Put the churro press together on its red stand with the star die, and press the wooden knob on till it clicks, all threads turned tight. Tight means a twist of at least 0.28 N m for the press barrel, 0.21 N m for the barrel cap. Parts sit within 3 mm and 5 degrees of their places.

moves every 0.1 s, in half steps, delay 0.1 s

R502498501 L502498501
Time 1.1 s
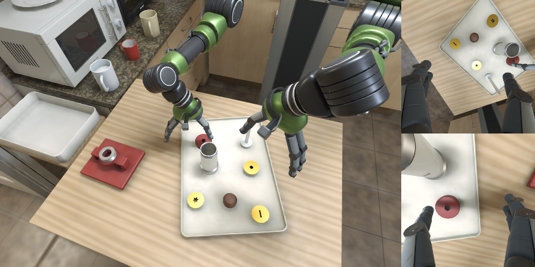C554 R483659362494599485400493497126t500425646i512574647m488574647e516594443 L534615321491599492433500574126t500575645i512426647m488426647e601579381

R502480501497500503500
R503452503491500504500
R503426503485500508500
R503412505481500509500
R503406505481500509500 L503498503
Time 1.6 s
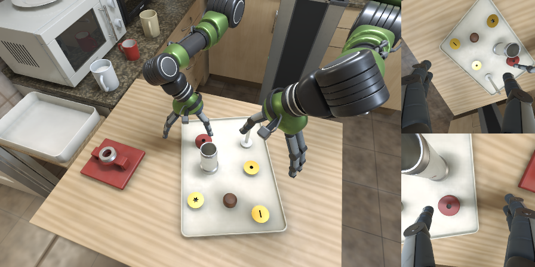C554 R483650362491597478401490497126t500425646i512574647m488574647e518596447 L534615321491599492433500574126t500575645i512426647m488426647e601579381

R503406503481500509500
R503424503485500508500
R502452501
hold
hold
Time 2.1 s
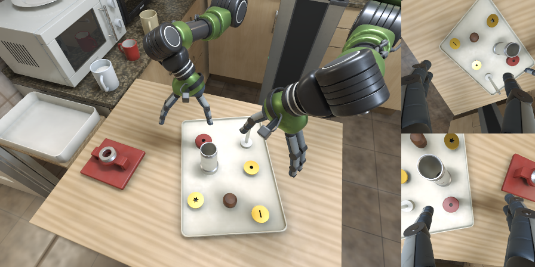C554 R483637362486594470401485499126t500425646i512574647m488574647e520598450 L535615321491599492433500574126t500575645i512426647m488426647e601579381

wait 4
R503498503
hold
hold
R502498501
hold
hold
B501499500
B504492500
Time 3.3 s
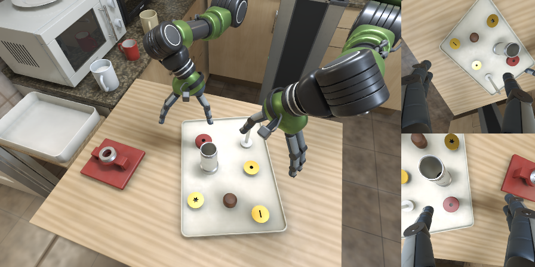C554 R483637362486594470401485499126t500425646i512574647m488574647e520598450 L534615321491599492433500574126t500575645i512426647m488426647e601579381

B511479500
B518464501
B523454501
B526448501
B527446501
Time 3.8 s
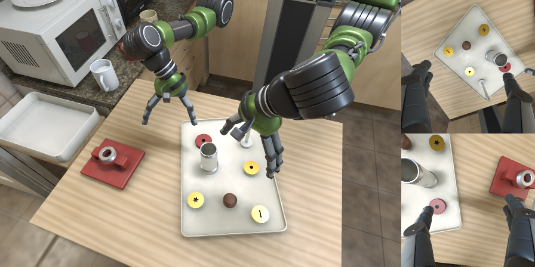C554 R463637361486594470401485498126t500425646i512574647m488574647e500598449 L515615320491599492433500574126t500575645i512426647m488426647e581579380

B526450501
R511494504 B521459501
B515471501
B507485500
hold
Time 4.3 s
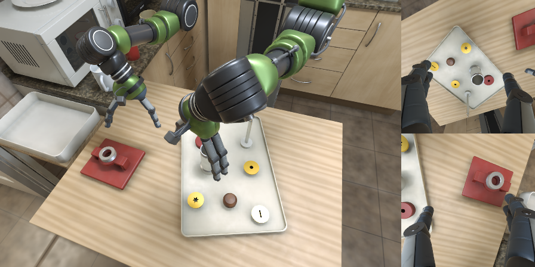C554 R441637360487594470401486498126t500425646i512574647m488574647e479598449 L493615320492599492432500574126t500575645i512426647m488426647e561580380

hold
hold
hold
hold
hold
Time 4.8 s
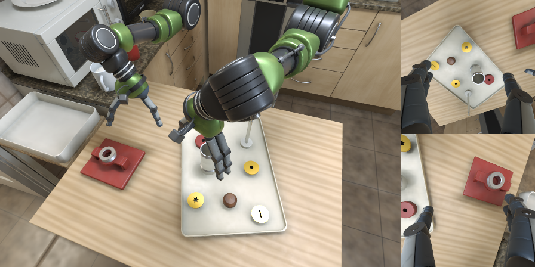C554 R443636361486594470401485498126t500425646i512574647m488574647e479598449 L495615320491599492432500574126t500575645i512426647m488426647e561579380

hold
hold
hold
hold
hold
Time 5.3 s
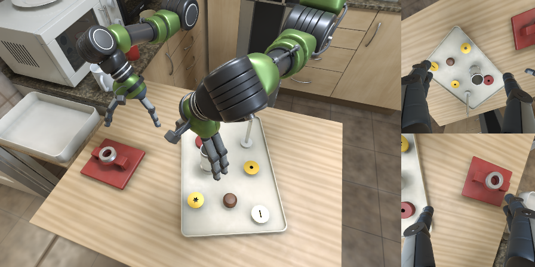C554 R443636361486594470401485498126t500425646i512574647m488574647e479598449 L494615320491599492432500574126t500575645i512426647m488426647e561579380

hold
hold
R500506502e497504497 L500506502e499504496
R502520501e497520497 L503520503e499518496
R503538503e499538496 L503538503e500536498
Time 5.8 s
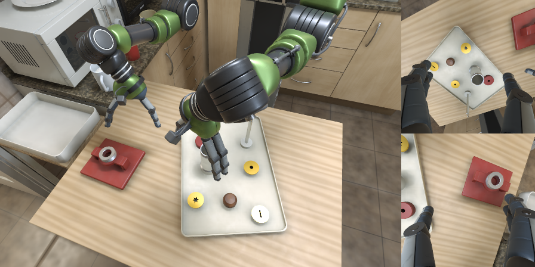C554 R442638361486594470401485498126t500425646i512574647m488574647e479599449 L494616320491599492432500574126t500575645i512426647m488426647e561580380

R502552501e500550498 L503554503e500548498
R502560501e500554498 L502560501e500552498
R500556502e497554497 L502556501e499552496
R502542501e497548497 L502542501e497546497
R502522501
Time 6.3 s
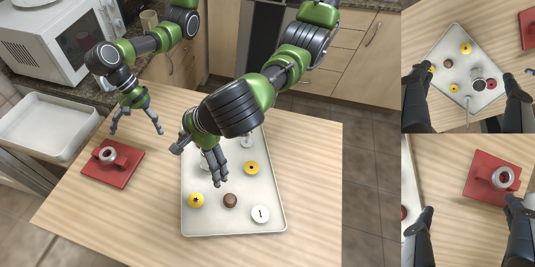C554 R443648361486594470401485498126t500425646i512574647m488574647e479607449 L494626320491599492433500574126t500575645i512426647m488426647e561589380

hold
R502500501 L502500501
hold
hold
hold
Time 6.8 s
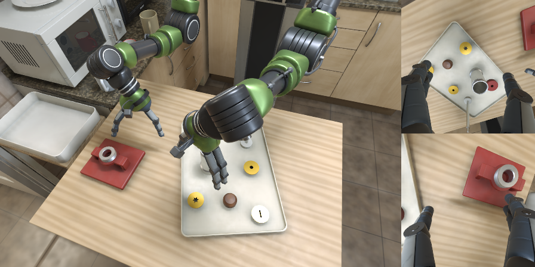C554 R443650361486594470401485498126t500425646i512574647m488574647e479611449 L494628320491599492432500574126t500575645i512426647m488426647e561592380

R519502483497514495500t500501500i500499500m500499500 L514500490500496500500
R537502465493528489500t500510500i500490500m500490500 L529498477500492500500
R552504449489538486500t500512500i500488500m500488500 L554498458500488500500
R556504443486540485500t500511500i500489500m500489500 L573498444500484500500
R558506443482540484500t500510499i500490499m500490499 L587498434500480500500
R558506443481540482500t500511500i500489500m500489500 L593498433500478500500
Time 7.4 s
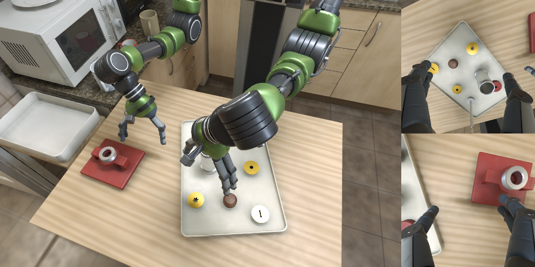C554 R450651353487594467402493518106t500438646i512561647m488561647e482612449 L502628313492599492428500569126t500575645i512426647m488426647e565592377

R557508445479542482500t500511500i500489500m500489500 L596498436500478500500
R555506446481540480500t500512500i500488500m500488500 L597498440500478500500
R555508446481540480500t500511500i500489500m500489500 L597500442498480500500
R554508444482540477500t500504500i500497500m500497500 L598500446498480500500
R554510444486540477500t500517498i500487499m500487499 L599500448500480500500
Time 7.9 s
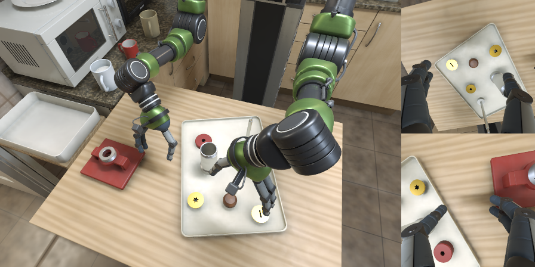C554 R461652341489591459411509545073t500454646i512544647m488544647e487613451 L521628300493599491418500557126t500575645i512426647m488426647e574593372

R554508444490540476500t500503500i500498500m500498500 L601498451500478500500
R556508441494540475500t500517497i500486498m500486498 L604498453500478498500
R554508442500540475500t500495500i500502500m500502500 L603498457500478498500
R553510444507538476500i500503500m500503500 L589498467500482498500
R549508447513538476500t500491501 L570498475500486500500
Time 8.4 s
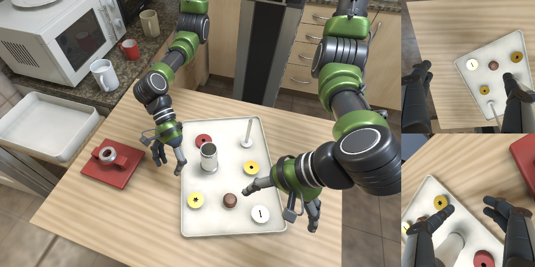C554 R472655329492591458431525567055t500464645i512536646m488536646e489612446 L542628290495599490410500544126t500575645i512426647m488426647e583592369

R548510450517536477500 L542498488
R546508450522536480500 L521498495
R542510453527534483500
R541510455529534485500
R537512458532532488500
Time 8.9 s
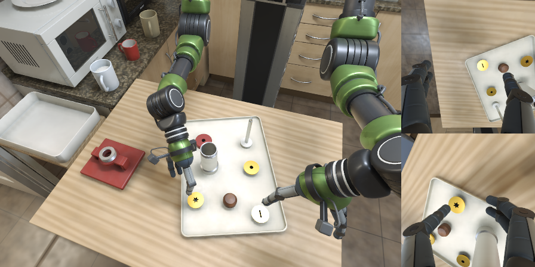C554 R482657319497596473453522586065t500458645i512541646m488541646e491605432 L549628287495599489408500540126t500575645i512426647m488426647e586592369

R536514461535530490500
R531516466534528494500
R525518474532526495500
R517514484524520498500
R508508492514512499500
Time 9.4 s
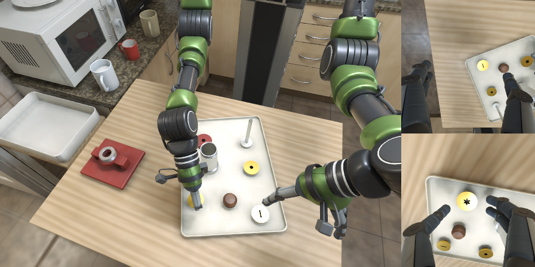C554 R488661311499600497473503596065t500458645i512541646m488541646e493592415 L549628287495599489408500540126t500575645i512426647m488426647e586592369

hold
R500500502502502500500
hold
hold
hold
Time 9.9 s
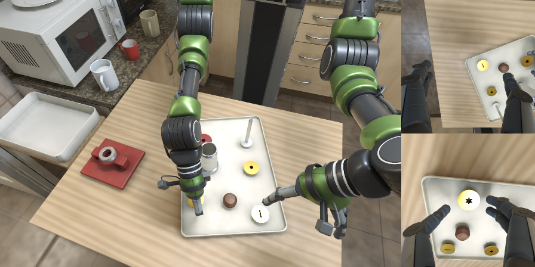C554 R489662310500600502477498597065t500458645i512541646m488541646e493589412 L549628287495599489408500540126t500575645i512426647m488426647e586592369

hold
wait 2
R497498507 L499496506
hold
R497498507 L499496506
hold
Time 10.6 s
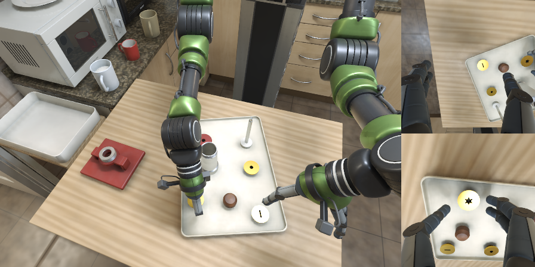C554 R489662311500600502477498597065t500458645i512541646m488541646e493590412 L549628287495599489408500540126t500575645i512426647m488426647e586593369

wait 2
R499516504t500505500i500495500m500495500
R499534504
R499542504t500505500i500495500m500495500
R499538504t500503500
R499524506t500503500i500497500m500497500
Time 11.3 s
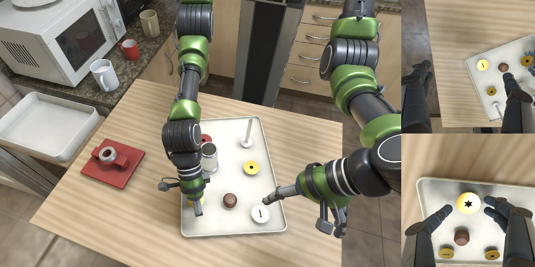C554 R489667311500600502477498597056t500463645i512536646m488536646e493587410 L549628287495599489408500540126t500575645i512426647m488426647e586593369

Rt500511500i500489500m500489500
Rt500512500i500488500m500488500
Rt500502500i500498500m500498500
R499498504t500504498i500498499m500498499
Rt500509497i500495498m500495498
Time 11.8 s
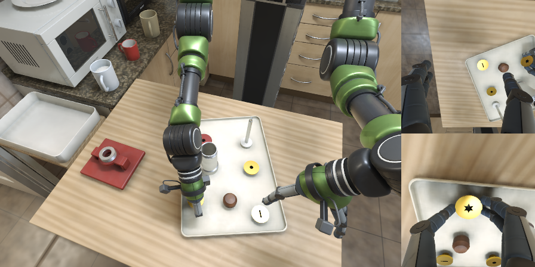C554 R489670311500600502477498597045t500468646i512530647m488530647e493587410 L549628287495599489408500540126t500575645i512426647m488426647e586593369

Rt500510497i500493498m500493498
R499496504t500511498i500491498m500491498
R499486504t500510498
R499476504
R499462504
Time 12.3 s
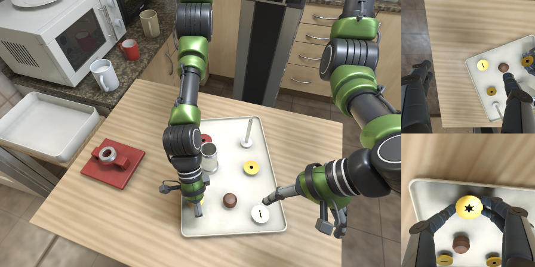C554 R489670311500600502477498597042t500471645i512530646m488530646e493587410 L549628287495599489408500540126t500575645i512426647m488426647e586593369

R501454504
R501462506
R501476506
hold
hold
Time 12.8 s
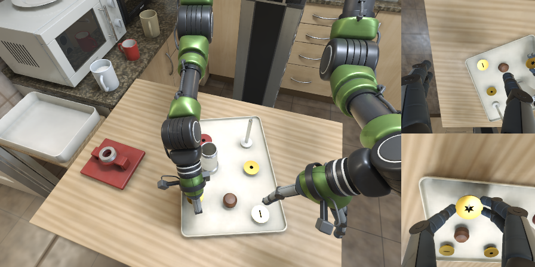C554 R489663311500600502477498597042t500471645i512530646m488530646e493590413 L549628287495599489408500540126t500575645i512426647m488426647e586593369

hold
R479490515486500501500
R459484528472500503500
R440480543460500503500
R433476549454500507500
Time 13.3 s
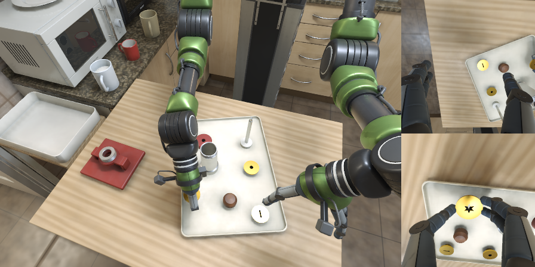C554 R484661313499600490476509597042t500471645i512530646m488530646e492599422 L549628287495599490408500540126t500575645i512426647m488426647e586593369

R426474553455500509500
R421472556455500511500
R410468561460500512500
R400466565464500515500
R391466569477500514500
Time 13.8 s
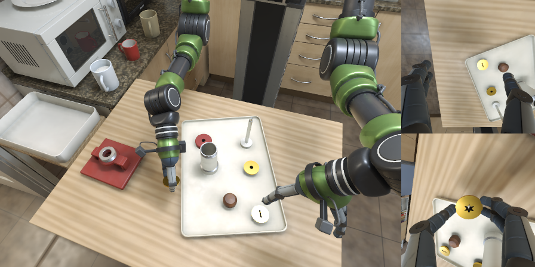C554 R467655324492592461475536590042t500471645i512530646m488530646e490612445 L549628287495599490408500540126t500575645i512426647m488426647e586593369

R389466568491502513500
R386466566510502508500
R387466562525502502500
R394468556536500498500
R403474552541500492500
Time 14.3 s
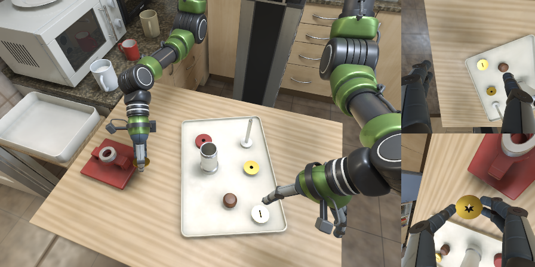C554 R445649336488593466474530592042t500471645i512530646m488530646e484612449 L549628288495599489408500540126t500575645i512426647m488426647e586593369

R412480546545500489500
R419484540544502487500
R428492534542500486500
R439498527538500485500
R457502518528500487500
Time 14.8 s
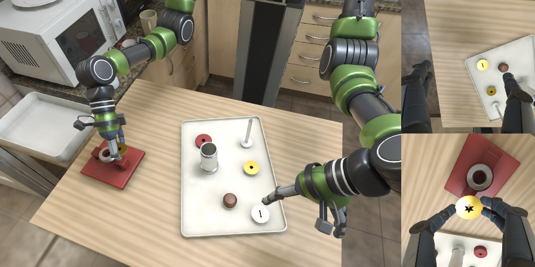C554 R429647344496600495475504597042t500471645i512530646m488530646e472604437 L549628287495599489408500540126t500575645i512426647m488426647e586593369

R472500513517500492500
R487498507509500496500
hold
hold
hold
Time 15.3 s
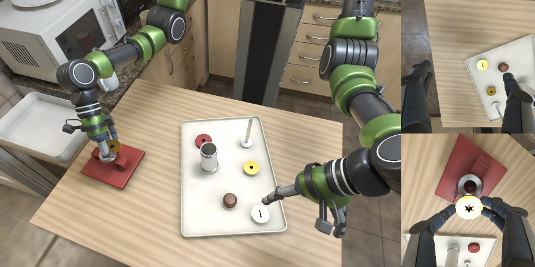C554 R425647346500600503475497597042t500471645i512530646m488530646e468600433 L549628288495599489408500540126t500575645i512426647m488426647e586593369

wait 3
R502500501
hold
hold
R502498501
hold
hold
R486502501
R471508501
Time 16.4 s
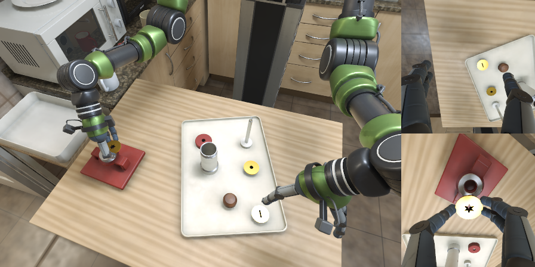C554 R425648345500600503475497597042t500471645i512530646m488530646e468600433 L549628287495599489408500540126t500575645i512426647m488426647e586593369

R459512501
R457516502499500502500
R469516501
R482516502
R492514502
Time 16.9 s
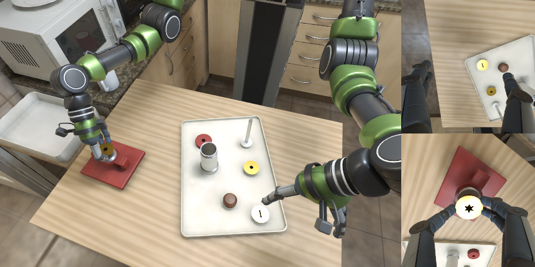C554 R418651345499600503475497597042t500471645i512530646m488530646e465598432 L549628287495599489408500540126t500575645i512426647m488426647e586593369

R499514502
R500516502
R500516502 L500498502
R500512502
hold
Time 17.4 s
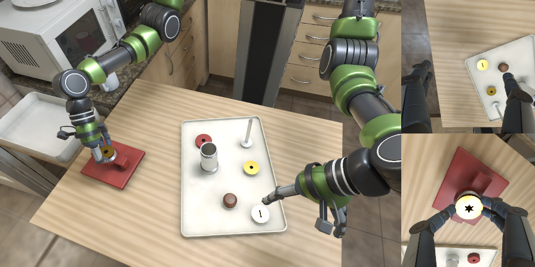C554 R417654345499600503475497597042t500471645i512530646m488530646e464597432 L549628287495599489408500540126t500575645i512426647m488426647e586593369

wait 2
Rt500505499i500495499m500495499
R502500501t500501500i500500501m500500501
Rt500498500i500502500m500502500
R502498501t500497500i500503500m500503500
R503480503498500500500t500496500i500503500m500503500
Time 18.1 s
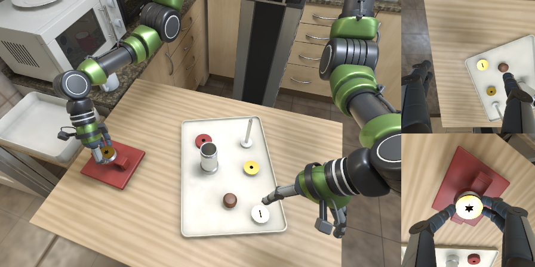C554 R418655345499600503475497597046t500469645i512532647m488532647e464597432 L549628287495599489408500540126t500575645i512426647m488426647e586593369

R509462504494500501500t500500499i500500499m500499500
R531450503481498509500t500492500i500508500m500508500
R560450502469498516500t500490501i500510500m500510500
R589458502459496518500t500490501
R607462501453496519500
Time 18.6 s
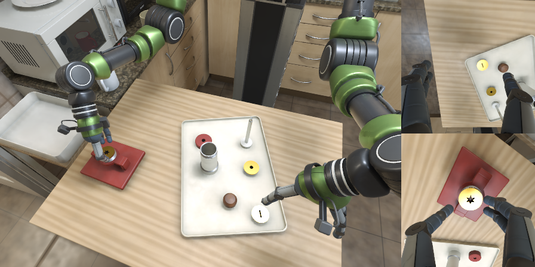C554 R423648345494599492474506596063t500460645i512540647m488540647e472605440 L549628287495599490408500540126t500575645i512426647m488426647e586593369

R624466501452496515500
R636468501454496513500
R643470497462494505500
R649472495471494501500
R650474493486492493500
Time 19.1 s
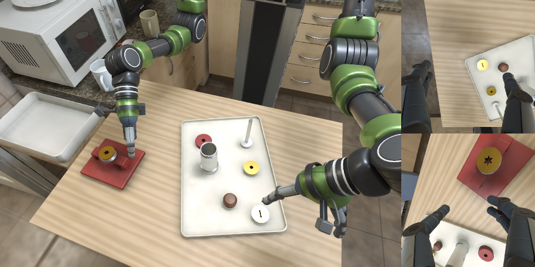C554 R448641344486592463470532590069t500457645i512543647m488543647e489615458 L549628287495599489408500540126t500575645i512426647m488426647e585592369

R650476493502492489500
R648478492519494485500
R646482490531494484500
R639486488541496484500
R629490488546496487500
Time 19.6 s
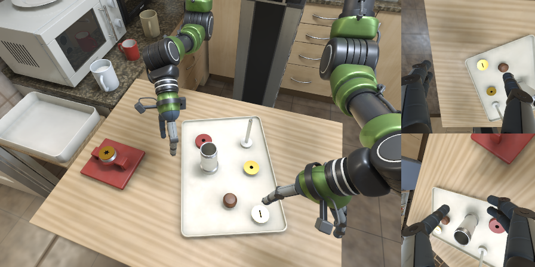C554 R478637342494595468468528590069t500457645i512543647m488543647e494615454 L549628287495599489408500540126t500575645i512426647m488426647e585592369

R613500490547496491500
R593508494544496494500
R565510497532498496500
R539508501520498497500
R517504502510500498500
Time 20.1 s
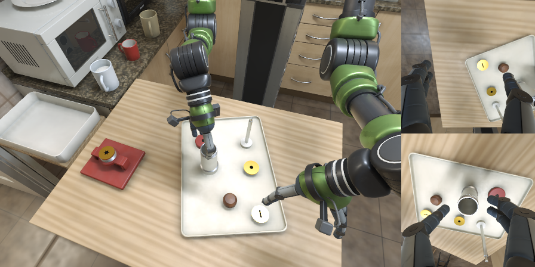C554 R498638340500600497467503594069t500457645i512543647m488543647e497610441 L549628287495599489408500540126t500575645i512426647m488426647e585593369

R507500503504500499500
R502498501502500500500
hold
hold
hold
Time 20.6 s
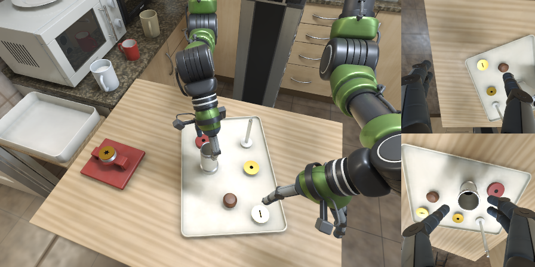C554 R500638340500600500467500594069t500457645i512543647m488543647e498609439 L549628287495599489408500540126t500575645i512426647m488426647e585593369

R499522504
R499542506t500504500i500496500m500496500
R499558506t500505500i500495500m500495500
R499558504t500505500i500495500m500495500
R500552502t500501500i500499500m500499500
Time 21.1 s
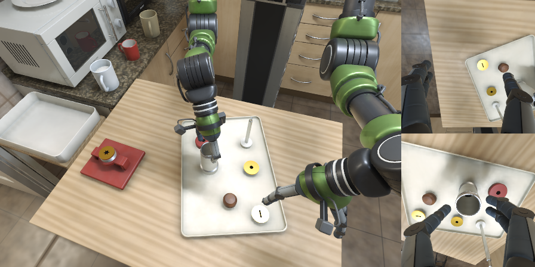C554 R500646341500600500467500594061t500461646i512539647m488539647e498610441 L549628287495599489408500540126t500575645i512426647m488426647e586593369

R500542502t500505500i500496500m500496500
R500528502t500503500
Rt500511500i500488500m500488500
Rt500512500i500488500m500488500
Rt500508500i500492500m500492500
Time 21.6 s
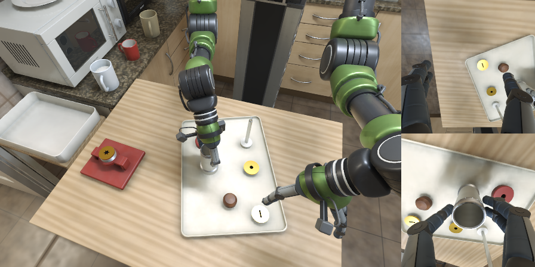C554 R500652340500600500467500594046t500468646i512531647m488531647e498611442 L549628287495599489408500540126t500575645i512426647m488426647e585592369

Rt500505498i500497499m500497499
Rt500512496i500492498m500492498
Rt500517495i500489497m500489497
R499496502t500516496i500488497
R499486504t500517496i500486497m500486497
R499472504
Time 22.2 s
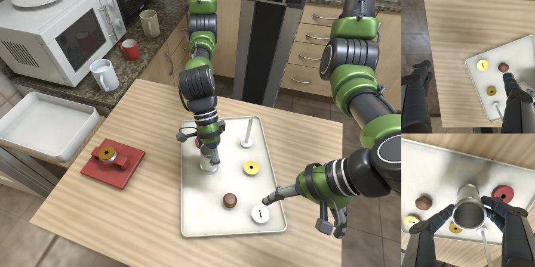C554 R500652340500600500467500594044t500470645i512531647m488531647e498611442 L549628287495599489408500540126t500575645i512426647m488426647e586593369

R499452504
R499442502
R500450502
hold
R500486502
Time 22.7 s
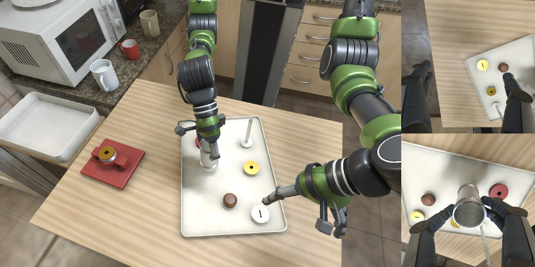C554 R500644341500600500467500594043t500470645i512531647m488531647e498610441 L549628287495599489408500540126t500575645i512426647m488426647e585593369

hold
hold
hold
R473490508486492501500
R446482515472486503500
R423476520460478505500
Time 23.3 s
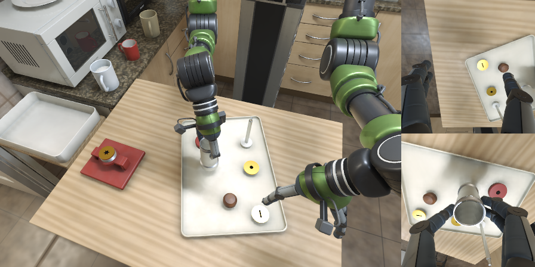C554 R499642341500600497465503594043t500470645i512531647m488531647e497611444 L549628287495599490408500540126t500575645i512426647m488426647e585593369

R413474525457476508500
R407472524458476514500
R401472524461474517500
R393468523466472522500
R382468524473470525500
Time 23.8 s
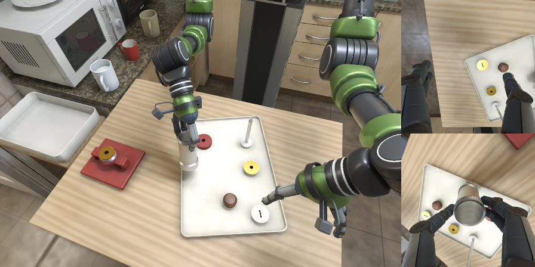C554 R480637344495595469449524582043t500470645i512531647m488531647e493616457 L549628288495599489408500540126t500575645i512426647m488426647e586592369

R370464525484468528500
R364464524496468528500
R363464520512468524500
R367466519525468519500
R376470515535470510500
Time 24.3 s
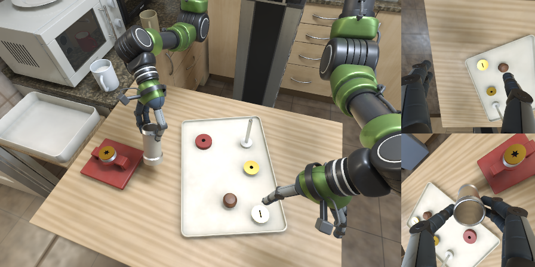C554 R454631348487591461428518567043t500470645i512531647m488531647e484613452 L549628287495599489408500540126t500575645i512426647m488426647e585592369

R386472513540472505500
R398476510543474498500
R405480508544476494500
R415488506541478490500
R425496503536480487500
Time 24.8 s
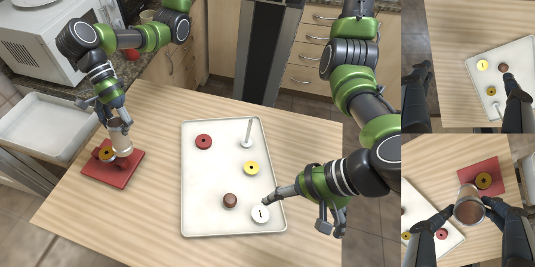C554 R432627350492599486416501554043t500470645i512531647m488531647e466599433 L549628287495599489408500540126t500575645i512426647m488426647e586593369

R449498502526486490500
R469498501517492492500
R488498501
R496496501504498499500
hold
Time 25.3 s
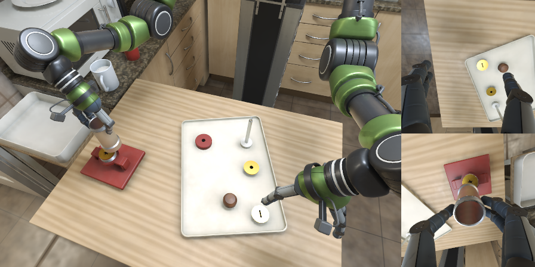C554 R423627350498600501412498547043t500470645i512531647m488531647e459590426 L549628287495599489408500540126t500575645i512426647m488426647e586593369

R500496502
hold
hold
R488502493498484500500
R477508481498470500500
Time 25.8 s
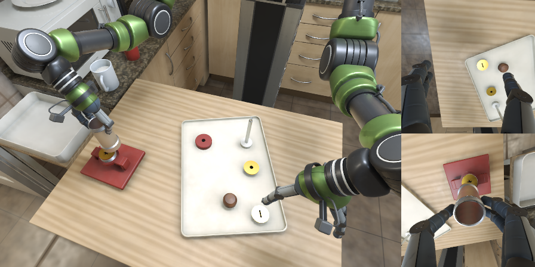C554 R423627350498600501411498545043t500470645i512531647m488531647e459590425 L549628287495599489408500540126t500575645i512426647m488426647e586593369

R474514477498460500500
R479516480498462500500
R487518489500470500500
R495518495500478500500
R498518500
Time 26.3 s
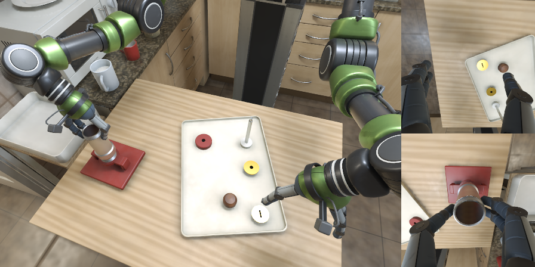C554 R418631346498600500403498523043t500470645i512531647m488531647e454581420 L549628287495599489408500540126t500575645i512426647m488426647e586593369

R501516504
R501510504499498502500
hold
hold
R502500501500500500500
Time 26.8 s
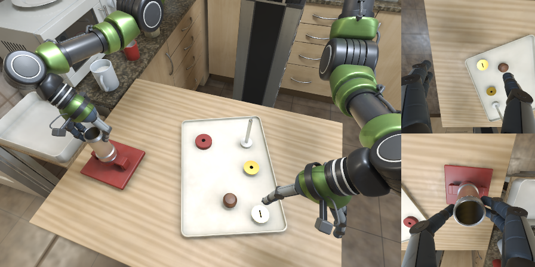C554 R418633346497600500402497521043t500470645i512531647m488531647e454581420 L549628288495599489408500540126t500575645i512426647m488426647e586593369

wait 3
Rt500508498i500493498m500493498
Rt500499500i500499500m500499500
R501502504t500498500i500501500m500501500
Rt500497500i500503500m500503500
R499506502500500498500t500497500i500504500m500504500
R496510501501500496500t500502500i500497500m500497500
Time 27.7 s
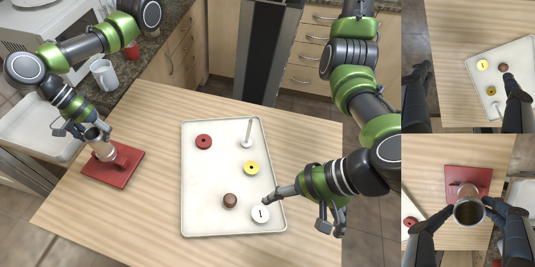C554 R418634346498600500402498521050t500467645i512534647m488534647e454581419 L549628287495599489408500540126t500575645i512426647m488426647e586593369

R496508501t500509499i500491499m500491499
Rt500516496i500486497m500486497
R499502504500500498500t500517496i500488497m500487497
Rt500518495i500489497m500487497
R499500502t500517496
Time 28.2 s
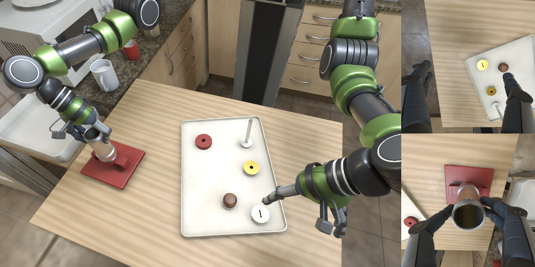C554 R418635345500600500402500521044t500469645i512529646m488530646e453579419 L549628287495599489408500540126t500575645i512426647m488426647e586593369

hold
hold
hold
R499500502500546500500
R499500502500592502500
R499500504500632500500
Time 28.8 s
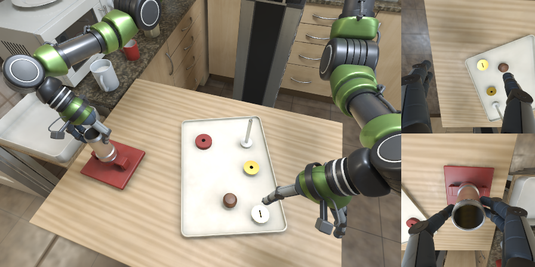C554 R418635345500600501407499538043t500469645i512529646m488530646e454582421 L549628287495599489408500540126t500575645i512426647m488426647e586593369

R501500504498646500500
R501500504498650500500
R501500504498650500500
R503500503498650500500
R503498503498644500500t500513497i500492498m500490498
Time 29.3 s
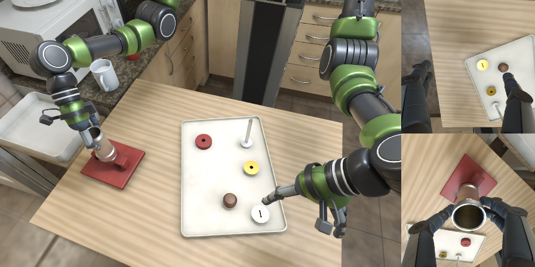C554 R417635346500600501483499599043t500469645i512529646m488530646e464597431 L549628287495599489408500540126t500575645i512426647m488426647e586593369

R502498501496604501500t500504499i500497499m500497499
R502496501496552501500t500499500i500501500m500501500
R502496501499478502500t500498500i500502500m500502500
R502496501500418502500t500497500i500503500m500503500
R502498501500376500500i500502500m500502500
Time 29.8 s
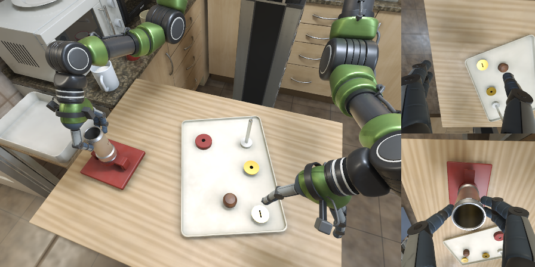C554 R417635346500600501510499599049t500466645i512532646m488533646e467599433 L549628288495599489408500540126t500575645i512426647m488426647e585593369

R500498500500358500500
R500498500498352499500
R500496500498350499500i500501500
R500496500498350499500
R502494501500358498500t500504500i500496500m500496500
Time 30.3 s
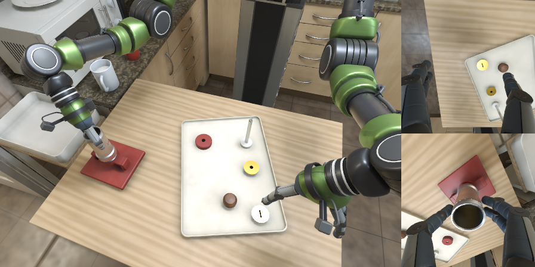C554 R417635346499600501421499561051t500465645i512533646m488534646e457588425 L549628287495599489408500540126t500575645i512426647m488426647e586593369

R502494501500398498500t500504501
R505496503500442498500t500499500m500495500
Rt500499500i500496500m500499500
R501498504500502500500i500500501m500501500
R501498504500546500500t500507499i500497499m500496499
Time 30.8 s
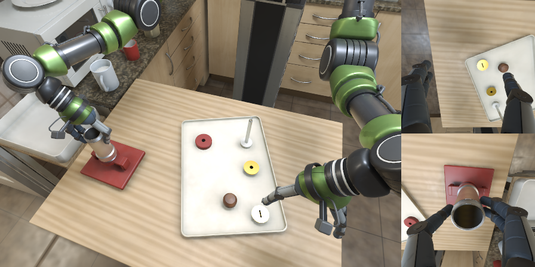C554 R417635345500600500402500521048t500465645i512529646m488531646e453579419 L549628287495599489408500540126t500575645i512426647m488426647e586593369

R500498502500592500500t500514497i500492498m500491498
R501498504500628500500t500518496i500488497m500487497
R503498503498642500500
R503498503498648500500i500488497m500487497
R503498503498648500500t500516496
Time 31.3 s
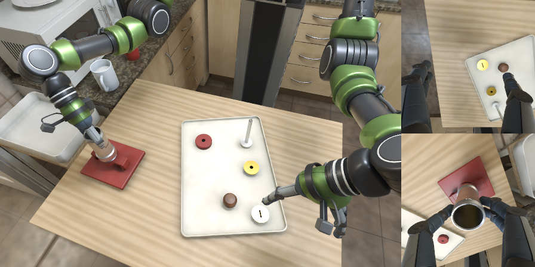C554 R417635346499600501446499584044t500468645i512528646m488530646e460593428 L549628287495599489408500540126t500575645i512426647m488426647e586593369

R502496501498648500500
R504496501498640500500t500512497i500491498m500491498
R504496501496602501500t500504499i500497499m500497499
R504498499496550501500t500499500i500501500m500501500
R502498500498476500500t500498500i500502500m500502500
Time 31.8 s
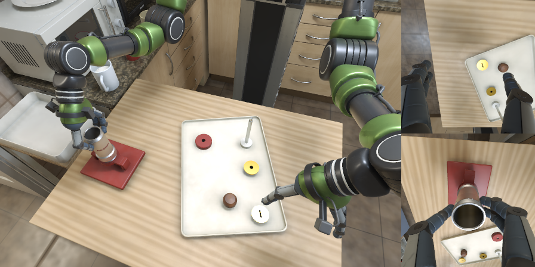C554 R417635346500600500526500597046t500468645i512530646m488531646e468600433 L549628287495599489408500540126t500575645i512426647m488426647e585593369

R502498501500416500500t500497500i500502500m500502500
R500498502502376501500
R500498500500358500500
R500498500500352500500i500502500m500501500
R500498502498350499500m500501500
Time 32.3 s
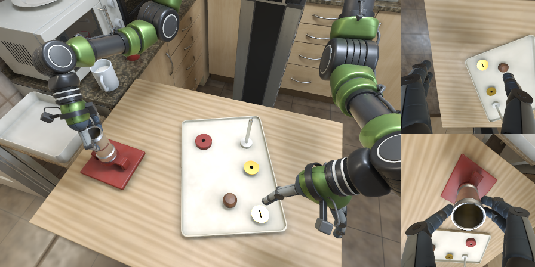C554 R417635346499600502453498588050t500465645i512532646m488533646e461594429 L549628287495599489408500540126t500575645i512426647m488426647e586593369

R500496502498350499500i500502500
R502496501497358497500t500503501i500496501m500496501
R504494501499398496500t500504501
R504496501500442498500t500499500m500496500
Ri500495500m500499500
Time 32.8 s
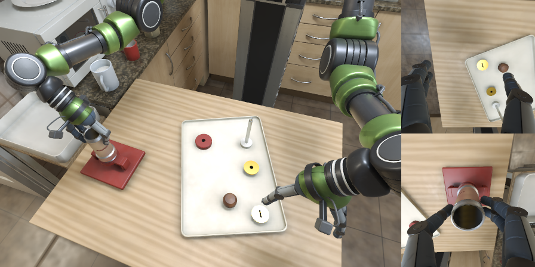C554 R418635345500600500403500523047t500466646i512530647m488531647e453579419 L549628287495599489408500540126t500575645i512426647m488426647e586593369

Rt500501500i500499500
Rt500509499i500495499m500494499
Rt500515497i500490497m500490497
Rt500518496i500486496m500486497
Rm500487497
R501496504500526500500m500486497
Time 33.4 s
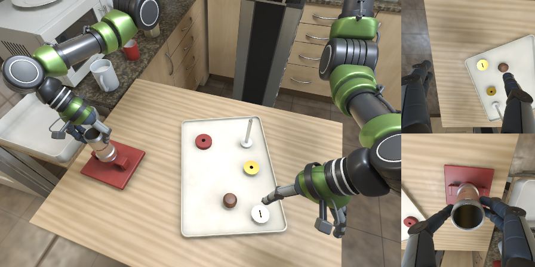C554 R417635345500600500402500521044t500468645i512528647m488529646e453579419 L549628287495599489408500540126t500575645i512426647m488426647e586593369

R501496504500568500500
R501496504500612500500
R501496504500636500500
R503496503498646500500
R502496501498648500500
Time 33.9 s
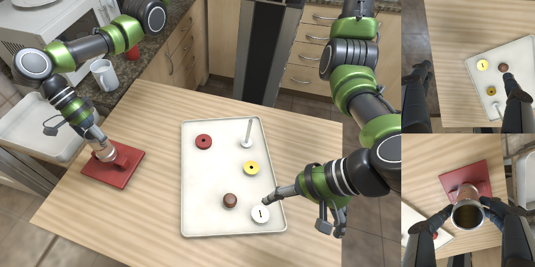C554 R417635346500600501430499571043t500468645i512528647m488529647e459591427 L549628287495599489408500540126t500575645i512426647m488426647e586593369

R502496501498650500500
R504496501498650500500
R504496499496624501500t500508499i500493499m500493499
R504496499496580501500t500499500i500499500m500499500
R506496499498512500500t500498500i500501500m500501500
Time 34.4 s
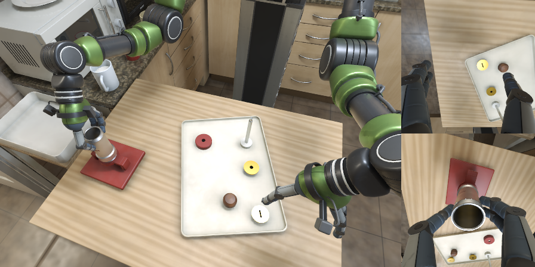C554 R417635346500600501520499598044t500468645i512529647m488530647e468600433 L549628287495599489408500540126t500575645i512426647m488426647e585593369

R504498501500444500500t500497500i500502500m500502500
R504500501502390500500t500497500i500502500m500503500
R500500502500364500500
R500498500500354500500
R500496500498352499500t500501500
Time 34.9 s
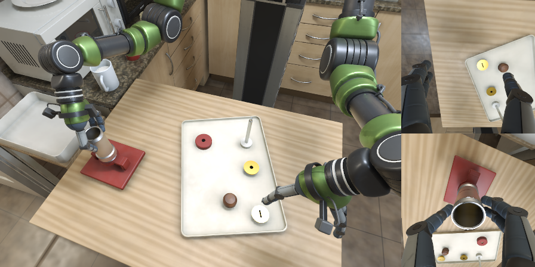C554 R418636346500600501472499596051t500464645i512532647m488533647e462595430 L549628287495599489408500540126t500575645i512426647m488426647e586593369

R502496500498350499500
R502496501500350498500t500501500i500503499
R502496501499376496500t500505500i500494499m500494499
R504494501499420496500
R503496503t500500501i500495500
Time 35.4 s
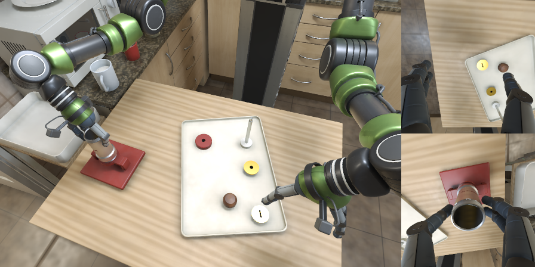C554 R418635345499600501405499530048t500466645i512531646m488532647e453580419 L549628287495599489408500540126t500575645i512426647m488426647e586593369

Rt500502500i500499500m500498500
R503498503500522500500t500509498i500494499m500493499
R503498503500568502500t500516496i500490498m500489498
R503498503500612502500t500517495i500488497m500487497
R501496504500636500500t500517496i500487497m500486497
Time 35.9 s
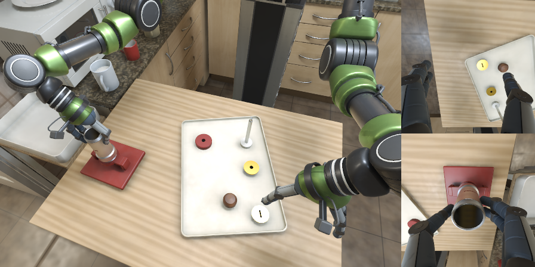C554 R418635345500600501408499539044t500469645i512529647m488530647e455585423 L549628287495599489408500540126t500575645i512426647m488426647e586593369

R503496503498646500500i500486497
R503496503498648500500
R505496503498650500500
R505496503498650500500
R504496501496624501500t500509498i500493498m500493498
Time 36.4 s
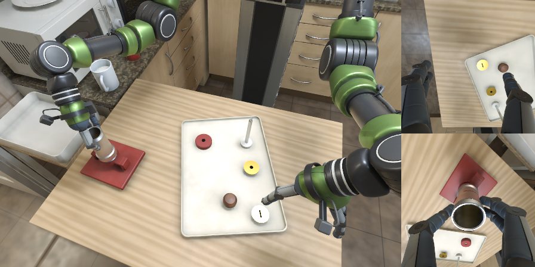C554 R417635346500600502484498599043t500469645i512528647m488530647e465598432 L549628287495599489408500540126t500575645i512426647m488426647e586593369

R504496501497580503500t500501500i500501500m500501500
R504496501499512502500t500499500i500502500m500502500
R504498501500444502500t500497500i500503500m500503500
R502498501500392500500t500497500i500503500m500503500
R500500502500364500500
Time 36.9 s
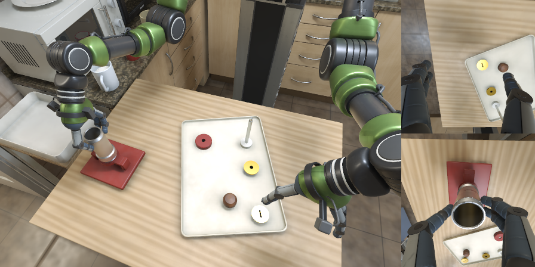C554 R418635346500600501510499599049t500466645i512532647m488532647e466599433 L549628288495599489408500540126t500575645i512426647m488426647e586593369

R498498500498354499500
R498498500498352499500i500502500m500501500
R500496500498350499500
R502496500498350499500
R502494501500376498500t500505500i500495500m500495500
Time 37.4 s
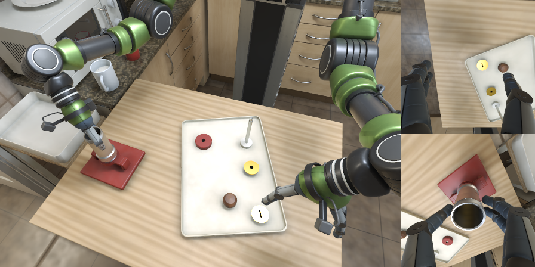C554 R417636346499600501421499562053t500465645i512534647m488534647e456586424 L549628287495599489408500540126t500575645i512426647m488426647e586593369

R504494501500420498500
Ri500495500m500495500
Rt500498500i500495500m500499500
Rt500503499i500497499m500497499
Rt500510498i500493498m500492498
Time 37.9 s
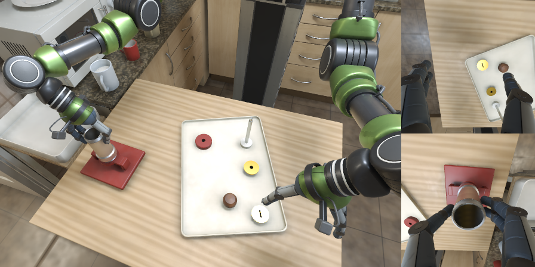C554 R418635345500600500402500521047t500466645i512530647m488531647e453579419 L549628287495599489408500540126t500575645i512426647m488426647e586593369

Rt500517496i500489497m500488497
Rt500517496i500488497m500487497
Rt500517496i500487497
Rm500487497
hold
hold
R501496504
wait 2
R501496504500546500500
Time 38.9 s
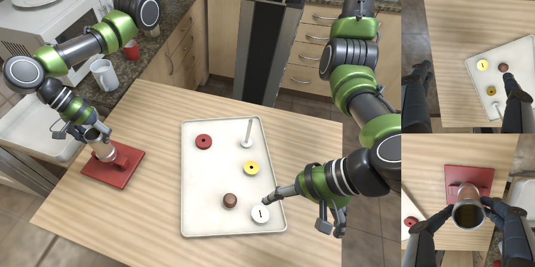C554 R418635345500600500402500521044t500469645i512529646m488530646e453579419 L549628287495599489408500540126t500575645i512426647m488426647e586593369

R501496504500592500500
R501496504500630500500
R501496504498644500500
R503496503498648500500
R503496503498650500500
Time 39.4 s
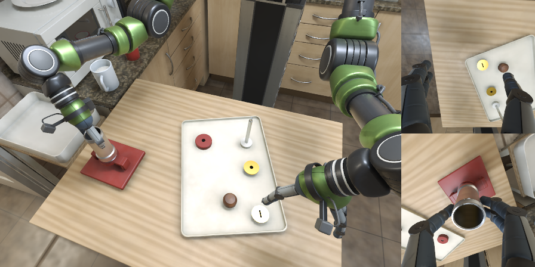C554 R418636345500600501445499584043t500469645i512529647m488530646e460593428 L549628287495599489408500540126t500575645i512426647m488426647e586593369

R503496503498650500500
R505496503498642500500t500512497i500490498m500490498
R504496501499604502500t500504499i500497499m500497499
R504496501499550502500t500499500i500501500m500501500
R502496501499476502500t500498500i500502500m500502500
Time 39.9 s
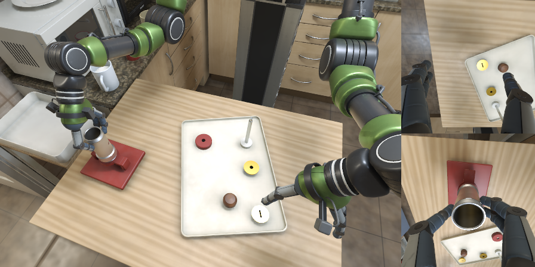C554 R417635346501600500526500597046t500468645i512530647m488531646e468600433 L549628287495599489408500540126t500575645i512426647m488426647e585593369

R502496501500416500500t500497500i500503500m500503500
R500498502500376500500m500503500
R500498500500358500500i500502500
R500498500498352499500i500502500
R500498500498350499500i500502500
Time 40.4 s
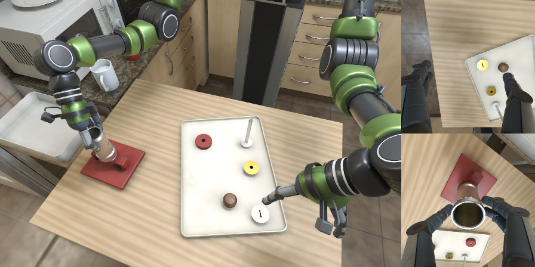C554 R418635346499600501453498588052t500465645i512533647m488534646e461594429 L549628287495599489408500540126t500575645i512426647m488426647e586593369

R500496502498350499500
R502496501500358498500t500504500i500496500m500496500
R502494501500398498500i500495500m500495500
R504496501500442498500t500500501i500495500
Rt500498500i500495500m500495500
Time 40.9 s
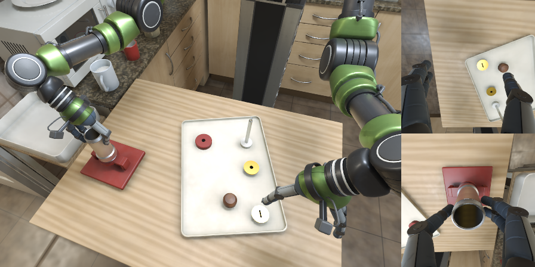C554 R418635345500600500403500523047t500467645i512530647m488531646e453580419 L549628287495599489408500540126t500575645i512426647m488426647e586593369

R501498504500502500500t500501500i500499500m500500501
R501498504500546500500t500507499i500495499m500496499
R503498503500592500500t500514497i500491498m500491498
R503498503500628500500t500518496i500487497m500487497
R503498503498642500500
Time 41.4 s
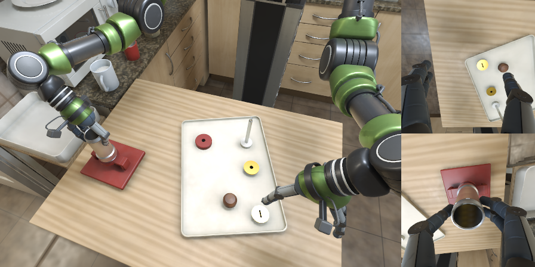C554 R417635345499600501412499547044t500468645i512529646m488530646e454583421 L549628287495599489408500540126t500575645i512426647m488426647e586593369

R503498503498646500500i500487497m500486497
R503498503498648500500t500516496
R503496503498650500500
R504496501498642500500t500512497i500490498m500490498
R504496501496604501500t500504499i500497499m500497499
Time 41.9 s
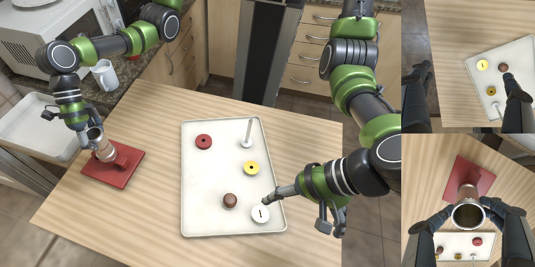C554 R417635346501600501504499600044t500468645i512528647m488529647e466599432 L549628287495599489408500540126t500575645i512426647m488426647e586593369

R504498501497550503500t500499500i500501500m500501500
R504498501499476502500t500498500i500502500m500502500
R502498501500416502500t500497500i500503500m500503500
R500498502502374500500m500503500
R498498500500358500500i500502500
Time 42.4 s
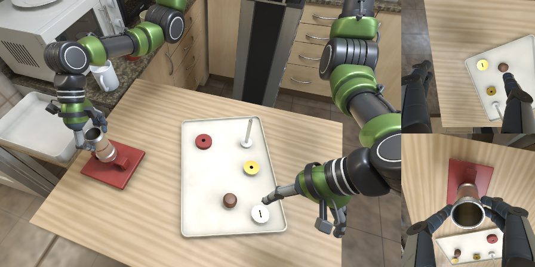C554 R418635346500600501492499600050t500465645i512532647m488533647e465598432 L549628287495599489408500540126t500575645i512426647m488426647e586593369

R500498500498352499500i500503500m500502500
R500496500498350499500
R500496500498350499500
R502494500500358498500t500504500i500495500m500496500
R504496501499398496500i500495500m500495500
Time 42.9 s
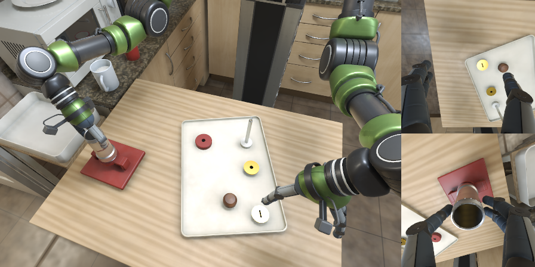C554 R417636346499600501410499544052t500465645i512534647m488534647e455584422 L549628287495599489408500540126t500575645i512426647m488426647e586593369

R505496503500442498500t500500501i500495500m500495500
Rt500498500i500495500m500499500
Rt500503500i500498500m500498500
Rt500510498i500493499m500493499
R502498501t500517496i500489497m500489497
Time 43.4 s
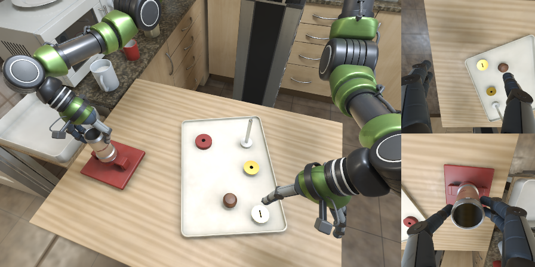C554 R418635346500600500402500520046t500467645i512530647m488530647e453579419 L549628288495599489408500540126t500575645i512426647m488426647e586593369

Rt500517496i500487497m500487497
Rt500517496i500486496m500486497
R500496502500524500500
R500496502500568500500
R500498502500612500500
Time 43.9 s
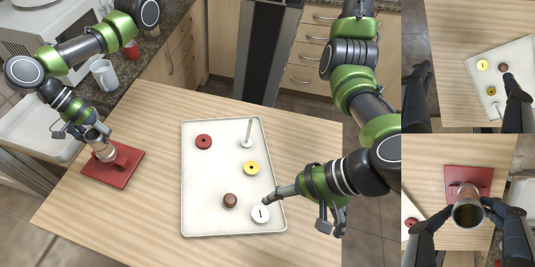C554 R418636346500600501405499531043t500468645i512529646m488529646e454581420 L549628287495599489408500540126t500575645i512426647m488426647e586593369

R500496502498638500500
R503496503498646500500
R503496503498648500500
R502496501498650500500
R502496501498650500500
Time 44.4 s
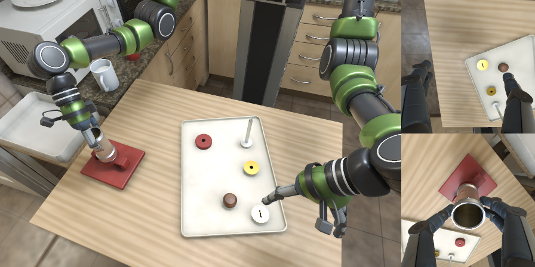C554 R417636346500600502474498597043t500468645i512529646m488529647e463596431 L549628287495599489408500540126t500575645i512426647m488426647e586593369

R504496501496624501500t500508499i500493499m500493499
R504496499496580501500t500499500i500499500m500499500
R504498499498512500500t500498500i500501500m500501500
R502498500500444500500t500497500i500502500m500503500
R502500501502392500500t500497500i500503500m500503500
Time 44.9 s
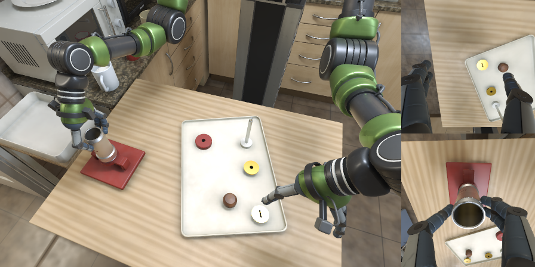C554 R418635346500600500518500598048t500466645i512531647m488531647e468600433 L549628288495599489408500540126t500575645i512426647m488426647e585593369

R500498502500364500500
R500498500500354498500t500499500
R500496500498350499500i500502500m500502500
R500496500498350499500
R502496501498350499500
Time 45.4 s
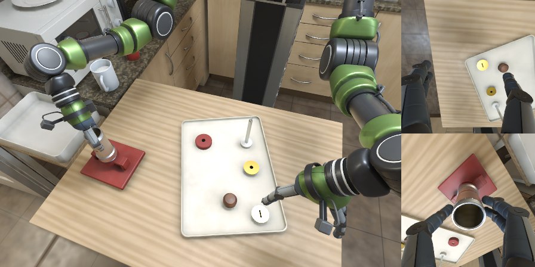C554 R418636345499600501428499569053t500464645i512534647m488534647e458590426 L549628287495599489408500540126t500575645i512426647m488426647e586593369

R502496501499376496500t500505501i500495500m500495500
R504496501499420496500t500505500
Rt500505500i500495500m500495500
Rt500499500i500494500m500499500
R501496504500524502500t500504499i500497499m500497499
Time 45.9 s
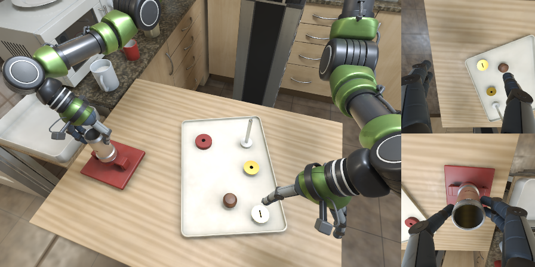C554 R418636345500600500402500521047t500467646i512530647m488532647e453579419 L549628287495599489408500540126t500575645i512426647m488426647e586593369

R501498504500570502500t500510498i500493498m500492498
R503498503500612502500t500517496i500489497m500487497
R503498503498636500500t500518495i500488497m500487497
R503496503498644500500i500488497m500486497
R503496503498648499500i500487497
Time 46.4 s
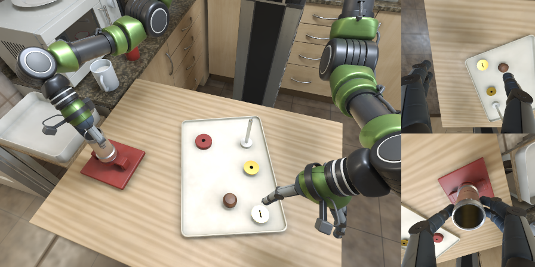C554 R417636345499600501437499578043t500469645i512529647m488531646e459591427 L549628287495599489408500540126t500575645i512426647m488426647e586593369

R505496503498650500500
R505496503498650500500
R506496501497624503500t500509498i500494499m500493499
R506496501497580503500t500501500i500500501m500501500
R506496501499512502500t500499500i500502500m500502500
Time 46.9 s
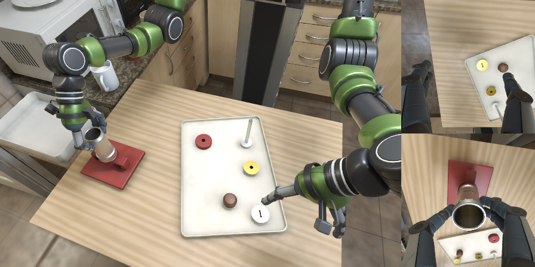C554 R417636346500600500524500597045t500468645i512529647m488531647e468600433 L548628287495599489408500540126t500575645i512426647m488426647e585593369

R504498501500444500500t500497500i500502500m500503500
R502498501500392500500t500497500i500503499m500503500
R500498502500364500500
R498498500498354500500
R498498500498352499500i500502500
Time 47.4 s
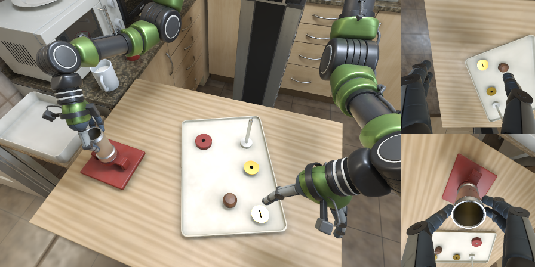C554 R418636346499600501462498593052t500465645i512533646m488534647e462595430 L549628287495599489408500540126t500575645i512426647m488426647e586593369

R500496500498350499500
R500496500500350498500
R502494501500376498500t500505500i500495500m500495500
R504494501499420496500i500495500
R505496503t500499500i500495500m500495500
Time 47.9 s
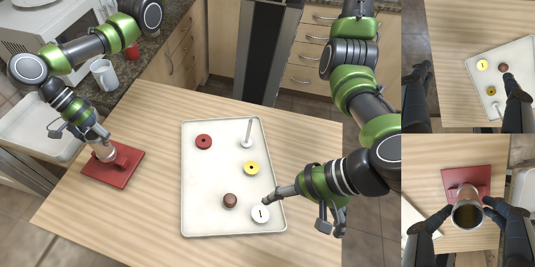C554 R418636345500600500403500526047t500467645i512531647m488532647e453580419 L549628287495599489408500540126t500575645i512426647m488426647e586593369

Rt500498500i500495500m500499500
Rt500503500i500498500m500497500
Rt500511498i500493498m500493498
Rt500517496i500489497m500488497
Rt500517496i500487497m500487497
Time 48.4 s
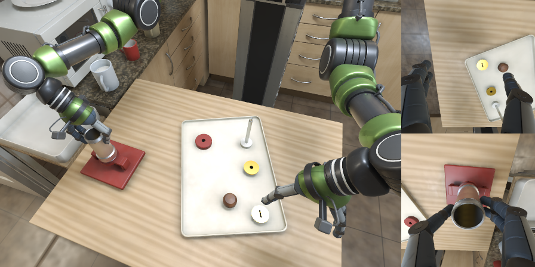C554 R418636345501600500402500521044t500469645i512529646m488530646e453579419 L549628288495599489408500540126t500575645i512426647m488426647e586593369

R500496502500508502500t500517496i500487497m500486497
R500498502500546502500
R500498502500590502500
R501498504498626500500
R501498504498644500500
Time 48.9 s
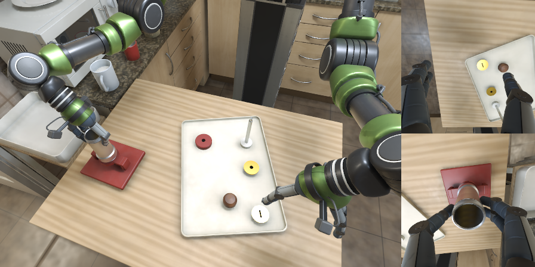C554 R418636345499600501417499555043t500469645i512529646m488530647e456586424 L549628287495599489408500540126t500575645i512426647m488426647e586593369

R503496503498648500500
R503496503498648500500
R504496501498648500500
R504496501498642500500t500512497i500490498m500490498
R504496501498602500500t500504499i500497499m500497499
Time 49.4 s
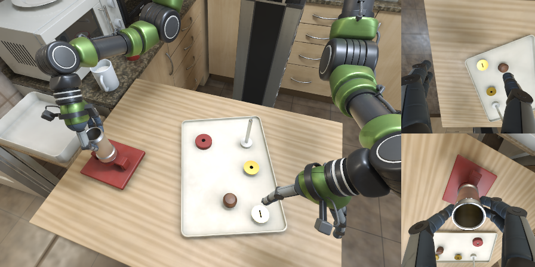C554 R417636346501600501504499600044t500469645i512529646m488530647e466599433 L549628287495599489408500540126t500575645i512426647m488426647e586593369

R504498501498550500500t500499500i500501500m500501500
R504498501500476502500t500498500i500502500m500502500
R504498501500416502500t500497500i500503500m500503500
R502498501500376500500
R499498502500360500500t500498500
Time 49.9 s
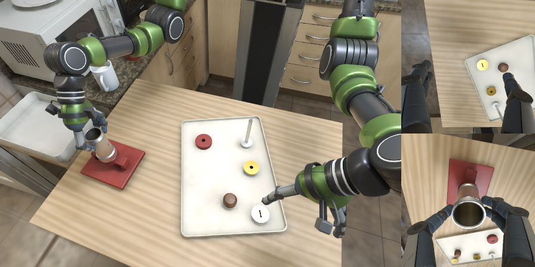C554 R418636346500600501492499600050t500466645i512533647m488533647e465598432 L549628287495599489408500540126t500575645i512426647m488426647e586593369

R498498500500354498500t500499500i500502500
R498498500498352499500
R502496500498352499500
R502496501497360497500t500504501i500496500m500496500
R504494501499398496500i500495500m500495500
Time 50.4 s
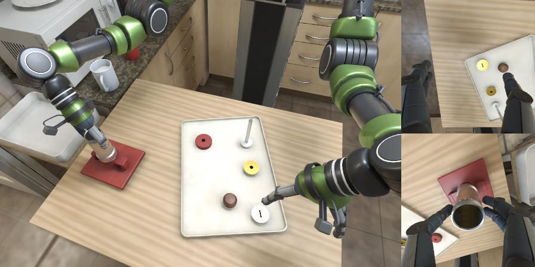C554 R417636345499600500411499546051t500465645i512534647m488534647e455585422 L549628287495599489408500540126t500575645i512426647m488426647e586593369

Rt500501500i500495500m500495500
Rt500499500i500495500m500499500
R501498504500502500500t500501500i500499500
R501498504500544502500t500508499i500495499m500495499
R500498502500590502500t500515497i500491498m500490498
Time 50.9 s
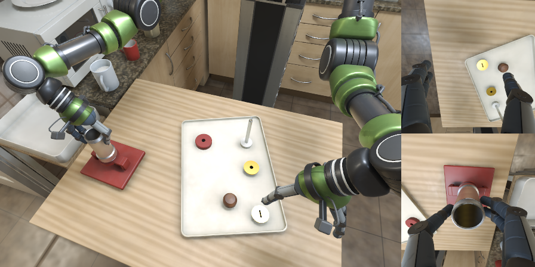C554 R417636345500600500404500528046t500467646i512530647m488531647e453580420 L549628288495599489408500540126t500575645i512426647m488426647e586593369

R503498503500626502500t500518495i500487497m500486497
R503498503498642500500
R503498503498646500500t500517496i500487497m500486497
R503498503498646500500
R503498503498648500500
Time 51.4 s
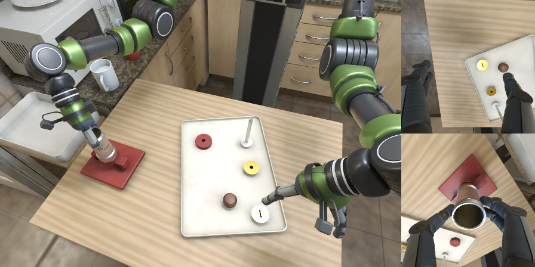C554 R417636345500600502465499594043t500469645i512529647m488530647e462595430 L549628287495599489408500540126t500575645i512426647m488426647e586593369

R504496501496640501500t500513497i500490498m500489498
R504496501496602501500t500504499i500497499m500496499
R504498501498550500500t500499500i500501500m500501500
R504498501500476502500t500498500i500502500m500502500
R504498501500416502500t500497500i500503500m500503500
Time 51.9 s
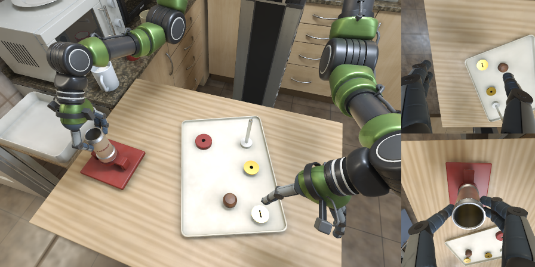C554 R417636346501600500523500597047t500467645i512531647m488532647e468600433 L549628288495599489408500540126t500575645i512426647m488426647e585593369

R502498501500376502500i500503500m500503500
R500498500498358500500t500498500
R500498500498354499500t500499500i500502500
R498498500498352499500
R500496500500352498500
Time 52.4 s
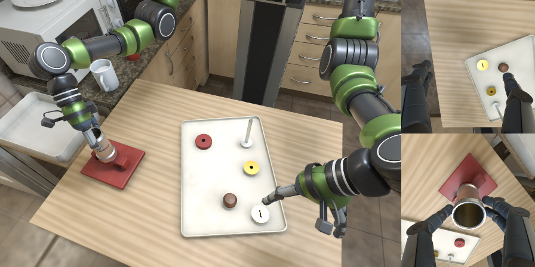C554 R418636345499600501436499577052t500465645i512534647m488534647e459592427 L549628287495599489408500540126t500575645i512426647m488426647e586593369

R502496501500360498500t500504500i500496500m500496500
R504494501499398496500t500505500i500495500m500495500
Rt500501500i500495500m500495500
R503496503500478498500t500499500i500495500m500499500
Rt500503500i500498500m500498500
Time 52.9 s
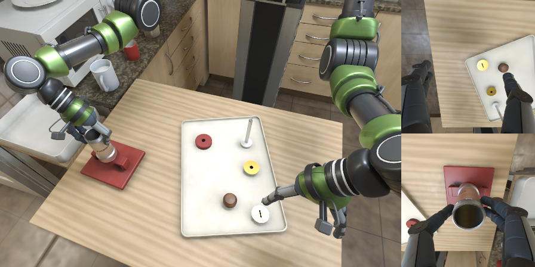C554 R418636345500600500403500523048t500466645i512530647m488532647e453579419 L549628287495599489408500540126t500575645i512426647m488426647e586593369

Rt500510498i500493498m500493498
Rt500516496i500489497m500488497
Rt500517496i500487497m500486497
Ri500487497
R500496502500526500500t500516496
R500498502500568502500i500486497m500486497
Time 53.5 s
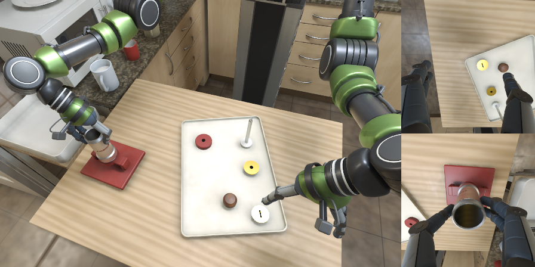C554 R418636345500600500403500524044t500469645i512529646m488531647e453579419 L549628287495599489408500540126t500575645i512426647m488426647e586593369

R500498502500610502500
R501498504498636500500
R501498504498644500500
R503496503498646500500
R503496503498648500500
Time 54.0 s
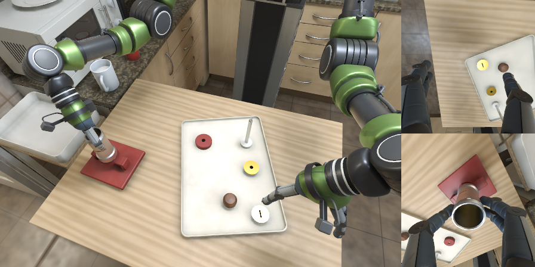C554 R417636345500600501455499589043t500469645i512529647m488530647e461594429 L549628287495599489408500540126t500575645i512426647m488426647e586593369

R505496503498648500500
R504496501498622500500t500508499i500493499m500493499
R504496501498578500500t500501500i500499500m500500501
R504498501498514500500t500498500i500501500m500501500
R504498501500446500500t500497500i500502500m500502500
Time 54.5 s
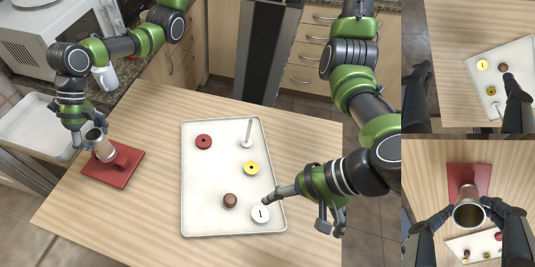C554 R417636346500600500526500597046t500468645i512531647m488532647e468600433 L549628288495599489408500540126t500575645i512426647m488426647e585593369

R502500501500396500500t500497499i500503499m500503499
R500500502500370500500t500498500
R500498500500360500500
R500498500498358500500i500502500
R500496500498356499500
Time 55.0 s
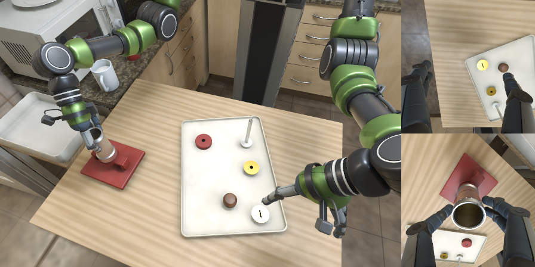C554 R418636345499600501447499585052t500465645i512533646m488535646e460593429 L549628287495599489408500540126t500575645i512426647m488426647e586593369

R500496502498356499500
R502494501500380498500t500505500i500495500m500495500
R504496501500424498500i500495500
Rt500500501m500495500
Rt500498500i500495500m500500501
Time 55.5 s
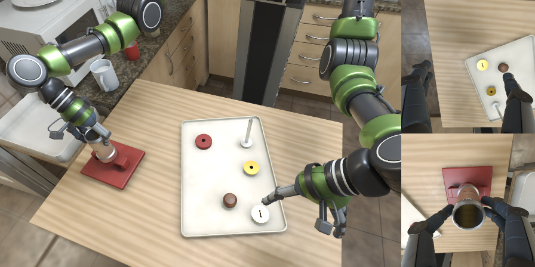C554 R418636345500600500404500530047t500467645i512531646m488532647e454581420 L549628287495599489408500540126t500575645i512426647m488426647e586593369

R501496504500522500500t500503500i500498500m500498500
R501498504500566500500t500510498i500494499m500493499
R501498504500606500500t500516496i500490497m500488497
R503498503500630500500t500517495i500488497m500487497
R503498503498640500500t500517496i500487497m500487497
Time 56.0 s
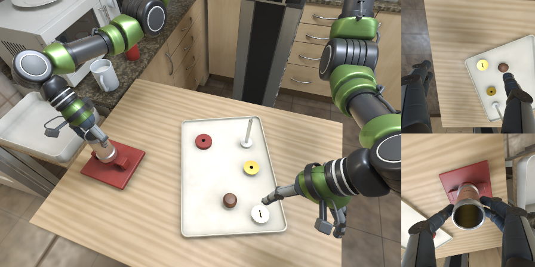C554 R417636345500600501426499567044t500469645i512529646m488530647e457589426 L549628287495599489408500540126t500575645i512426647m488426647e586593369

R503498503498642500500
R503496503498644500500
R505496503498644500500m500487497
R504496501498620500500t500509498i500494499m500493499
R504496501497576503500t500501500i500501500m500501500
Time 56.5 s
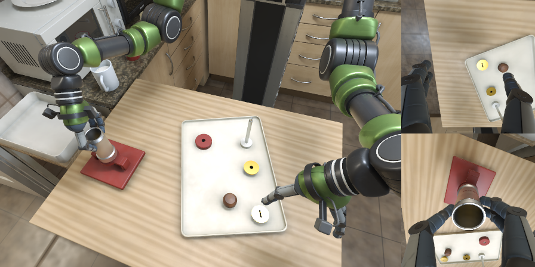C554 R417636346501600501514499599044t500469645i512529646m488530647e467599433 L549628287495599489408500540126t500575645i512426647m488426647e586593369

R504498501499512502500t500499500i500502500m500502500
R504498501500446502500t500497500i500502500m500503500
R502498501500396500500t500497500i500502500
R500498502500368500500m500502500
R500498500498360499500
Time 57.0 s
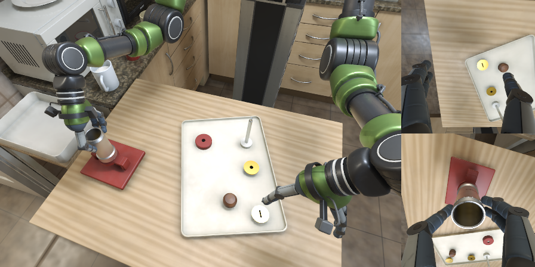C554 R418636346500600501484499599051t500465645i512532646m488533647e464598432 L549628287495599489408500540126t500575645i512426647m488426647e586593369

R500498500498358499500i500502500
R500498500498356499500
R500496500498356499500
R502494501498380499500t500505500i500495500m500495500
R502494501500424498500i500495500
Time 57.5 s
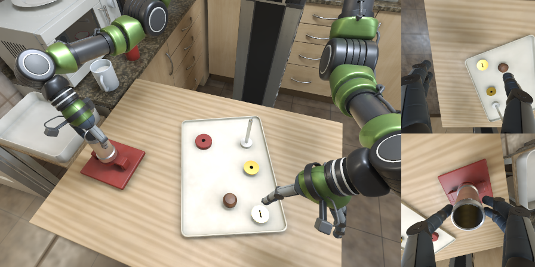C554 R417636345499600500409499542051t500465645i512533646m488533647e454584422 L549628287495599489408500540126t500575645i512426647m488426647e586593369

Rm500495500
Rt500499500i500495500m500499500
Rt500504499i500497499m500497499
Rt500511497i500493498m500492498
Rt500517496i500489497m500488497
Rt500518495i500489497m500487497
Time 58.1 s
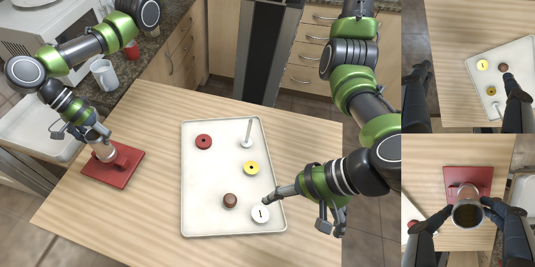C554 R418636345500600501404500527044t500468645i512529646m488530646e453580419 L549628287495599489408500540126t500575645i512426647m488426647e586593369

R503496503500508500500t500519495i500487497m500486497
R501498504498544500500t500520494i500486496m500484496
R501498504498586500500i500485496
R501498504498622500500
R501496504500638500500
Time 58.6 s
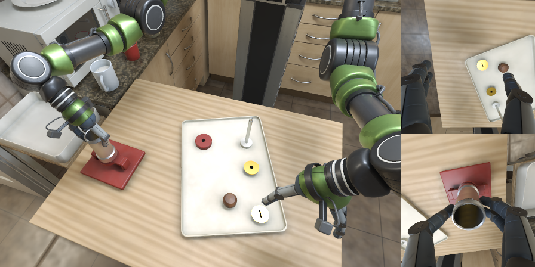C554 R417636345499600500419499559043t500469645i512528646m488531646e456587424 L549628287495599489408500540126t500575645i512426647m488426647e586593369

R503498505500644498500i500487497m500483496
R508496506500644498500
R510496508498646500500
R512496505498638500500
R515496501498602500500
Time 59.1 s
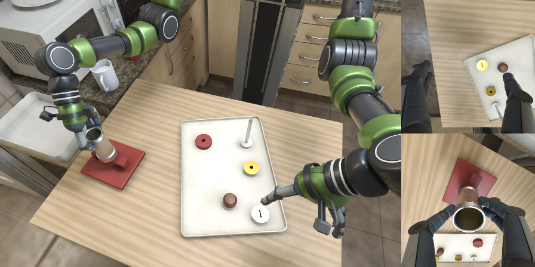C554 R416636346500600501504499600042t500469644i512526646m488531647e466599433 L548628288495599489408500540126t500575645i512426647m488426647e585593369

R512498499498560500500
hold
R514498497t500518495i500491497m500480494
hold
R514498497500502500500
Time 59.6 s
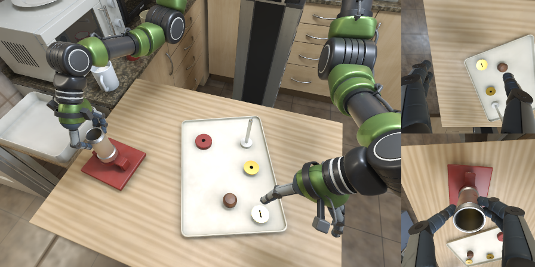C554 R416636346500600500529500596041t500471644i512525646m488532646e468600434 L548628288495599489409500540126t500575645i512426647m488426647e585593369

hold
hold
hold
Rt500509498i500495499m500489498
Rt500501500i500499500m500500501
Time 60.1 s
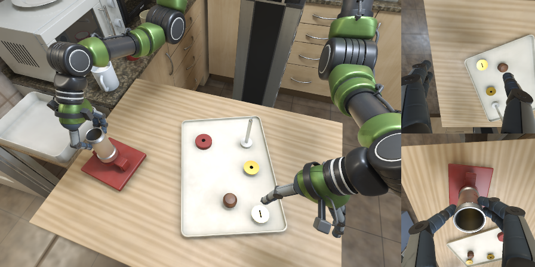C554 R416636346500600500529500596041t500471644i512525646m488533646e468600433 L548628288495599489408500540126t500575645i512426647m488426647e586593369

Rt500498500i500501500m500501500
Rt500497500i500502500m500502500
Rt500496500i500503500m500503500
Rt500497500i500502500m500503500
Rm500502500
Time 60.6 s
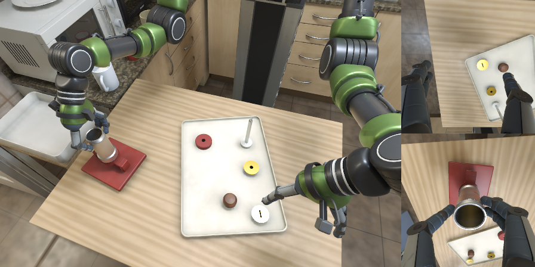C554 R418636345500600500529500596050t500467644i512531646m488536647e469600433 L549628287495599489408500540126t500575645i512426647m488426647e586593369

Ri500500499m500499500
R502500501500476500500i500499499
R503500503502432500500
R500498502500414500500t500504501i500501501m500495500
R499498502498432500500m500495500
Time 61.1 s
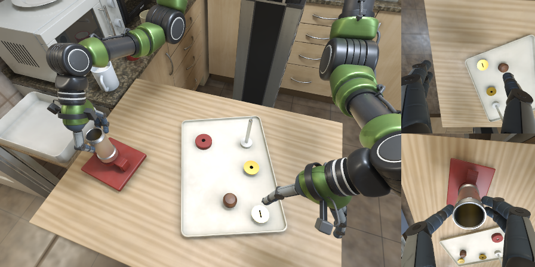C554 R418636346500600501504499600050t500466645i512532646m488535647e467599433 L549628287495599489408500540126t500575645i512426647m488426647e586593369

Rm500495500
Rt500499500m500499499
Rt500509498i500492499m500492498
R500498502t500519494i500484496m500485496
Rt500526491i500480495m500479495
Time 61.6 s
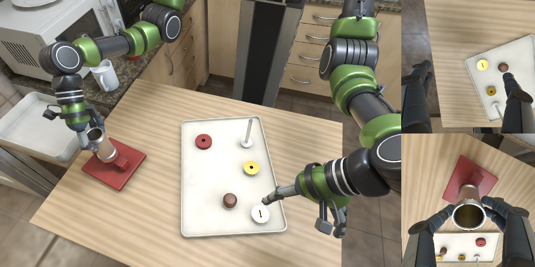C554 R418636345500600500488500599044t500469645i512530646m488531646e465598432 L549628287495599489408500540126t500575645i512426647m488426647e586593369

hold
R501498504t500525491i500482495m500478494
R501500504t500525492
R501502504500512500500
R501502504500534500500m500479495
R501502504500556500500
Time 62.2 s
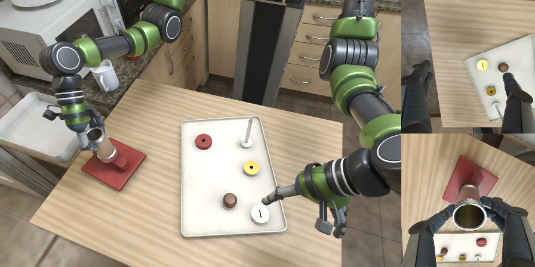C554 R418636345500600500494500600043t500470644i512529646m488531646e466599433 L549628287495599489408500540126t500575645i512426647m488426647e586593369

R501502504500568500500
R503502503500562498500
R507500503500542500500
Ri500487497m500477494
hold
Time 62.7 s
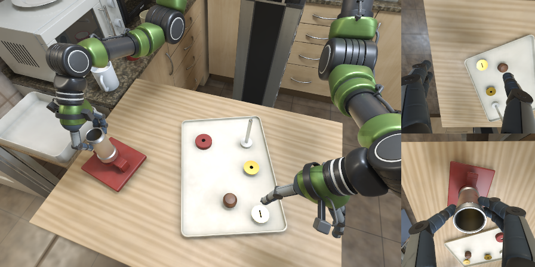C554 R416637346500600500527500596040t500471644i512525645m488532646e468600433 L548628288495599489409500540126t500575645i512426647m488426647e585593369

R512500499
hold
Rt500519495i500492498m500482496
Rt500506498i500497499m500494499
Rt500499500i500501500m500501500
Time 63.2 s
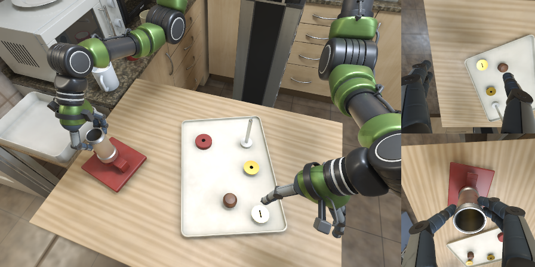C554 R416637346499600501529500596041t500471644i512525646m488532646e468600433 L548628288495599489408500540126t500575645i512426647m488426647e585593369

Rt500498500i500502500m500502500
Rt500497500i500503500m500503500
Rt500497500i500503500m500504500
Rt500492500i500511500m500507500
Rt500492501i500512500m500504500
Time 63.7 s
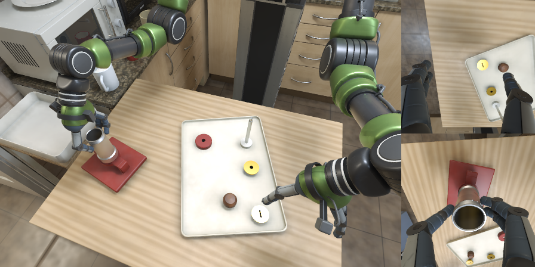C554 R418637345500600500529500596052t500465644i512532646m488537647e469600433 L549628287495599489408500540126t500575645i512426647m488426647e586593369

Rt500494501
Rt500498501i500504501
Ri500500501
hold
hold
Ri500499500
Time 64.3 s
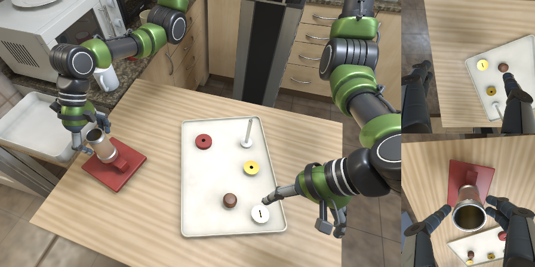C554 R418637345500600500529500596063t500460646i512540647m488539646e469600433 L549628287495599489408500540126t500575645i512426647m488426647e586593369

hold
R501500504
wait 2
R500498502500484500500t500503500i500498500m500498500
R502496500500468500500t500513498i500490499m500490499
R502494500500454498500t500505500i500496500m500496500
R504492499498450499500t500515497i500487498m500488498
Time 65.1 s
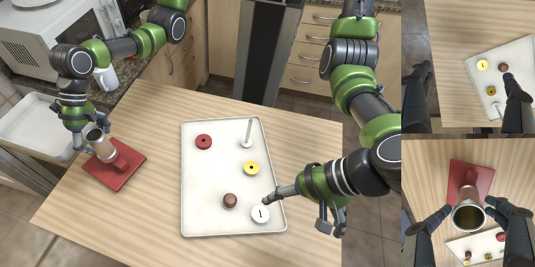C554 R418637345500600501520499598051t500466645i512535646m488535646e468600433 L549628287495599489408500540126t500575645i512426647m488426647e586593369

R502494501498462500500t500495500i500503500m500503500
Rt500493501m500504501
R500494502500492500500t500491501i500506501m500505501
Rt500503501i500496501m500496501
R500498502t500505500i500495500m500495500
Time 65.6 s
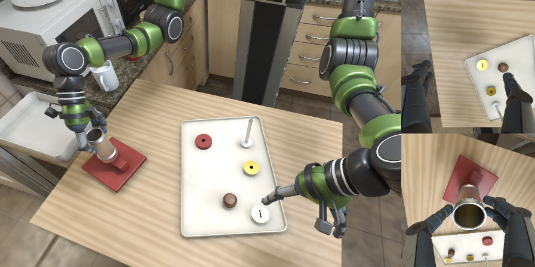C554 R418636345500600500500500600058t500461646i512536647m488536647e466599433 L549628287495599489408500540126t500575645i512426647m488426647e586593369

Rm500495500
Rt500506500i500494500m500499500
Rt500505500
Rt500502500i500499500
Rt500513496i500490497m500488497
Rt500527490i500479494m500477494
Rt500537483i500470489m500470490
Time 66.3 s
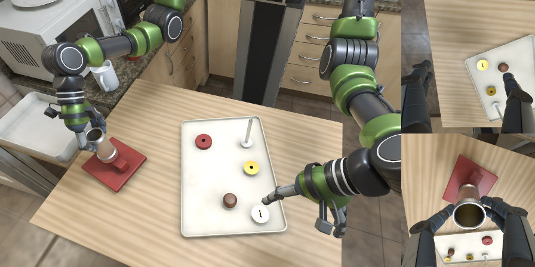C554 R418636345500600500500500600044t500470645i512530647m488531647e466599432 L549628287495599489408500540126t500575645i512426647m488426647e586593369

R500504502t500535484
R501510504500504500500t500535484i500470489m500469490
R501512504498518500500
R501514504500534500500
R501516504500546500500
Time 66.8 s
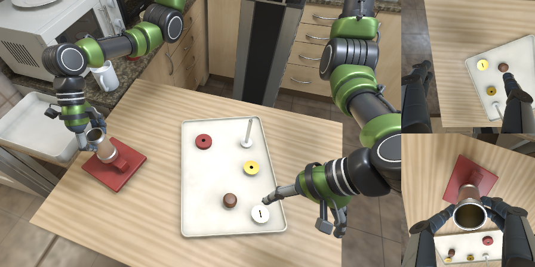C554 R418636345500600500504500600042t500471644i512530646m488531646e467599433 L549628288495599489408500540126t500575645i512426647m488426647e586593369

R501516504500550500500
R503516503500540498500
Ri500473491
hold
hold
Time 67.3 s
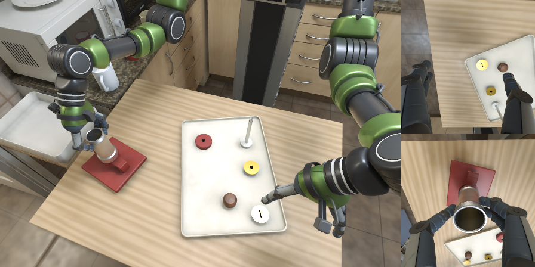C554 R417637345500600501527499596041t500471644i512527645m488532646e468600433 L548628288495599489409500540126t500575645i512426647m488426647e585592369

R508514500498506500500
hold
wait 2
R510508500t500518494i500487497m500483496
R510502500t500499500i500499500m500499500
Rt500499500i500501500m500501500
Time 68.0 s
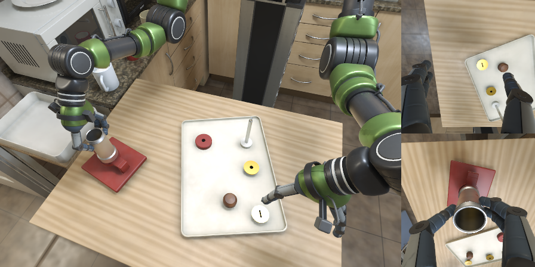C554 R417637345500600500527500596042t500471644i512527645m488532646e468600433 L549628288495599489408500540126t500575645i512426647m488426647e585592369

R510498500t500498500i500502500m500502500
R508484500t500497500i500503500m500503500
R509464502t500492500i500508500m500507500
R507442503498500500500t500490501i500509501m500507500
R510432506495496503500t500503501i500502501m500495500
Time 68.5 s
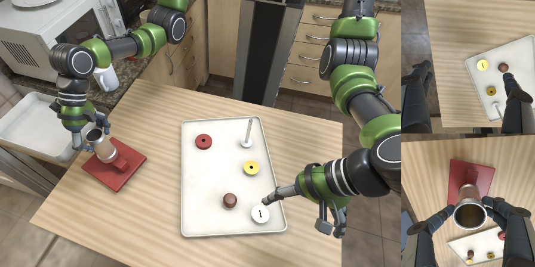C554 R418634345500600500529500596055t500465644i512535645m488538646e469600433 L549628287495599489408500540126t500575645i512426647m488426647e586593369

R523444511486488511500t500511501i500501501m500488500
R541464517477480518500i500500501
R559482523473474523500t500505500i500501500m500489500
R568490527471470523500t500505500m500495500
R575494529473466523500m500495500
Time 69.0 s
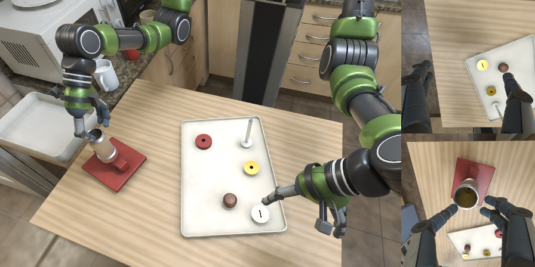C554 R425626347491599487517514597043t500473645i512538647m488526646e476607442 L549628287495599490408500540126t500575645i512426647m488426647e586593369

R579500529475464523500t500509498i500493499m500495499
R585502529478462522500t500501500i500497500m500498500
R589506530480460519500i500489500
R594506533483458516500i500489501
R599506534487454515500t500512496i500491498m500491497
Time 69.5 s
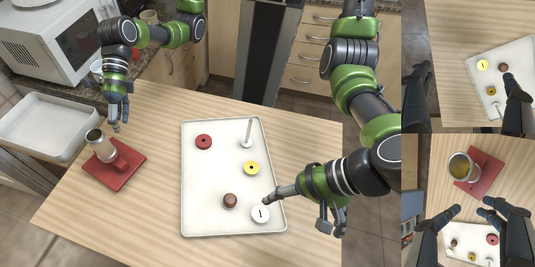C554 R441626352482593468489531594033t500477645i512531646m488523646e487615458 L549628287495599489408500540126t500575645i512426647m488426647e585592369

R603508535493452512500t500499500i500498500m500500501
R604508533496452511500i500497500m500502501
R604510533502452510500
R606510532504452509500t500497501m500502500
R606510532506450509500
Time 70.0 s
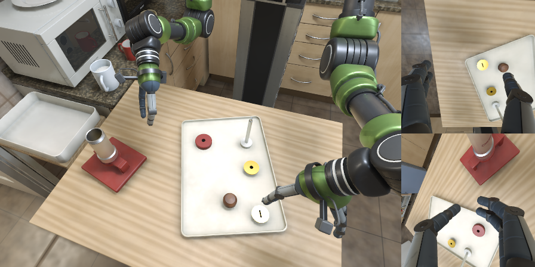C554 R462627358486590459456532584030t500476645i512524646m488523647e494618469 L549628287495599489408500540126t500575645i512426647m488426647e585592369

R607512534504450509500
R606512532502452510500
R607512534500452510500
R604512533495454514500
R602512531492454516500
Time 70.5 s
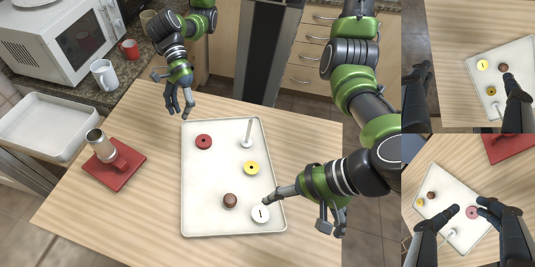C554 R483630365493590457429526565030t500476646i512523646m488523646e498619477 L549628287495599489408500540126t500575645i512426647m488426647e585592369

R598514530484458518500
R593512529480460519500
R587514529474464519500
R580512526470466520500
R575514523465470519500
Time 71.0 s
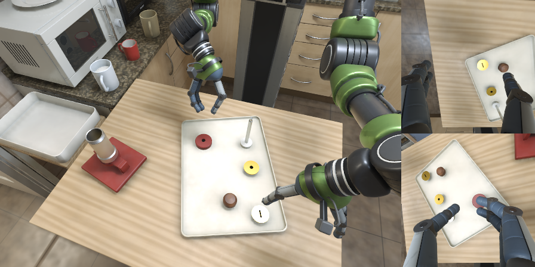C554 R503633370495583445410521539030t500476646i512523646m488523646e500618490 L549628287495599489408500540126t500575645i512426647m488426647e585592369

R569514521463472519500
R564514520461476519500
R560512519459478518500
R558512519457480518500
R554512518457482516500
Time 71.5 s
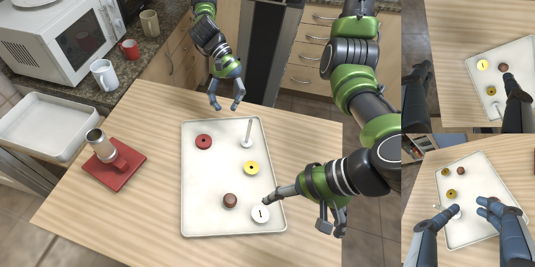C554 R516635373497565424403515518030t500476646i512523646m488523646e498615505 L549628287495599489408500540126t500575645i512426647m488426647e585592369

R551512517457484516500
R549514515454486515500
R548514511454486515500
R545514510454488515500
R540514505456490515500
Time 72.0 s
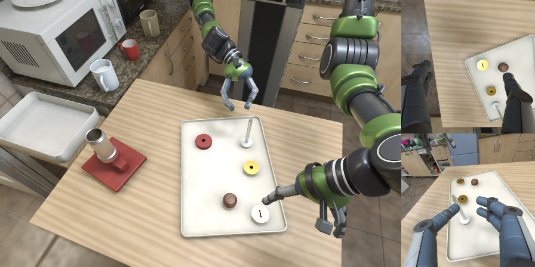C554 R527637375500539408400507503030t500476646i512523646m488523646e493613512 L549628287495599489408500540126t500575645i512426647m488426647e585592369

R533514500458492514500
R522512499469494509500
R514506499481496507500
R506502501490498502500
hold
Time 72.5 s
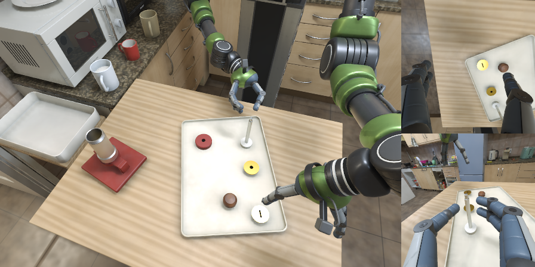C554 R532639375502518402400500498030t500476646i512523646m488523646e490613511 L549628287495599489408500540126t500575645i512426647m488426647e585592369

hold
R500500502498500500500
hold
hold
hold
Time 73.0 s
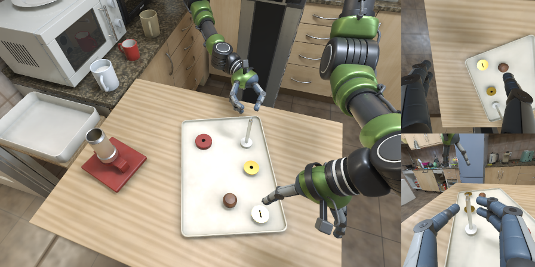C554 R532639375502516401400500498030t500476646i512523646m488523646e490613511 L549628287495599489408500540126t500575645i512426647m488426647e585592369

hold
R501506485
R503512469t500504500i500496500m500496500
R502520456t500505500m500495500
R503522454t500502500i500499500m500499500
R501520461t500506498i500496499m500496499
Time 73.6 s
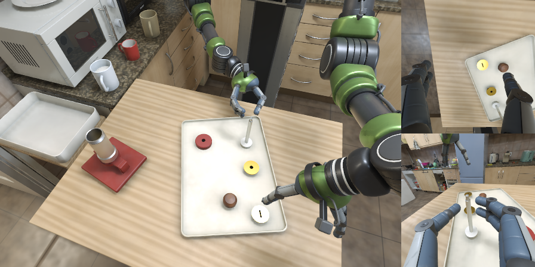C554 R533641370502516401400500498023t500479646i512520646m488519647e493615506 L549628287495599489408500540126t500575645i512426647m488426647e585592369

R501516469t500503500i500497500m500497500
R500510482t500504500i500496500m500496500
Rt500503501i500497501m500496501
Rt500504500i500496500m500496500
Rt500504500i500496500m500495500
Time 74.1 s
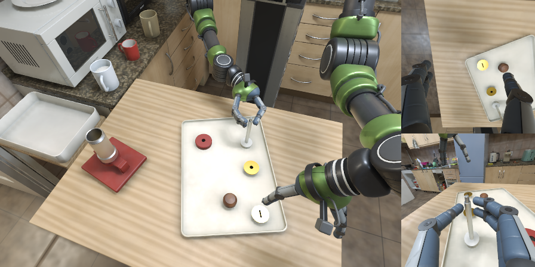C554 R533644364502516401400500498015t500484645i512516647m488515647e494616501 L549628287495599489408500540126t500575645i512426647m488426647e585592369

Rt500505500i500495500m500495500
Rt500499500i500495500m500495500
Rt500499500i500495500m500500499
Rt500509496i500495498m500493497
R500496502t500519491i500490495m500488494
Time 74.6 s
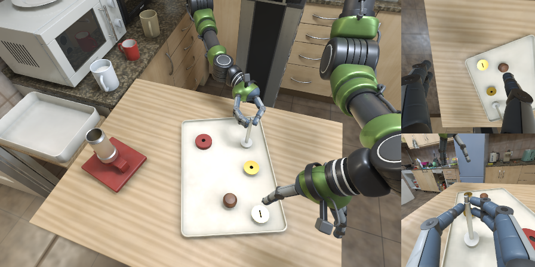C554 R533644364502516401400500498010t500485646i512511647m488512647e494616501 L549628287495599489408500540126t500575645i512426647m488426647e585592369

R500494502t500525487i500485492m500483492
R500480502t500522488i500484492m500482492
R500466502t500521490i500483492
R500446502t500520490
R501438504
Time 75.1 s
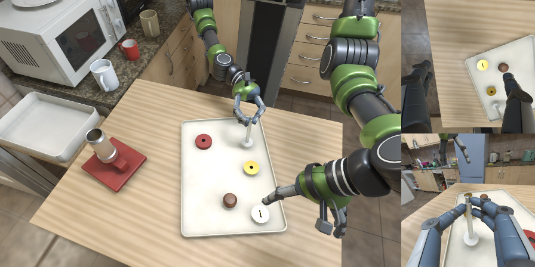C554 R533641364502516401400500498006t500489644i512512646m488512646e494616502 L549628287495599489408500540126t500575645i512426647m488426647e585592369

R499448504
hold
R499488502
hold
hold
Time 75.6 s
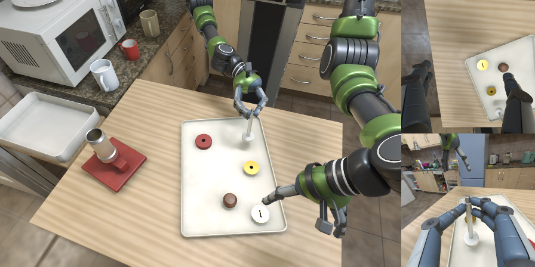C554 R533634364502516401400500498006t500489644i512512646m488512646e494616503 L549628287495599489408500540126t500575645i512426647m488426647e585592369

R500498502
R480490501
R444474499502504501500
R404458496504508501500
R379448494504510501500
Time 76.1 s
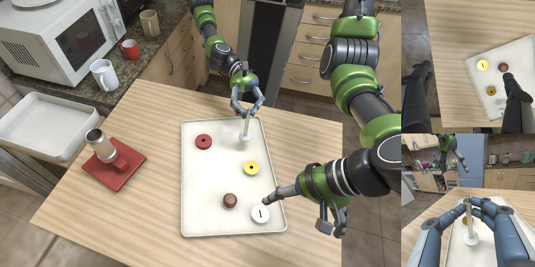C554 R526631364501517401400500499006t500489644i512512646m488511646e496616504 L549628287495599489408500540126t500575645i512426647m488426647e585592369

R367444495504512501500
R365442493504512501500
R363442494504512501500
R362442492504512501500
R360444492504512501500
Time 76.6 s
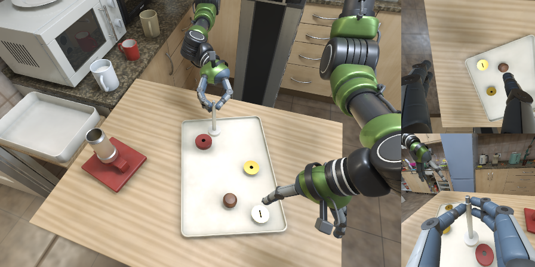C554 R499620362494520402400499506006t500489644i512512646m488512646e504616501 L549628287495599489408500540126t500575645i512426647m488426647e585592369

R360444492502512501500
R360444492502512500500t500520491i500482491
R360444492500512500500
R362444492500512500500
R362446490498512500500
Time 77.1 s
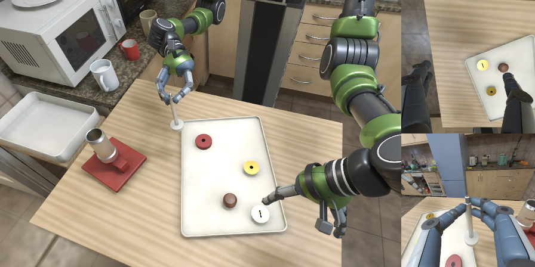C554 R471609359487522403401499514006t500489644i512511646m488511646e504618488 L549628287495599489408500540126t500575645i512426647m488426647e585592369

R362446490498512500500
R360448490498512500500
R360450490499512502500
R359452488497512503500
R367460486497510503500
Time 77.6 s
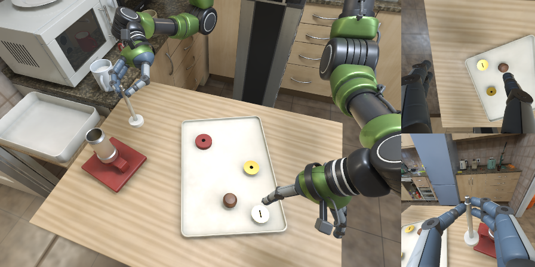C554 R442599356479520404402499521006t500489644i512511646m488511646e492618473 L549628287495599489408500540126t500575645i512426647m488426647e585592369

R381472485496510501500
R408482487496508501500
R440490492
R470494495
R487496499
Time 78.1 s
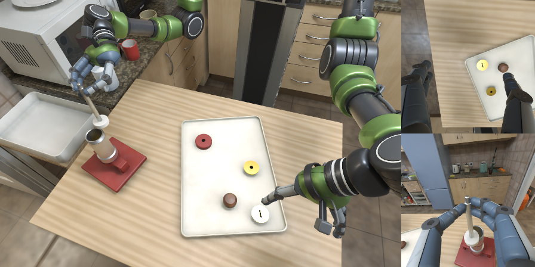C554 R424595354475518405403499525006t500489644i512511646m488511646e482616465 L549628287495599489408500540126t500575645i512426647m488426647e585592369

hold
R500498502500502500500
R500498502
hold
hold
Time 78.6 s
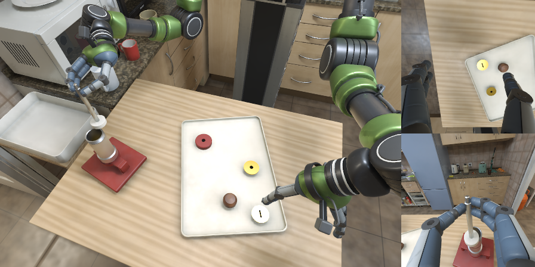C554 R423595353474518405404499526006t500489644i512511646m488511646e482616465 L549628287495599489408500540126t500575645i512426647m488426647e585592369

R491504490
R482510476
R476516467502500500500
R476518469
R483520479
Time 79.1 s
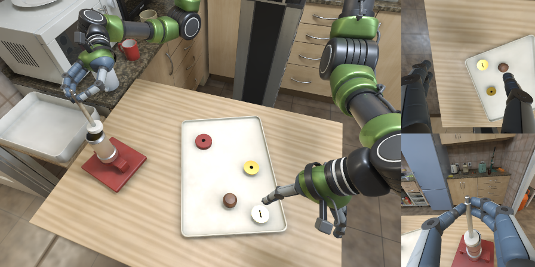C554 R420598349474519405404499526006t500489644i512511646m488511646e478615461 L549628287495599489408500540126t500575645i512426647m488426647e585592369

R491522490
R498524499
R502530501
R502550501
R502576501
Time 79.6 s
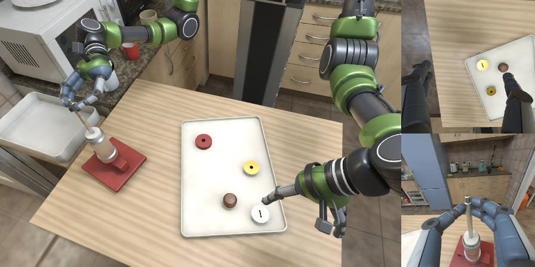C554 R419603347474518405404498526006t500489644i512511646m488511646e478614461 L549628288495599489408500540126t500575645i512426647m488426647e585592369

R500598502
R500606502
R499602502
R500590502
R500574502
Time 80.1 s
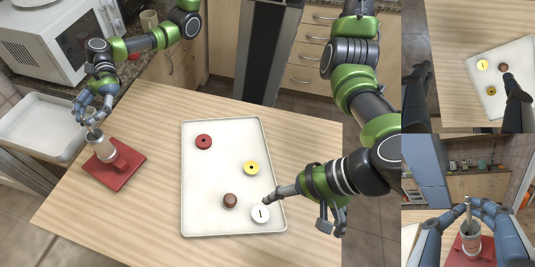C554 R419619347474518405404498526006t500489644i512511646m488511646e480615463 L549628287495599489408500540126t500575645i512426647m488426647e585592369

R501560504
R501542504
hold
hold
hold
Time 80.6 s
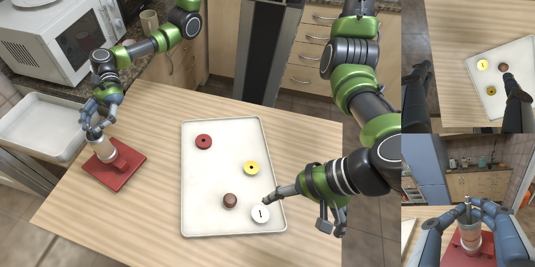C554 R419626347474518405404498526006t500489644i512511646m488511646e480615463 L549628288495599489408500540126t500575645i512426647m488426647e585592369

R500506502t500519491i500481491
R500502502t500514494i500486493m500486494
R500500502t500505498i500495498m500495498
Rt500499500i500501500m500501500
Rt500498500i500502500m500502500
R501500506t500497500i500503500m500503500
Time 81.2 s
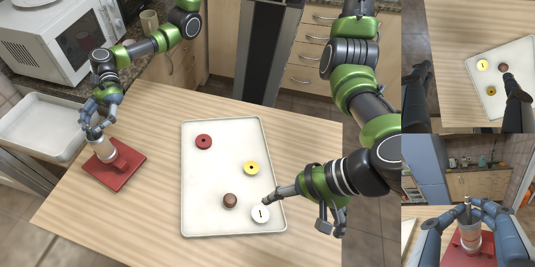C554 R419626347474519405404498526010t500486645i512513646m488513647e480615463 L549628287495599489408500540126t500575645i512426647m488426647e585592369

R506490517t500497500i500504500m500504500
R509480529502500500500t500489500i500510500m500510500
R517474535509498496500t500491500
R520474534521498493500t500496500i500503500m500504500
R527480527533498490500t500492500i500508500m500508500
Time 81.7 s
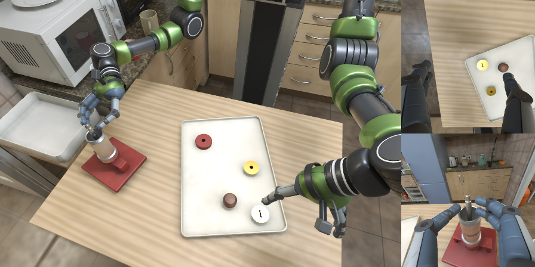C554 R421623351475524406403499526028t500477645i512522646m488522647e483616466 L549628288495599489408500540126t500575645i512426647m488426647e585592369

R533488517540498488500t500485500i500515500m500515500
R538496512546500487500t500477500i500523500m500523500
R539500509546500487500t500482500i500519500
R542502511546500487500
R544504510547500489500
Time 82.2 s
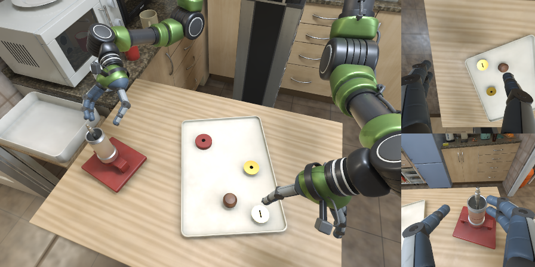C554 R428623354478552418403499525073t500454645i512544647m488544647e482616464 L549628287495599489408500540126t500575645i512426647m488426647e585592369

R548508511549500488500
R552512510549502490500
R558514509549502490500
R566520511547502491500
R583526513545502491500
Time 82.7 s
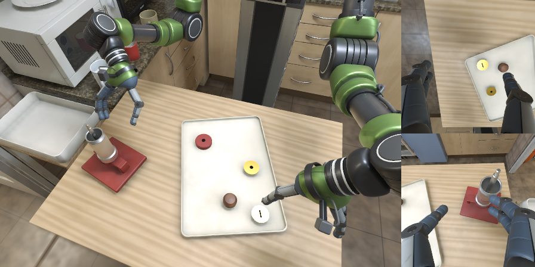C554 R439626356482578440403498525075t500453645i512546647m488545647e481614458 L549628287495599489408500540126t500575645i512426647m488426647e585592369

R598536516543500492500
R614546520533500492500
R622554522523498493500
R627558523510498491500
R624562522503496487500
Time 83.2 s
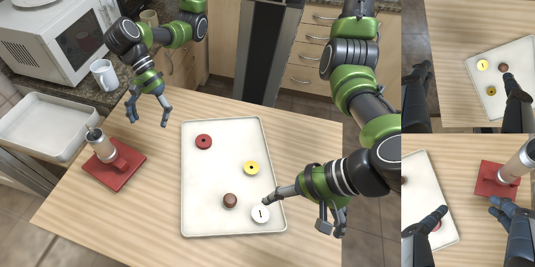C554 R461635360487590458403497525075t500453645i512546647m488545647e488616460 L549628287495599489408500540126t500575645i512426647m488426647e585593369

R622566522504496483500
R620568521508496482500
R613572516521496483500
R604572514531496484500
R587566510540498488500
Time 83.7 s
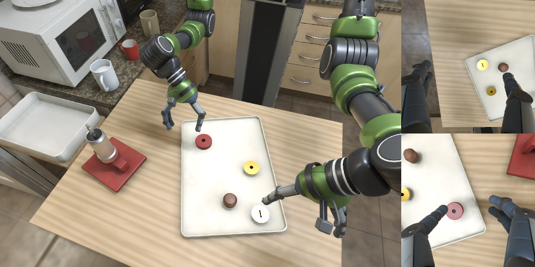C554 R485650364498594467403505523075t500453645i512546647m488545647e495618467 L549628288495599489408500540126t500575645i512426647m488426647e585592369

R570560508546498493500
R548554505545500498500
R533548502541500499500
R519534502531500501500
R509520502518500500500
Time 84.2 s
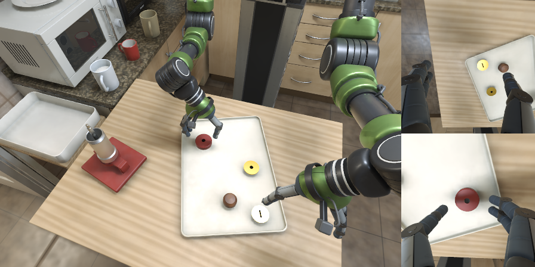C554 R495661365500600496403501524075t500453645i512546647m488545647e495616456 L549628287495599489408500540126t500575645i512426647m488426647e585592369

R503508503510500500500
hold
R500500502
hold
hold
hold
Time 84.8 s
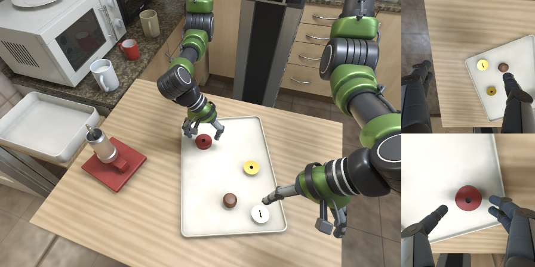C554 R496662365500600500403500524075t500453645i512546647m488545647e494615454 L549628287495599489408500540126t500575645i512426647m488426647e585592369

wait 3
R499498502
hold
hold
R499520502t500506500i500495500m500495500
R498538500500498502500
R498550500i500495500m500495500
R498544500t500503500
R500528502t500508500i500494500m500494500
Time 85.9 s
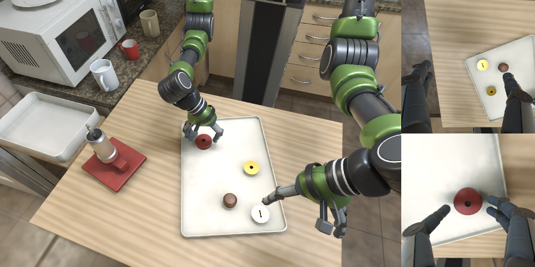C554 R495668365499600501403499523065t500459645i512541647m488541647e494615454 L549628287495599489408500540126t500575645i512426647m488426647e585592369

Ri500493500m500493500
Rt500511500i500488500m500488500
Rt500502500i500499500m500499500
Rt500506499i500497499m500495499
R499500502t500512497i500493498m500492498
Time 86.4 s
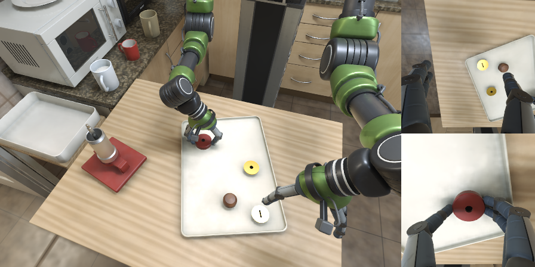C554 R495670365499600500403499523054t500465645i512536647m488536647e494615454 L549628287495599489408500540126t500575645i512426647m488426647e585592369

Rt500514497i500491498m500490498
R499498502t500515497i500489498m500487498
R500488502
R500478502
R500464502
R500456502
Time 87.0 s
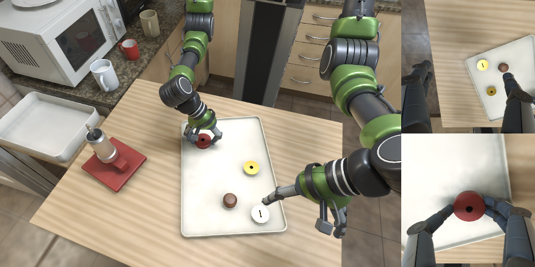C554 R495669365499600500403499523052t500466645i512535646m488536646e494615454 L549628287495599489408500540126t500575645i512426647m488426647e585592369

R499464502
R499476502
hold
R500496502
hold
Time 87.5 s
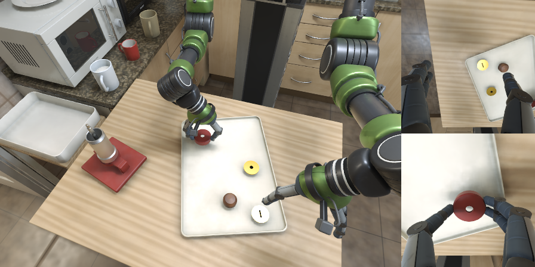C554 R495663365499600500403499523052t500466645i512535646m488536646e494615454 L549628287495599489408500540126t500575645i512426647m488426647e585592369

hold
hold
R475476500485506499500
R450454497471510501500
R427434495460514503500
R416426493456516506500
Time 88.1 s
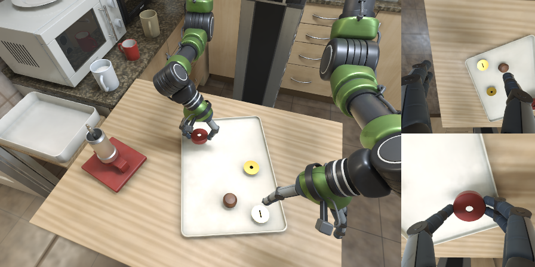C554 R489658364499599489404502527052t500466645i512535646m488536646e494616458 L549628287495599490408500540126t500575645i512426647m488426647e585592369

R407420491457518508500
R403416490459518508500
R398412487463520509500
R396412486471520507500
R393410484481520507500
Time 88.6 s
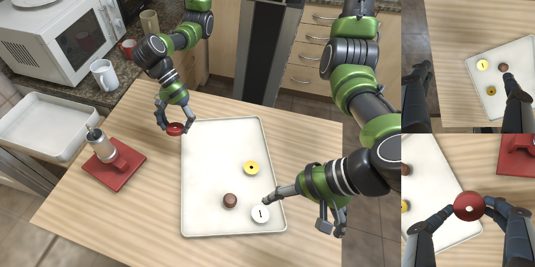C554 R470642360491592463408506538052t500466645i512535646m488536646e492617464 L549628287495599489408500540126t500575645i512426647m488426647e585592369

R393410482493520504500
R393410480504520501500
R392410478516520496500
R392414476527520492500
R392416476534520486500
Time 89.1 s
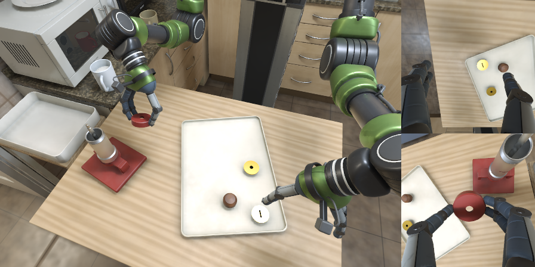C554 R448624356487594467414505550052t500466645i512535646m488536646e480612449 L549628287495599489408500540126t500575645i512426647m488426647e585592369

R398424477537520483500
R405432479539518483500
R415446479539516483500
R426460481535512483500
R447474486526508488500
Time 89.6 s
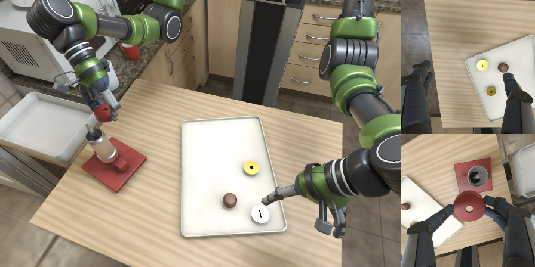C554 R429612351496600494421501561052t500466645i512535646m488536646e462595429 L549628287495599489408500540126t500575645i512426647m488426647e586593369

R468486493515506492500
R487492497507502496500
hold
R500496500
R500498502
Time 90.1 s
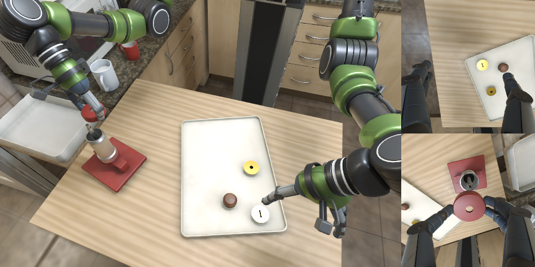C554 R425610350500600502422499563052t500466645i512535646m488536646e458589425 L549628288495599489408500540126t500575645i512426647m488426647e586593369

hold
hold
R488504493500490500500
R477512481500480500500
R467518473500472500500
R469522472498470500500
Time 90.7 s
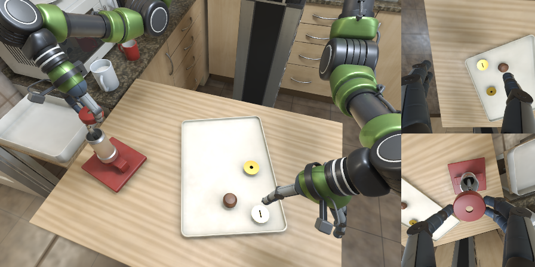C554 R422612348500600502417499556052t500466645i512535646m488536646e456585422 L549628287495599489408500540126t500575645i512426647m488426647e586593369

R477526483498474500500
R488528493498480500500
R496530501500484500500
R501530504500486500500
R503532503500486500500
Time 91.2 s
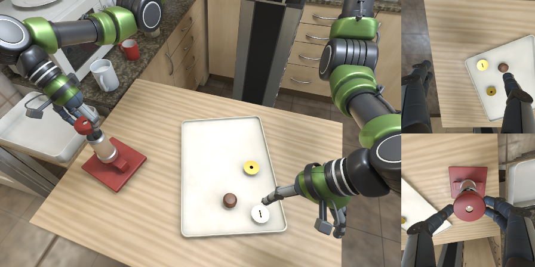C554 R419618345500600501410499543052t500466645i512535646m488536646e454581420 L549628287495599489408500540126t500575645i512426647m488426647e586593369

R502536501500486500500
R502538501498484500500
R502538501498484500500
R503534503498484500500
R503526503500488500500
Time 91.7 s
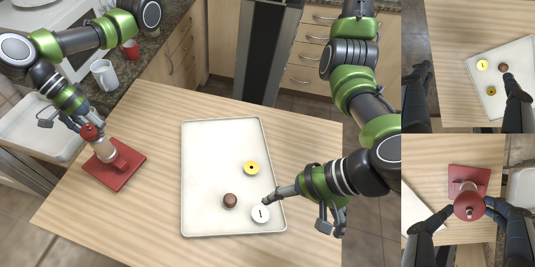C554 R419626345500600501406500533052t500466645i512535646m488536646e454581420 L549628287495599489408500540126t500575645i512426647m488426647e586593369

R501516504
hold
hold
hold
R499500502
R497500503498506500500
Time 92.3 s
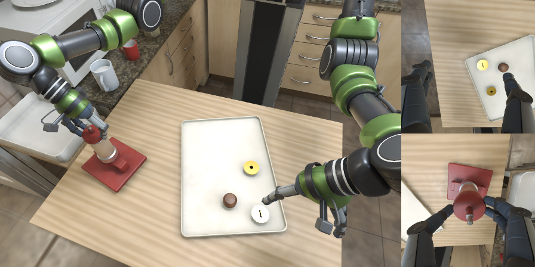C554 R419628345500600501405499530052t500466645i512535646m488536646e454580419 L549628287495599489408500540126t500575645i512426647m488426647e586593369

R497500503498544500500
R497500503498588500500
R497500505498626500500
R497500505498642500500
R499500504498648500500
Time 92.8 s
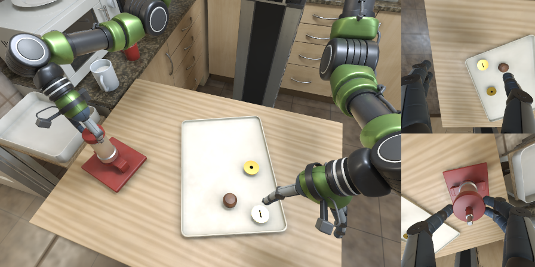C554 R418628345499600501435499576052t500466645i512534646m488535646e458590426 L549628287495599489408500540126t500575645i512426647m488426647e586593369

R499500504498648500500
R501500504498648500500
R501500504496640501500t500511498i500493500m500491499
R500498502496604501500t500504500i500498500m500497500
R500496502498552500500t500499500i500501500m500501500
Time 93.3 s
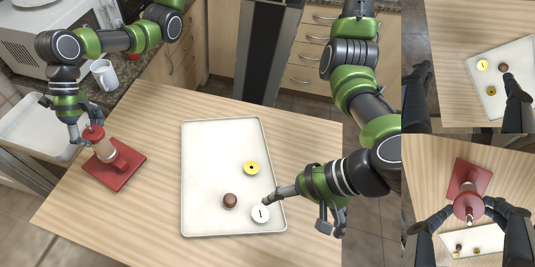C554 R418628345501600500526499597053t500465645i512535646m488535647e467599431 L549628287495599489408500540126t500575645i512426647m488426647e585593369

R503498503500480500500t500498500i500502500m500502500
R500498502500418500500t500497500i500503500m500503500
R500498502500378500500t500497500i500503500m500503500
R499498502498362500500m500502500
R500496502498356499500
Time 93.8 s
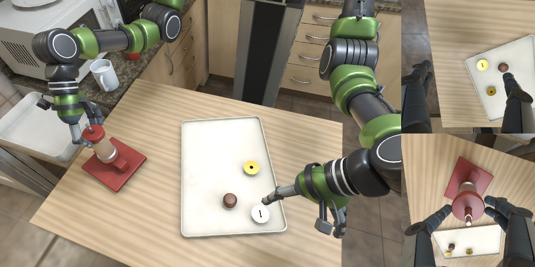C554 R418628345500600502480498598060t500461645i512538646m488539647e463596430 L549628287495599489408500540126t500575645i512426647m488426647e585593369

R500496502498356499500t500499500
R500496500498354499500
R502496500498362499500t500504500i500496500m500496500
R502496500498400499500t500505500i500495500m500495500
R502496501500444498500t500501500i500495500m500495500
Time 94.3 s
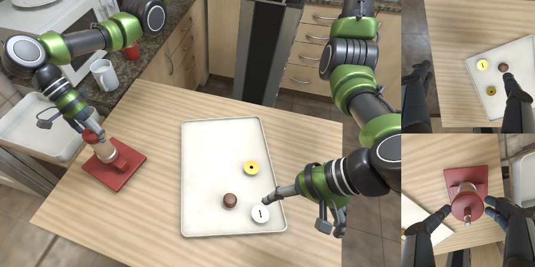C554 R418628345499600500409499540057t500462645i512536646m488536647e454583421 L549628287495599489408500540126t500575645i512426647m488426647e586593369

Rt500499500i500495500m500495500
R501498504500502500500i500495500m500499500
R501498504500544500500i500499500
R500498502500590500500t500506499i500497499m500496499
R503498503500624500500t500512498i500493498m500492498
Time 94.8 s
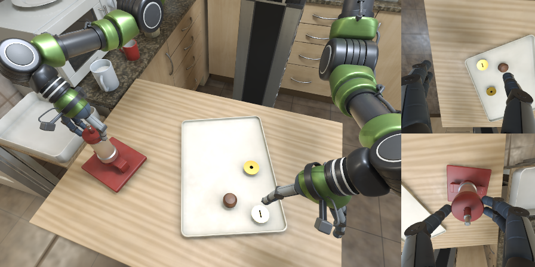C554 R418628345500600501413499549055t500461645i512533646m488534647e455584422 L549628287495599489408500540126t500575645i512426647m488426647e586593369

R503498503498640500500t500517497i500489498m500489498
R505498503498644500500t500515497m500489498
R505496503498644500500i500489498m500488498
R504496501498644500500
R504496501498636500500t500511499i500491499m500491499
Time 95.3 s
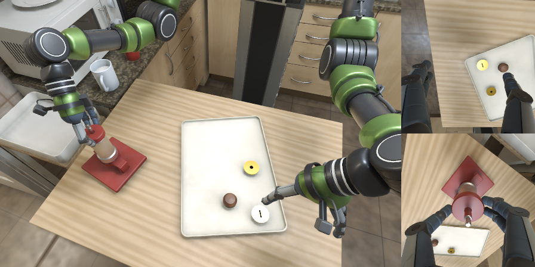C554 R418628345501600501492499600052t500464645i512532646m488534646e464597431 L549628287495599489408500540126t500575645i512426647m488426647e586593369

R504496499497600503500t500504500i500497500m500497500
R504496499499550502500t500499500i500501500m500501500
R504498499499478502500t500497500i500502500m500502500
R504498499500418500500t500496500i500503500m500503500
R502500500500378500500
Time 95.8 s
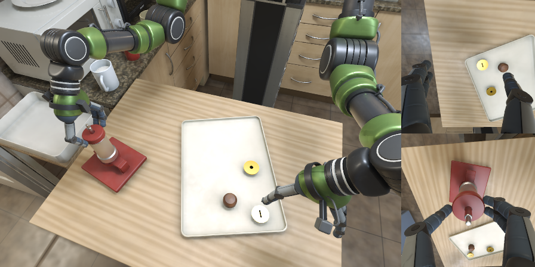C554 R418628345500600500518499598058t500461645i512536647m488537647e467598431 L549628287495599489408500540126t500575645i512426647m488426647e585593369

R499500502500360500500t500499500
R498498500498356500500i500501500
R499496502498354499500i500502500m500501500
R500496500498354499500
R502496501500362498500t500504501i500496500m500496500
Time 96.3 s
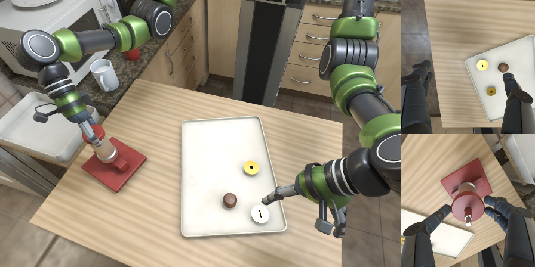C554 R418628345499600501428499569061t500460645i512538647m488538647e457589425 L549628287495599489408500540126t500575645i512426647m488426647e586593369

R502496501500400498500t500505501i500495500m500495500
Rt500500501i500495500m500495500
Rt500499500i500495500m500495500
Rt500502500i500499500m500499500
Rt500508498i500496499m500496499
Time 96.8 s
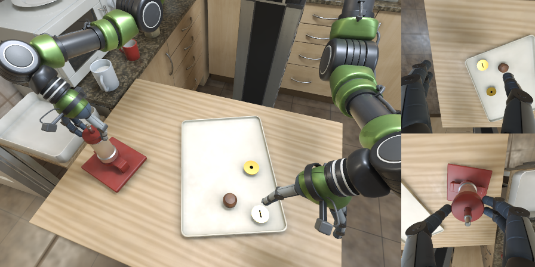C554 R418628345500600501405500532056t500461646i512533647m488534647e454581420 L549628287495599489408500540126t500575645i512426647m488426647e586593369

Rt500514497i500492498m500493498
Rt500517496i500489498m500490498
Rm500489498
R500496502498524500500i500488498
R500496502498566500500m500488498
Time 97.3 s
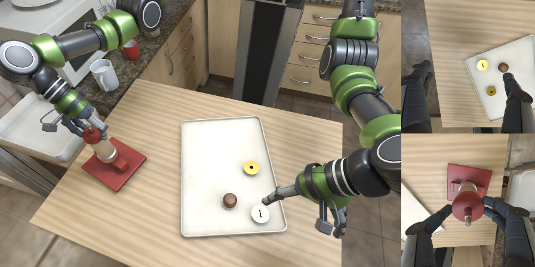C554 R418628345500600501406499534053t500464645i512533646m488534646e454581420 L549628287495599489408500540126t500575645i512426647m488426647e586593369

R501496504498608500500
R501496504500632500500
R500496502498642499500
R502496501498644499500
R502496501498644500500
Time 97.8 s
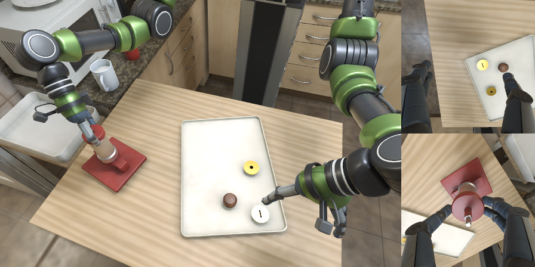C554 R418628345500600501463499593052t500464645i512533646m488534646e461594429 L549628287495599489408500540126t500575645i512426647m488426647e586593369

R502496501498644500500
R504496499498620500500t500508499i500494499m500494499
R504496499496578501500t500499500i500499500m500499500
R504496499498512500500t500498500i500501500m500501500
R504498501500446500500t500497500i500502500m500502500
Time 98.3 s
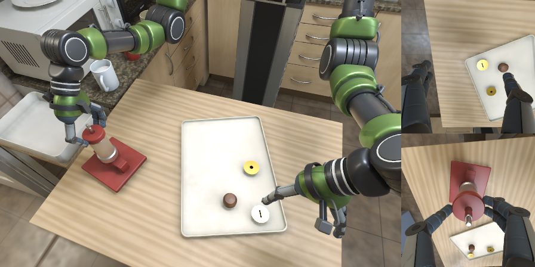C554 R418628345500600500533500594055t500463645i512535647m488536647e468599432 L549628288495599489408500540126t500575645i512426647m488426647e585593369

R504498501500394500500t500496500i500503500m500502500
R502500501500368500500t500497500m500502500
R500500502500358500500t500499500
R500498500498356499500i500502500m500502500
R500496500498354499500i500502500
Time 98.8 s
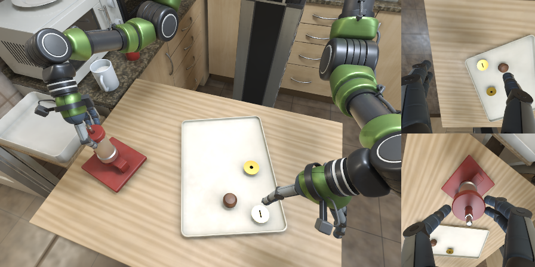C554 R418628345499600501452498588061t500460645i512537647m488538647e461593428 L549628287495599489408500540126t500575645i512426647m488426647e586593369

R500496500498354499500
R502496501500378498500t500505501i500495500m500495500
R502496501500422498500i500495500
Rt500505501i500495500m500495500
Rt500500499i500495500m500499500
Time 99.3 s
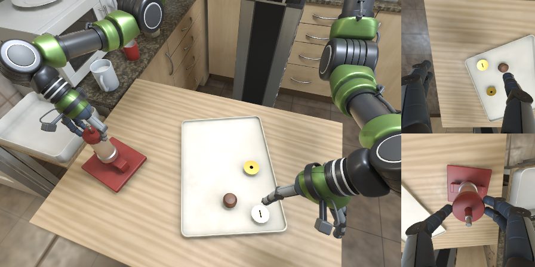C554 R418628345500600500406500533055t500463646i512535647m488536647e454581420 L549628287495599489408500540126t500575645i512426647m488426647e586593369

R501496504500522500500t500503499i500498499m500498499
R501498504500568500500t500509498i500494499m500493499
R501498504500608500500t500515497i500491498m500489498
R503498503500634500500t500516497i500489498m500488498
R503496503498642500500m500488498
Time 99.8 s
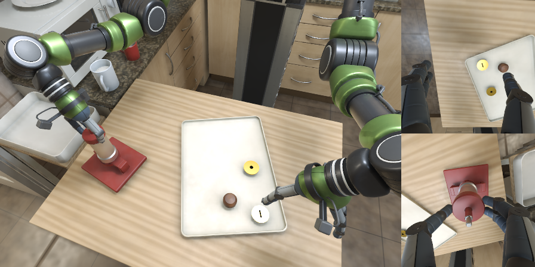C554 R418628345500600501430499571052t500465645i512533646m488535647e457589425 L549628287495599489408500540126t500575645i512426647m488426647e586593369

R503496503498644500500i500489498
R505496503498644500500m500487498
R505496503498646500500
R504496501499622502500t500507499i500494499m500494499
R506496501499578502500t500501500i500501500m500501500
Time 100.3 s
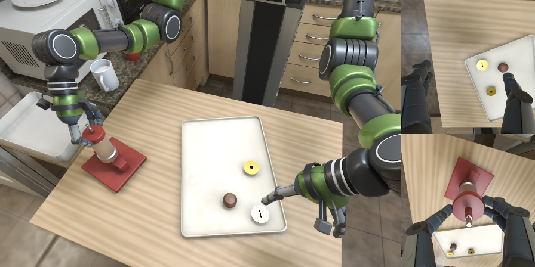C554 R418628345501600501521499598052t500465645i512533647m488535647e467598431 L548628287495599489408500540126t500575645i512426647m488426647e586593369

R506496501499512502500t500499500i500502500m500502500
R504498501499444502500t500497500i500503500m500503500
R502498501500394500500t500497500i500503500m500503500
R500500502500368500500
R498498500500358500500t500498500
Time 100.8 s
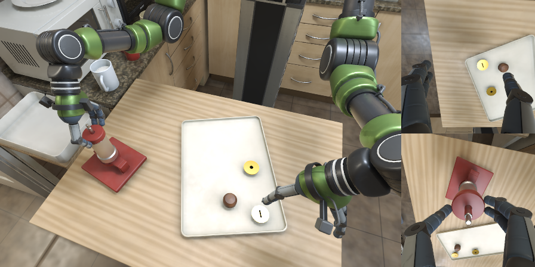C554 R419628345500600501490499599060t500461645i512537647m488538647e464597431 L549628287495599489408500540126t500575645i512426647m488426647e586593369

R500498500498356499500t500499500i500502500
R498496500498356499500
R500496500498356499500
R502496500498380499500t500505500i500495500m500495500
R502496501500422498500
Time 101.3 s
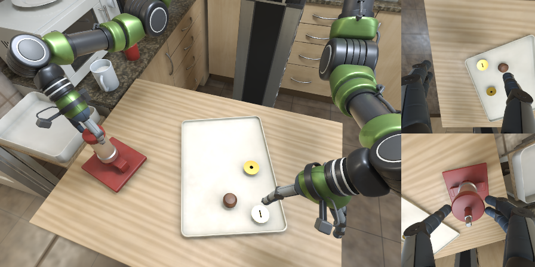C554 R418628345499600500412499547060t500461645i512538647m488538647e455584422 L549628287495599489408500540126t500575645i512426647m488426647e586593369

Rt500505500m500495500
Rt500499500i500495500m500500499
Rt500501500i500499500m500499500
Rt500506499i500496499m500495499
Rt500513498i500492499m500490499
Rt500516497i500489498m500488498
hold
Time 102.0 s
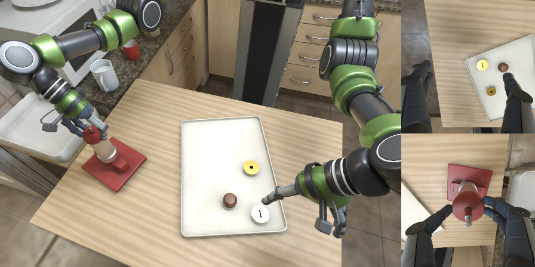C554 R418628345500600501405500532052t500465645i512534647m488535646e454581420 L549628287495599489408500540126t500575645i512426647m488426647e586593369

Rt500515497i500489498m500488498
R503496503
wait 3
R503496503500544500500
R503496503500590500500
R503496505498626500500
R503496505498640500500
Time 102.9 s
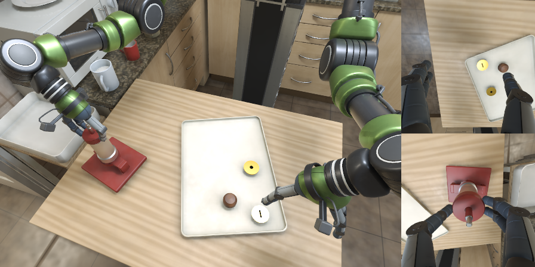C554 R418628345500600501417499556052t500465645i512534647m488535646e457587424 L549628287495599489408500540126t500575645i512426647m488426647e586593369

R503496505498644500500
R505496503498646500500
R505496503498646500500
R507496503498638500500t500511498i500492498m500491498
R507496503498600500500t500504500i500497500m500497500
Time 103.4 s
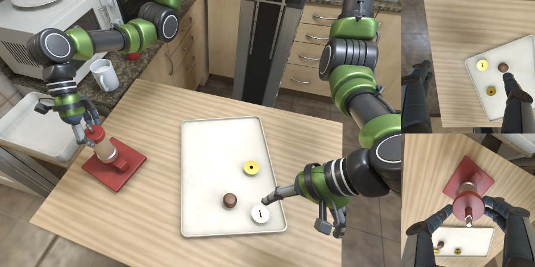C554 R418628345501600501502499600052t500465645i512533647m488535646e466598431 L548628287495599489408500540126t500575645i512426647m488426647e586593369

R506496501499550502500t500499500i500501500m500501500
R504496501500478502500t500498500i500502500m500502500
R504498501500418502500t500497500i500503500m500504500
R500498502500378500500i500503500
R500500502500360500500t500498500
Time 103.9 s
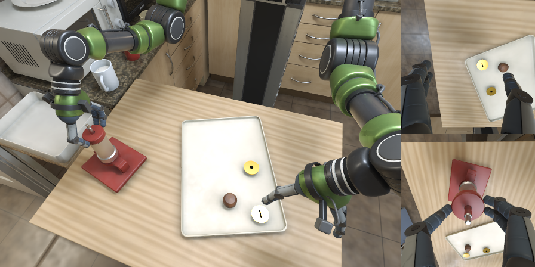C554 R419628345500600501509499600058t500461645i512536647m488537647e466598431 L549628287495599489408500540126t500575645i512426647m488426647e586593369

R498498500498354499500m500501500
R498498500498354499500i500502500
R500496500498354499500
R502496501498362499500t500504500i500496500m500496500
R502496501500398498500t500505500i500495500m500495500
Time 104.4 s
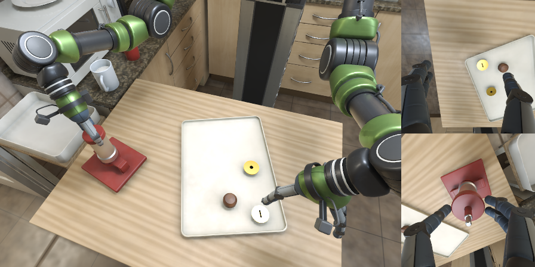C554 R418628345499600501421499561062t500460645i512539647m488539647e456586423 L549628287495599489408500540126t500575645i512426647m488426647e586593369

Rt500505500i500495500m500495500
R502496501500478498500t500499500i500495500m500495500
R503496503500502500500t500503500i500497500m500498500
R501498504500544500500t500509499i500493499m500494499
R502498501500590500500t500515497i500490498m500490498
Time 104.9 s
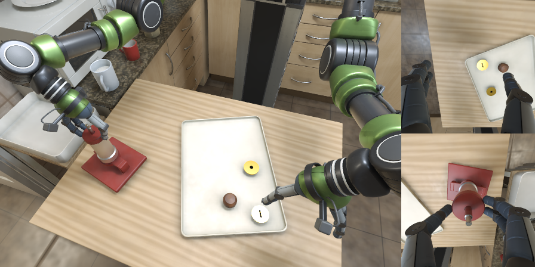C554 R418628345500600500405500532055t500463645i512535647m488535647e454582421 L549628287495599489408500540126t500575645i512426647m488426647e586593369

R503498503500624500500t500515497i500489498m500489498
R503498503498640500500t500515497i500488498m500488498
R501498504498644500500
R503498503498646500500
R502496501498646500500
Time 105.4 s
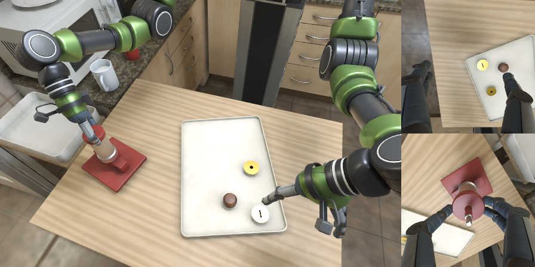C554 R418628345500600501462499593052t500465645i512534647m488534646e462595430 L549628287495599489408500540126t500575645i512426647m488426647e586593369

R502496501498640500500t500511498i500491498m500491498
R502496501499602502500t500504500i500497500m500497500
R502498501499550502500t500499500i500501500m500501500
R502498501500476502500t500498500i500502500m500502500
R502498501500416502500t500497500i500503500m500503500
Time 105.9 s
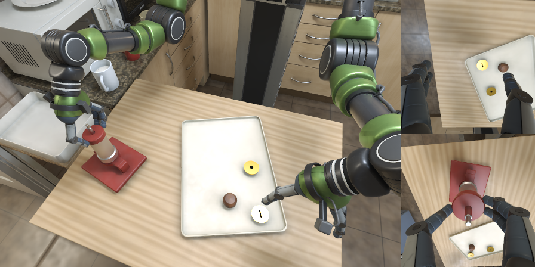C554 R418628345501600500533500594055t500463645i512535647m488535647e468599432 L549628287495599489408500540126t500575645i512426647m488426647e585593369

R500498502500378500500t500497500i500503500m500504500
R500500502500360500500i500503500m500503500
R499498502498356499500t500499500
R500498502498354499500
R500496500498354499500
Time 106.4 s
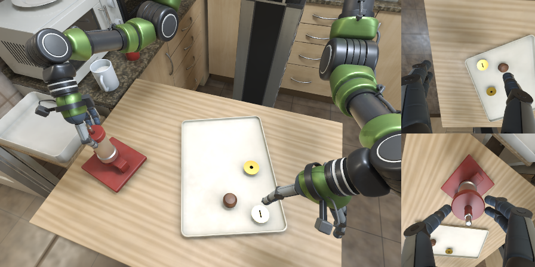C554 R419629346499600501452499587061t500460645i512538647m488539647e460592427 L549628287495599489408500540126t500575645i512426647m488426647e586593369

R502496500498360499500t500504500i500496500m500496500
R502494500500398498500t500505500i500495500m500495500
R502496501t500505500i500495500m500495500
Rt500499500i500495500m500495500
Rt500502500i500498500m500498500
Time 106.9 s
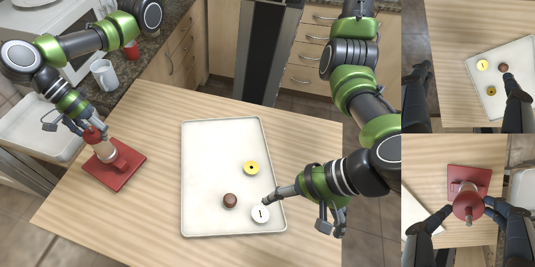C554 R419628345500600500405500532055t500463645i512535647m488536647e454581420 L549628287495599489408500540126t500575645i512426647m488426647e586593369

Rt500508499i500494499m500494499
Rt500514497i500491498m500491498
Rt500515497i500489498m500489498
Rt500515497i500488498m500488498
hold
R500498502500506500500
R500498502500544500500
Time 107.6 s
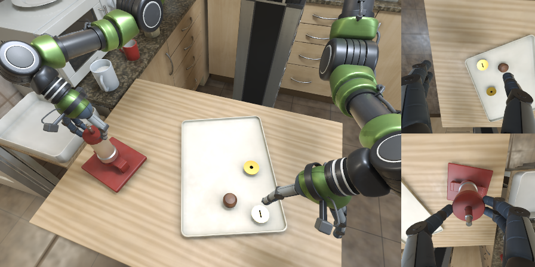C554 R419628345500600501405500531052t500465645i512534647m488534647e454581420 L549628287495599489408500540126t500575645i512426647m488426647e586593369

R500498502500588500500
R501498504498624500500
R501496504498640500500
R503498503498646500500
R503498503498646500500
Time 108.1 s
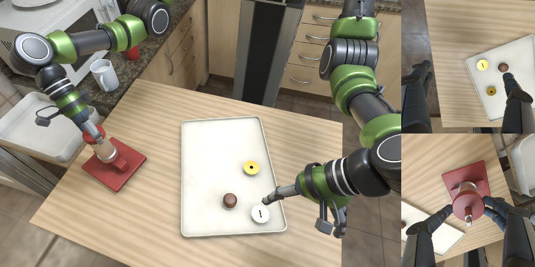C554 R418628345500600501444499583052t500465645i512534647m488534647e460593428 L549628287495599489408500540126t500575645i512426647m488426647e586593369

R503498503498646500500
R502496501498638500500t500511498i500491498m500491498
R502496501498602500500t500504500i500497500m500497500
R502498501499550502500t500499500i500501500m500501500
R502498501500478502500t500498500i500502500m500502500
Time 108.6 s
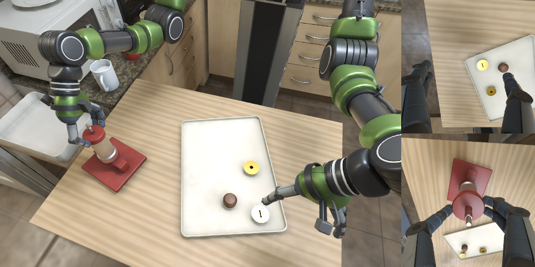C554 R418628345501600500531500595053t500464645i512534647m488535647e468599432 L549628287495599489408500540126t500575645i512426647m488426647e585593369

R502498501500418502500t500497500i500503500m500503500
R500498502500378500500t500497500i500503500m500503500
R500500502500360498500m500503500
R498498500498354499500i500503500
R500498500498354499500i500502500
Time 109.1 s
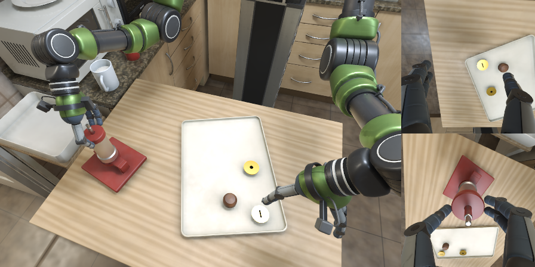C554 R419629345500600501471499596061t500460645i512538647m488538647e461594429 L549628287495599489408500540126t500575645i512426647m488426647e586593369

R500496500498354499500
R502496501500362498500t500504501i500495500m500496500
R502496501500398498500t500505501m500495500
Rt500505500m500495500
Rt500499500i500495500m500495500
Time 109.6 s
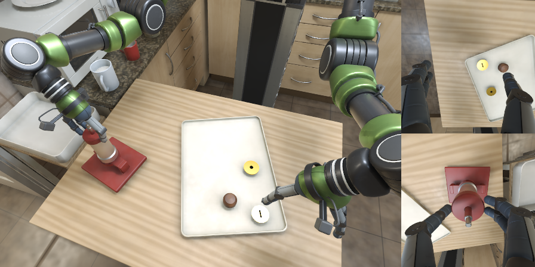C554 R418629345500600501407499536056t500463646i512535647m488536647e454581420 L549628287495599489408500540126t500575645i512426647m488426647e586593369

R501496504500502500500t500501500i500499500m500499500
R501498504500544500500t500507499i500495499m500495499
R500498502500590500500t500514497i500492498m500492498
R502498501500624500500t500517496i500489498m500489498
R503496503498640500500
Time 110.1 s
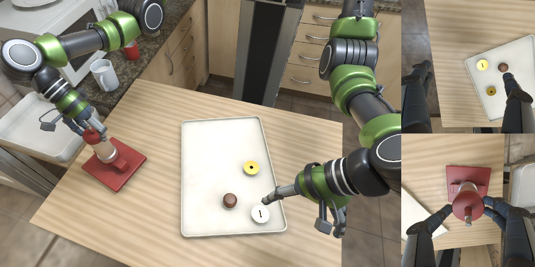C554 R418629345500600501417499556053t500464645i512534647m488534646e457587424 L549628287495599489408500540126t500575645i512426647m488426647e586593369

R503496503498644500500
R503496503498646500500t500514497i500489498m500489498
R502496501498646500500
R502496501498638500500t500511498i500492499m500492499
R502496501497600503500t500504500i500497500m500497500
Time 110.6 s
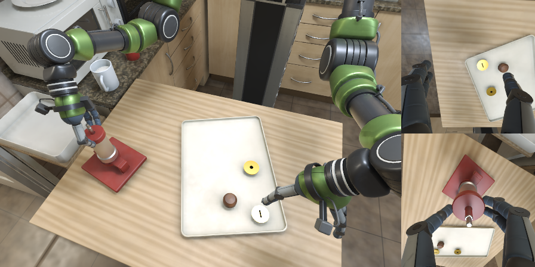C554 R418629345501600501502499600052t500465645i512534647m488534646e466598431 L549628287495599489408500540126t500575645i512426647m488426647e586593369

R502496501499548502500t500499500i500501500m500501500
R502498501499476502500t500498500i500502500m500502500
R502498501500418500500t500497500i500503500m500503500
R500500502500378500500t500497500i500503500m500503500
R500500502500360500500
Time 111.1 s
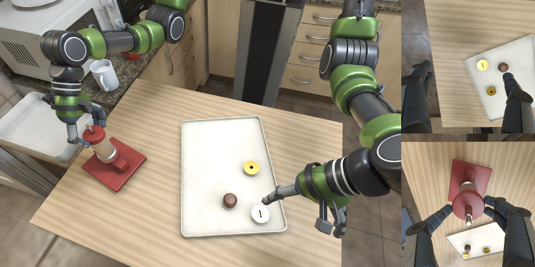C554 R419628345500600501509499600058t500462645i512537647m488537647e465598431 L549628287495599489408500540126t500575645i512426647m488426647e586593369

R500498502498356499500i500502500
R500496502498354499500
R500496502498354499500
R500496500500362498500t500504500i500496500m500496500
R502496500500400498500t500505500i500495500m500495500
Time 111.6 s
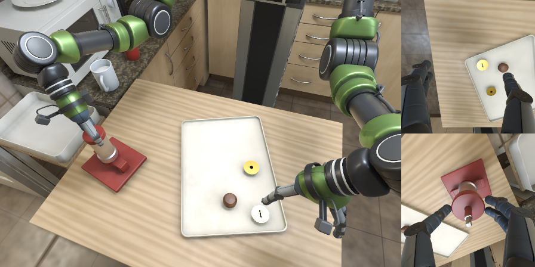C554 R418629345499600501421499561061t500460645i512539647m488539647e456586423 L549628287495599489408500540126t500575645i512426647m488426647e586593369

R502496501500444498500t500505500m500495500
Rt500499500i500495500m500495500
Ri500495500m500499500
Rt500506499i500496499m500496499
Rt500513498i500493499m500493499
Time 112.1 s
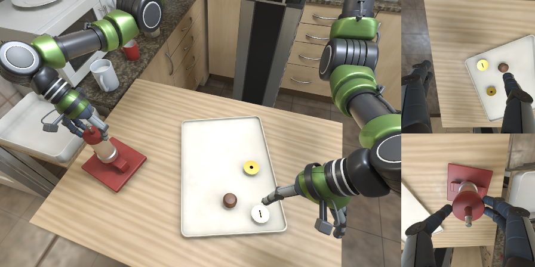C554 R418629345500600500405500531056t500461646i512534647m488535647e454581420 L549628287495599489408500540126t500575645i512426647m488426647e586593369

Rt500518497i500490498m500489498
Rt500516497i500490498
R500498502500524500500i500488498m500488498
R500498502500568500500t500515497
R500498502500608500500
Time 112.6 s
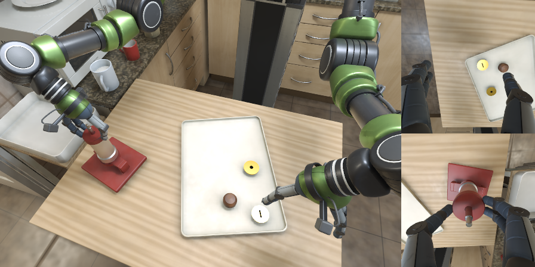C554 R418629345500600501407500536052t500465645i512533647m488534646e454583421 L549628287495599489408500540126t500575645i512426647m488426647e586593369

R501498504498634500500
R501498504498642500500
R503498503498646500500
R502496501498646500500
R502496501498646500500
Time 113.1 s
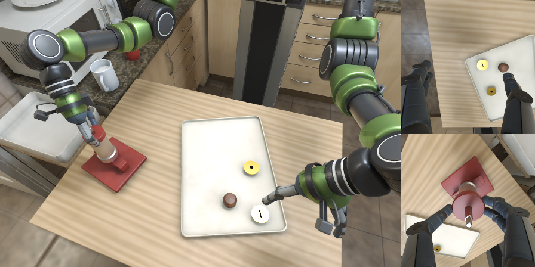C554 R418629345500600501472499596052t500465645i512533647m488534647e464596430 L549628287495599489408500540126t500575645i512426647m488426647e586593369

R502496501498620500500t500508499i500494499m500494499
R504498501498578500500t500499500i500499500m500499500
R502498501499512502500t500498500i500501500m500501500
R502498501500446502500t500497500i500503500m500503500
R502498501500394500500t500497500i500504500m500504500
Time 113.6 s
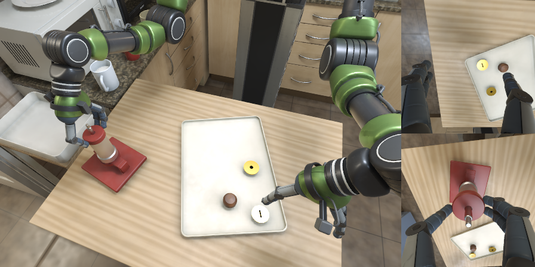C554 R418629345500600500530500595056t500462645i512535647m488535647e468599432 L549628287495599489408500540126t500575645i512426647m488426647e585593369

R500498502500368500500t500497500
R500500500500358498500t500499500i500503500
R500498500498354499500
R500496500498354499500
R500496502498354499500
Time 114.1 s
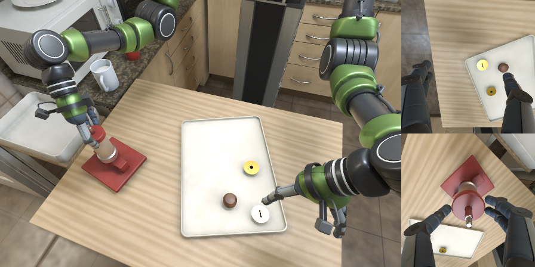C554 R418629345500600501443499582062t500460645i512539647m488539647e459590426 L549628287495599489408500540126t500575645i512426647m488426647e586593369

R502494501498380499500t500505500i500495499m500495500
R502496501500422498500
Rt500505500i500495500m500495500
Rt500499500i500495500m500499500
R501498504500522500500t500501500i500500501
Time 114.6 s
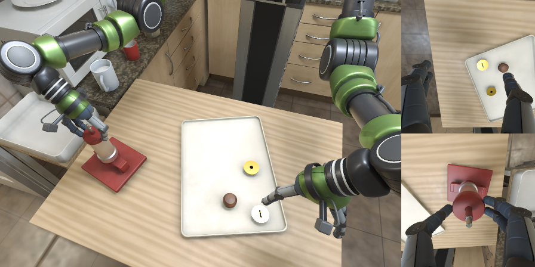C554 R418629345500600500405500532055t500463645i512535647m488536647e454581420 L549628287495599489408500540126t500575645i512426647m488426647e586593369

R501498504500568500500t500506499i500497499m500495499
R501498504500610500500t500513498i500493499m500491499
R503498503500634500500t500516497i500489498m500488498
R503498503498642500500m500489498
R503498503498644500500t500515497i500489498m500488498
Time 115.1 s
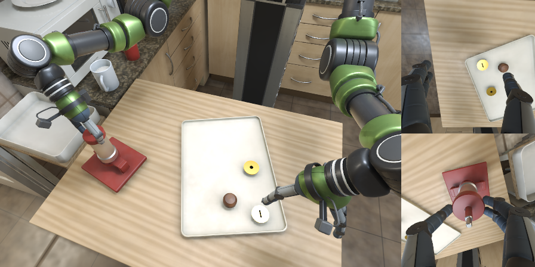C554 R418629345500600501437499578052t500465645i512534647m488534647e459592427 L549628287495599489408500540126t500575645i512426647m488426647e586593369

R503498503498644500500
R502498501498646500500
R504496501499622502500t500508499i500494499m500494499
R504498501499578502500t500501500i500501500m500501500
R504498501499512502500t500498500i500502500m500502500
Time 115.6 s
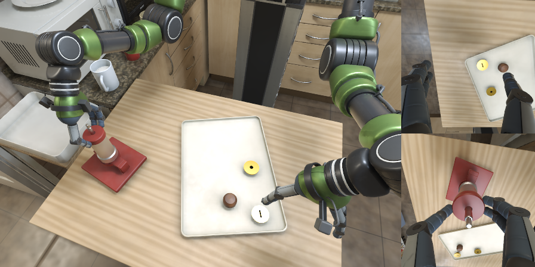C554 R418629345501600501527499596053t500464645i512534647m488534647e468599432 L549628287495599489408500540126t500575645i512426647m488426647e585593369

R504498501500444502500t500497500i500503500m500503500
R502498501500394500500t500497500i500503500m500503500
R500498502500368500500m500503500
R499498502498358499500i500502500
R498496500498356499500t500499500i500502500
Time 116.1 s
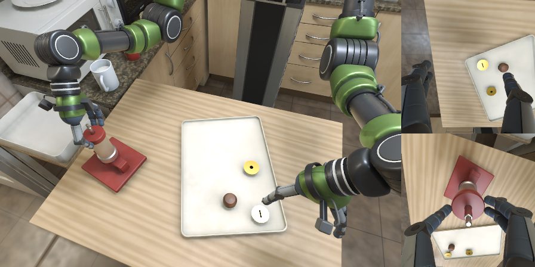C554 R419629345500600501480499598060t500461645i512538647m488538647e463595430 L549628287495599489408500540126t500575645i512426647m488426647e586593369

R498496500498354499500
R500496500498354499500
R502496500498378499500t500505500i500495500m500495500
R502496501500422498500
Rt500505500i500495500m500495500
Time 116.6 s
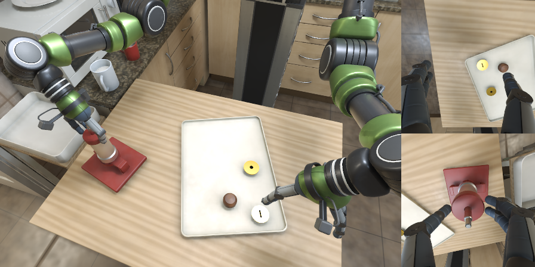C554 R418629345500600500408500540058t500462645i512537647m488537647e454582421 L549628287495599489408500540126t500575645i512426647m488426647e586593369

Rt500499500i500495500m500499500
R501498504500498500500i500499500
Rt500506499i500496499m500496499
Rt500513498i500493499m500492499
Rt500517497i500490498m500489498
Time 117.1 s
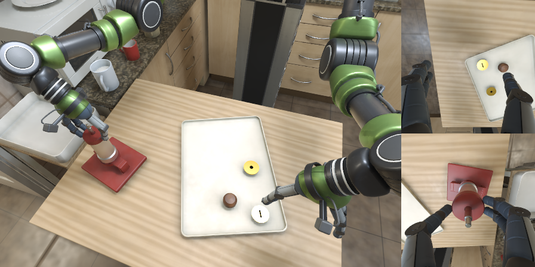C554 R418629345500600500405500531054t500464645i512534646m488534646e454581420 L549628288495599489408500540126t500575645i512426647m488426647e586593369

R502498501500508500500i500490498
R501498504500546500500i500489498m500488498
R501498504500588500500
R501498504500624500500
R501498504498638500500
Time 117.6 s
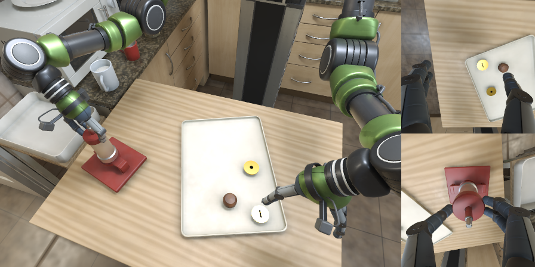C554 R418629345500600501423499564052t500465645i512534646m488534646e457587424 L549628287495599489408500540126t500575645i512426647m488426647e586593369

R503498503498644500500
R503498503498646500500
R503498503498646500500
R504498501499638502500t500511498i500491499m500491499
R504498501499600502500t500504500i500497500m500497500
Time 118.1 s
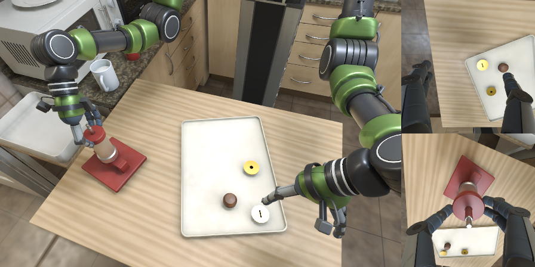C554 R418629345501600501512499599052t500465645i512534646m488534646e466598432 L549628287495599489408500540126t500575645i512426647m488426647e586593369

R504498501499548502500t500499500i500501500m500501500
R504498501500476500500t500498500i500502500m500502500
R502498501500418500500t500497500i500503500m500503500
R500498502500378500500t500497500i500503500m500503500
R499500502500362500500t500498500
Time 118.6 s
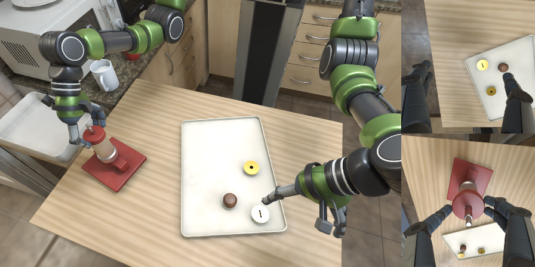C554 R419629345500600501500499600059t500461645i512537647m488537647e465598431 L549628287495599489408500540126t500575645i512426647m488426647e586593369

R500498500498356500500i500502500
R500498500498354499500
R500496500498354499500m500501500
R500496502498362499500t500504500i500496500m500496500
R502496501498400499500t500505500i500495500m500495500
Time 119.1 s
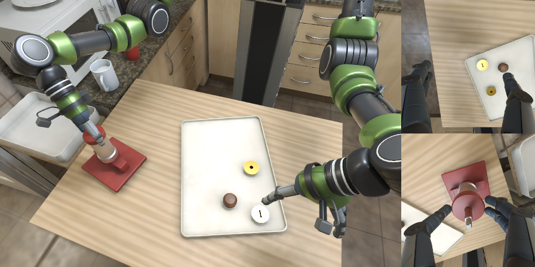C554 R418629345499600501421499562061t500460645i512539647m488539647e457589425 L549628287495599489408500540126t500575645i512426647m488426647e586593369

R502496501500444498500t500505500i500495500
Rt500499500i500495500m500495500
R501496504500502500500t500501500i500499500m500499500
R501498504500544500500t500506499i500496499m500495499
R503498503500590500500t500513498i500493499m500492499
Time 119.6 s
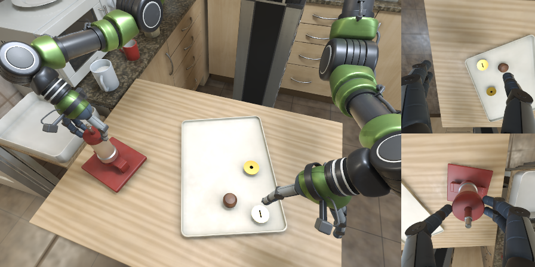C554 R418629345500600500407500537055t500462645i512534647m488535647e454582421 L549628287495599489408500540126t500575645i512426647m488426647e586593369

R503498503500624500500t500516497i500490498m500489498
R503498503500640500500
R503498503498644500500t500515497i500489498m500488498
R503498503498644500500
R503498503498644500500
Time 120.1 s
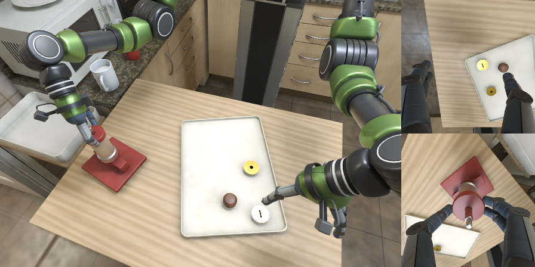C554 R418629345500600501473499596052t500465645i512533647m488534647e462595430 L549628287495599489408500540126t500575645i512426647m488426647e586593369

R504498501498638500500t500511498i500491499m500491499
R504498501499600502500t500504500i500497500m500497500
R504498501499550502500t500499500i500501500m500501500
R504498501500476502500t500498500i500502500m500502500
R504498501500416502500t500497500i500503500m500503500
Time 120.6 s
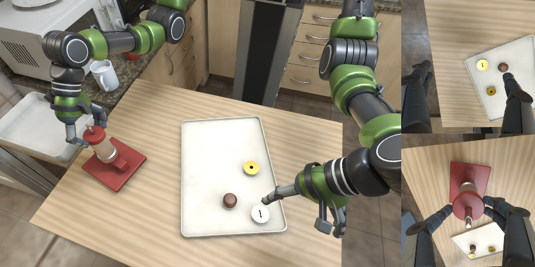C554 R418629345501600500530500595056t500462645i512535647m488536647e468599432 L549628288495599489408500540126t500575645i512426647m488426647e585593369

R502498500500376500500t500497500i500503500m500503500
R499500502500360500500t500498500m500503500
R498498500498354499500i500502500
R498498500498352499500i500502500
R500496500498352499500
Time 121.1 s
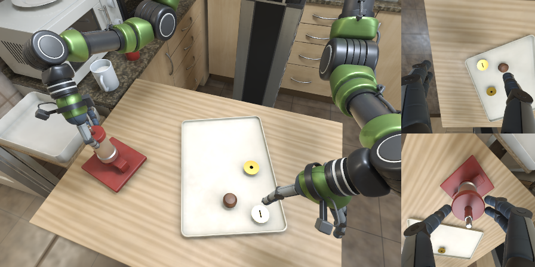C554 R418629345499600501442499582061t500460645i512538647m488539647e459592427 L549628287495599489408500540126t500575645i512426647m488426647e586593369

R502496500498360499500t500504500i500495500m500496500
R502494501500400498500t500505500i500495500m500495500
R502496501500444498500t500505500i500495500m500495500
Rt500499500i500495500m500495500
Rt500499500i500495500m500500499
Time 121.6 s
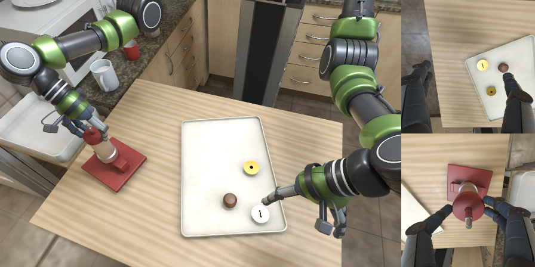C554 R418629345500600500405500530055t500463645i512534647m488535647e454581420 L549628287495599489408500540126t500575645i512426647m488426647e586593369

Rt500504499i500497499m500497499
R503498503t500511499i500495499m500494499
R503498503500500500500t500517497i500491498m500490499
Ri500490498m500489499
R501502504t500523494i500482496m500482496
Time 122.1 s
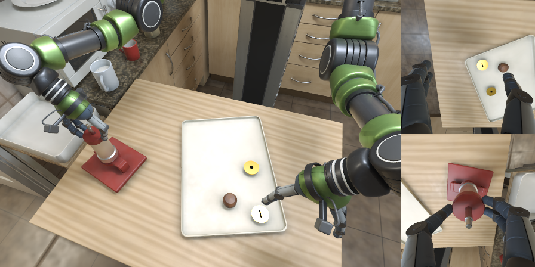C554 R418629345500600500404500530052t500465645i512533647m488535647e454581420 L549628287495599489408500540126t500575645i512426647m488426647e586593369

R501510504t500533488i500474492m500473492
R501514504500518500500t500533488i500473492
R501514504500554500500t500534487i500472492m500472492
R501512504500586500500t500534488
R501512504500608500500
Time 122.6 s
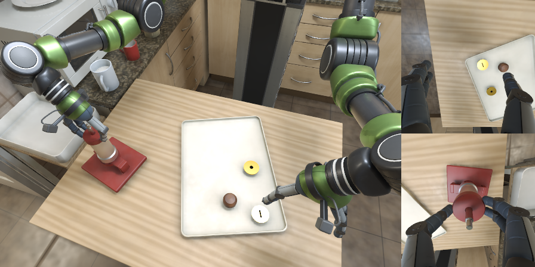C554 R418630345499600500413499549050t500466644i512533646m488534646e455584422 L549628288495599489408500540126t500575645i512426647m488426647e586593369

R501512504500614498500
R501512504500618498500
R503512503498600499500
R510510508499566496500
hold
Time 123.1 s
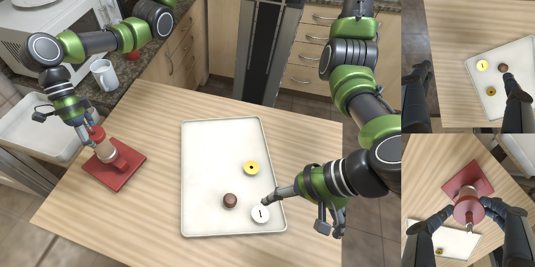C554 R416630344499600500465499594046t500467644i512526645m488535646e461594429 L548628287495599490409500540126t500575645i512426647m488426647e585593369

R521508509500514498500
hold
hold
hold
hold
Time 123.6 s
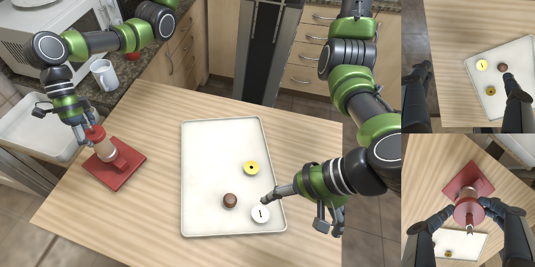C554 R415630345498600500469499595046t500468644i512526645m488535646e462595430 L548628288495599489409500540126t500575645i512426647m488426647e585593369

R524504505t500525492i500485496m500478495
R523500509t500509498i500495499m500492499
Rt500499500i500501500m500501500
R522498507t500498500i500501500m500501500
R520482506t500497500i500501500m500503500
R515462505498500499500t500500499m500501500
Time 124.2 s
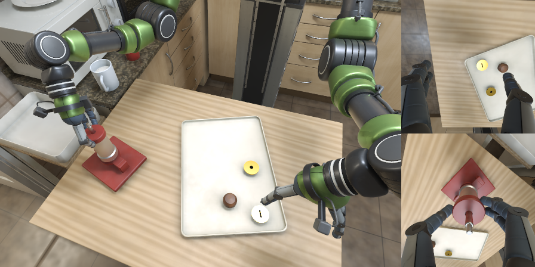C554 R417630346499600500470499595054t500464644i512532646m488537646e463596430 L549628287495599489408500540126t500575645i512426647m488426647e586593369

R524444507491496504500t500499500i500497499m500502500
R537440510484488510500t500501500i500495499m500499500
R564456518475482516500i500498499
R586476523470476520500t500500501i500505501
R608496524466472520500t500499501i500506501
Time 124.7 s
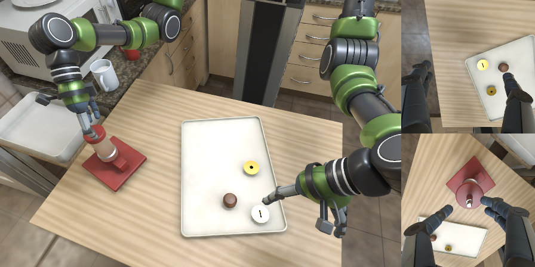C554 R424621347494599491464506593053t500463644i512530645m488538646e469602436 L549628287495599489408500540126t500575645i512426647m488426647e586593369

R620508521466468520500
R633520514469466518500i500503500
R639530504471464515500i500502500
R642536493476462512500
R640542485481460509500
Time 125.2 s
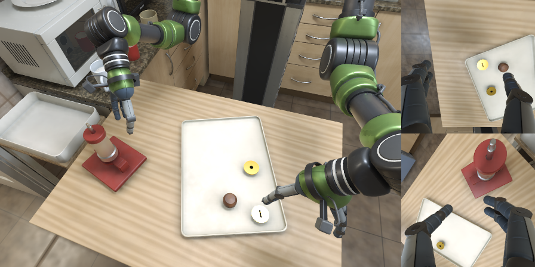C554 R449624349486593467442520579058t500462645i512536646m488537646e485613452 L549628288495599489408500540126t500575645i512426647m488426647e586592369

R639544477487460505500
R637548470493460504500
R635550462497462503500
R631552454501462504500
R627554445503462505500
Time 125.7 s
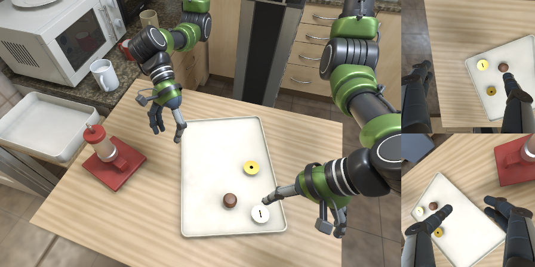C554 R477633343493590457422522559058t500462645i512537646m488537646e492615455 L549628287495599489408500540126t500575645i512426647m488426647e585592369

R623556438504462509500
R620558433507464513500
R614560426506464515500
R609562421504464518500
R600566419503466520500
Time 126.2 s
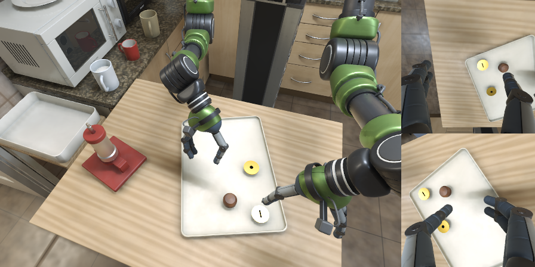C554 R501645330496591460408513538058t500462645i512537646m488537646e496611442 L549628287495599489408500540126t500575645i512426647m488426647e585592369

R581566425501468520500
R559564437498474519500
R535548457497482513500
R519530475497490507500
R506512490499494502500
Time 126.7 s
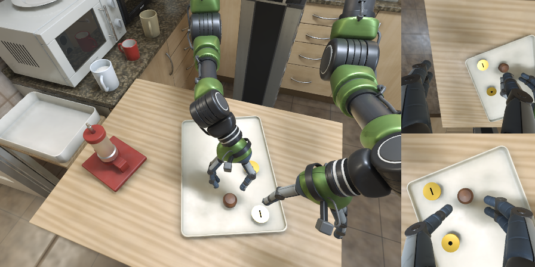C554 R515658316492591459402500520058t500462645i512537646m488537646e501604429 L549628287495599489408500540126t500575645i512426647m488426647e585593369

R502504500
R500500502
hold
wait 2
R499498502
hold
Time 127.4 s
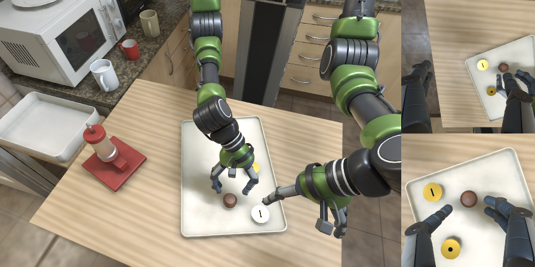C554 R516659315492591459402500518058t500462645i512537646m488537646e501603428 L549628287495599489408500540126t500575645i512426647m488426647e586593369

R496498501
hold
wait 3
R497514497
R495530489t500504500i500496500m500496500
R494542485t500505500i500495500
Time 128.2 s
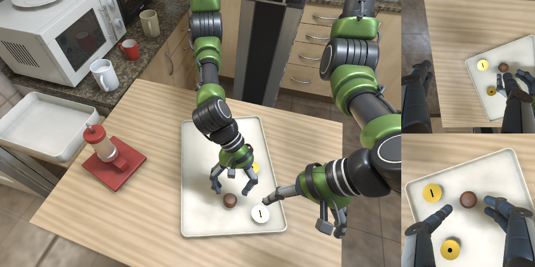C554 R516659314492591459402500518058t500462645i512537646m488537646e501603428 L549628287495599489408500540126t500575645i512426647m488426647e585593369

R495544487m500495500
R497538488t500502500i500499500m500499500
R498532492498500500500t500507499i500495500m500494500
R497520497t500507500i500493500m500493500
Rt500511500i500488500m500489500
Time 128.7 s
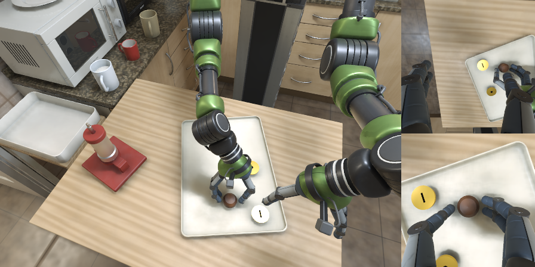C554 R515668311492591459402500518045t500470645i512531646m488531646e500599422 L549628287495599489408500540126t500575645i512426647m488426647e586593369

Rt500510500i500489500m500489500
Rt500503499i500498499m500498499
Rt500511496i500493498m500493498
Rt500519492i500487495m500487495
Rt500520492i500486495m500485495
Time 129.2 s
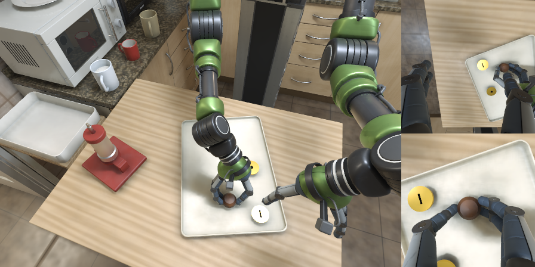C554 R515669311492591458402500518034t500475644i512526646m488527646e500599422 L549628287495599489408500540126t500575645i512426647m488426647e585593369

R500496502t500520493i500483495m500483495
R500488502
R501476504
R499460504
R499452504
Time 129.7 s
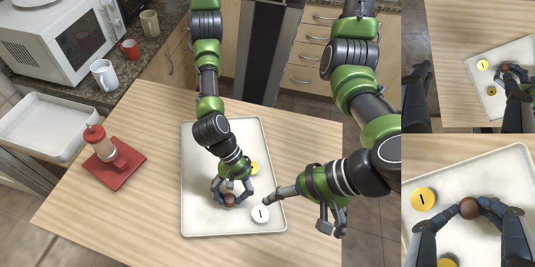C554 R515667311492591458402500518033t500476644i512526646m488527646e500599423 L549628287495599489408500540126t500575645i512426647m488426647e585593369

R499460502
R499476502
hold
hold
hold
R470476520499502496500
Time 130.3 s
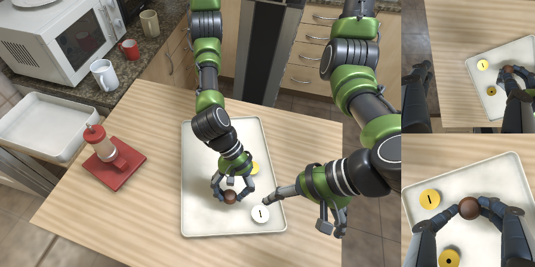C554 R515662311492591458402500518033t500476644i512526646m488527646e500600424 L549628287495599489408500540126t500575645i512426647m488426647e585593369

R438456535496504493500
R407436551496506491500
R395428558494508491500
R391426559496508493500
R391426559497510495500
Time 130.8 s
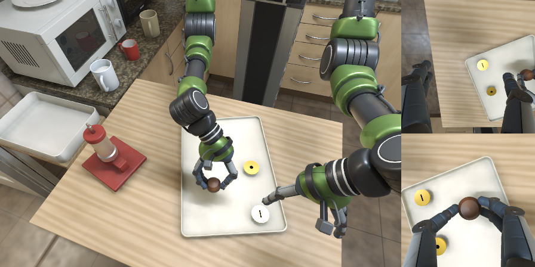C554 R499651319495590456403506522033t500476644i512526646m488527646e494606434 L549628287495599489408500540126t500575645i512426647m488426647e586593369

R390426557497510497500
R389426559498510499500
R389426559498512500500
R389428559500512502500
R388428557503512505500
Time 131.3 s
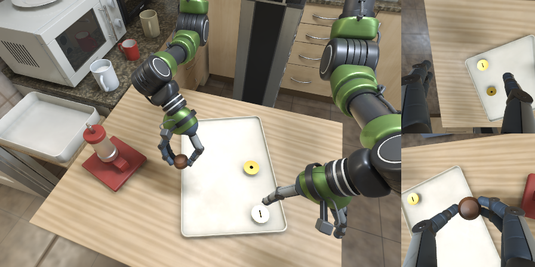C554 R477636330493589455405508529033t500476644i512526646m488527646e488610441 L549628287495599490408500540126t500575645i512426647m488426647e586593369

R388428557503512505500
R388428557504512507500
R390428557506514507500
R388430555506514507500
R388430555508514506500
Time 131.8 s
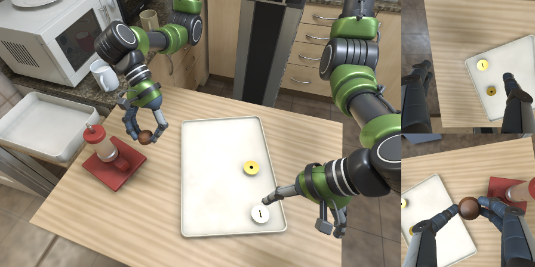C554 R454622341486590458407503537033t500476644i512526646m488527646e480609442 L549628287495599489408500540126t500575645i512426647m488426647e586593369

R385432554507512504500
R385436552507512504500
R394448546507510503500
R406464537504510501500
R434478524
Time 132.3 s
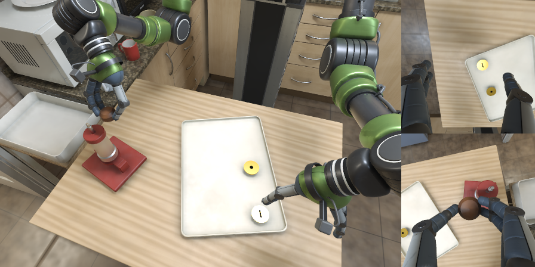C554 R431611351481591463410499544033t500476644i512526646m488527646e470604439 L549628287495599489408500540126t500575645i512426647m488426647e586593369

R460488514
R483494508
hold
R499496502
hold
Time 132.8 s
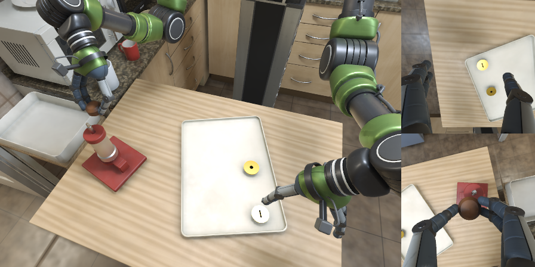C554 R426609352480591464411499546033t500476644i512526646m488527646e467603439 L549628287495599489408500540126t500575645i512426647m488426647e586593369

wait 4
R503498503
R505498503
hold
hold
hold
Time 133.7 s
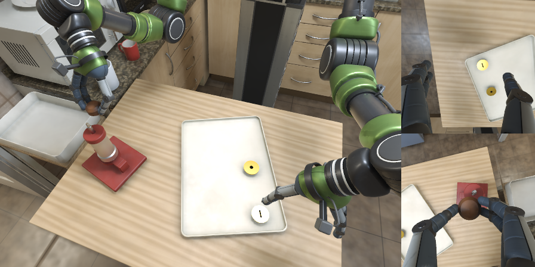C554 R426609352480591464411499546033t500476644i512526646m488527646e467603439 L549628287495599489408500540126t500575645i512426647m488426647e585593369

hold
R488504493502500500500t500527488i500475491m500475491
R475510481t500532485i500472489m500471489
R462514472i500472489
R462516472i500472489
R470516478
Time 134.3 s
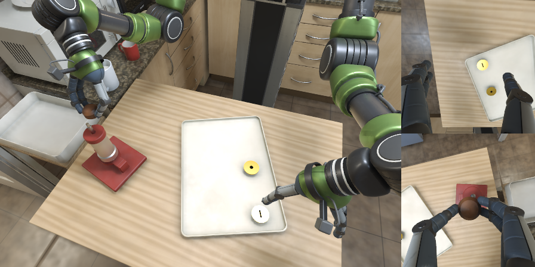C554 R422611349481592465411499546032t500476644i512525646m488526646e464600436 L549628287495599489408500540126t500575645i512426647m488426647e586593369

R483518488
R493518496
R498518500
R500520502
R501518504
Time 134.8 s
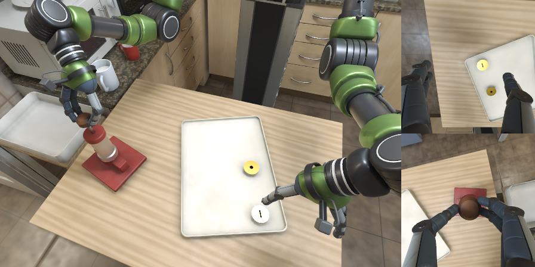C554 R419615346480592465411499546032t500476644i512525646m488526646e464600436 L549628287495599489408500540126t500575645i512426647m488426647e586593369

R500514502
hold
hold
hold
R503508503
R503516503
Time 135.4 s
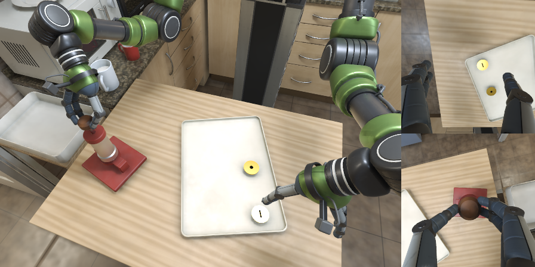C554 R419617346480591464411499546032t500476644i512525646m488526646e464600436 L549628288495599489408500540126t500575645i512426647m488426647e586593369

R503524503
R501530504
R501534504
R500536502t500532484m500472490
hold
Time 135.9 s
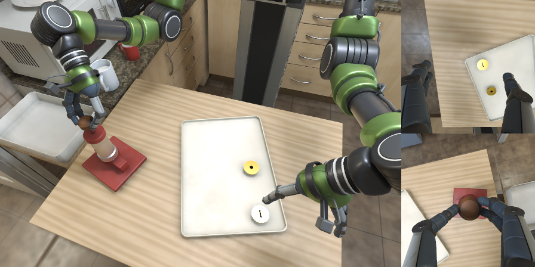C554 R419617346479591463411498546032t500477643i512525646m488526646e464600437 L549627288495599489408500540126t500575645i512426647m488426647e585592369

R501532504
R501522504
R501512504
R501504504
R501500504
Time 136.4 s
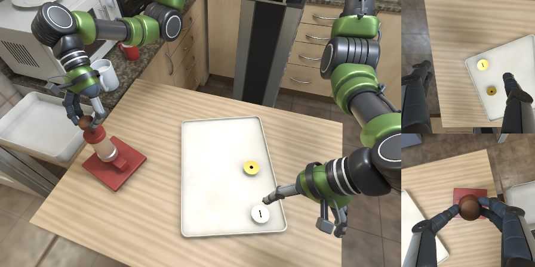C554 R419617346479591464411498546032t500478643i512526646m488527646e464600436 L549628287495599489408500540126t500575645i512426647m488426647e585592369

R501498504
hold
R501498504
hold
hold
Rt500517494i500485496m500485496
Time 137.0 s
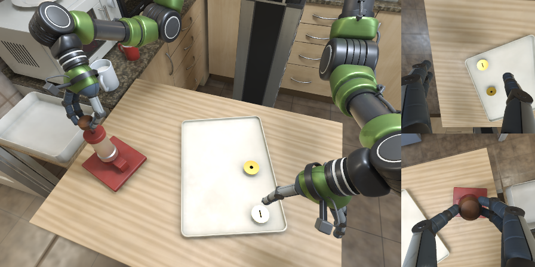C554 R419617346480592465411499546032t500477643i512526646m488527646e464600436 L549628287495599489408500540126t500575645i512426647m488426647e586593369

Rt500499500i500499500m500499500
Rt500499500i500501500m500501500
R501496504t500498500i500503500m500503500
R503484505t500498500i500504500m500504500
R504468509t500492501i500508500m500508500
R508448515500502500500t500488501i500508500m500508500
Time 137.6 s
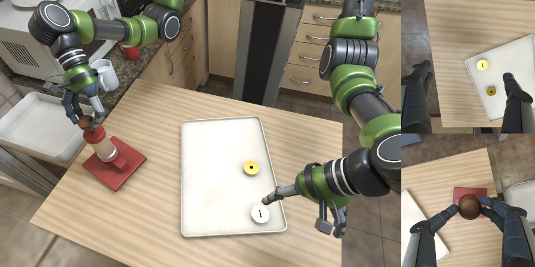C554 R419615347480592465411499546042t500472644i512531646m488532646e464600436 L549628287495599489408500540126t500575645i512426647m488426647e586593369

R514436523500504500500t500493501i500504500m500502500
R527436545498508499500t500489501i500509500m500508500
R543446570496510499500t500486501i500513500m500512500
R558462595495514497500
R565476608495514497500m500507500
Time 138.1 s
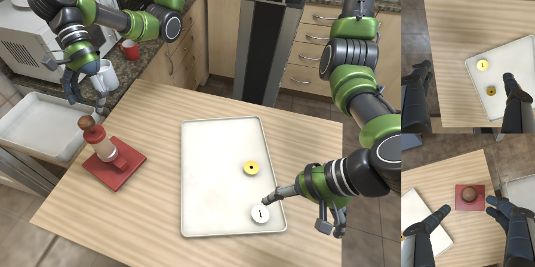C554 R425604356479591464414500550074t500454646i512545647m488545646e466603440 L549628287495599490408500540126t500575645i512426647m488426647e586593369

R561490603495514497500
R554498590497512497500
R540502563
R523502538500504498500
R510500518
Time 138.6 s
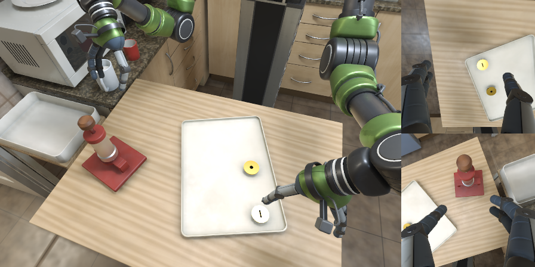C554 R435603372478590464418503557079t500451645i512548646m488547646e474611451 L549628288495599489408500540126t500575645i512426647m488426647e585592369

hold
R501500506
hold
hold
hold
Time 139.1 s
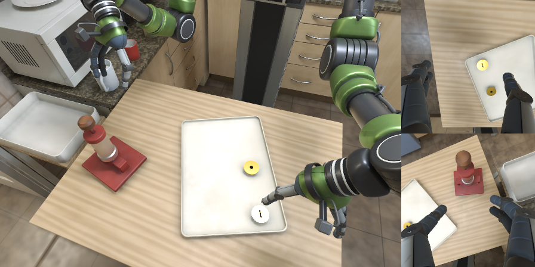C554 R435603373478590464418503557079t500451645i512548646m488547646e475611452 L549628287495599489408500540126t500575645i512426647m488426647e585592369

hold
hold
hold
hold
hold
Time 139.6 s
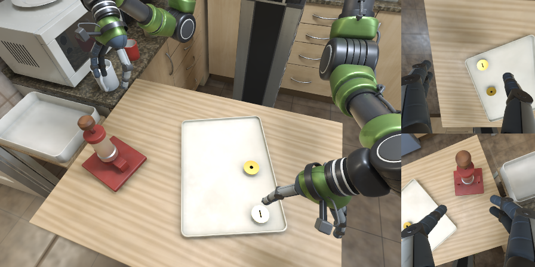C554 R435603373478591464418503557079t500451645i512548646m488547646e475611452 L549628287495599489408500540126t500575645i512426647m488426647e585592369

hold
hold
hold
hold
hold
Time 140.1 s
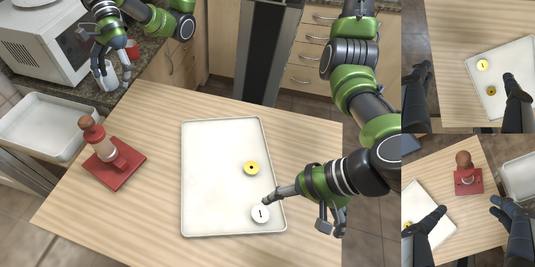C554 R435603373478591464418503557079t500451645i512548646m488547646e475611452 L549628287495599489408500540126t500575645i512426647m488426647e585592369

done
